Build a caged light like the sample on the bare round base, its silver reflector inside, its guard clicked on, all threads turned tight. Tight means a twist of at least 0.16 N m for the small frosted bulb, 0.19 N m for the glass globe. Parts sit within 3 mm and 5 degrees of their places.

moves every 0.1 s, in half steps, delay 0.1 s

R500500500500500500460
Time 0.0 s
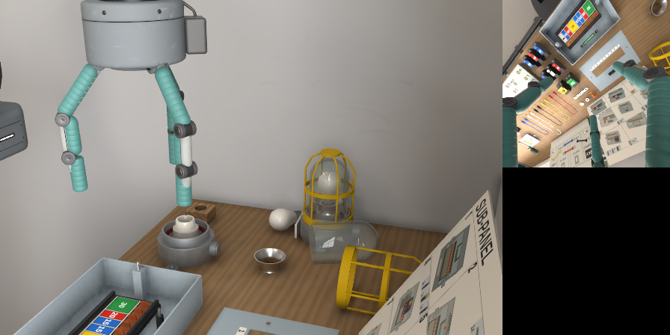C521 R467559390501600500534500594128e420470423

R506506513500500500460
R514518535500500500460
R525532557
R535546571
R537554579
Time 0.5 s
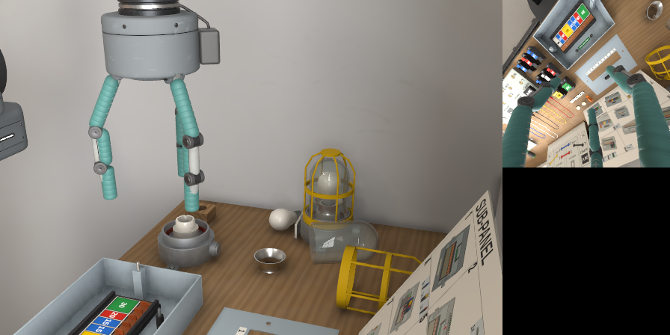C521 R471564399501600500534500594099e422470426

R535558581
R535558581
R535558581
R535558579
R535560579
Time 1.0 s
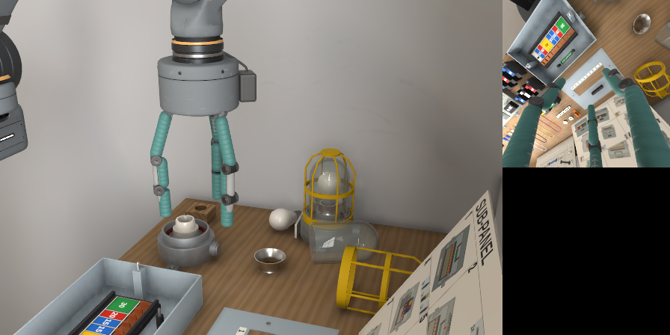C521 R481580421500600500534500594087e433474436

R535560579
R535558579
R535558577
R535560577
R535560577
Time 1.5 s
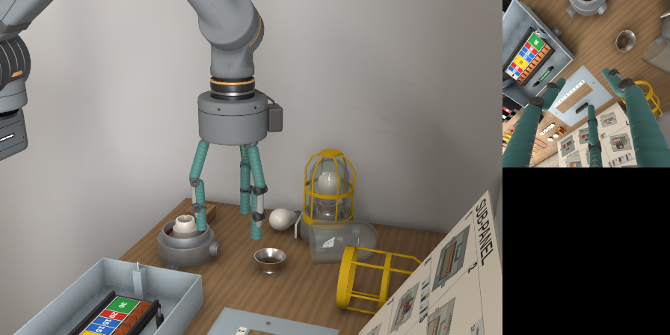C521 R491596442500600500534500594087e447482447

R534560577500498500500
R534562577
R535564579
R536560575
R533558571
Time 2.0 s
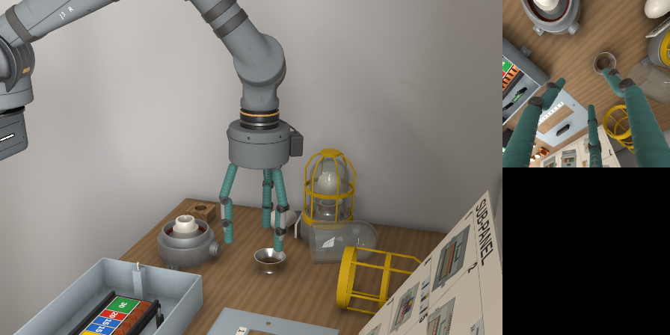C521 R501613464499600500533501594087e459496461

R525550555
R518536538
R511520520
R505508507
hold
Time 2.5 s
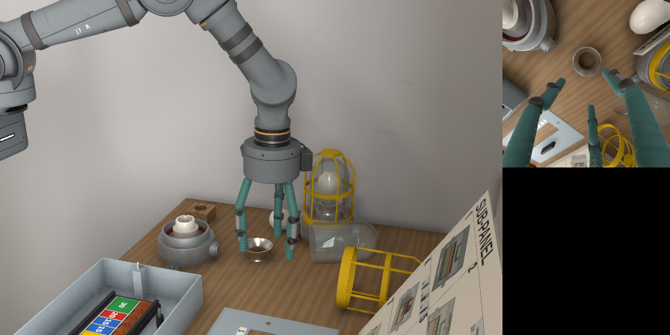C521 R506624475499600500533501594087e465508471

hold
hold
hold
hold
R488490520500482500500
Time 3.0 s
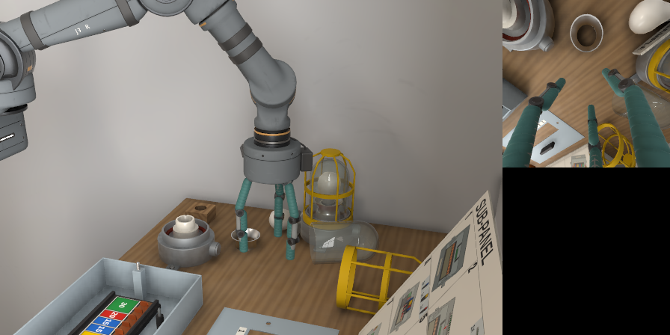C521 R507624475500600500533500594087e465508471

R476484545500464500500
R466490567500452500500
R461500572500446500500
R470508558500452500500
R482512533500462500500
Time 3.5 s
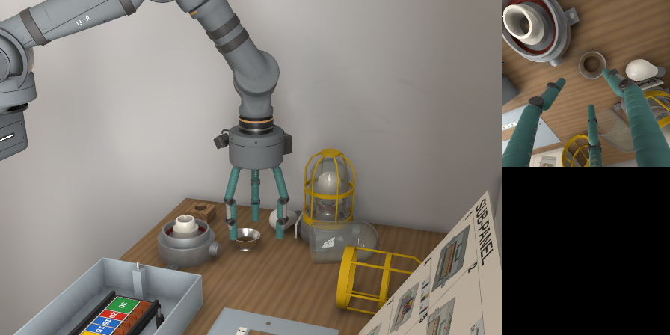C521 R499622489500600500495500600087e462504479

R492510513502478502500
R497504504502492502500
hold
hold
R495498507500482500500
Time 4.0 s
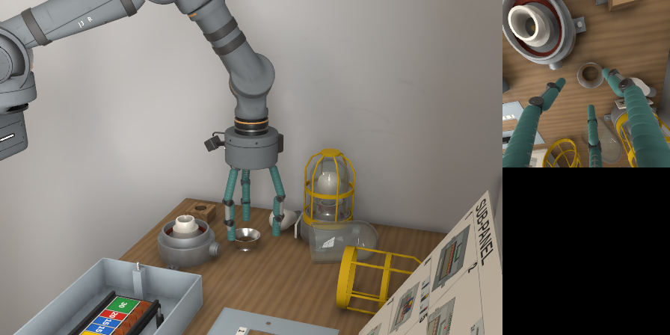C521 R498624492500600500481500598087e461505482

R489498514500462500500
R484500522500448500500
R484504524500442500500
R489504518500452500500
R494504509500468500500
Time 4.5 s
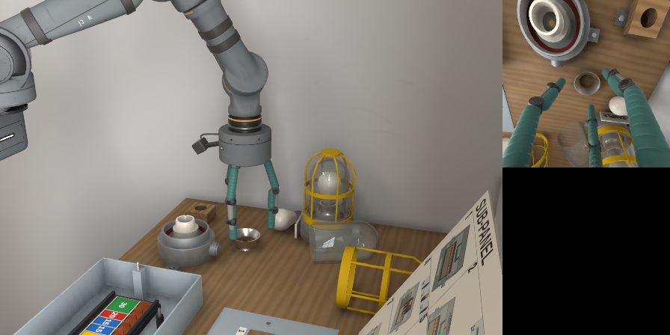C521 R495624497500600500444500583087e460504485

R498504502502484500500
R500502500502494500500
R500500500500498500500
hold
hold
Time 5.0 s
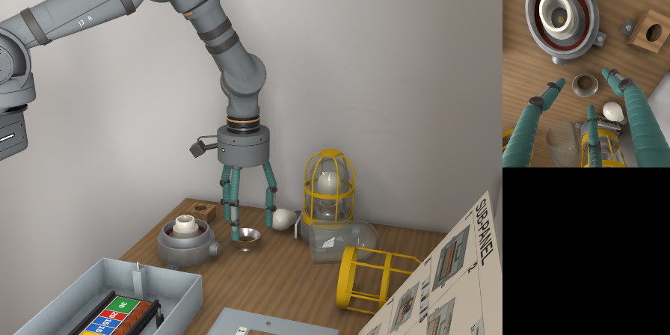C521 R494624498500600500435500576087e460504485

hold
R505516497
R507530497
R505532497
R502524498
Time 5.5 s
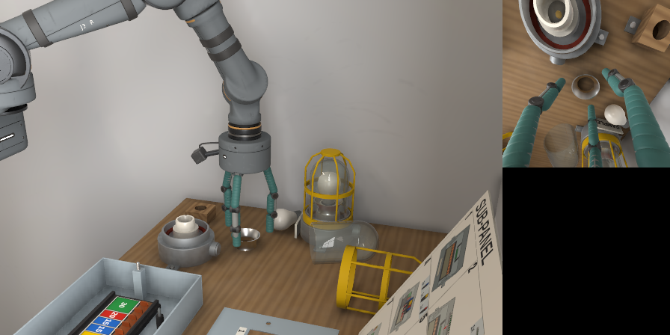C521 R495628497500600500435500576087e461507486

R500512500
R500504500
hold
hold
R500500500500500500468
hold
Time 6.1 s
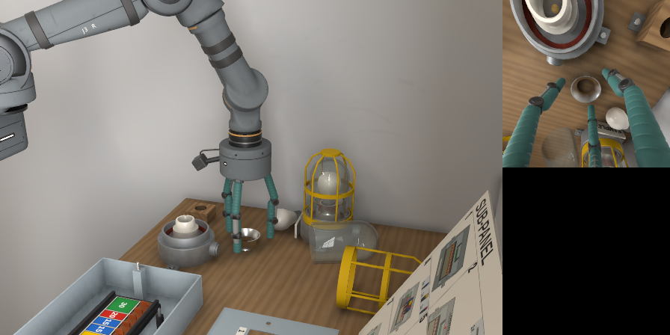C521 R495631497500600500435500576087e462510486

hold
hold
hold
hold
hold
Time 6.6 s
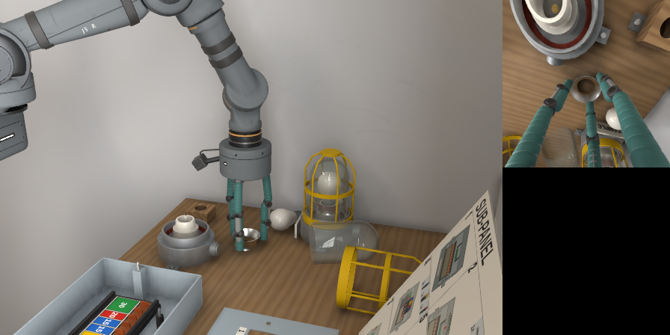C521 R495631497500600500435500576057e462510486

hold
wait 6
R500486500
R500458500
R487434496
R463420490
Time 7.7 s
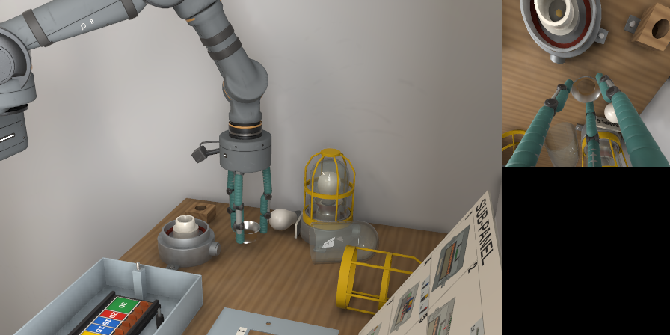C521 R495625497500600500435500576056e461507485

R440422484
R421430478
R407446476
R403464473
R419488478
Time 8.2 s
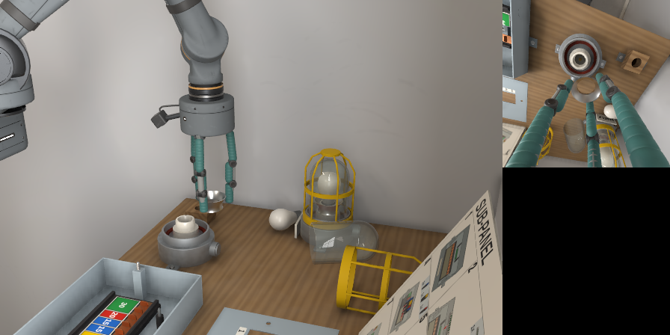C521 R476607492501600500435501576056e447485480

R447512487
R475522494
R492516497
hold
R498500500
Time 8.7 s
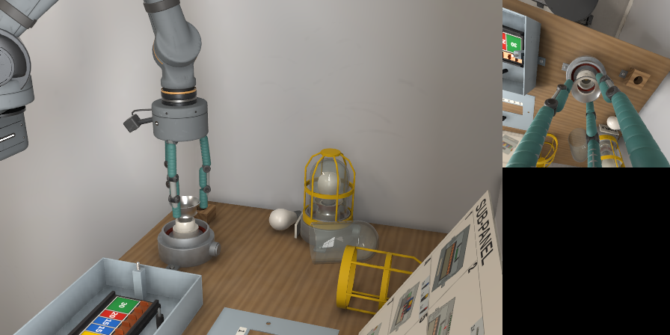C521 R466609489500600500435500576056e443482480

hold
hold
hold
R500520500
R498538500
R500538500
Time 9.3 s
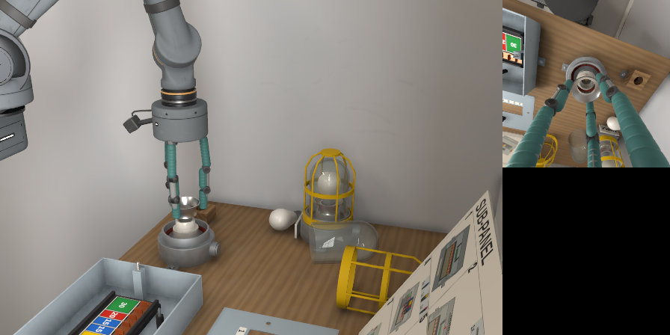C521 R465610489500600500435500576056e444483480

R500526500
R500514500
hold
hold
R500500500500500498518
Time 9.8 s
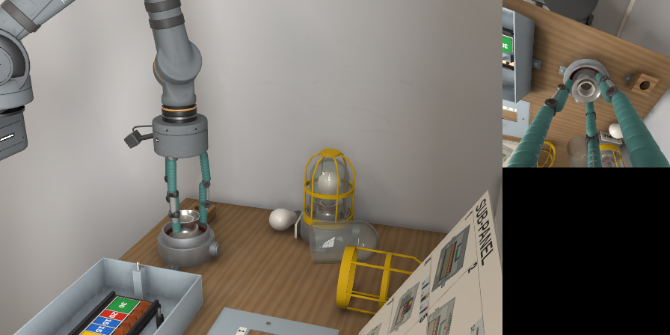C521 R465617489500600500435500576056e448487482

hold
hold
hold
hold
hold
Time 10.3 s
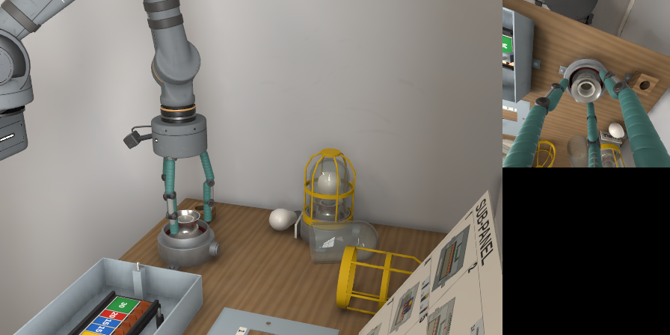C521 R465617489501600500435500576074e447487482

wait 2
R500472500
R506448503500500498500
R533450522500504486500
R560466539501508472500
R566488544501508472500e490494545
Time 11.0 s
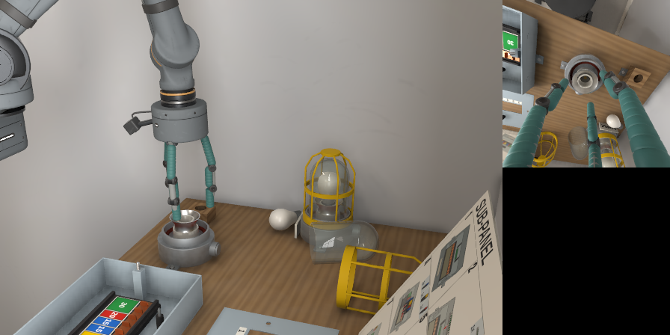C521 R468608491505600501436503577074e442481481

R554504540499506480500e505508541
R547508534499504482500e506516525
R550508529501504482500e506522513
R561516535504506478500e509536508
R577526550505506472500e510558510
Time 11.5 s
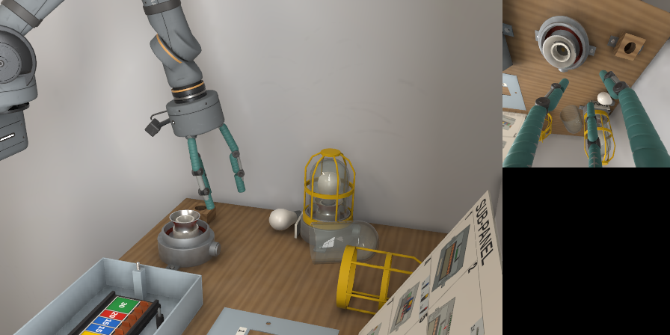C521 R483609501525597500442515580074e442484489

R584534555503506468500
R583540551506508466500
R567538538507508469500
R547532522506506475500
R529520511503502482500
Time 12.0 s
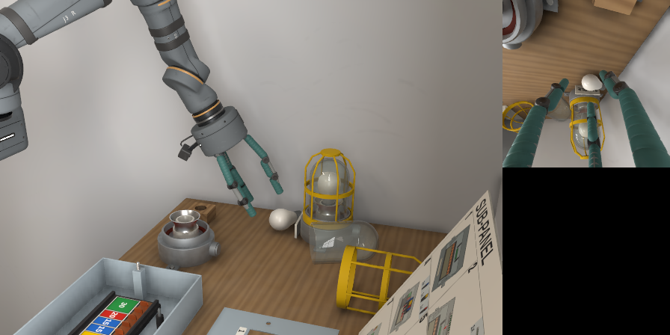C521 R503618513549587500453526584074e444503493

R512508502502500490500
hold
R500502498
hold
hold
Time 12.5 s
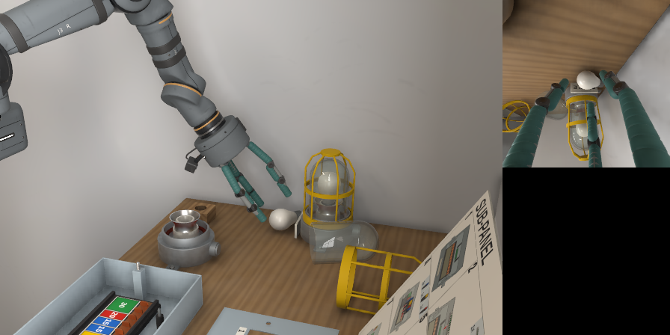C521 R507621514556583501456529585074e443510492

R502502500500500500482
R508514499
R514526500
R518532501
R520530501
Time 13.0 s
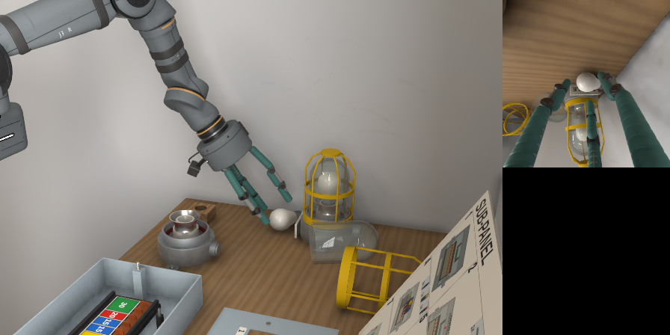C521 R508624514556583501456529585061e444513493

R516524499
R513518498
hold
hold
hold
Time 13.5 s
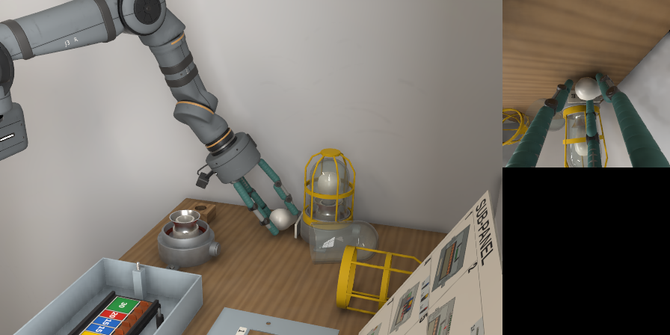C521 R512630514556583501456529585056e447519493

R500500500
R500500500500502500486
hold
R500500500500500500500
hold
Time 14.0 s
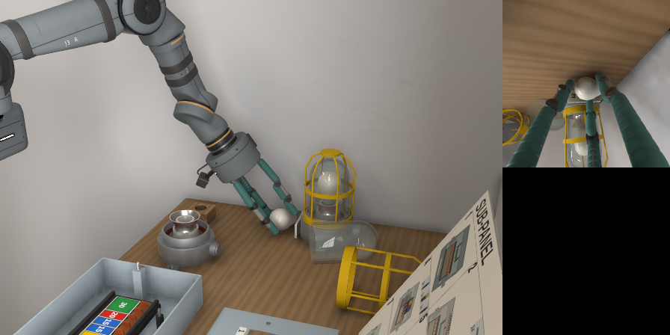C521 R512630514556583500457529585051e447518493

hold
hold
R500500500500500500494
hold
R498498500
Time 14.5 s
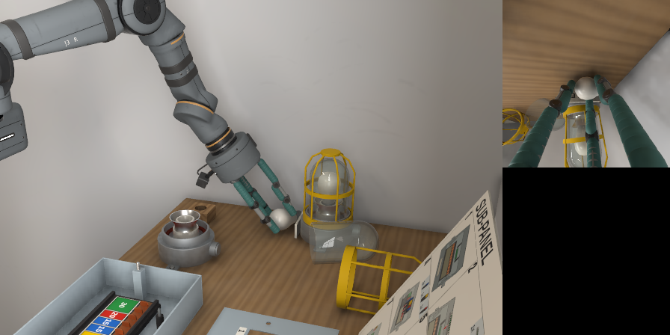C521 R512629514556583501457529585046e447518493

R486480500
R472460499498498500500
R457448491486494500500
R446444483469486501500
R437448475451476504500
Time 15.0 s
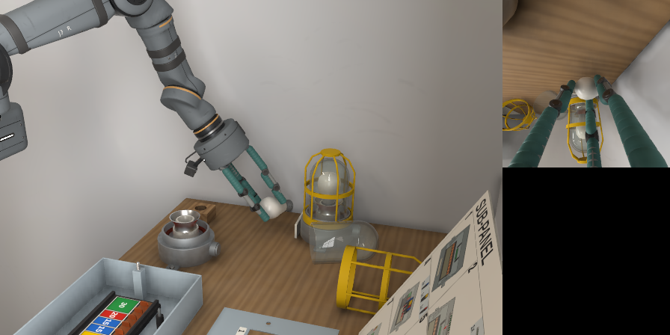C521 R505621513557582498453535581046e443511493

R431454464436470507500
R424454457429468510500
R419452454431468514500
R417450451432470519500
R417452451433472523500
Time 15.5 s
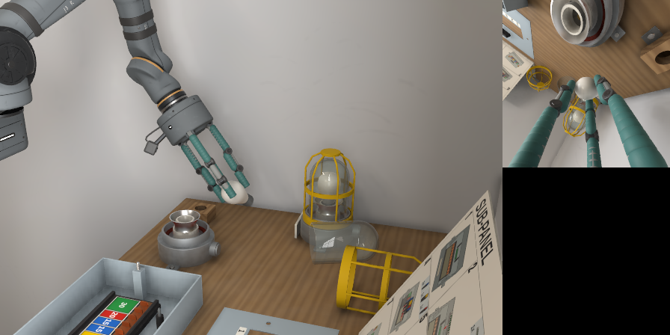C521 R485607503554578468430563535046e434496508

R421458454432472527500
R426462457431472533500
R441472466435476536500
R458482474441480535500
R476492486455486527500
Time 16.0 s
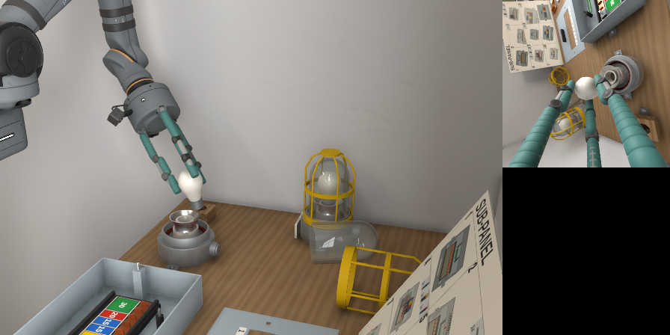C521 R467597492546565439412543480046e425492522

R489498494470492519500
R494500497484496511500
hold
hold
hold
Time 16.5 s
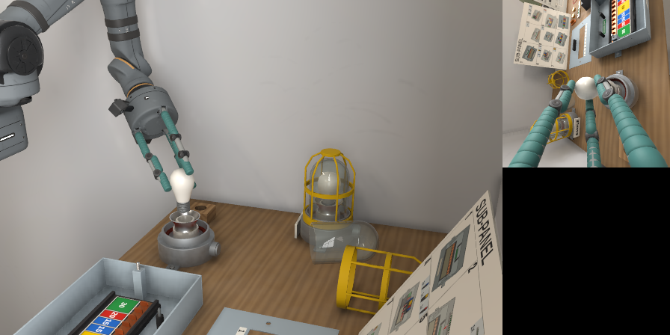C521 R464597491542557429409527468046e425498530

R502504498508500499500
R503506496514500498500
R501510494517500497500
R499514494514500498500
R500522498
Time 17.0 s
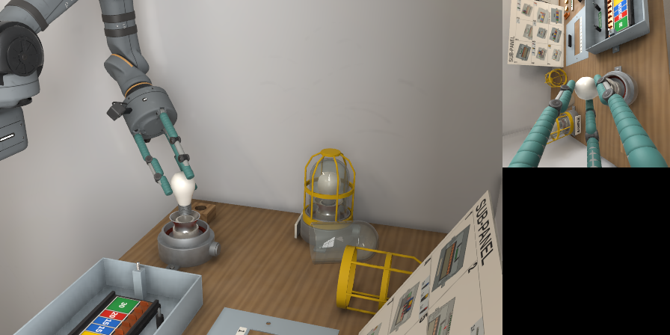C521 R464599490543563435410531471046e425495526

R502530500
R502528502
R500520500
R500510502
hold
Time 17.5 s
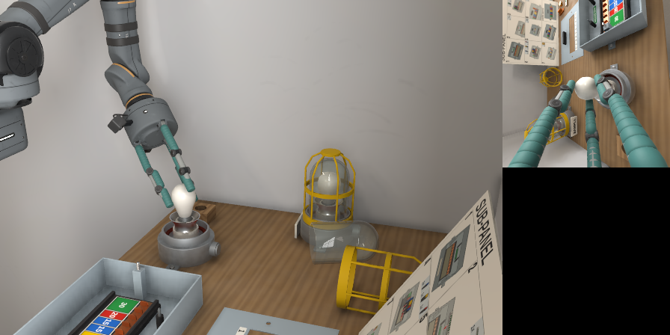C521 R465604490543564436410532471046e427499527

R500504500
hold
R500504500502500500520
hold
hold
hold
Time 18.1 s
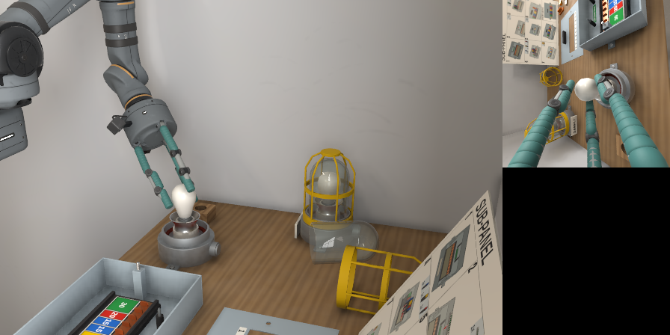C521 R464605490543564436410532471052e427500528

hold
R500500500
R500500500504500503500
R500498502513500508500
R497494504523500518500
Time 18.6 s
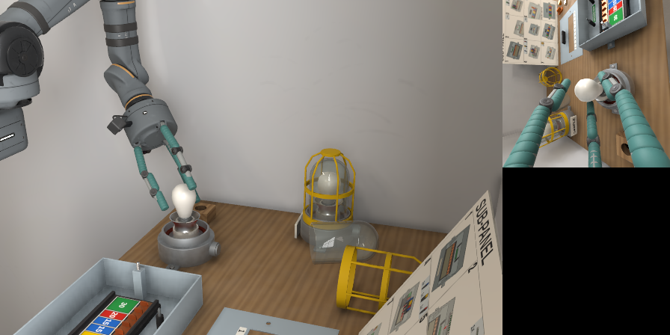C521 R464605490543565437410532472066e427499527

R498492502534496528500
R500492500538490537500
R503494496533476542500
R502498498529462546500
R502502498522454538500
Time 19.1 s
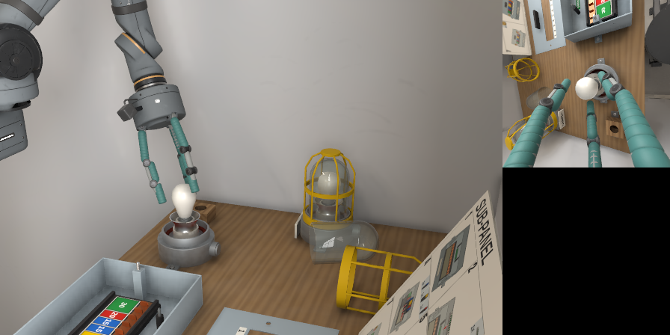C521 R464603490526589462406515470066e431482504

R504504499515450529500
R502504498512448526500
R500504498510442524500
R502506500508436522500
R500506498509432520500e515506458
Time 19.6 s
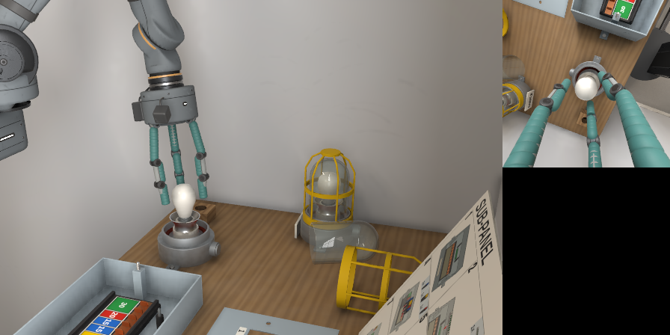C521 R465604490511598485429497430066e435477489

R500506498511424518500
R500506498513418517500e513514445
R500506500510430512500
R498504502509450508500
R498502502505472505500
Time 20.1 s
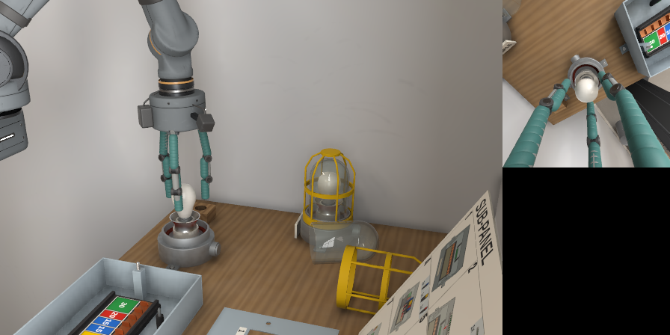C521 R466605489502600498488498401066e439480478

R500500502502488502500
R500500500
hold
hold
hold
R500500500500500500476
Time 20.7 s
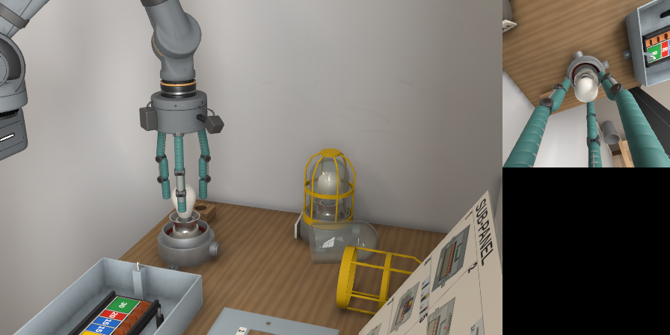C521 R466605489500600500501500400066e440480476

R500500500500502500500
hold
R500502500500508500500
R500502500500544500500
R500500500500584500500
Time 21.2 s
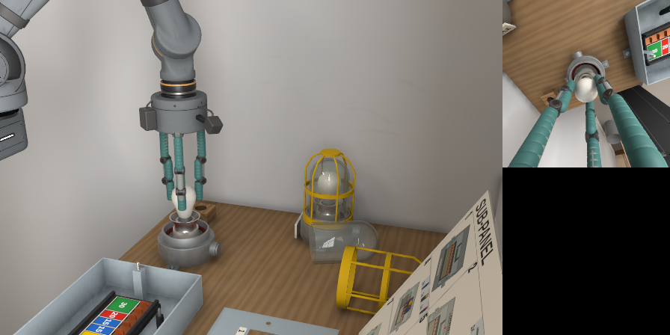C521 R466605489500600500494500400046e440480477

R500502500500604500500
R500502500498608500495
R500500500498608500500
R500500500500610500500
R500500500500610500500
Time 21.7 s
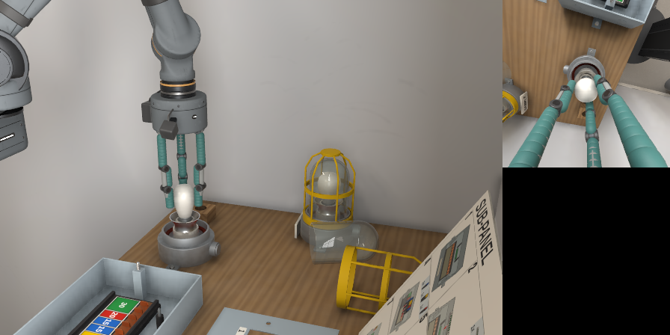C521 R466606489500600500414500449045e440480478

R500500500500608500500
R500500502500608500500
R500500502500608500500
R500500500500608500500
R500500500500608500500
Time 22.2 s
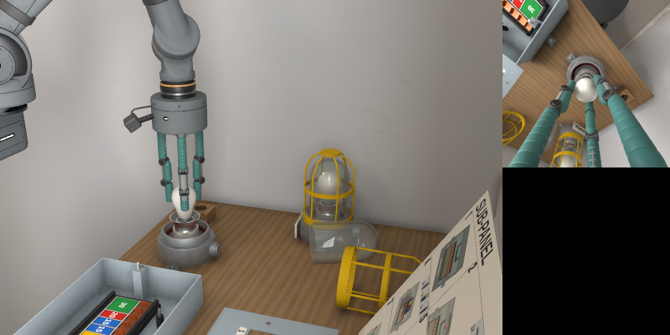C521 R466606489500600500411500546045e441479480

R500500502498610502500
R500500502500610502500
R500500502500608500500
R500500502498608500500
R500500502500608500500
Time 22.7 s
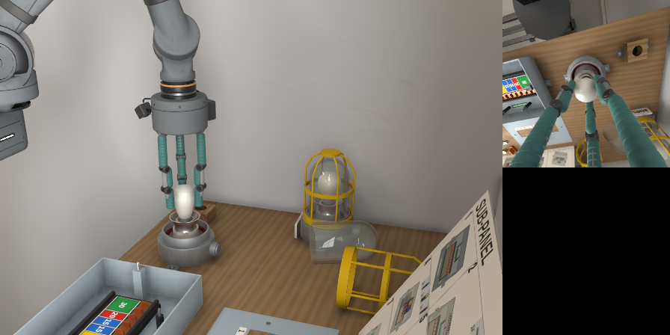C521 R465606489500600500494500600045e441479482

R500500502500608500500
R502500502498608500500
R500500502498608500500
R500500502500610500500
R500500502500610500500
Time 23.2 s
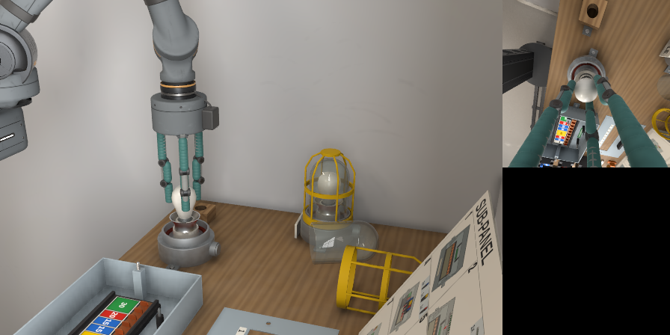C521 R466606489500600500582500558045e441479484

R500500502498608500500
R500500502500608502500
R500500502500608502500
R500500502498608500500
R500500502498610502500
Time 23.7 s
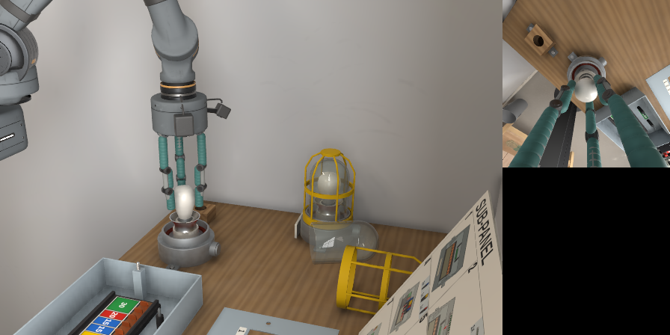C521 R466606489500600500592500460045e440479486

R500500502500610502500
R500500502500608500500
R500500502500602500500
R500500502500564502500
hold
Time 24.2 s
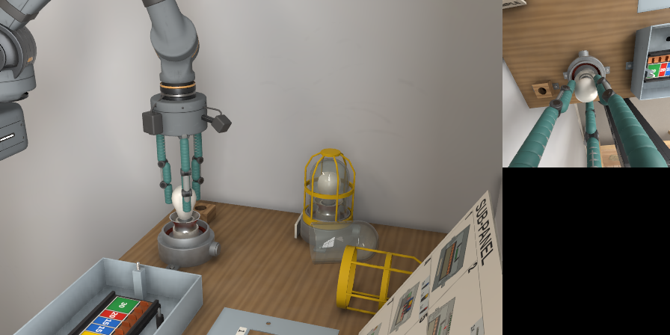C521 R466606489501600500520500402045e438480487

hold
hold
R500500502500500500512
hold
hold
hold
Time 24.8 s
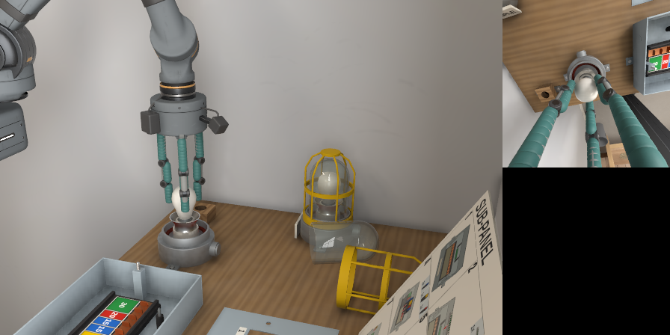C521 R465606489501600500516500401050e438480488

hold
hold
R500500500500476500500
R500500500500432500500
R502500500500400500500
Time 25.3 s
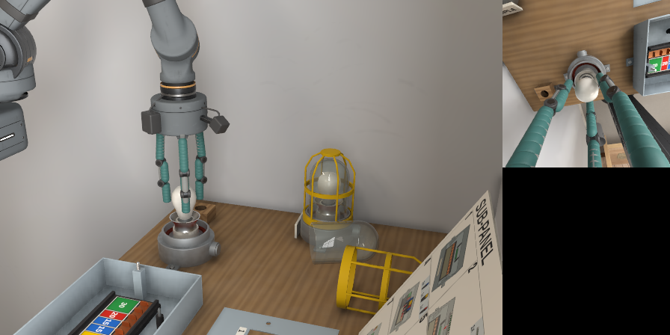C521 R465606490500600500523500403057e438480488

R502500500500390500500
R500500500500388500500
R498500500502390500500
R498500500502390500500
R500500498500390500500
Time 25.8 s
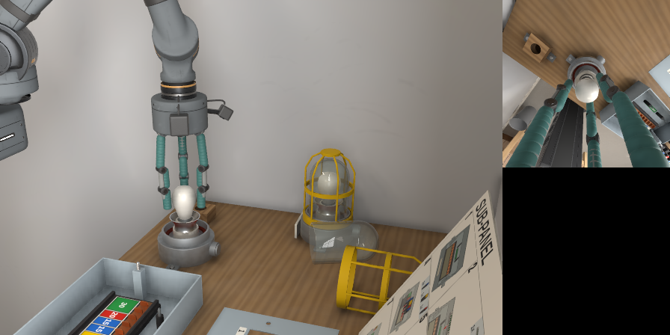C521 R466606490500600500594500467057e439480486

R500500500500388500500
R500500500502388502500
R500500500502390502500
R500500500502390500500
R500500500502390500500
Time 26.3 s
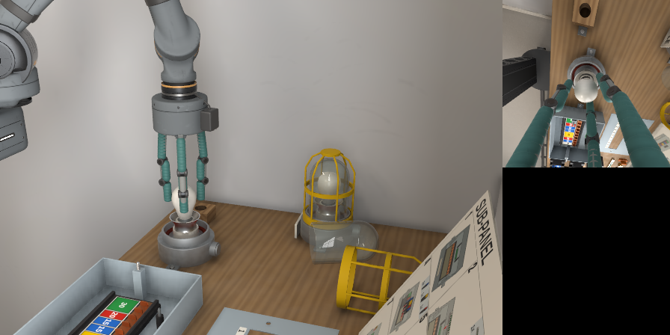C521 R466606490500600500576500565057e441479484

R500500500502390500500
R500500500500390500500
R500500500500390500500
R500500500502390500500
R500500500502390500500
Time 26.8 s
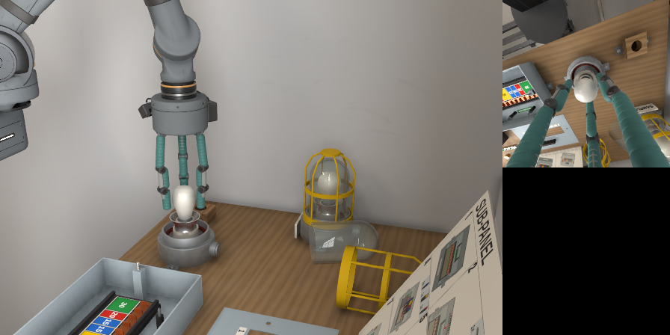C521 R466606490500600500483500598057e441479482

R500500498502390500500
R500500500500388500500
R500500500500414500500
R500500500500460500500
R500500500500490500500
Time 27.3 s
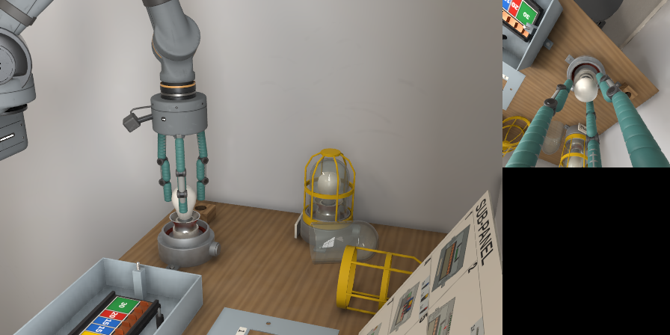C521 R466606490501600500409501541057e441480480

hold
hold
R500500500500502502484
hold
R500500500500502500500
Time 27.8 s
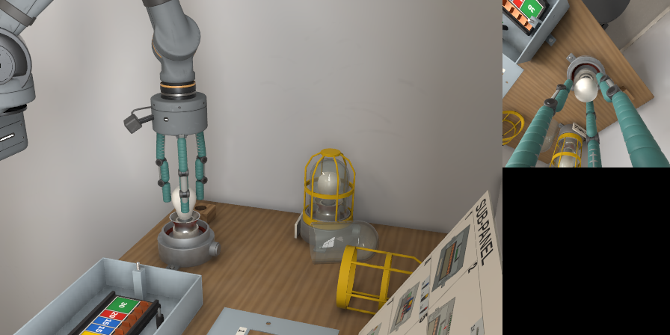C521 R466606490500600500407500537057e441480480

R500500500500510498500
R500500500500544500500
R500500500500582500500
R500500502500602500495
R500500502500606500500
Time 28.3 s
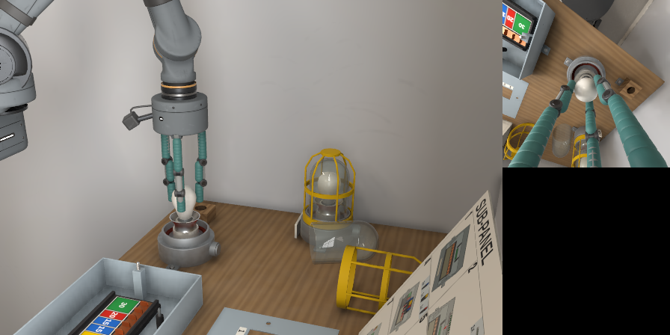C521 R466606489500600500424500565046e441480480

R500500502500606500500
R500500502500606500500
R500500502498606500500
R500500502498606500500
R500500502500606500500
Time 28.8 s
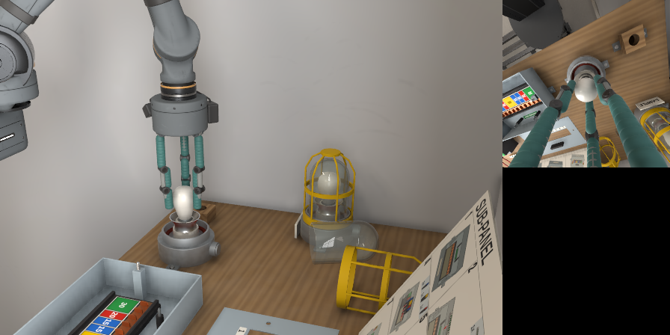C521 R466606489500600500514500599045e441479482

R500500502500604500500
R500500502500606500500
R502500502500606500500
R502500502500606502500
R502500502500606502500
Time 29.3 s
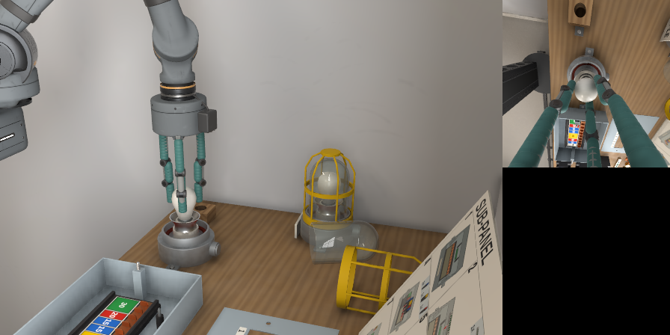C521 R465607489500600500591500542045e441479484

R502500502500606500500
R502500502498606500500
R502500502498606500500
R502500502500604500500
R502500502500588500500
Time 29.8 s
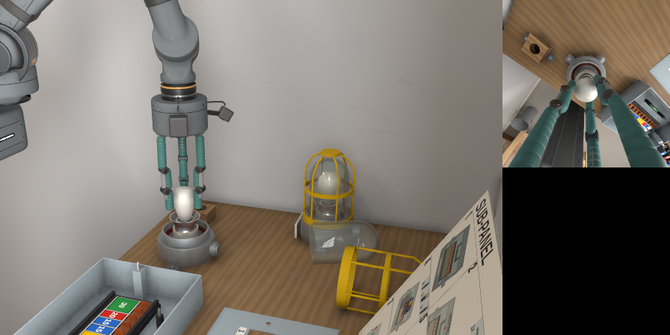C521 R465607489500600500585500447045e440480486

R502500502500570500500
R502500502500560500500
R500500502500556500494
R502500502500536500500
R502500502500516500500
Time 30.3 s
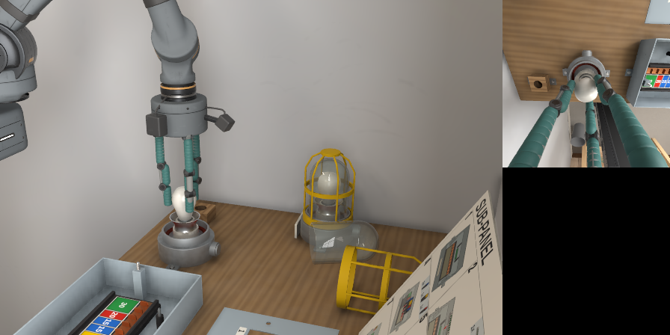C521 R465607489500600500537500407046e439480487

hold
hold
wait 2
R500500502500504500512
hold
R500500502500502500500
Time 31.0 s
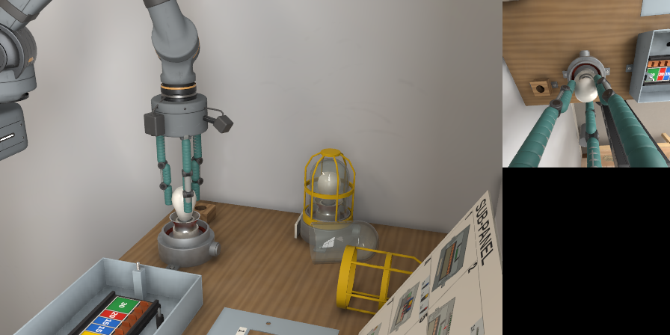C521 R466607489500600500531500405046e439481487

hold
hold
hold
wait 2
R500474500500500500540
R504450499500494498540
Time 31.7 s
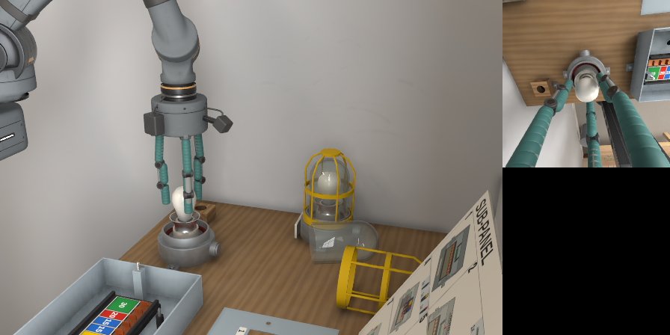C521 R465607490500600500530500405057e439481487

R519452493503464492540
R537468486507432485540
R548486482505418481540
R548498482504418478500
R545504485502424478500
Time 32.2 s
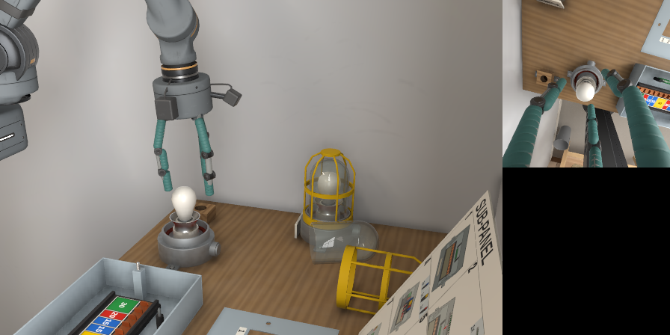C521 R472597487509599505566497425088e433474482

R541504485499436480500
R543504485497442479500
R540506489497446481500
R539506488497452483500
R537504488497456483500
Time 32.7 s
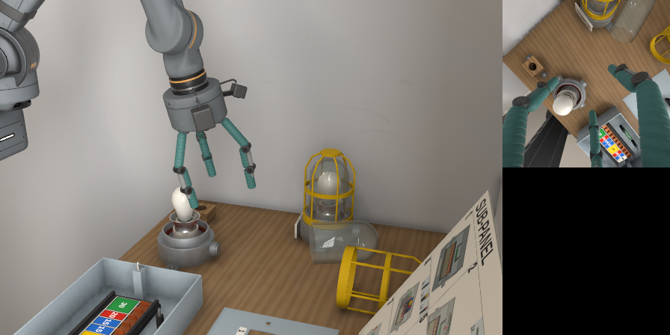C521 R484599483523597512595481477111e439476472

R537504488495456481500
R537506488495456481500
R539506488493454481500
R542506489492452478500
R544508491492450478500
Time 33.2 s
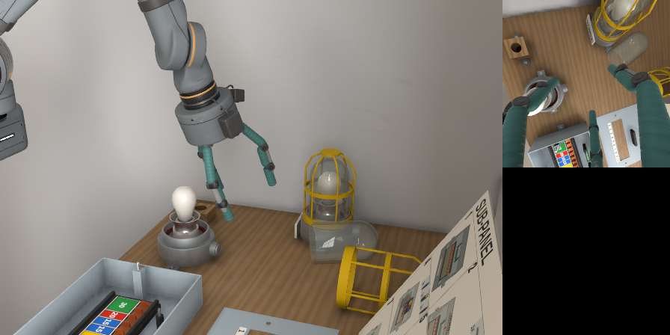C521 R493601479532593517592465518111e442481459

R553512487487440471500
R566518483480426462500
R568520481475420457500
R568520483471420454500
R563522490468422452500
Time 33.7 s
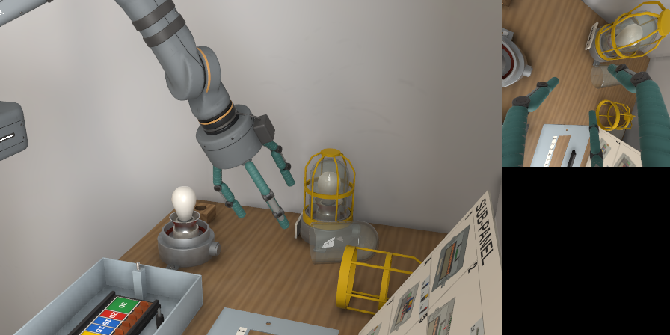C521 R509605474545586524552453572111e439497446

R558522492466424452500
R549520496464428451500
R541518499464434451500
R526516502470450460500
R516510503480466472500
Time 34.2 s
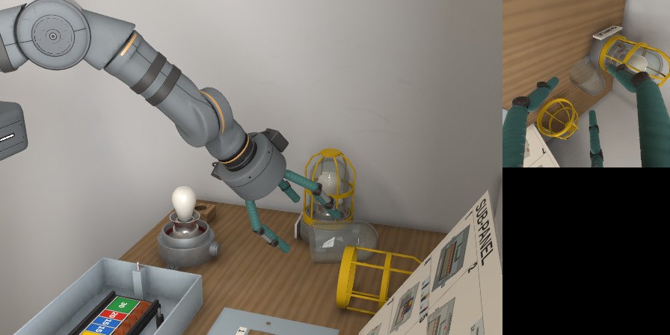C521 R523611472560573532475479594111e431525438

R510504504489482484500
R504502501495494493500
hold
hold
R517514507
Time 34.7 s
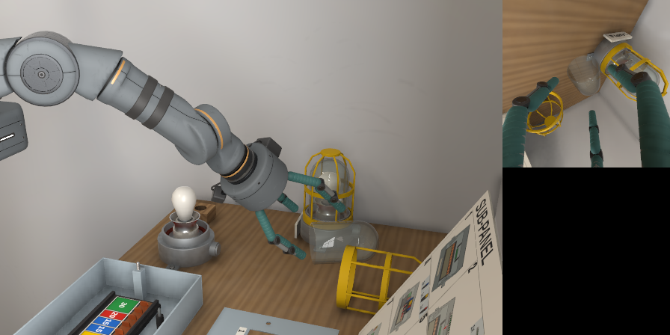C521 R525612473564569535458493591111e427534437

R534528512
R540538517500498500500
R535536518
R526528515
R517518509
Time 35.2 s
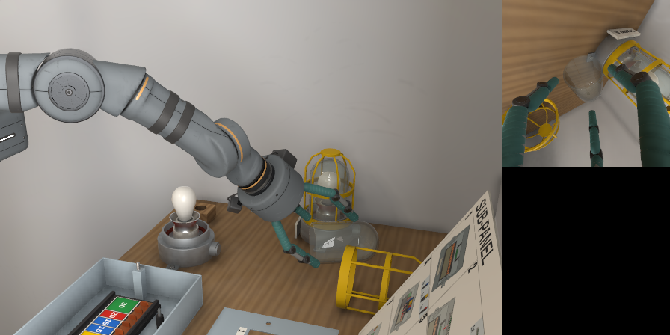C521 R533620476563569536457493590111e435541438

R510510504
hold
R500498500
hold
R500500500500500500479
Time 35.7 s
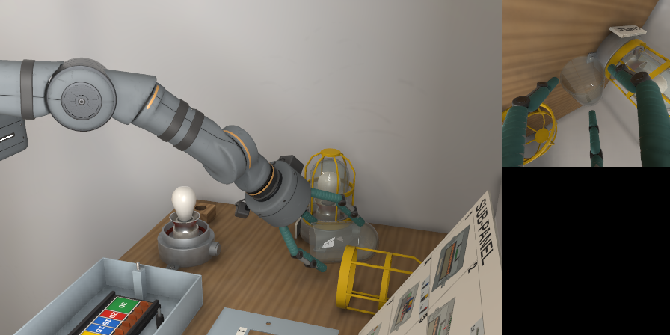C521 R535622477564569535457493590111e438544439

hold
hold
hold
hold
hold
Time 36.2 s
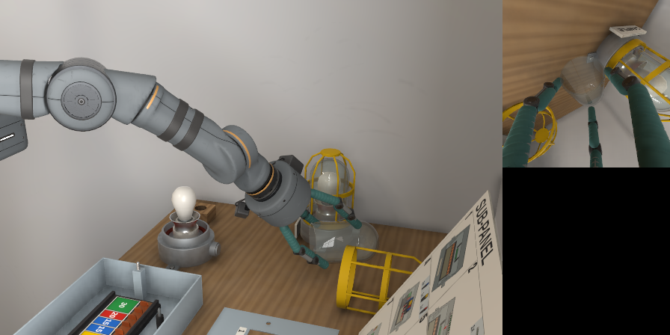C521 R535622477564569535457493590094e438544439

hold
R500500500500500500494
hold
hold
R498500500
R485498493
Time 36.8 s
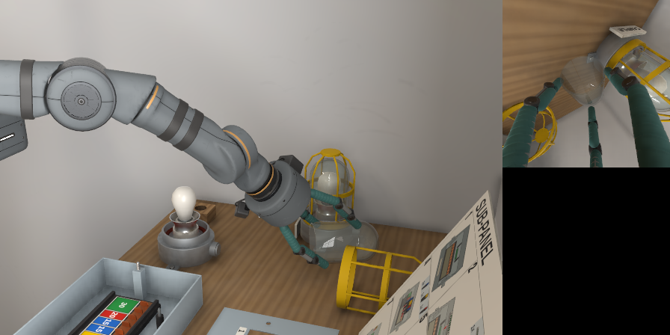C521 R535622477564569535457493590094e438544439

R470494487
R455494478500500500500
R449494477
R451498477
R455500480
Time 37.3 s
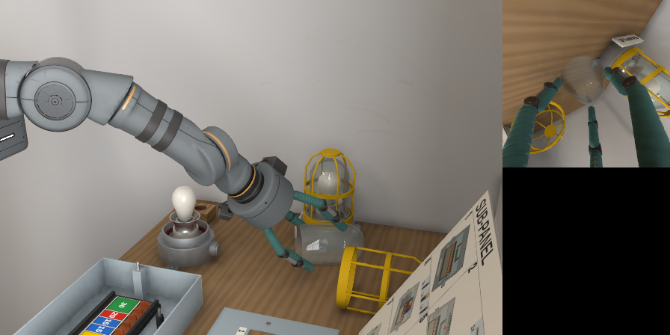C521 R527621473564568535458493590094e428543437

R462502483
R473504489
R487504494
hold
hold
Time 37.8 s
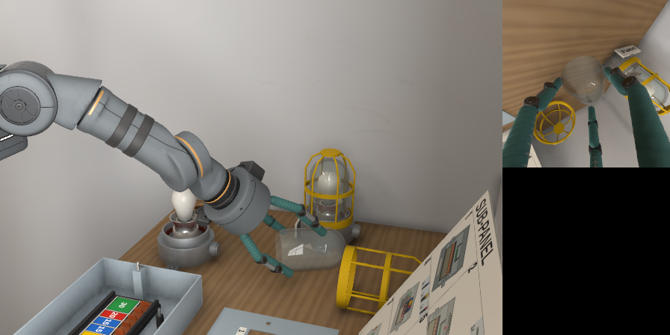C521 R518622470564568535457493590094e419544435

R500502500500500500517
hold
hold
R500500500
hold
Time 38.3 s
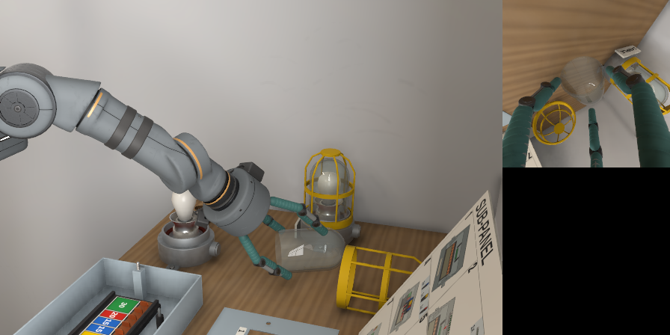C521 R518622470564568536457493590106e419545435

hold
hold
hold
R483482491500500500506
R469464482496498501500
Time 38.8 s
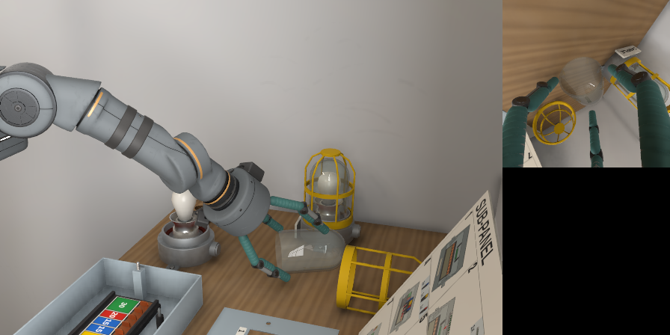C521 R518622470564568536457493590111e419545435

R470454483474482498500
R483458491452460494500
R500470500438446493500
R511476506432440496500
R518478513433434499500
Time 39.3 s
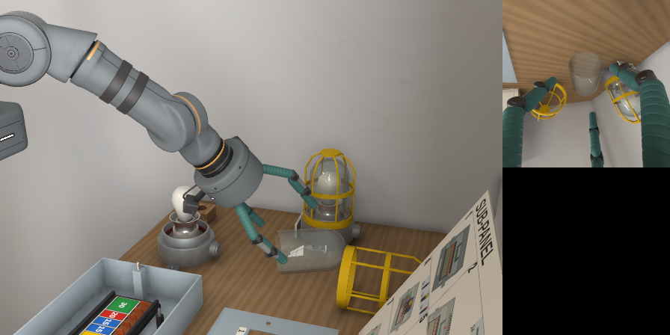C521 R513611467557577527433525570117e419527436

R524478516435430501500e565450534
R526482515437430503500
R528482515438430504500
R530488517444428509500
R530492517445424511500
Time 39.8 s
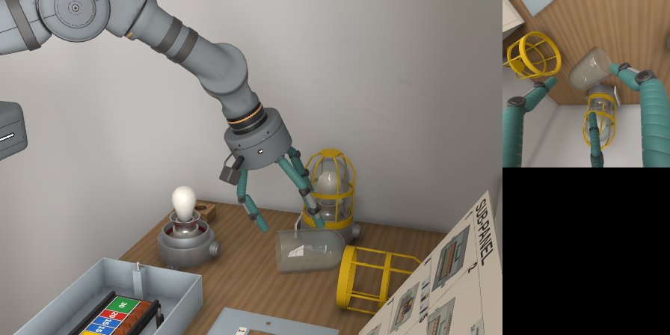C521 R519606471542590511410543493117e437514445

R530498515449422514500
R524504512452422518500
R519512509458424521500
R515518507464430520500e550530551
R510516502473446516500
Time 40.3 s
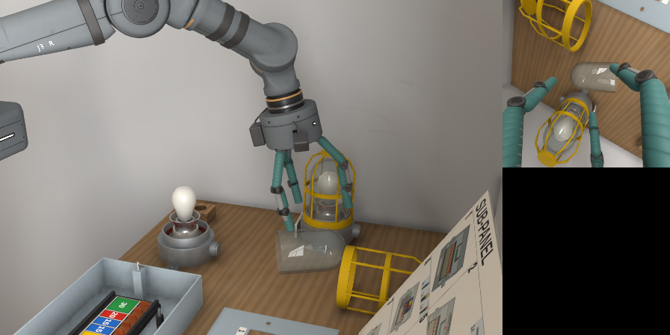C521 R526607474524597494439510422117e455515459

R504512499482464511500
R502506498491482505500
R502504500496494501500
hold
hold
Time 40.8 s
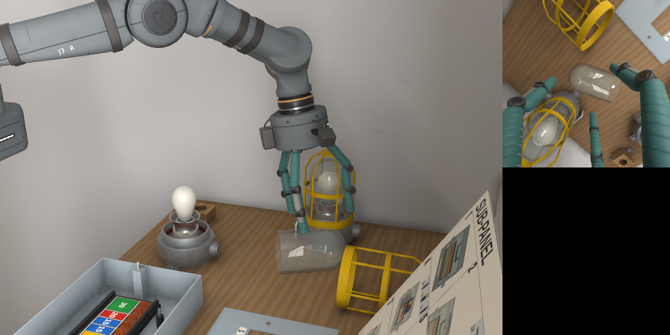C521 R527610474518598488459496409117e460519466

hold
R500516500500498500500
R502534498
R509550495
R513556494
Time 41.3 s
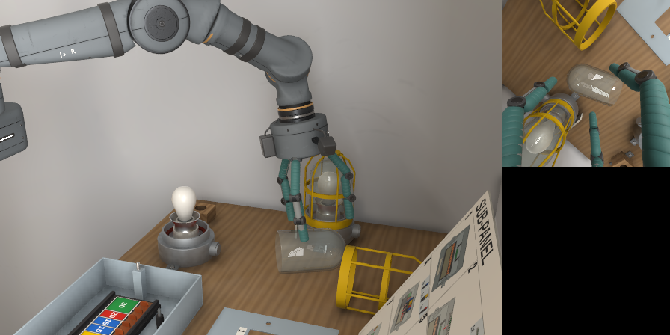C521 R527615474518598488459496409117e461522466

R511556494
R509550493
R507540495
R507528497
R504514499
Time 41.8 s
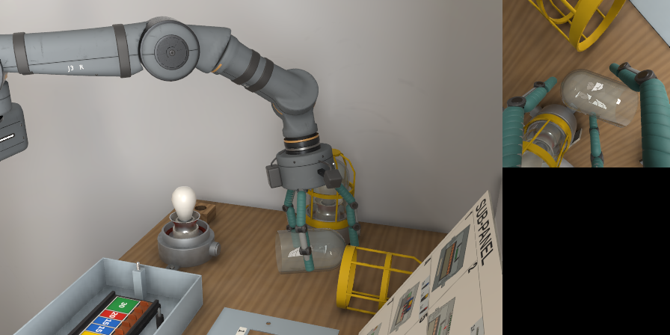C521 R530628473518598488459496409117e464532467

hold
hold
R498500500500498500468
R500500500
hold
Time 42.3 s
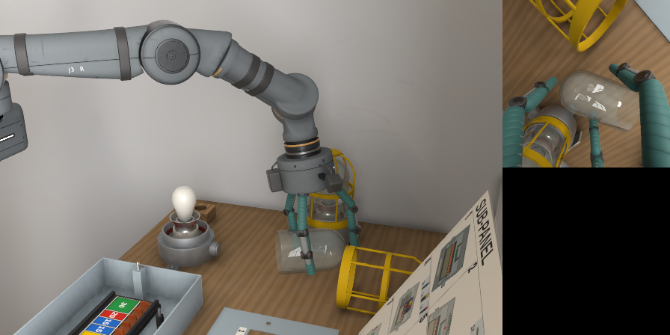C521 R530629472519598488460496408112e465534467

hold
hold
hold
hold
hold
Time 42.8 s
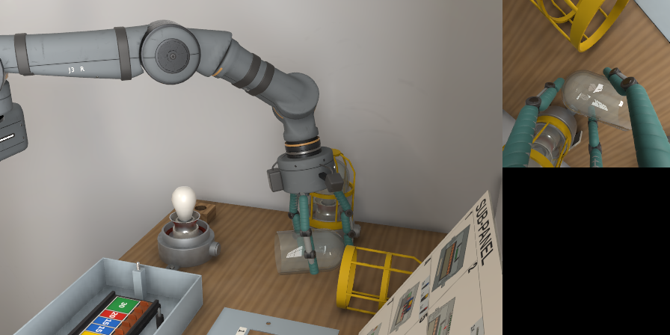C521 R530629472519598488460496408091e465534467

hold
R498502500500500500492
hold
hold
R500498500
R500474500500502498500
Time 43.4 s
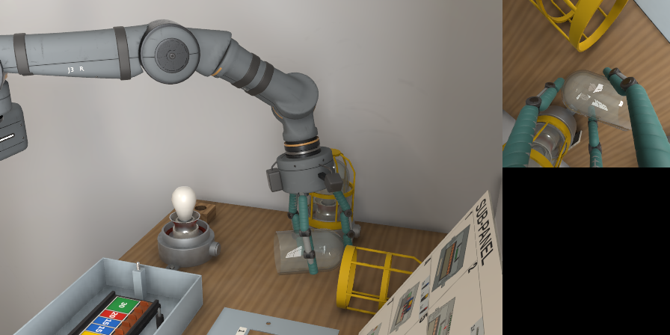C521 R530629472519598488460496408091e465533467

R496444501497504495500
R479416503487514483500
R458404507478524472500
R443404511472528463500
R435410511471530458500
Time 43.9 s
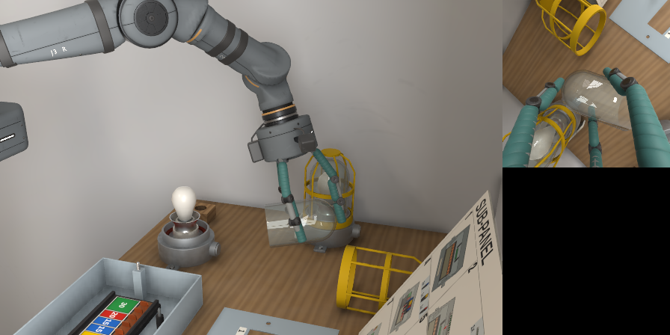C521 R524611473531591475448494415091e456520468

R431416514473530455500
R426418516475528455500
R422422519476526453500
R417426520478524452500
R415430520478522450500
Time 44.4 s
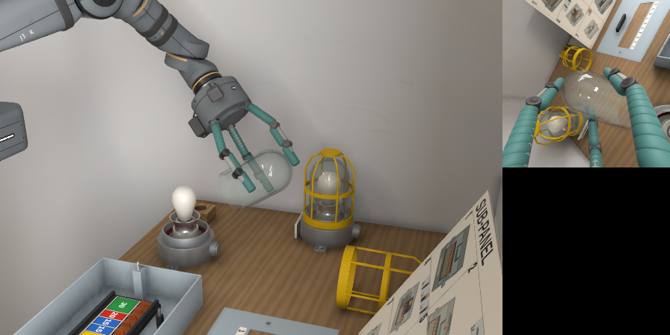C521 R504590478555564446428503431091e433510481

R411434519479520446500
R409442521479518444500
R411450523480516442500
R417462520480512440500e461568574
R426476518480510438500
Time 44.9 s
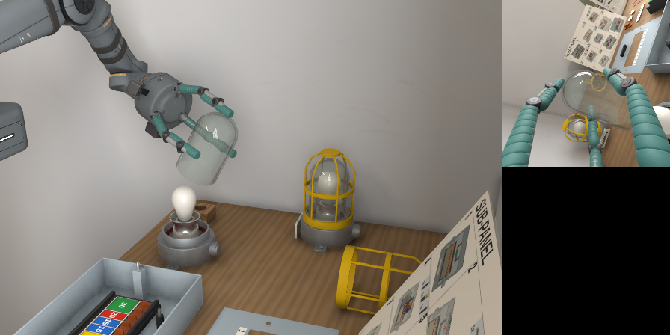C521 R481574484566520428426530440091e417515498

R436494515482506442500
R449510514482502450500
R466524508489502470500
R481532503
R492522499
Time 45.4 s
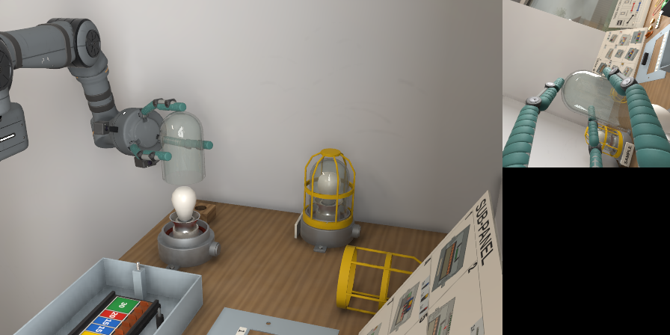C521 R467576488564482425440549437091e412536515

R498508500
R500502500
hold
hold
R500498500
R500502500
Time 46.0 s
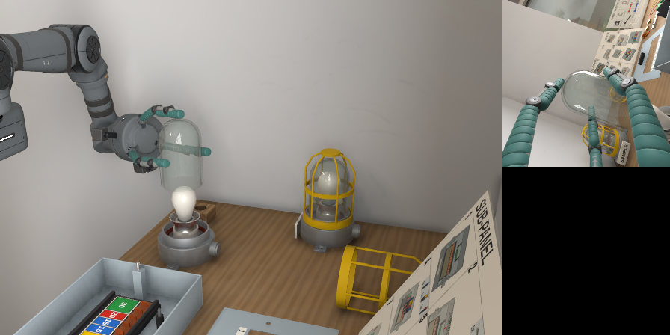C521 R467578487564483425440549437091e412539516

R502518500
R504536503502500500500
R504550503
R502558500
R500562498
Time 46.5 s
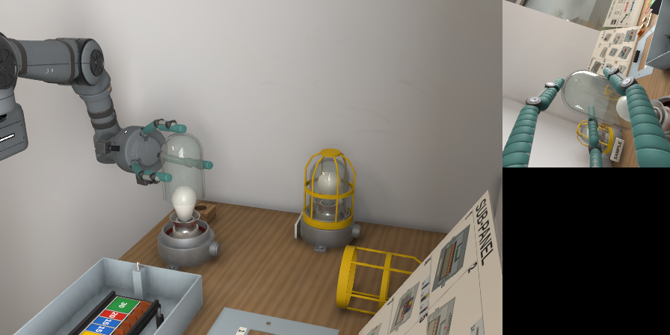C521 R467587488564483425440550438091e413546517

R500562500
R500554500
R500544500
R500532500
R500520500e494524487
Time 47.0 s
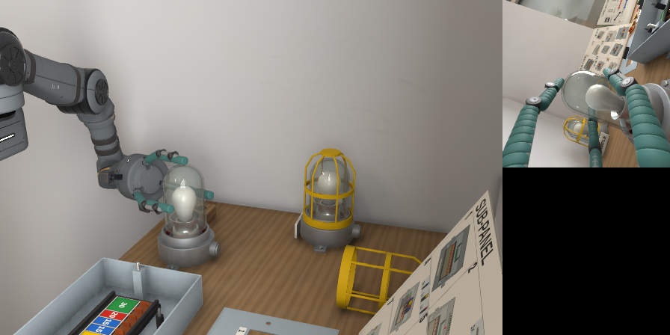C521 R467602488564483425440550438091e413560518

R500508500
hold
hold
R500502498500500500527
hold
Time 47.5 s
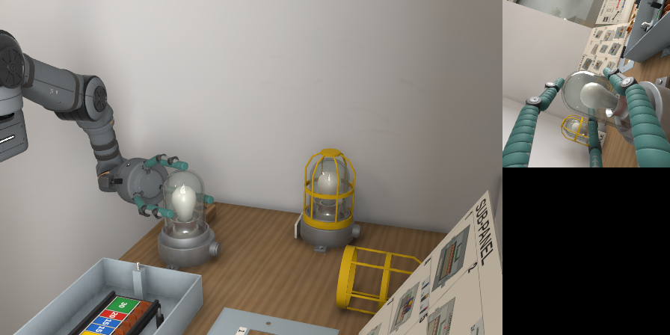C521 R467603488564484425440550438091e413563516

hold
hold
R500500502
hold
R500500500502500502500
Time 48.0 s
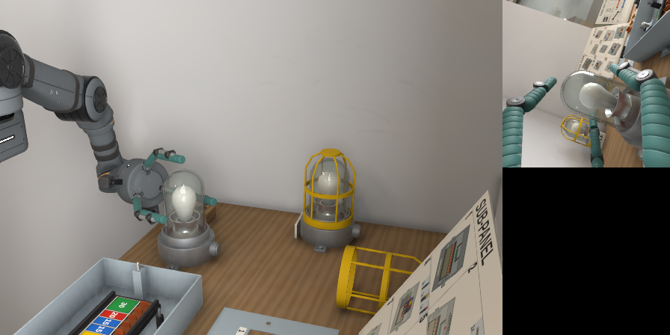C521 R467604488564484425440550438118e413564516

R500500502510500510500
R497500504521500522500
R493500505527500533500
R493500507531500542500
R493500507532498550500
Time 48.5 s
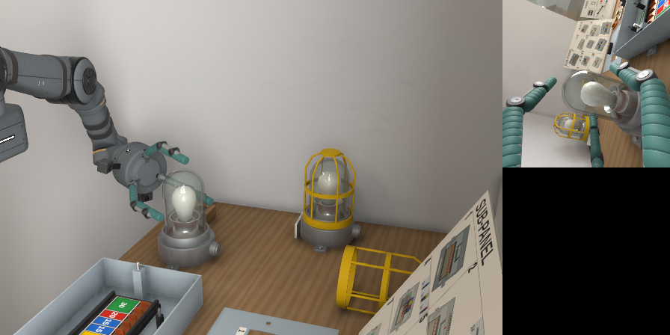C521 R466604489565508424430547445118e410554511

R493498505527494553500
R495496503525490557500
R500496502522484559500e507390444
R502498500520478560500e521386451
R500500500516474560500
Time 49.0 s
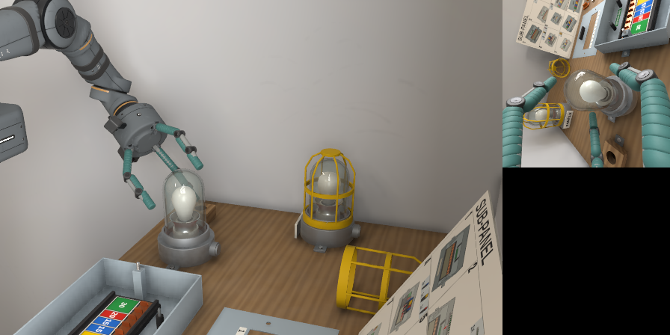C521 R465603490554557438418519446118e408525496

R502500500516468560500
R502502498516462560500
R503502496518456558500
R502504498519452554500
R504506501520446550500
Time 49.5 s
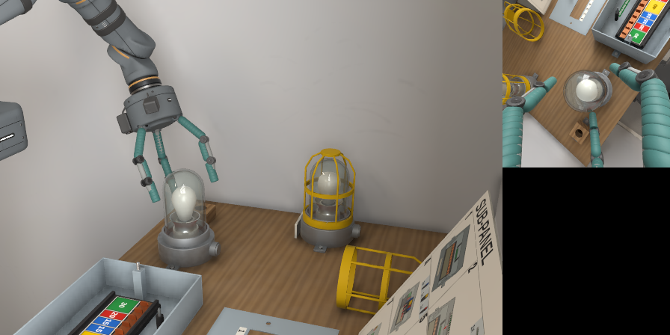C521 R465603489530589465441489420118e414502480

R502506500522440548500
R502506500523438543500
R502506502525440535500
R499506504520452526500
R498504502515468517500
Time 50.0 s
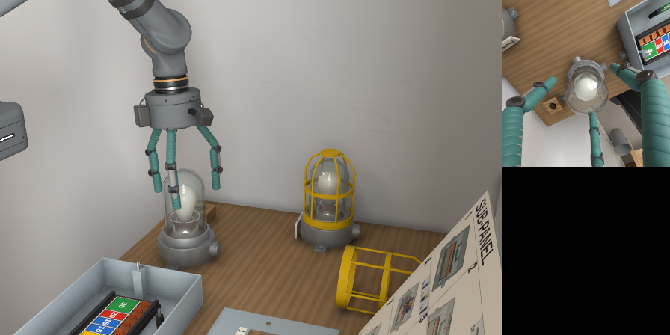C521 R466605489505600495495495400118e425494466

R498502502509482508500
hold
hold
hold
hold
R500500500500500500460
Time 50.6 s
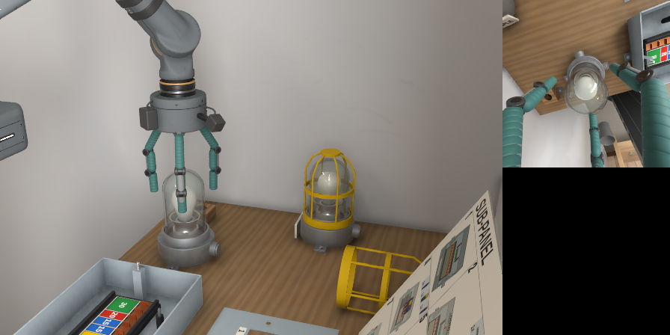C521 R465605489500600500507500400118e428494463

R500500500500502500460
R500500500500502500460
R500500500500502500464
hold
hold
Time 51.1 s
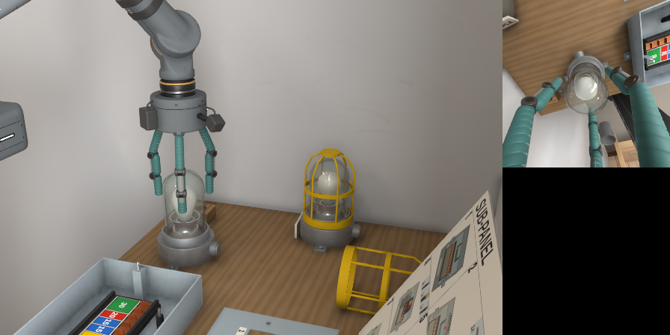C521 R466605489500600500506500400094e428494463

R500500500500502500500
R500500500500510502500
R500500500500542502500
R500500500500578500496
R500500500498596500500
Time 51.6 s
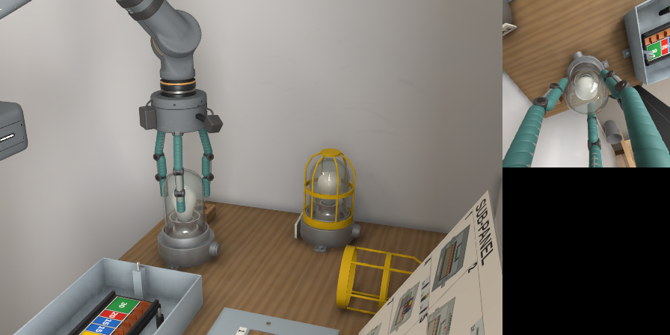C521 R466605489500600500492500400078e428494463

R500500500498600500500
R500500500498604500500e490512496
R500500500498604500500
R500500500498604500500
R500500500498602500500
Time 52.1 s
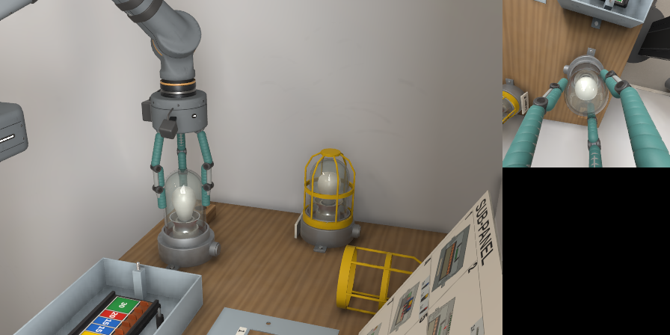C521 R466605489500600500414500449078e427496462

R500500500498604500500
R500500500498604500500e494510499
R500500500498604500500
R500500500498604500500
R500500500498604502500
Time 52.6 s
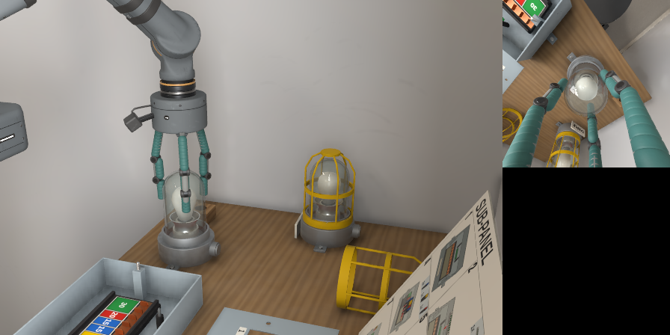C521 R466605489500600501410500543078e426498461

R500500500498604502500e492512497
R500500500498604500500
R500500500500604500500
R500500500500604500500
R500500500498604500500
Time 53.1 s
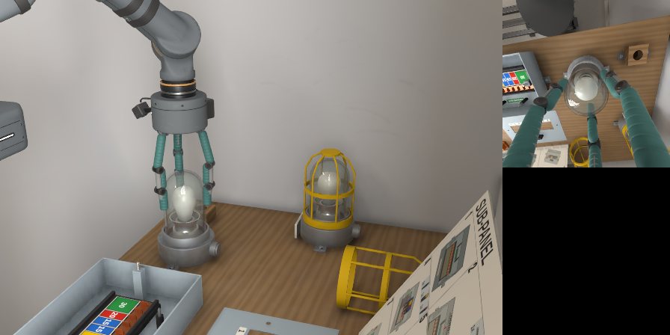C521 R466605489500600500486500599078e424501461

R500500500498604500500
R500500500498604500500e492512499
R500500500498602500500
R500500500498602500500
R500500500498604500500
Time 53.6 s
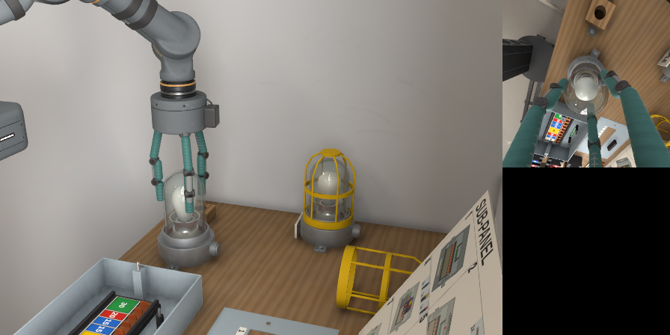C521 R466605489500600500574499567078e423503460

R500500500498604500500e494518501
R500500500498604500500
R500500500498604500500
R500500500498604500500
R500500500498602500500
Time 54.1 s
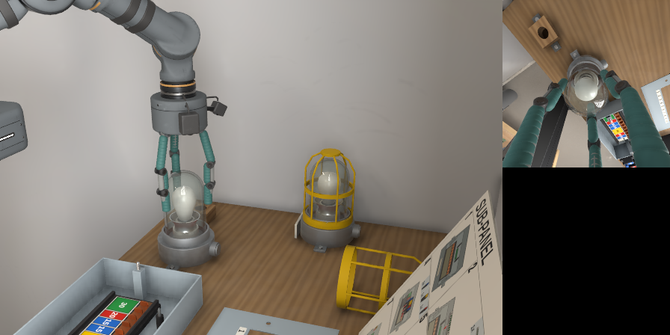C521 R466606489500600500597500475078e421507460

R500500500498602500500
R500500500498596502500
R500500500498562502500
hold
hold
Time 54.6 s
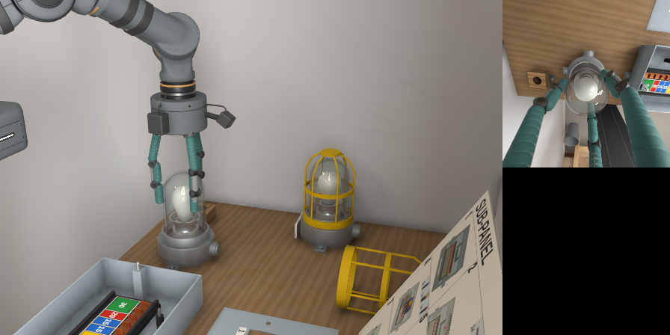C521 R466606489500600500546500411078e420509459

hold
R500500500500500500512
hold
hold
R498500500
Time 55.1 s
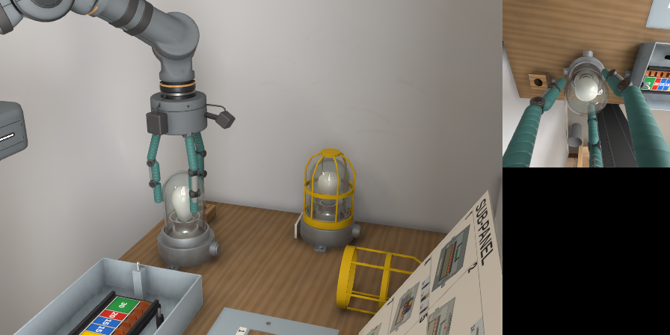C521 R466606489501600501545500411088e420509459

hold
hold
R500500500500476502500
R500500500500434502500e504500501
R500500500500404500500
R500500500500394500500
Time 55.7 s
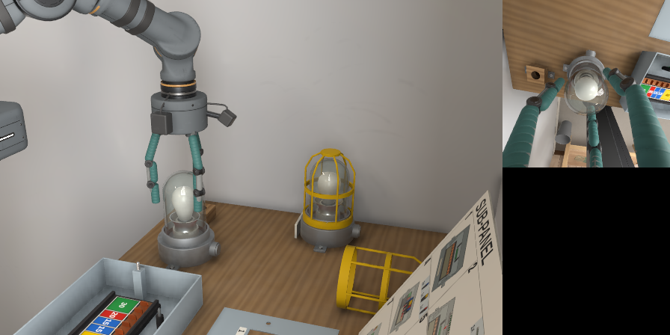C521 R466606489500600500564500423090e421509459

R500500500500394500500
R502500500502394500500
R500500500502394500500
R500500500500394500500
R500500500500394500500e500494500
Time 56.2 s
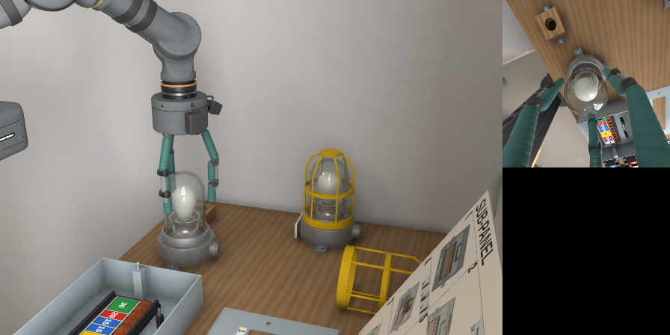C521 R466606489500600500599500513090e422505460

R500500500500394500500
R498500500500394500500
R500498500500394500500
R502500500500394502500
R500500500500394502500
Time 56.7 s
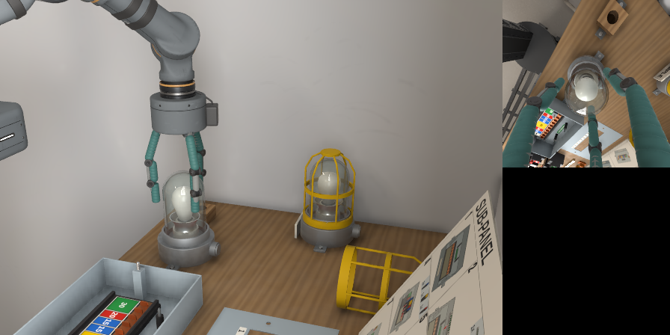C521 R466606489501600500543500590090e423502461

R500500500502394500500e500494498
R500500500502394500500
R498500498500394500500
R500500500500394500500
R502500502500394500500
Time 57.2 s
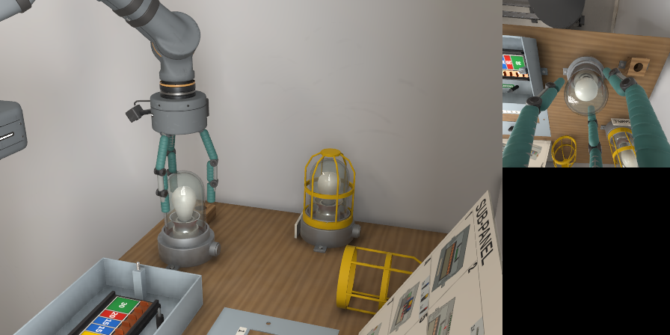C521 R465606489500600500446500584090e425500461

R500500500500394500500
R498500500500394502500e506496503
R500500500500394502500
R502500500500418500500
R500500500500462500500
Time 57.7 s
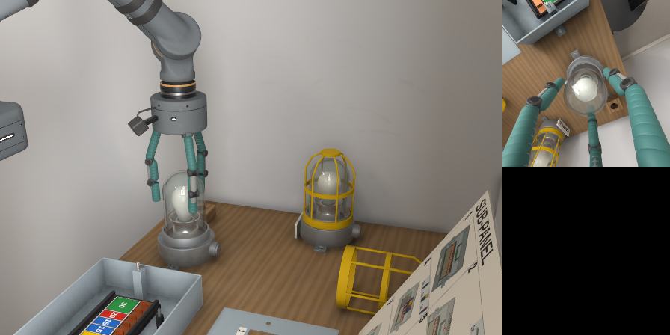C521 R465606490500600500400500499090e427498462

hold
R500500500500500500500
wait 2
R500500498500502500485
hold
R500500500500502500500
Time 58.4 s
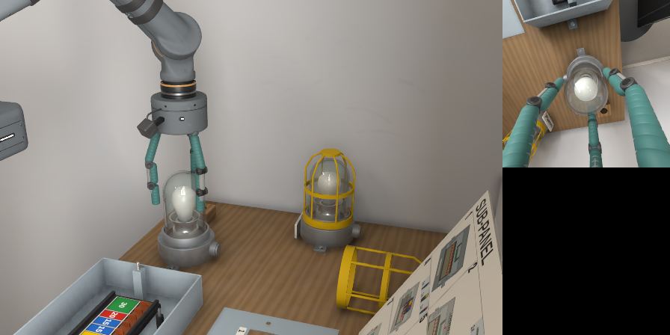C521 R466606490500600500402500483089e427497462

R500500500500508500500
R500500500500542500500
R500500500498580500500
R500500500498598500496e494512499
R500500500500602500500
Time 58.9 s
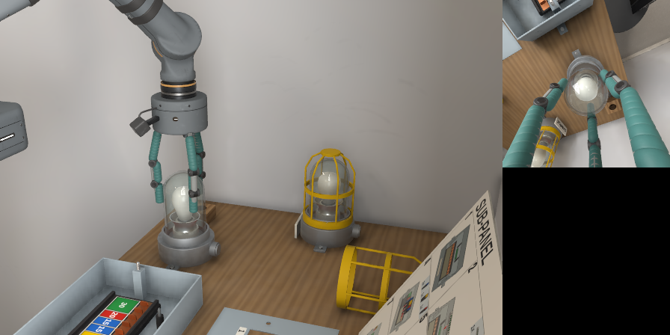C521 R466606489500600500401500514078e427497462

R500500500500602500500
R500500500498602500500
R500500500498602500500
R500500500498602500500e494512499
R500500500498602500500
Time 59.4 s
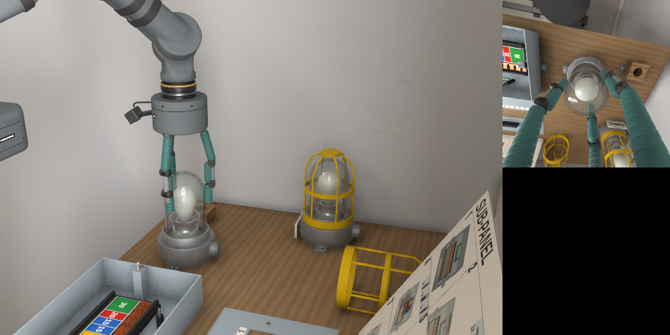C521 R466606489500600501455499589077e425500461

R500500500498602500500
R500500500498602500500
R500500500498602500500e492512499
R500500500498602500500
R500500500498602500500
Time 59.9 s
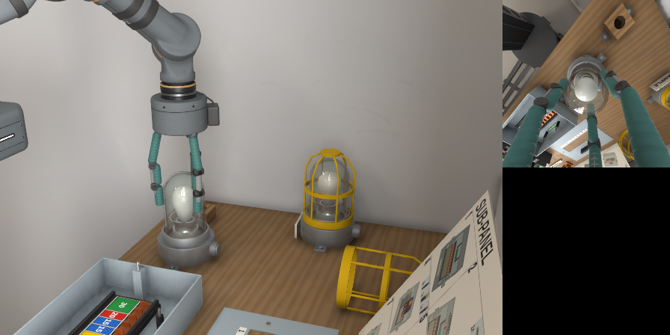C521 R466606489500600501548499588077e424503460

R500500500498602502500
R500500500498602502500
R500500500498602500500e494514501
R500500500498602500500
R500500500498602500500
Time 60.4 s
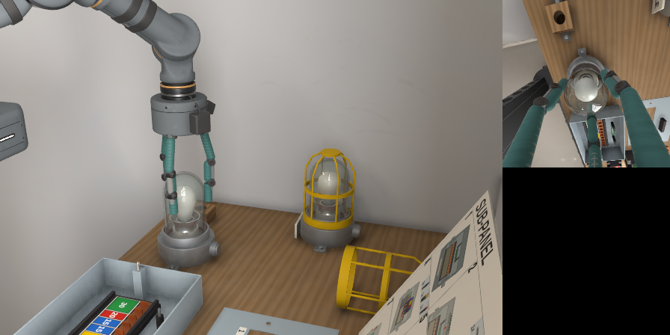C521 R466606489500600501599500511077e422505460

R500500500498600500500
R500500500498584500500
R500500500500570500507e496514499
R500500500500566500504
R500500500500568498500
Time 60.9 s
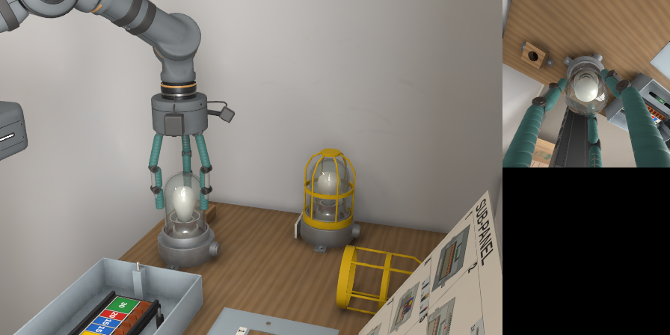C521 R466606489500600500580500440080e421508460

R500500500498538500500
hold
hold
R500500500500506500500
hold
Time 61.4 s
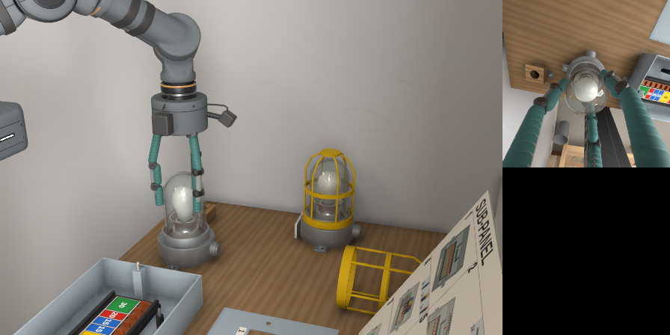C521 R466606489500600500559500419078e421509460

hold
R500500500500504500513
hold
hold
hold
hold
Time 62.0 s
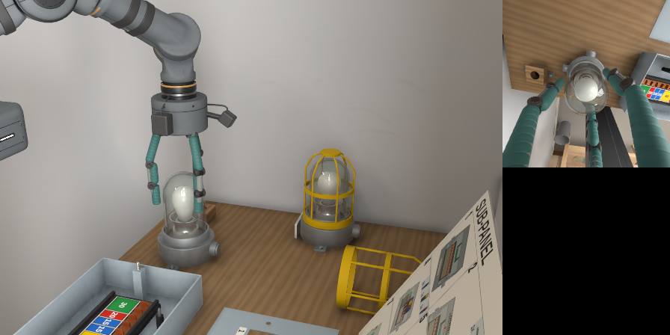C521 R466606489500600500558500419091e421509460

hold
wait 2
R500474500500500500538
R502448498
R520438489497496495500
R540446478493488491500
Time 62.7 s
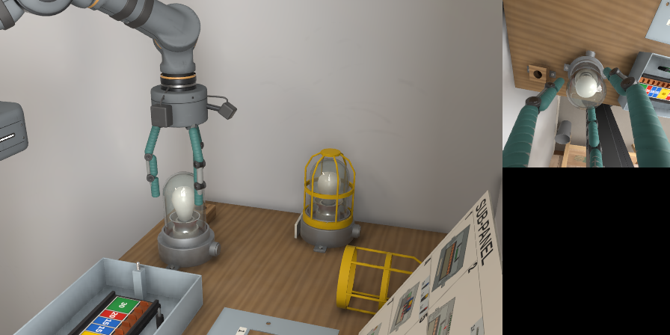C521 R466601489500600500558500418094e420506459

R569464463491482484500
R589484452487478480500
R598496448485478479500
R598500450485480481500e534526494
R598504450487480483500
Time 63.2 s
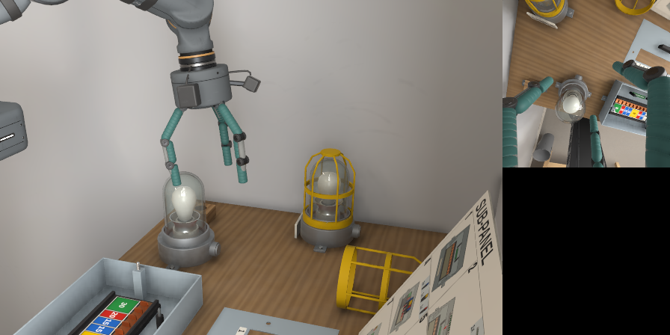C521 R485592479515598492569483429128e425503456

R598506448487482483500
R598508448487482483500
R598508450487482483500
R596510449484484485500
R596512449484484485500
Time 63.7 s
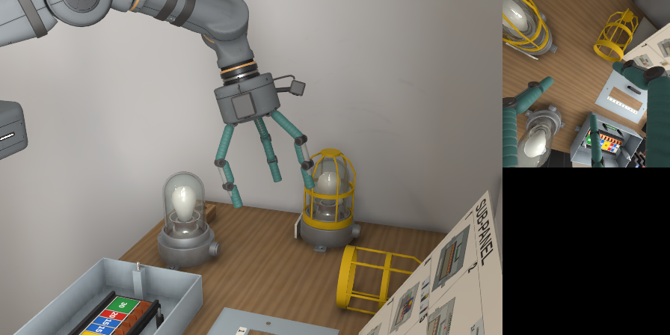C521 R511594464530594483576465446128e436511453

R598516450483482483500
R596518448481482482500
R592522451479480482500
R584524458477480482500
R562522470479482482500
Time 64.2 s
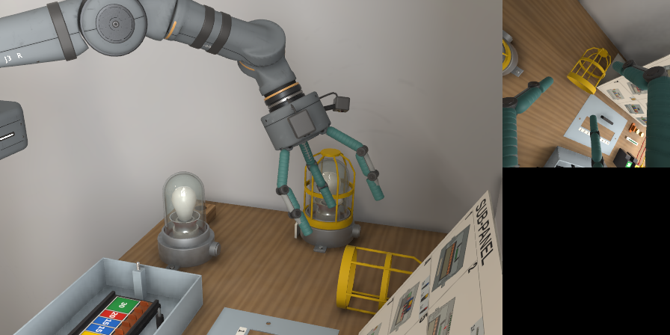C521 R536598450545585474578448466128e448522451

R540518480482484487500
R518510491490490490500
R506504499
hold
hold
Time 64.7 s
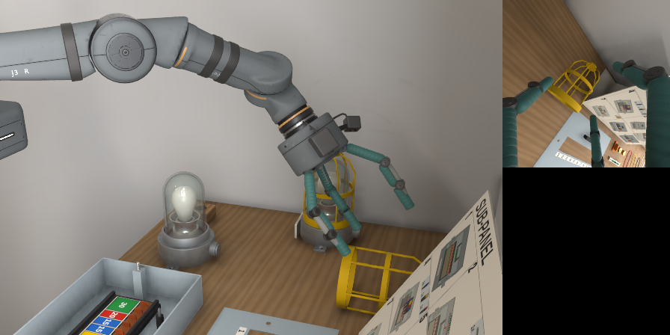C521 R546602445556577469576437482128e450530451

hold
R518518491
R533536483500498500500
R542552481
R544554481
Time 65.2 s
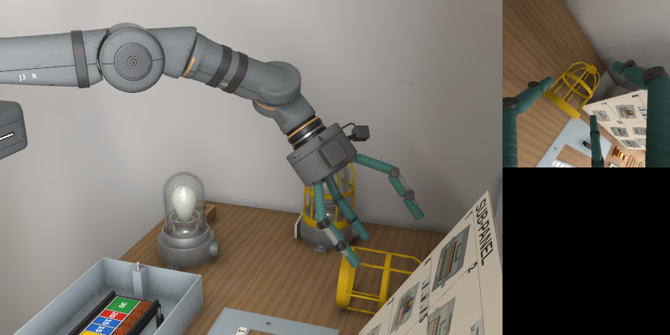C521 R551607443556577469576437483128e453533451

R540552480
R536548482
R529540485
R520528489
R511512496
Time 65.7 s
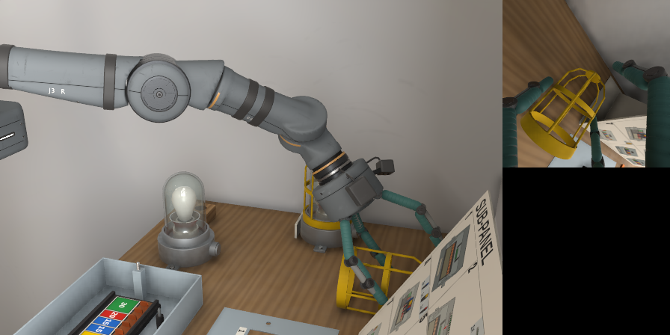C521 R560620437556577469576437483128e462544452

hold
hold
hold
R500502500500500500467
hold
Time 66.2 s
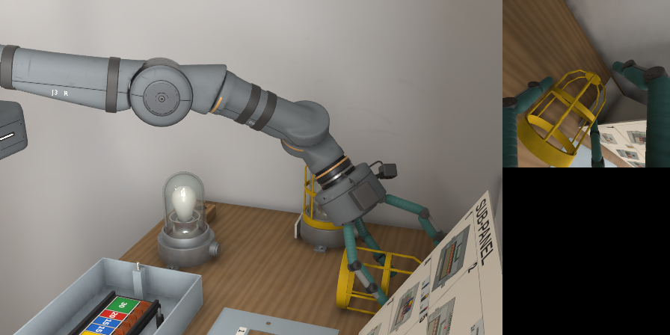C521 R561620437557576469576437483128e463546452

R500500500
hold
hold
hold
hold
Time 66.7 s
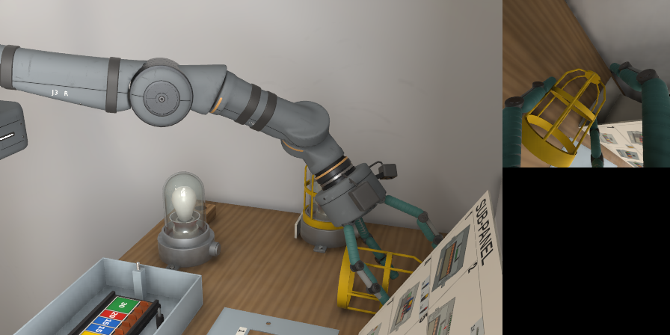C521 R561621437557576469576437483119e463546452

hold
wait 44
R500496500
R489480502500506502500
R474464508502514502500
R442466517502530502500
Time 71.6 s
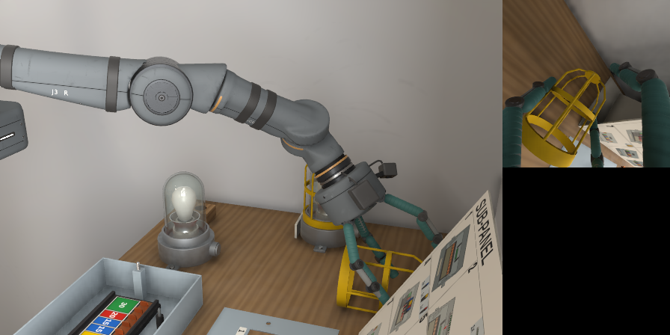C521 R560619437556577468576437482119e463545452

R413484524503544505500
R400496529501548504500
R396500529499548506500
R394504528497548504500
R398508529498550502500
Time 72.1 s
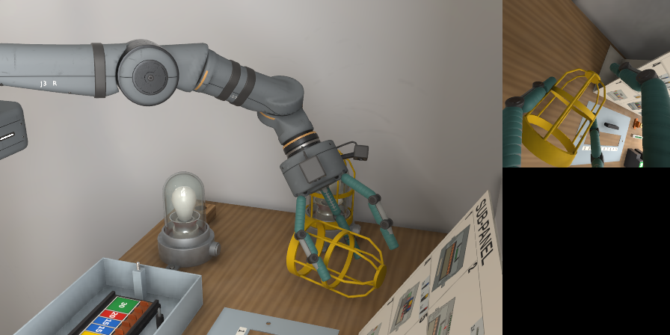C521 R538615444540579453565440454119e456540460

R415512522494552501500
R440516516492548501500
R468522509494532499500e515534533
R487524504e504536513
R496516497e502520502
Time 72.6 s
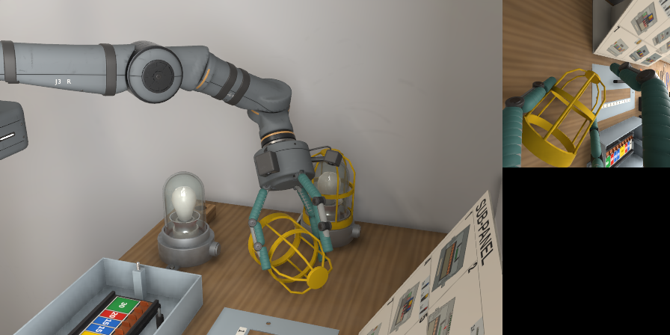C521 R520619450518576438542437435119e456543471

R500506500502500500500e504508501
hold
R500498500
hold
hold
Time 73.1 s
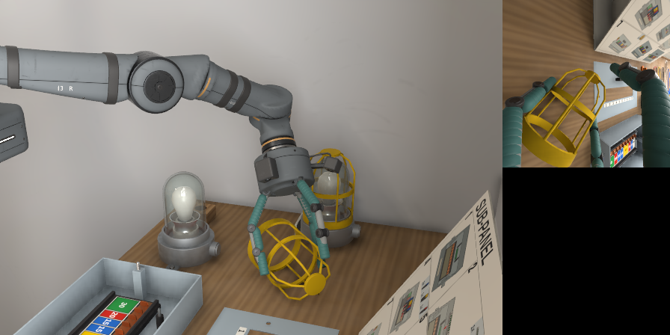C521 R519621450517576438541437434119e456546472

hold
R500500500500500500510
hold
hold
hold
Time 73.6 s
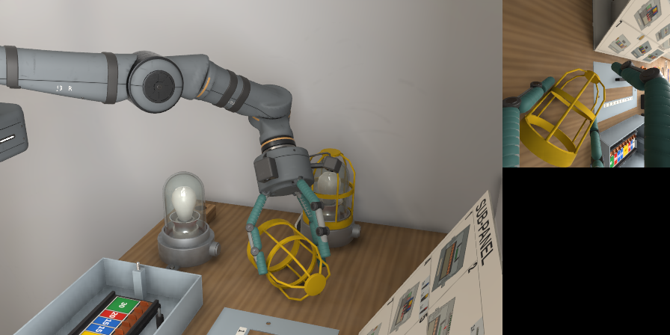C521 R519621450517576438541437434127e456546471

hold
hold
R500504502511500504500e499502484
R497508506523502506500
R495518505535504508500e498498451
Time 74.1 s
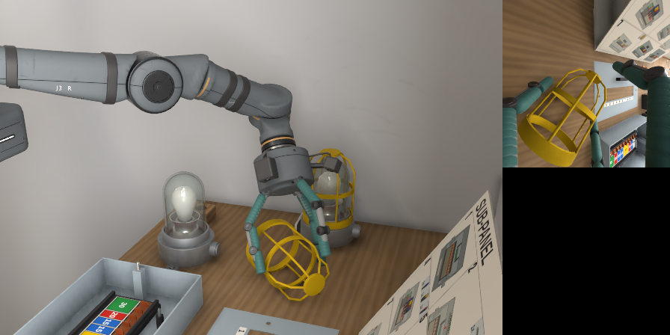C521 R519621450516578440542439432128e456546470

R492528509543502511500
R494532509549502512500
R496532511549504512500
R494530509547506512500
R496522510543504509500
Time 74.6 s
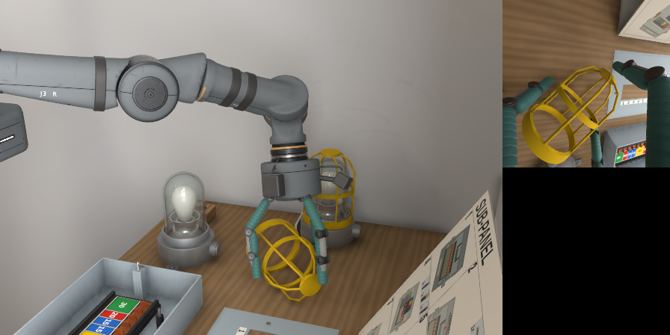C521 R517628452507596474544473414128e457546456

R497512506533502508500
R499504504522502504500
R499500504512502502500
R500500500
hold
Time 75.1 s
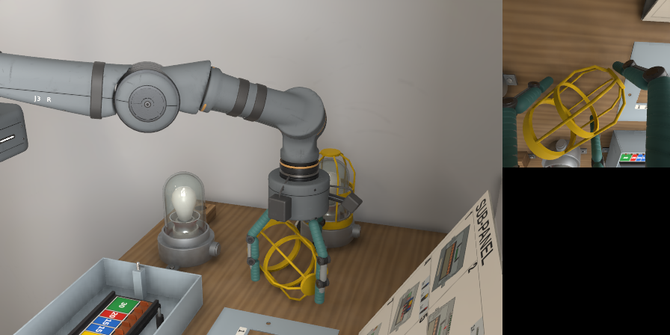C521 R517631454501600499542499409128e459547446

hold
hold
R496500501500504500500
R492502501500508500500
hold
hold
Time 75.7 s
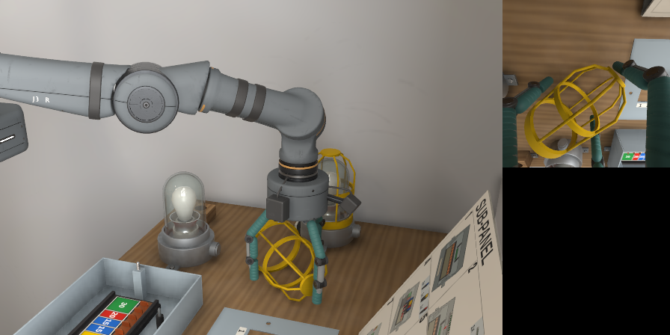C521 R516631454501600499539499408128e458547446

R500500502
hold
R498500500500500500469
hold
hold
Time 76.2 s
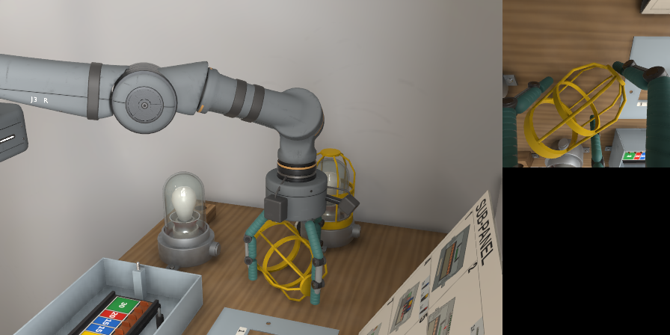C521 R516631454501600499539499408128e458547446

hold
hold
hold
hold
hold
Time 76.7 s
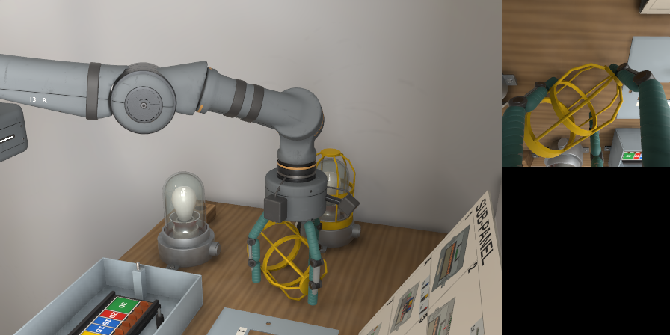C521 R516631454501600500539500408114e458547445

hold
hold
hold
hold
R502498502
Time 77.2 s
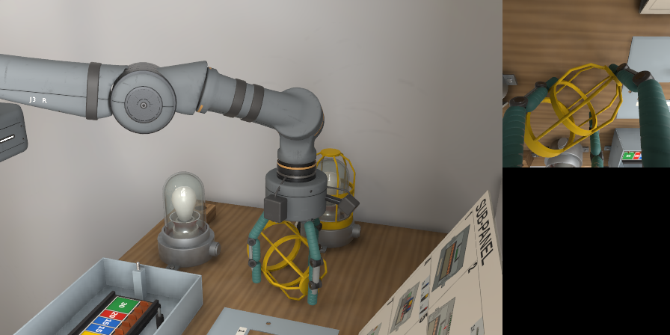C521 R516631454501600500539500408113e458547445

R499474504500498500500
R497446506504490501500
R484422511517468505500
R470414521531444509500
R465420526537430506500
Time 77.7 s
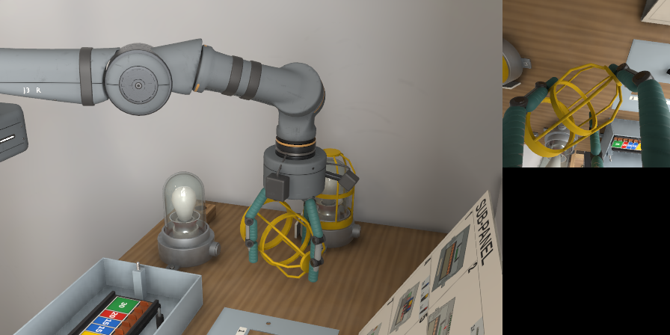C521 R513618456498600507554507416113e457539443

R464428530542428501500
R460432534545428498500
R455430535548430492500
R453428537549430486500
R449428540552432482500
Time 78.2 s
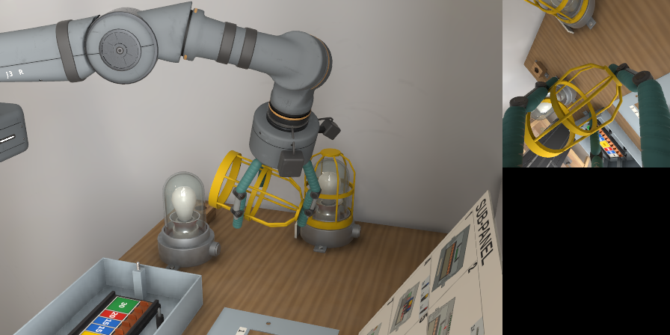C521 R503599465486591540594525476113e455526434

R446430542552436479500
R446430543555440475500e480494472
R444432543556442471500
R444436541559446465500
R444442541559452463500
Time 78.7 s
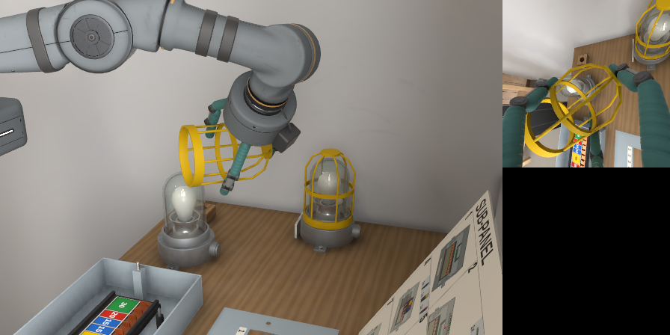C521 R489581476475569568592495538113e450521427

R446442542562454460500
R446446542562458456500
R451452538563464454500e475528492
R453460537563470452500
R456466533563474450500
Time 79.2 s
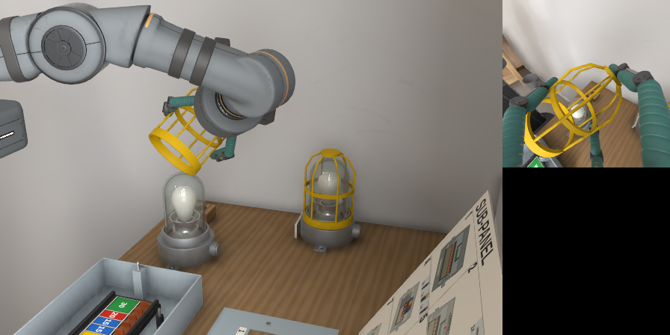C521 R475567487468538587558435549113e442524423

R460474530564480448500
R463484526564486448500
R470492521561492450500
R475502518554496455500
R482520513533498471500
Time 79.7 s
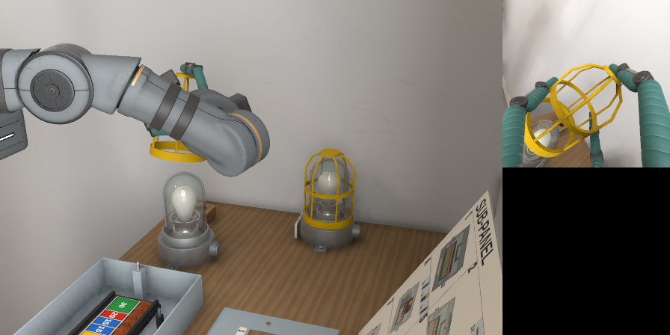C521 R465562495466502594510401506113e437537424

R488530510
R495522503e495522503
R498510500
hold
hold
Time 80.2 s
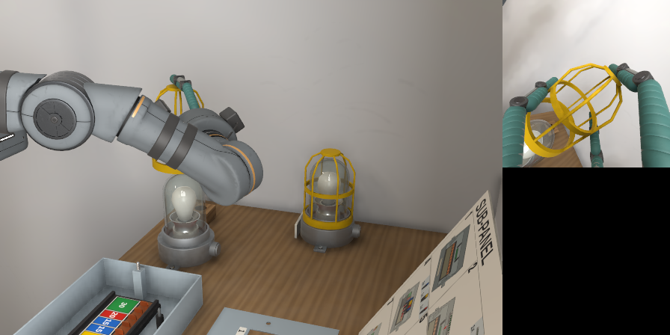C521 R463567496465496593501400496113e435546425

hold
R502518498498500498500
R505540495
R505554495498500498500
R502562498
R500566500
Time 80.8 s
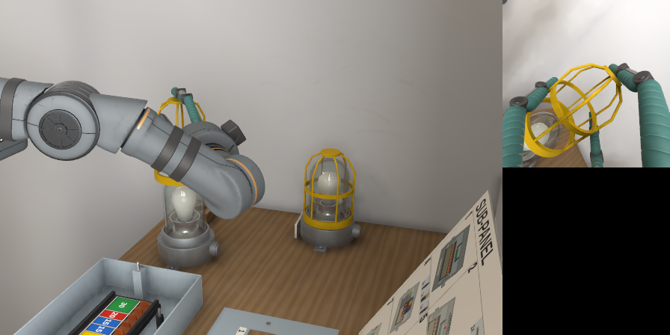C521 R464574495464497593500400497113e437550425

R498566500
R500564500
R500562500
R500552500
R500540500
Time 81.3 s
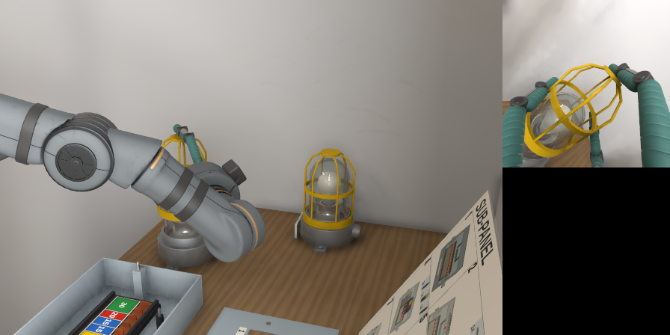C521 R463591495464498593500400497113e441561426

R500526500
R500516500
R500508500
hold
R500500500
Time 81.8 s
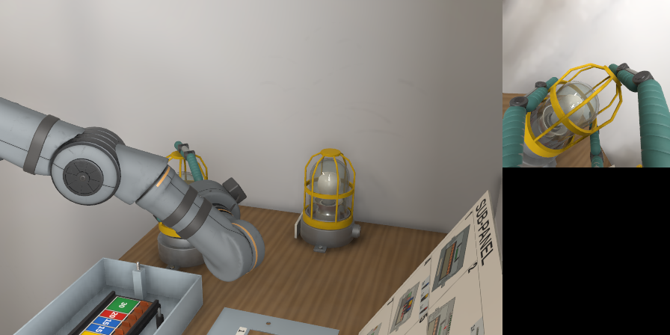C521 R463598495464498593500400498113e442566426

hold
hold
R500512500
R500522502
R500524502
R500522500
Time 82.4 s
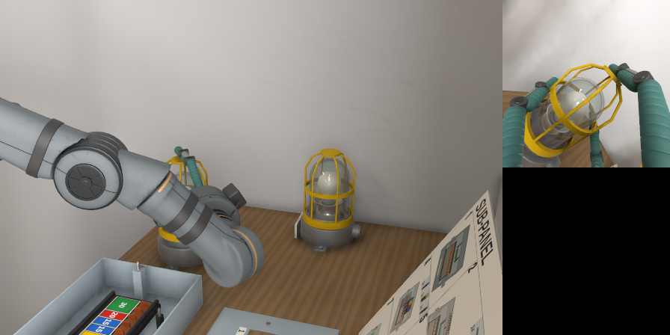C521 R463601496464498593500400498113e442568427

R500520500
R500514500
R498512500
hold
hold
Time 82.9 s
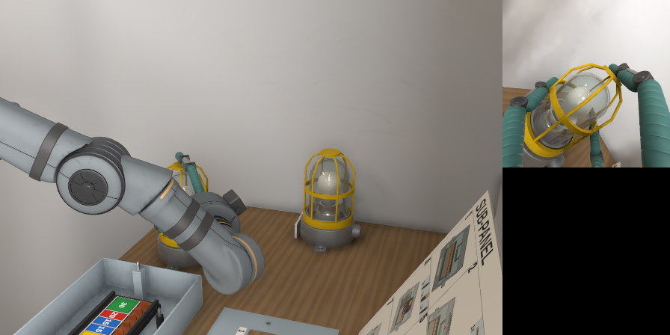C521 R464604496465498594500400498113e443570427

R500506500
R500502500
R500496500
R500492500500500500500e492500499
R500490500
hold
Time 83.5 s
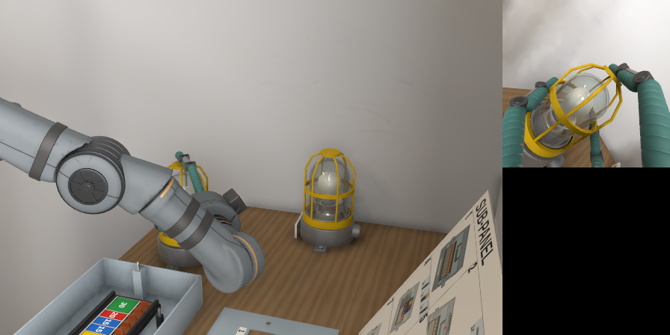C521 R464603496465498594500400498113e442570427

hold
hold
R500490500
R500480500
R498480498
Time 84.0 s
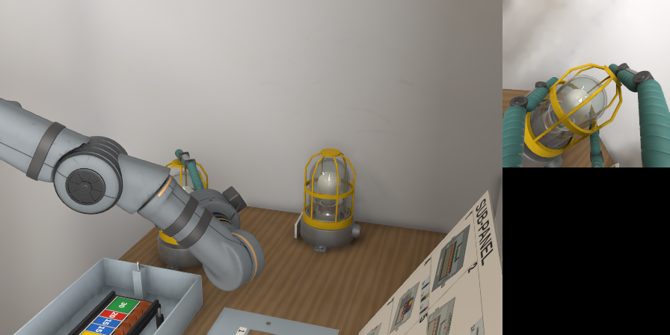C521 R464602496465498594500400498113e442569427

R498484498
R500490500
hold
R500498500
hold
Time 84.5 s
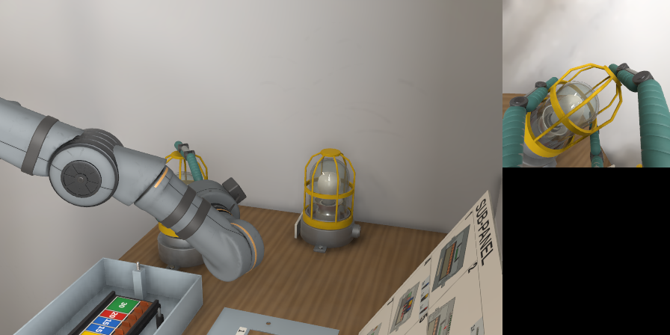C521 R464598496465498594500400498113e441566426

hold
hold
R500512500
R500524502
R500526502
R500524500
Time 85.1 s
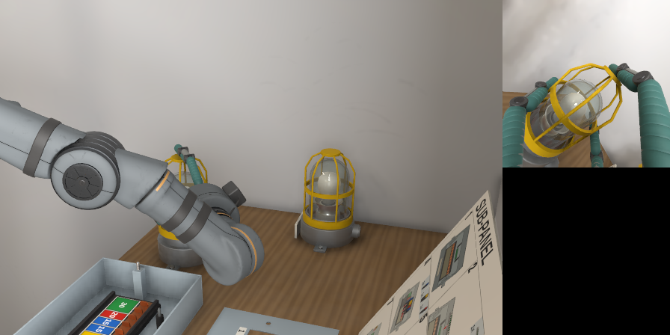C521 R463601496465498594500400497113e442568427

R500518500
R500514500
R500512500
hold
hold
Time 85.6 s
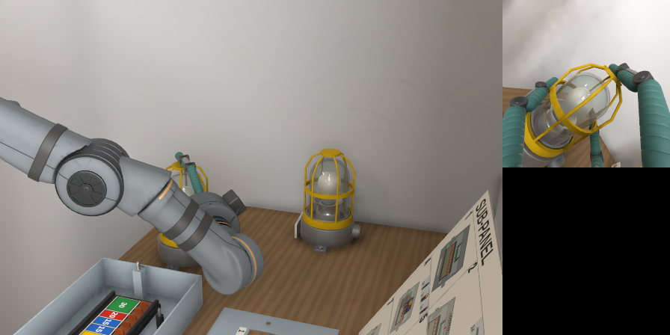C521 R464604496465498594500400498113e443570427

R500514498
R498516500
hold
R498516500
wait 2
R500510500
R500504500
R500498500500500500500
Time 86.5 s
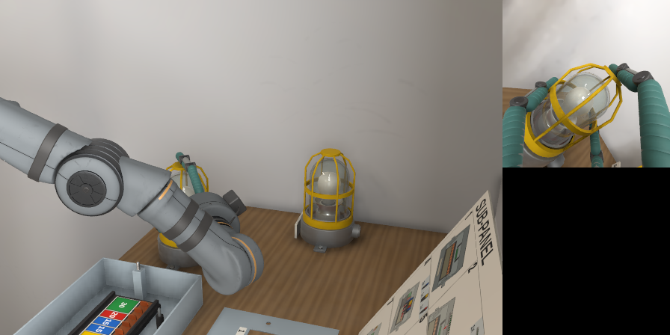C521 R464604496465498594500400498113e443570427

R502492500
hold
hold
hold
R498488500
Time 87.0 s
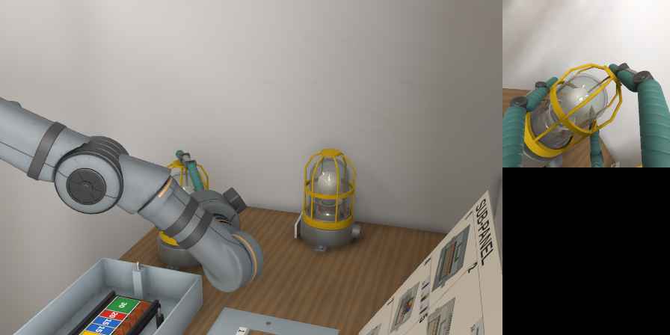C521 R464603496465498594500400498113e442569427

R498478500
R498478498500498498500
R498484500
R500490500
hold
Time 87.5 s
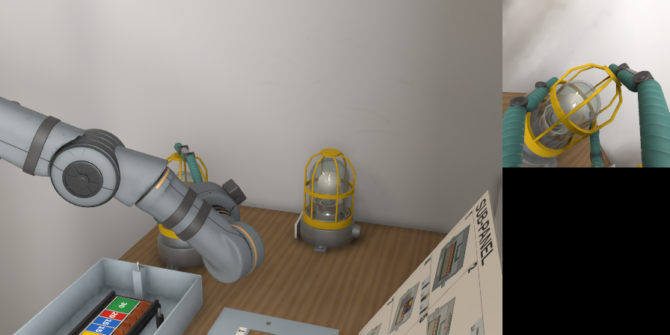C521 R464599496465498593499400498113e442566426

hold
R500500500
hold
hold
R500512500
R500522500
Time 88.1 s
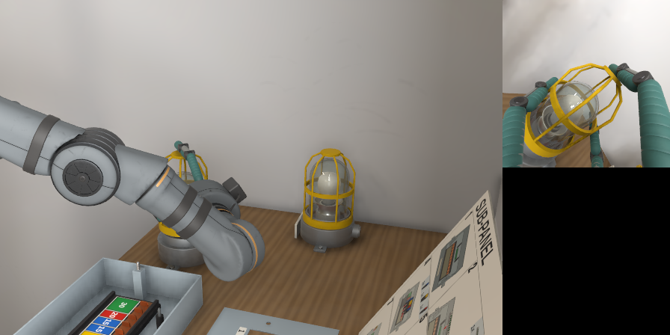C521 R464598496464498593499400497113e442566426

R502526500
R500524500
R500520500
R500516500
hold
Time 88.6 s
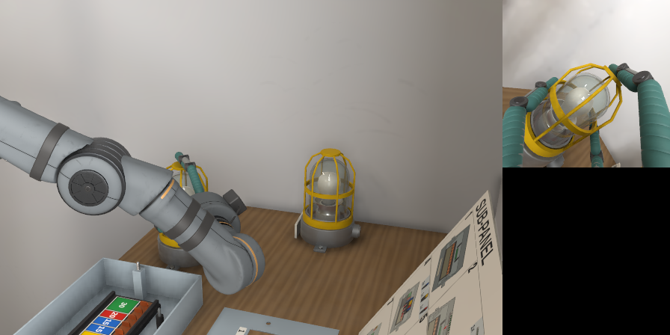C521 R464604496465497593500400497113e443570427

R500512500
hold
hold
R500502500
R500494500500500500500
hold
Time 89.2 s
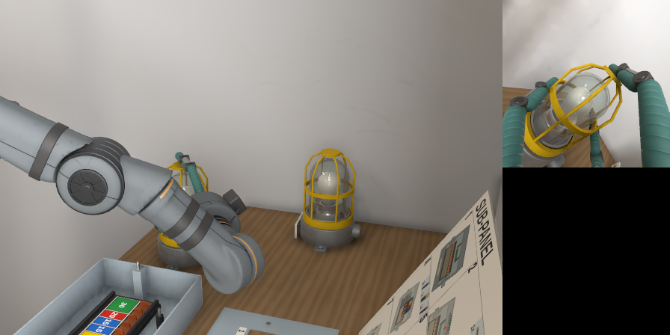C521 R464604496465498594499400498113e443570427

R500494500
hold
hold
R500490500
R500478500e490494496
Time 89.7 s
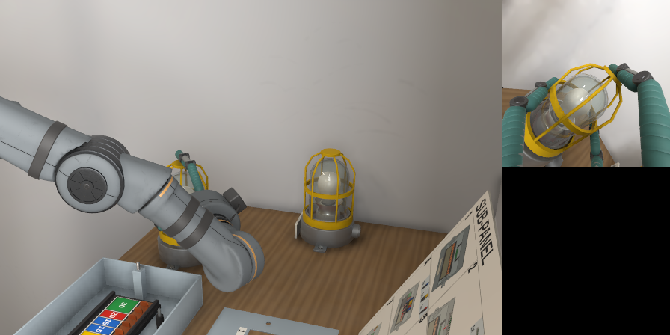C521 R464603496465498594500400498113e443569427

R500476498e495492495
R498482498
R500490500
R500494500
R500498500500498500500
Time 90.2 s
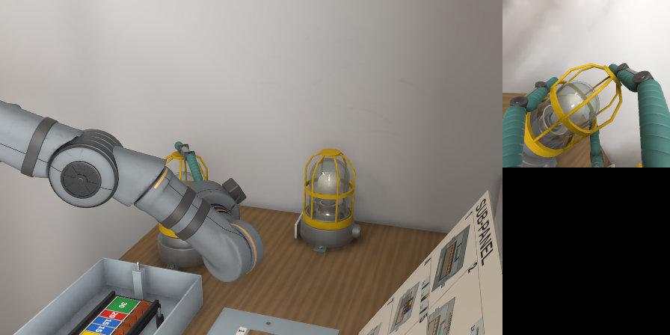C521 R464598495465498594499400498113e441566426

hold
hold
R500512500
R498524500
R500526502
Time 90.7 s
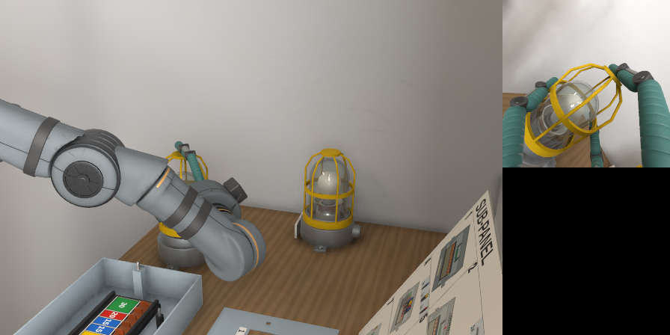C521 R464599495464498593499400498113e442567426

R500522502
R500518500
R500514498
R500516500
R500520500
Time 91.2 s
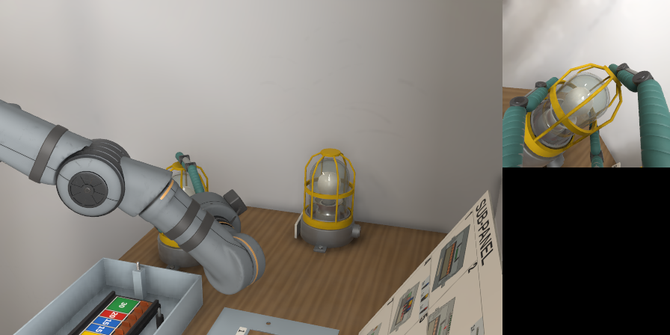C521 R464604496464498593500400498113e443570427

hold
R498520500
hold
hold
R498514500
R498508500
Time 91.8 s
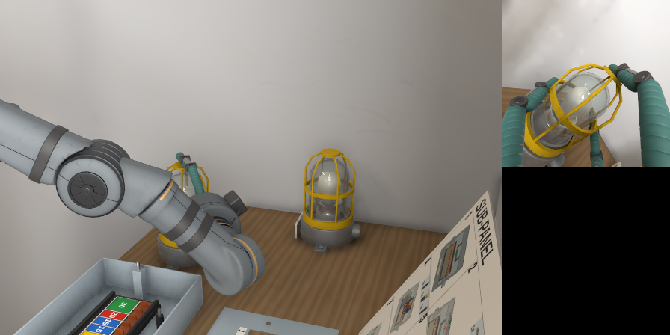C521 R464604496465497594500400497113e443571427

R498502500
R500498500
R500496500
hold
hold
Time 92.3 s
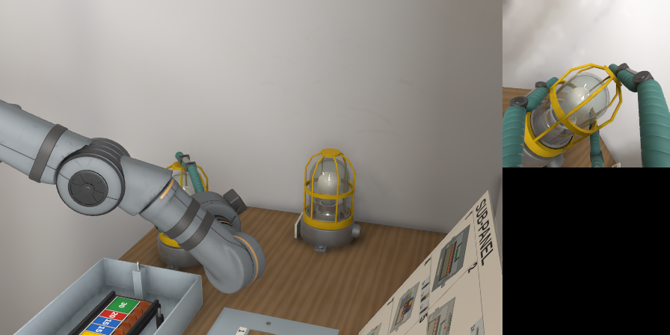C521 R464604496464498593500400498113e443570427

R500500500
R500500500500500500515
hold
hold
hold
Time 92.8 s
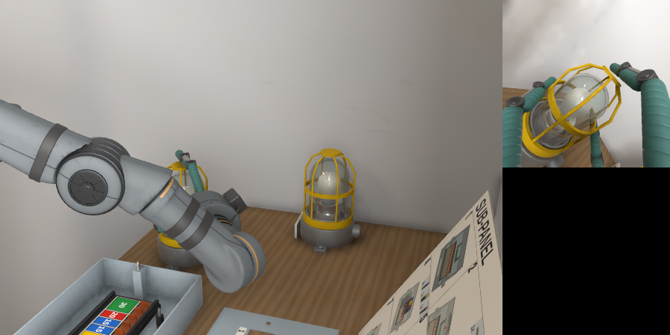C521 R464603496464498593500400498122e443570427

hold
hold
R500500500498500498500
R500496500489500494500
R498492498475500490500
R499486496462500485500e473424493
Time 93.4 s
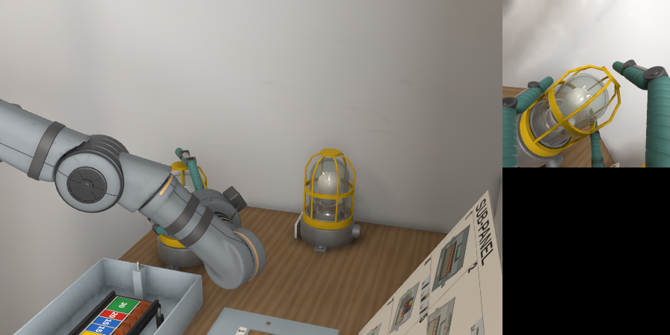C521 R464603496464502593498400501128e442567427

R499482496454500482500e464412500
R501480496451500479500
R501480496451498479500
R501480496450498481500
R501480494450500481500
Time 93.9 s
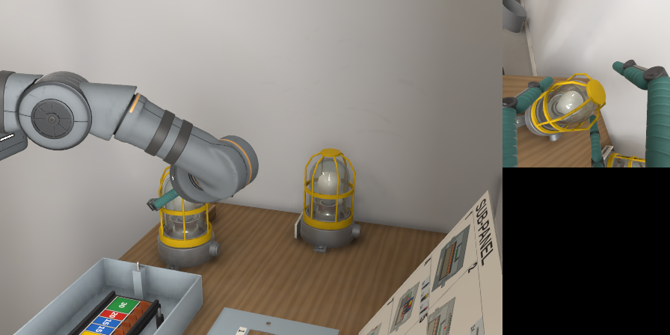C521 R464598494468545583482411541128e433544428

R501480492451498479500
R501478492451496477500e464434545
R503478494451494477500
R501478492451492475500
R503476492451488475500
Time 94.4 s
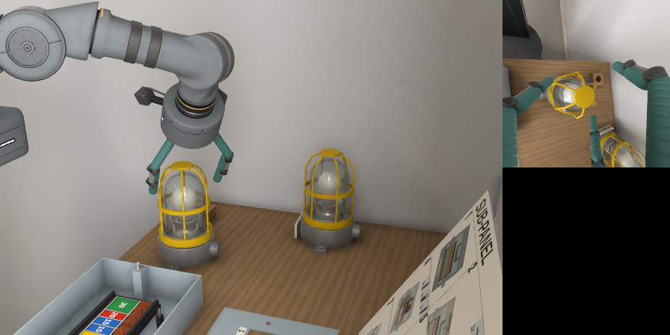C521 R464593492480583553467444576128e422524439

R502478490451488477500
R503478492453488480500
R503480492456488482500
R501484494466492486500
R499490496477494492500
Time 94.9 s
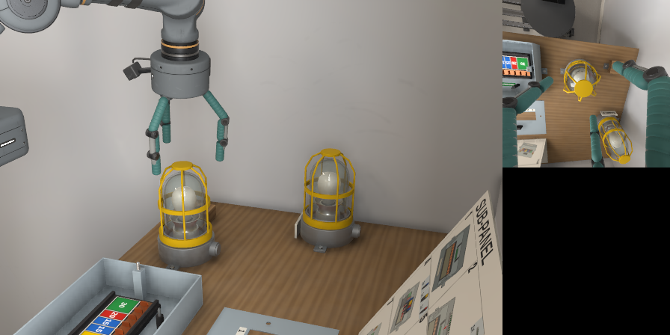C521 R465586490496599511452488587128e416511454

R499496496489496496500
hold
hold
hold
hold
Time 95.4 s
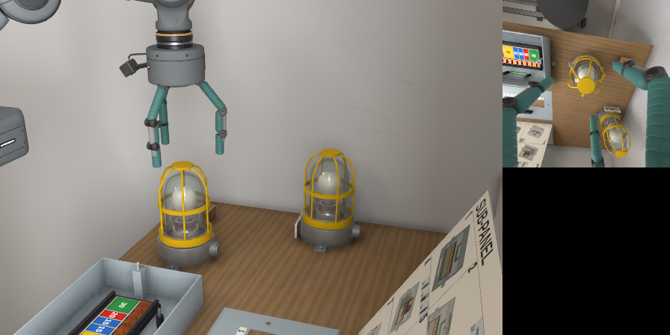C521 R465584489500600501449500586128e415510457

R500500500500500500460
R500500500500500500460
R500500500500500500460
R500502500500500500460
R500500500500500500460
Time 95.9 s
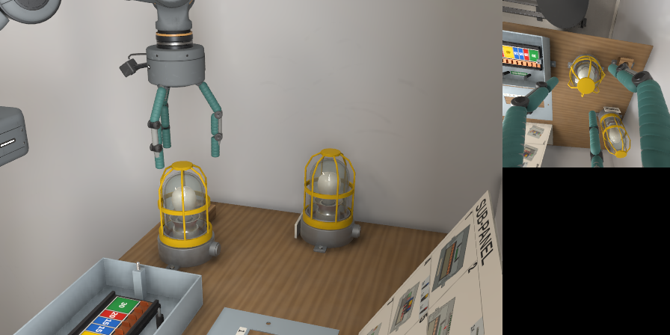C521 R465584489500600501449500586108e415510457

R500500500500500500460
R500500500500500500460
R500500500500500502460
R500500500500500500460
R502500500500500500460
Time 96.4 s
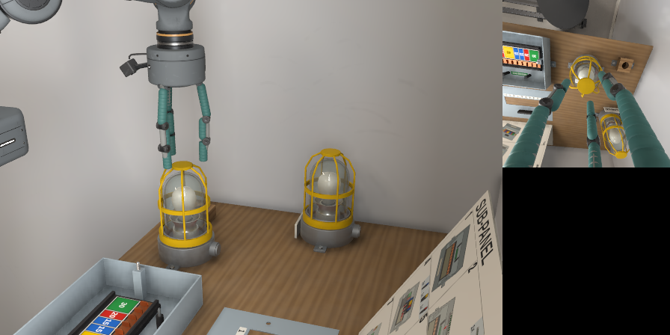C521 R465584489500600500449500586063e416510458

R500500500500500500460
R500500500500500500464
hold
hold
hold
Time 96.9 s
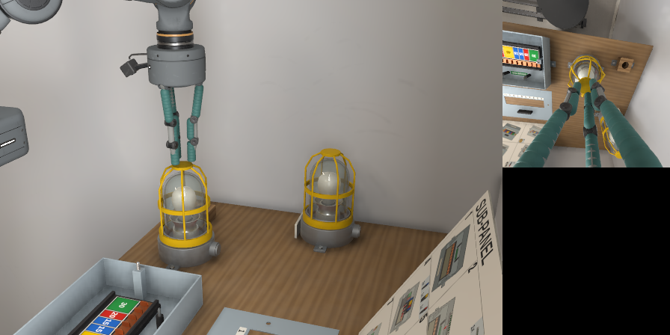C521 R465584489500600500449500586018e416510458

hold
R500502500
R500508500500494500500
R500514500500488500500
R502516500500490500500
R502514500
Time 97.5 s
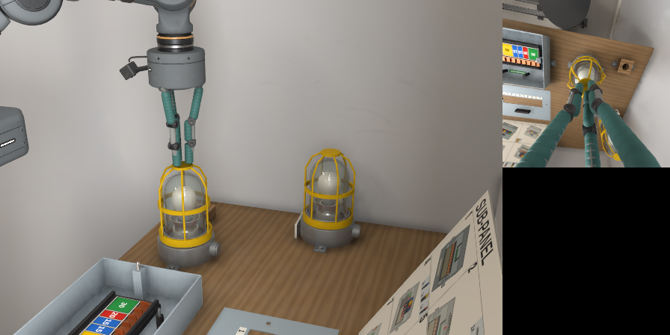C521 R465586489500600500445500584013e416510458

R500518500
R500524500
R500530500
R500534500
hold
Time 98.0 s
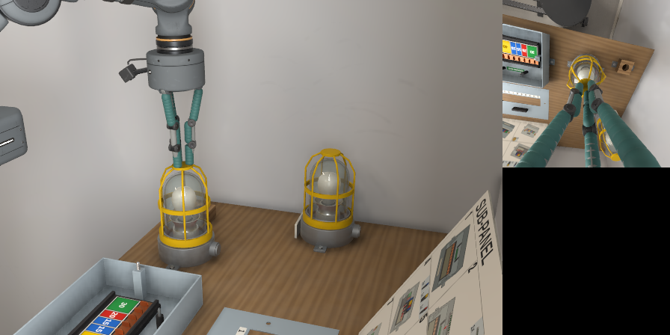C521 R466586489501600501444500583013e416510458

hold
R502522500
R502512500
R502502500
R500494500
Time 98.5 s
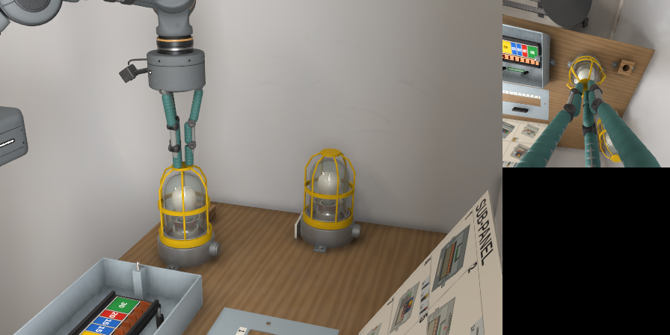C521 R465586489500600500444500583013e416510458

R500492500
hold
hold
hold
R500500500500500500536
hold
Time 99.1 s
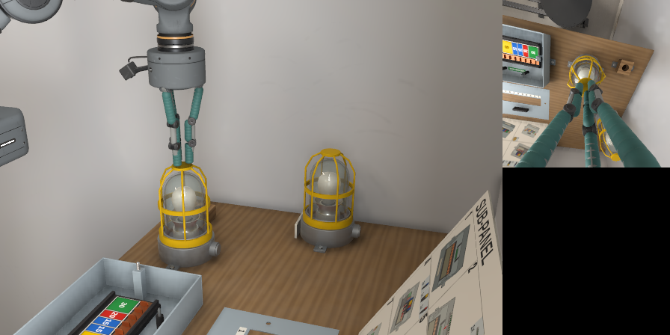C521 R466585489500600500444500583013e416509458

hold
hold
hold
hold
hold
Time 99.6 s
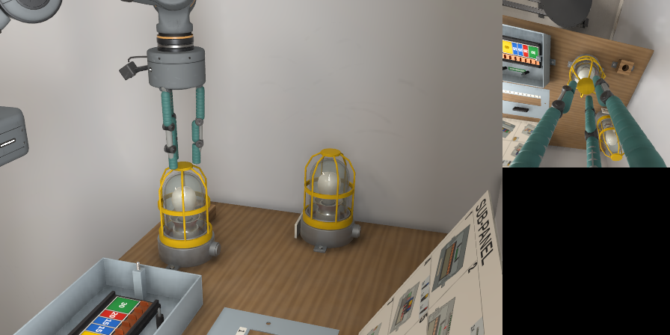C521 R465585489500600500444500583045e416509458

hold
hold
R502506500
R502512498
R500514498
R500512500
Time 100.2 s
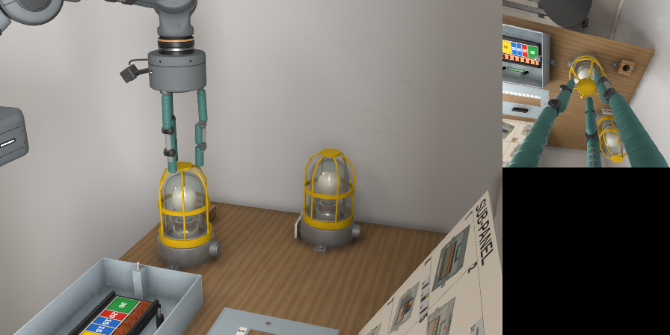C521 R466587489500600500444500583049e416510458

R500506500
hold
hold
R500500500500500500485
hold
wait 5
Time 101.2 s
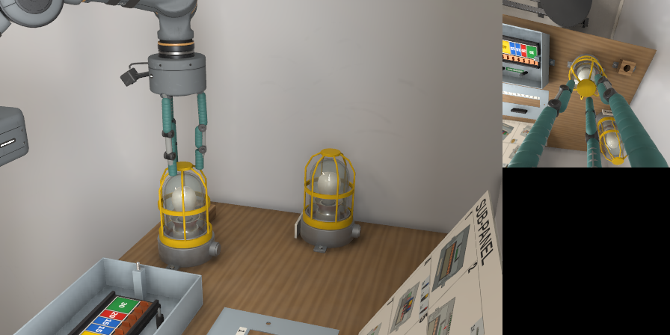C521 R466588489500600500444500583047e416511458

hold
hold
R500500498500500500494
hold
hold
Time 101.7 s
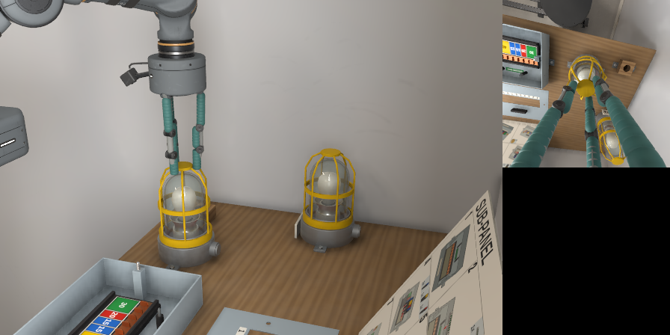C521 R466588489500600500444500583039e416511458

hold
R500496498
R500494498
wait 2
R500494498500500500540
R500494498500500500540
R500496500500500500540
R500500502500500500540
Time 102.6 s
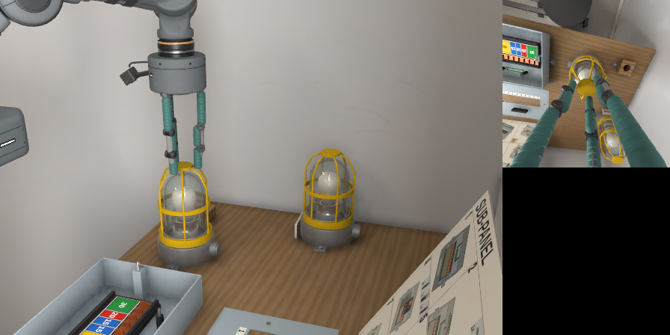C521 R466587489500600501444500583046e416510457

R500502502500500500540
R500500500500500500540
R500500500500500500540
R500500500500500500540
R500500500500500500539
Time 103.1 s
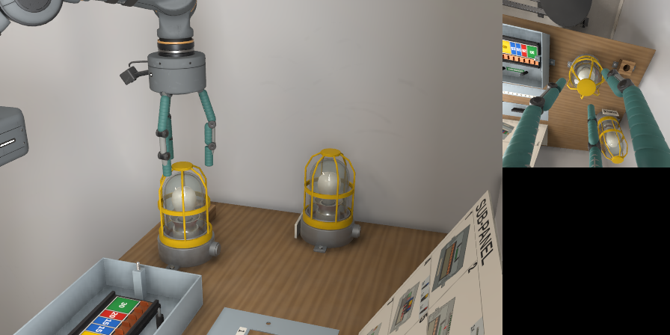C521 R466587489500600501444500583089e416510457

hold
hold
hold
hold
hold
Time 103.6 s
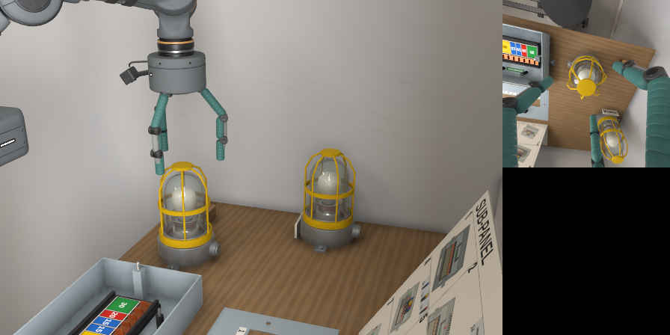C521 R466587489500600501444500583128e416510457

R500488500
R498468498
R496450489e497476493
R490440474e489468484
R487438459
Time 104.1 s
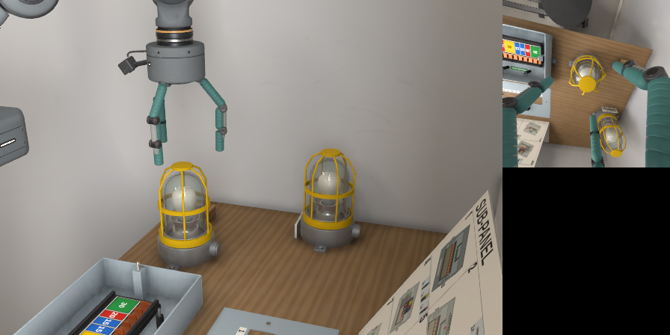C521 R465581488500600501444500583128e415507457

R483444446
R482454448
R484466461
R490480478
R497492491
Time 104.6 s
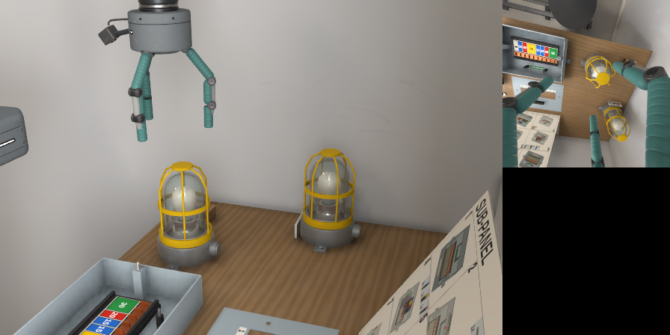C521 R461567476501600501444500583128e408497449

R500498498
hold
hold
hold
hold
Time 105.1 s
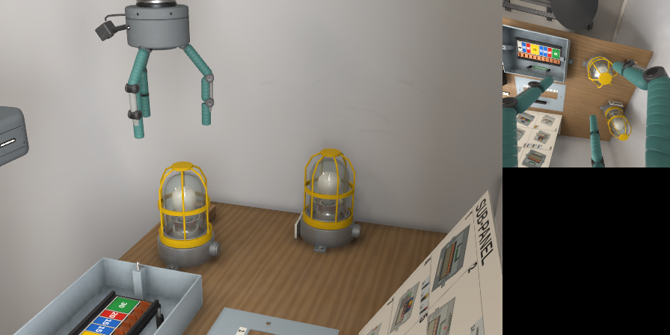C521 R461566475500600501444500583128e408496448

hold
hold
hold
hold
hold
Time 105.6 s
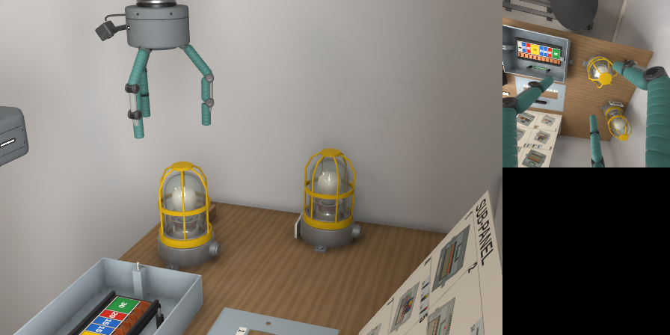C521 R461566475500600500444500583128e408496448

done
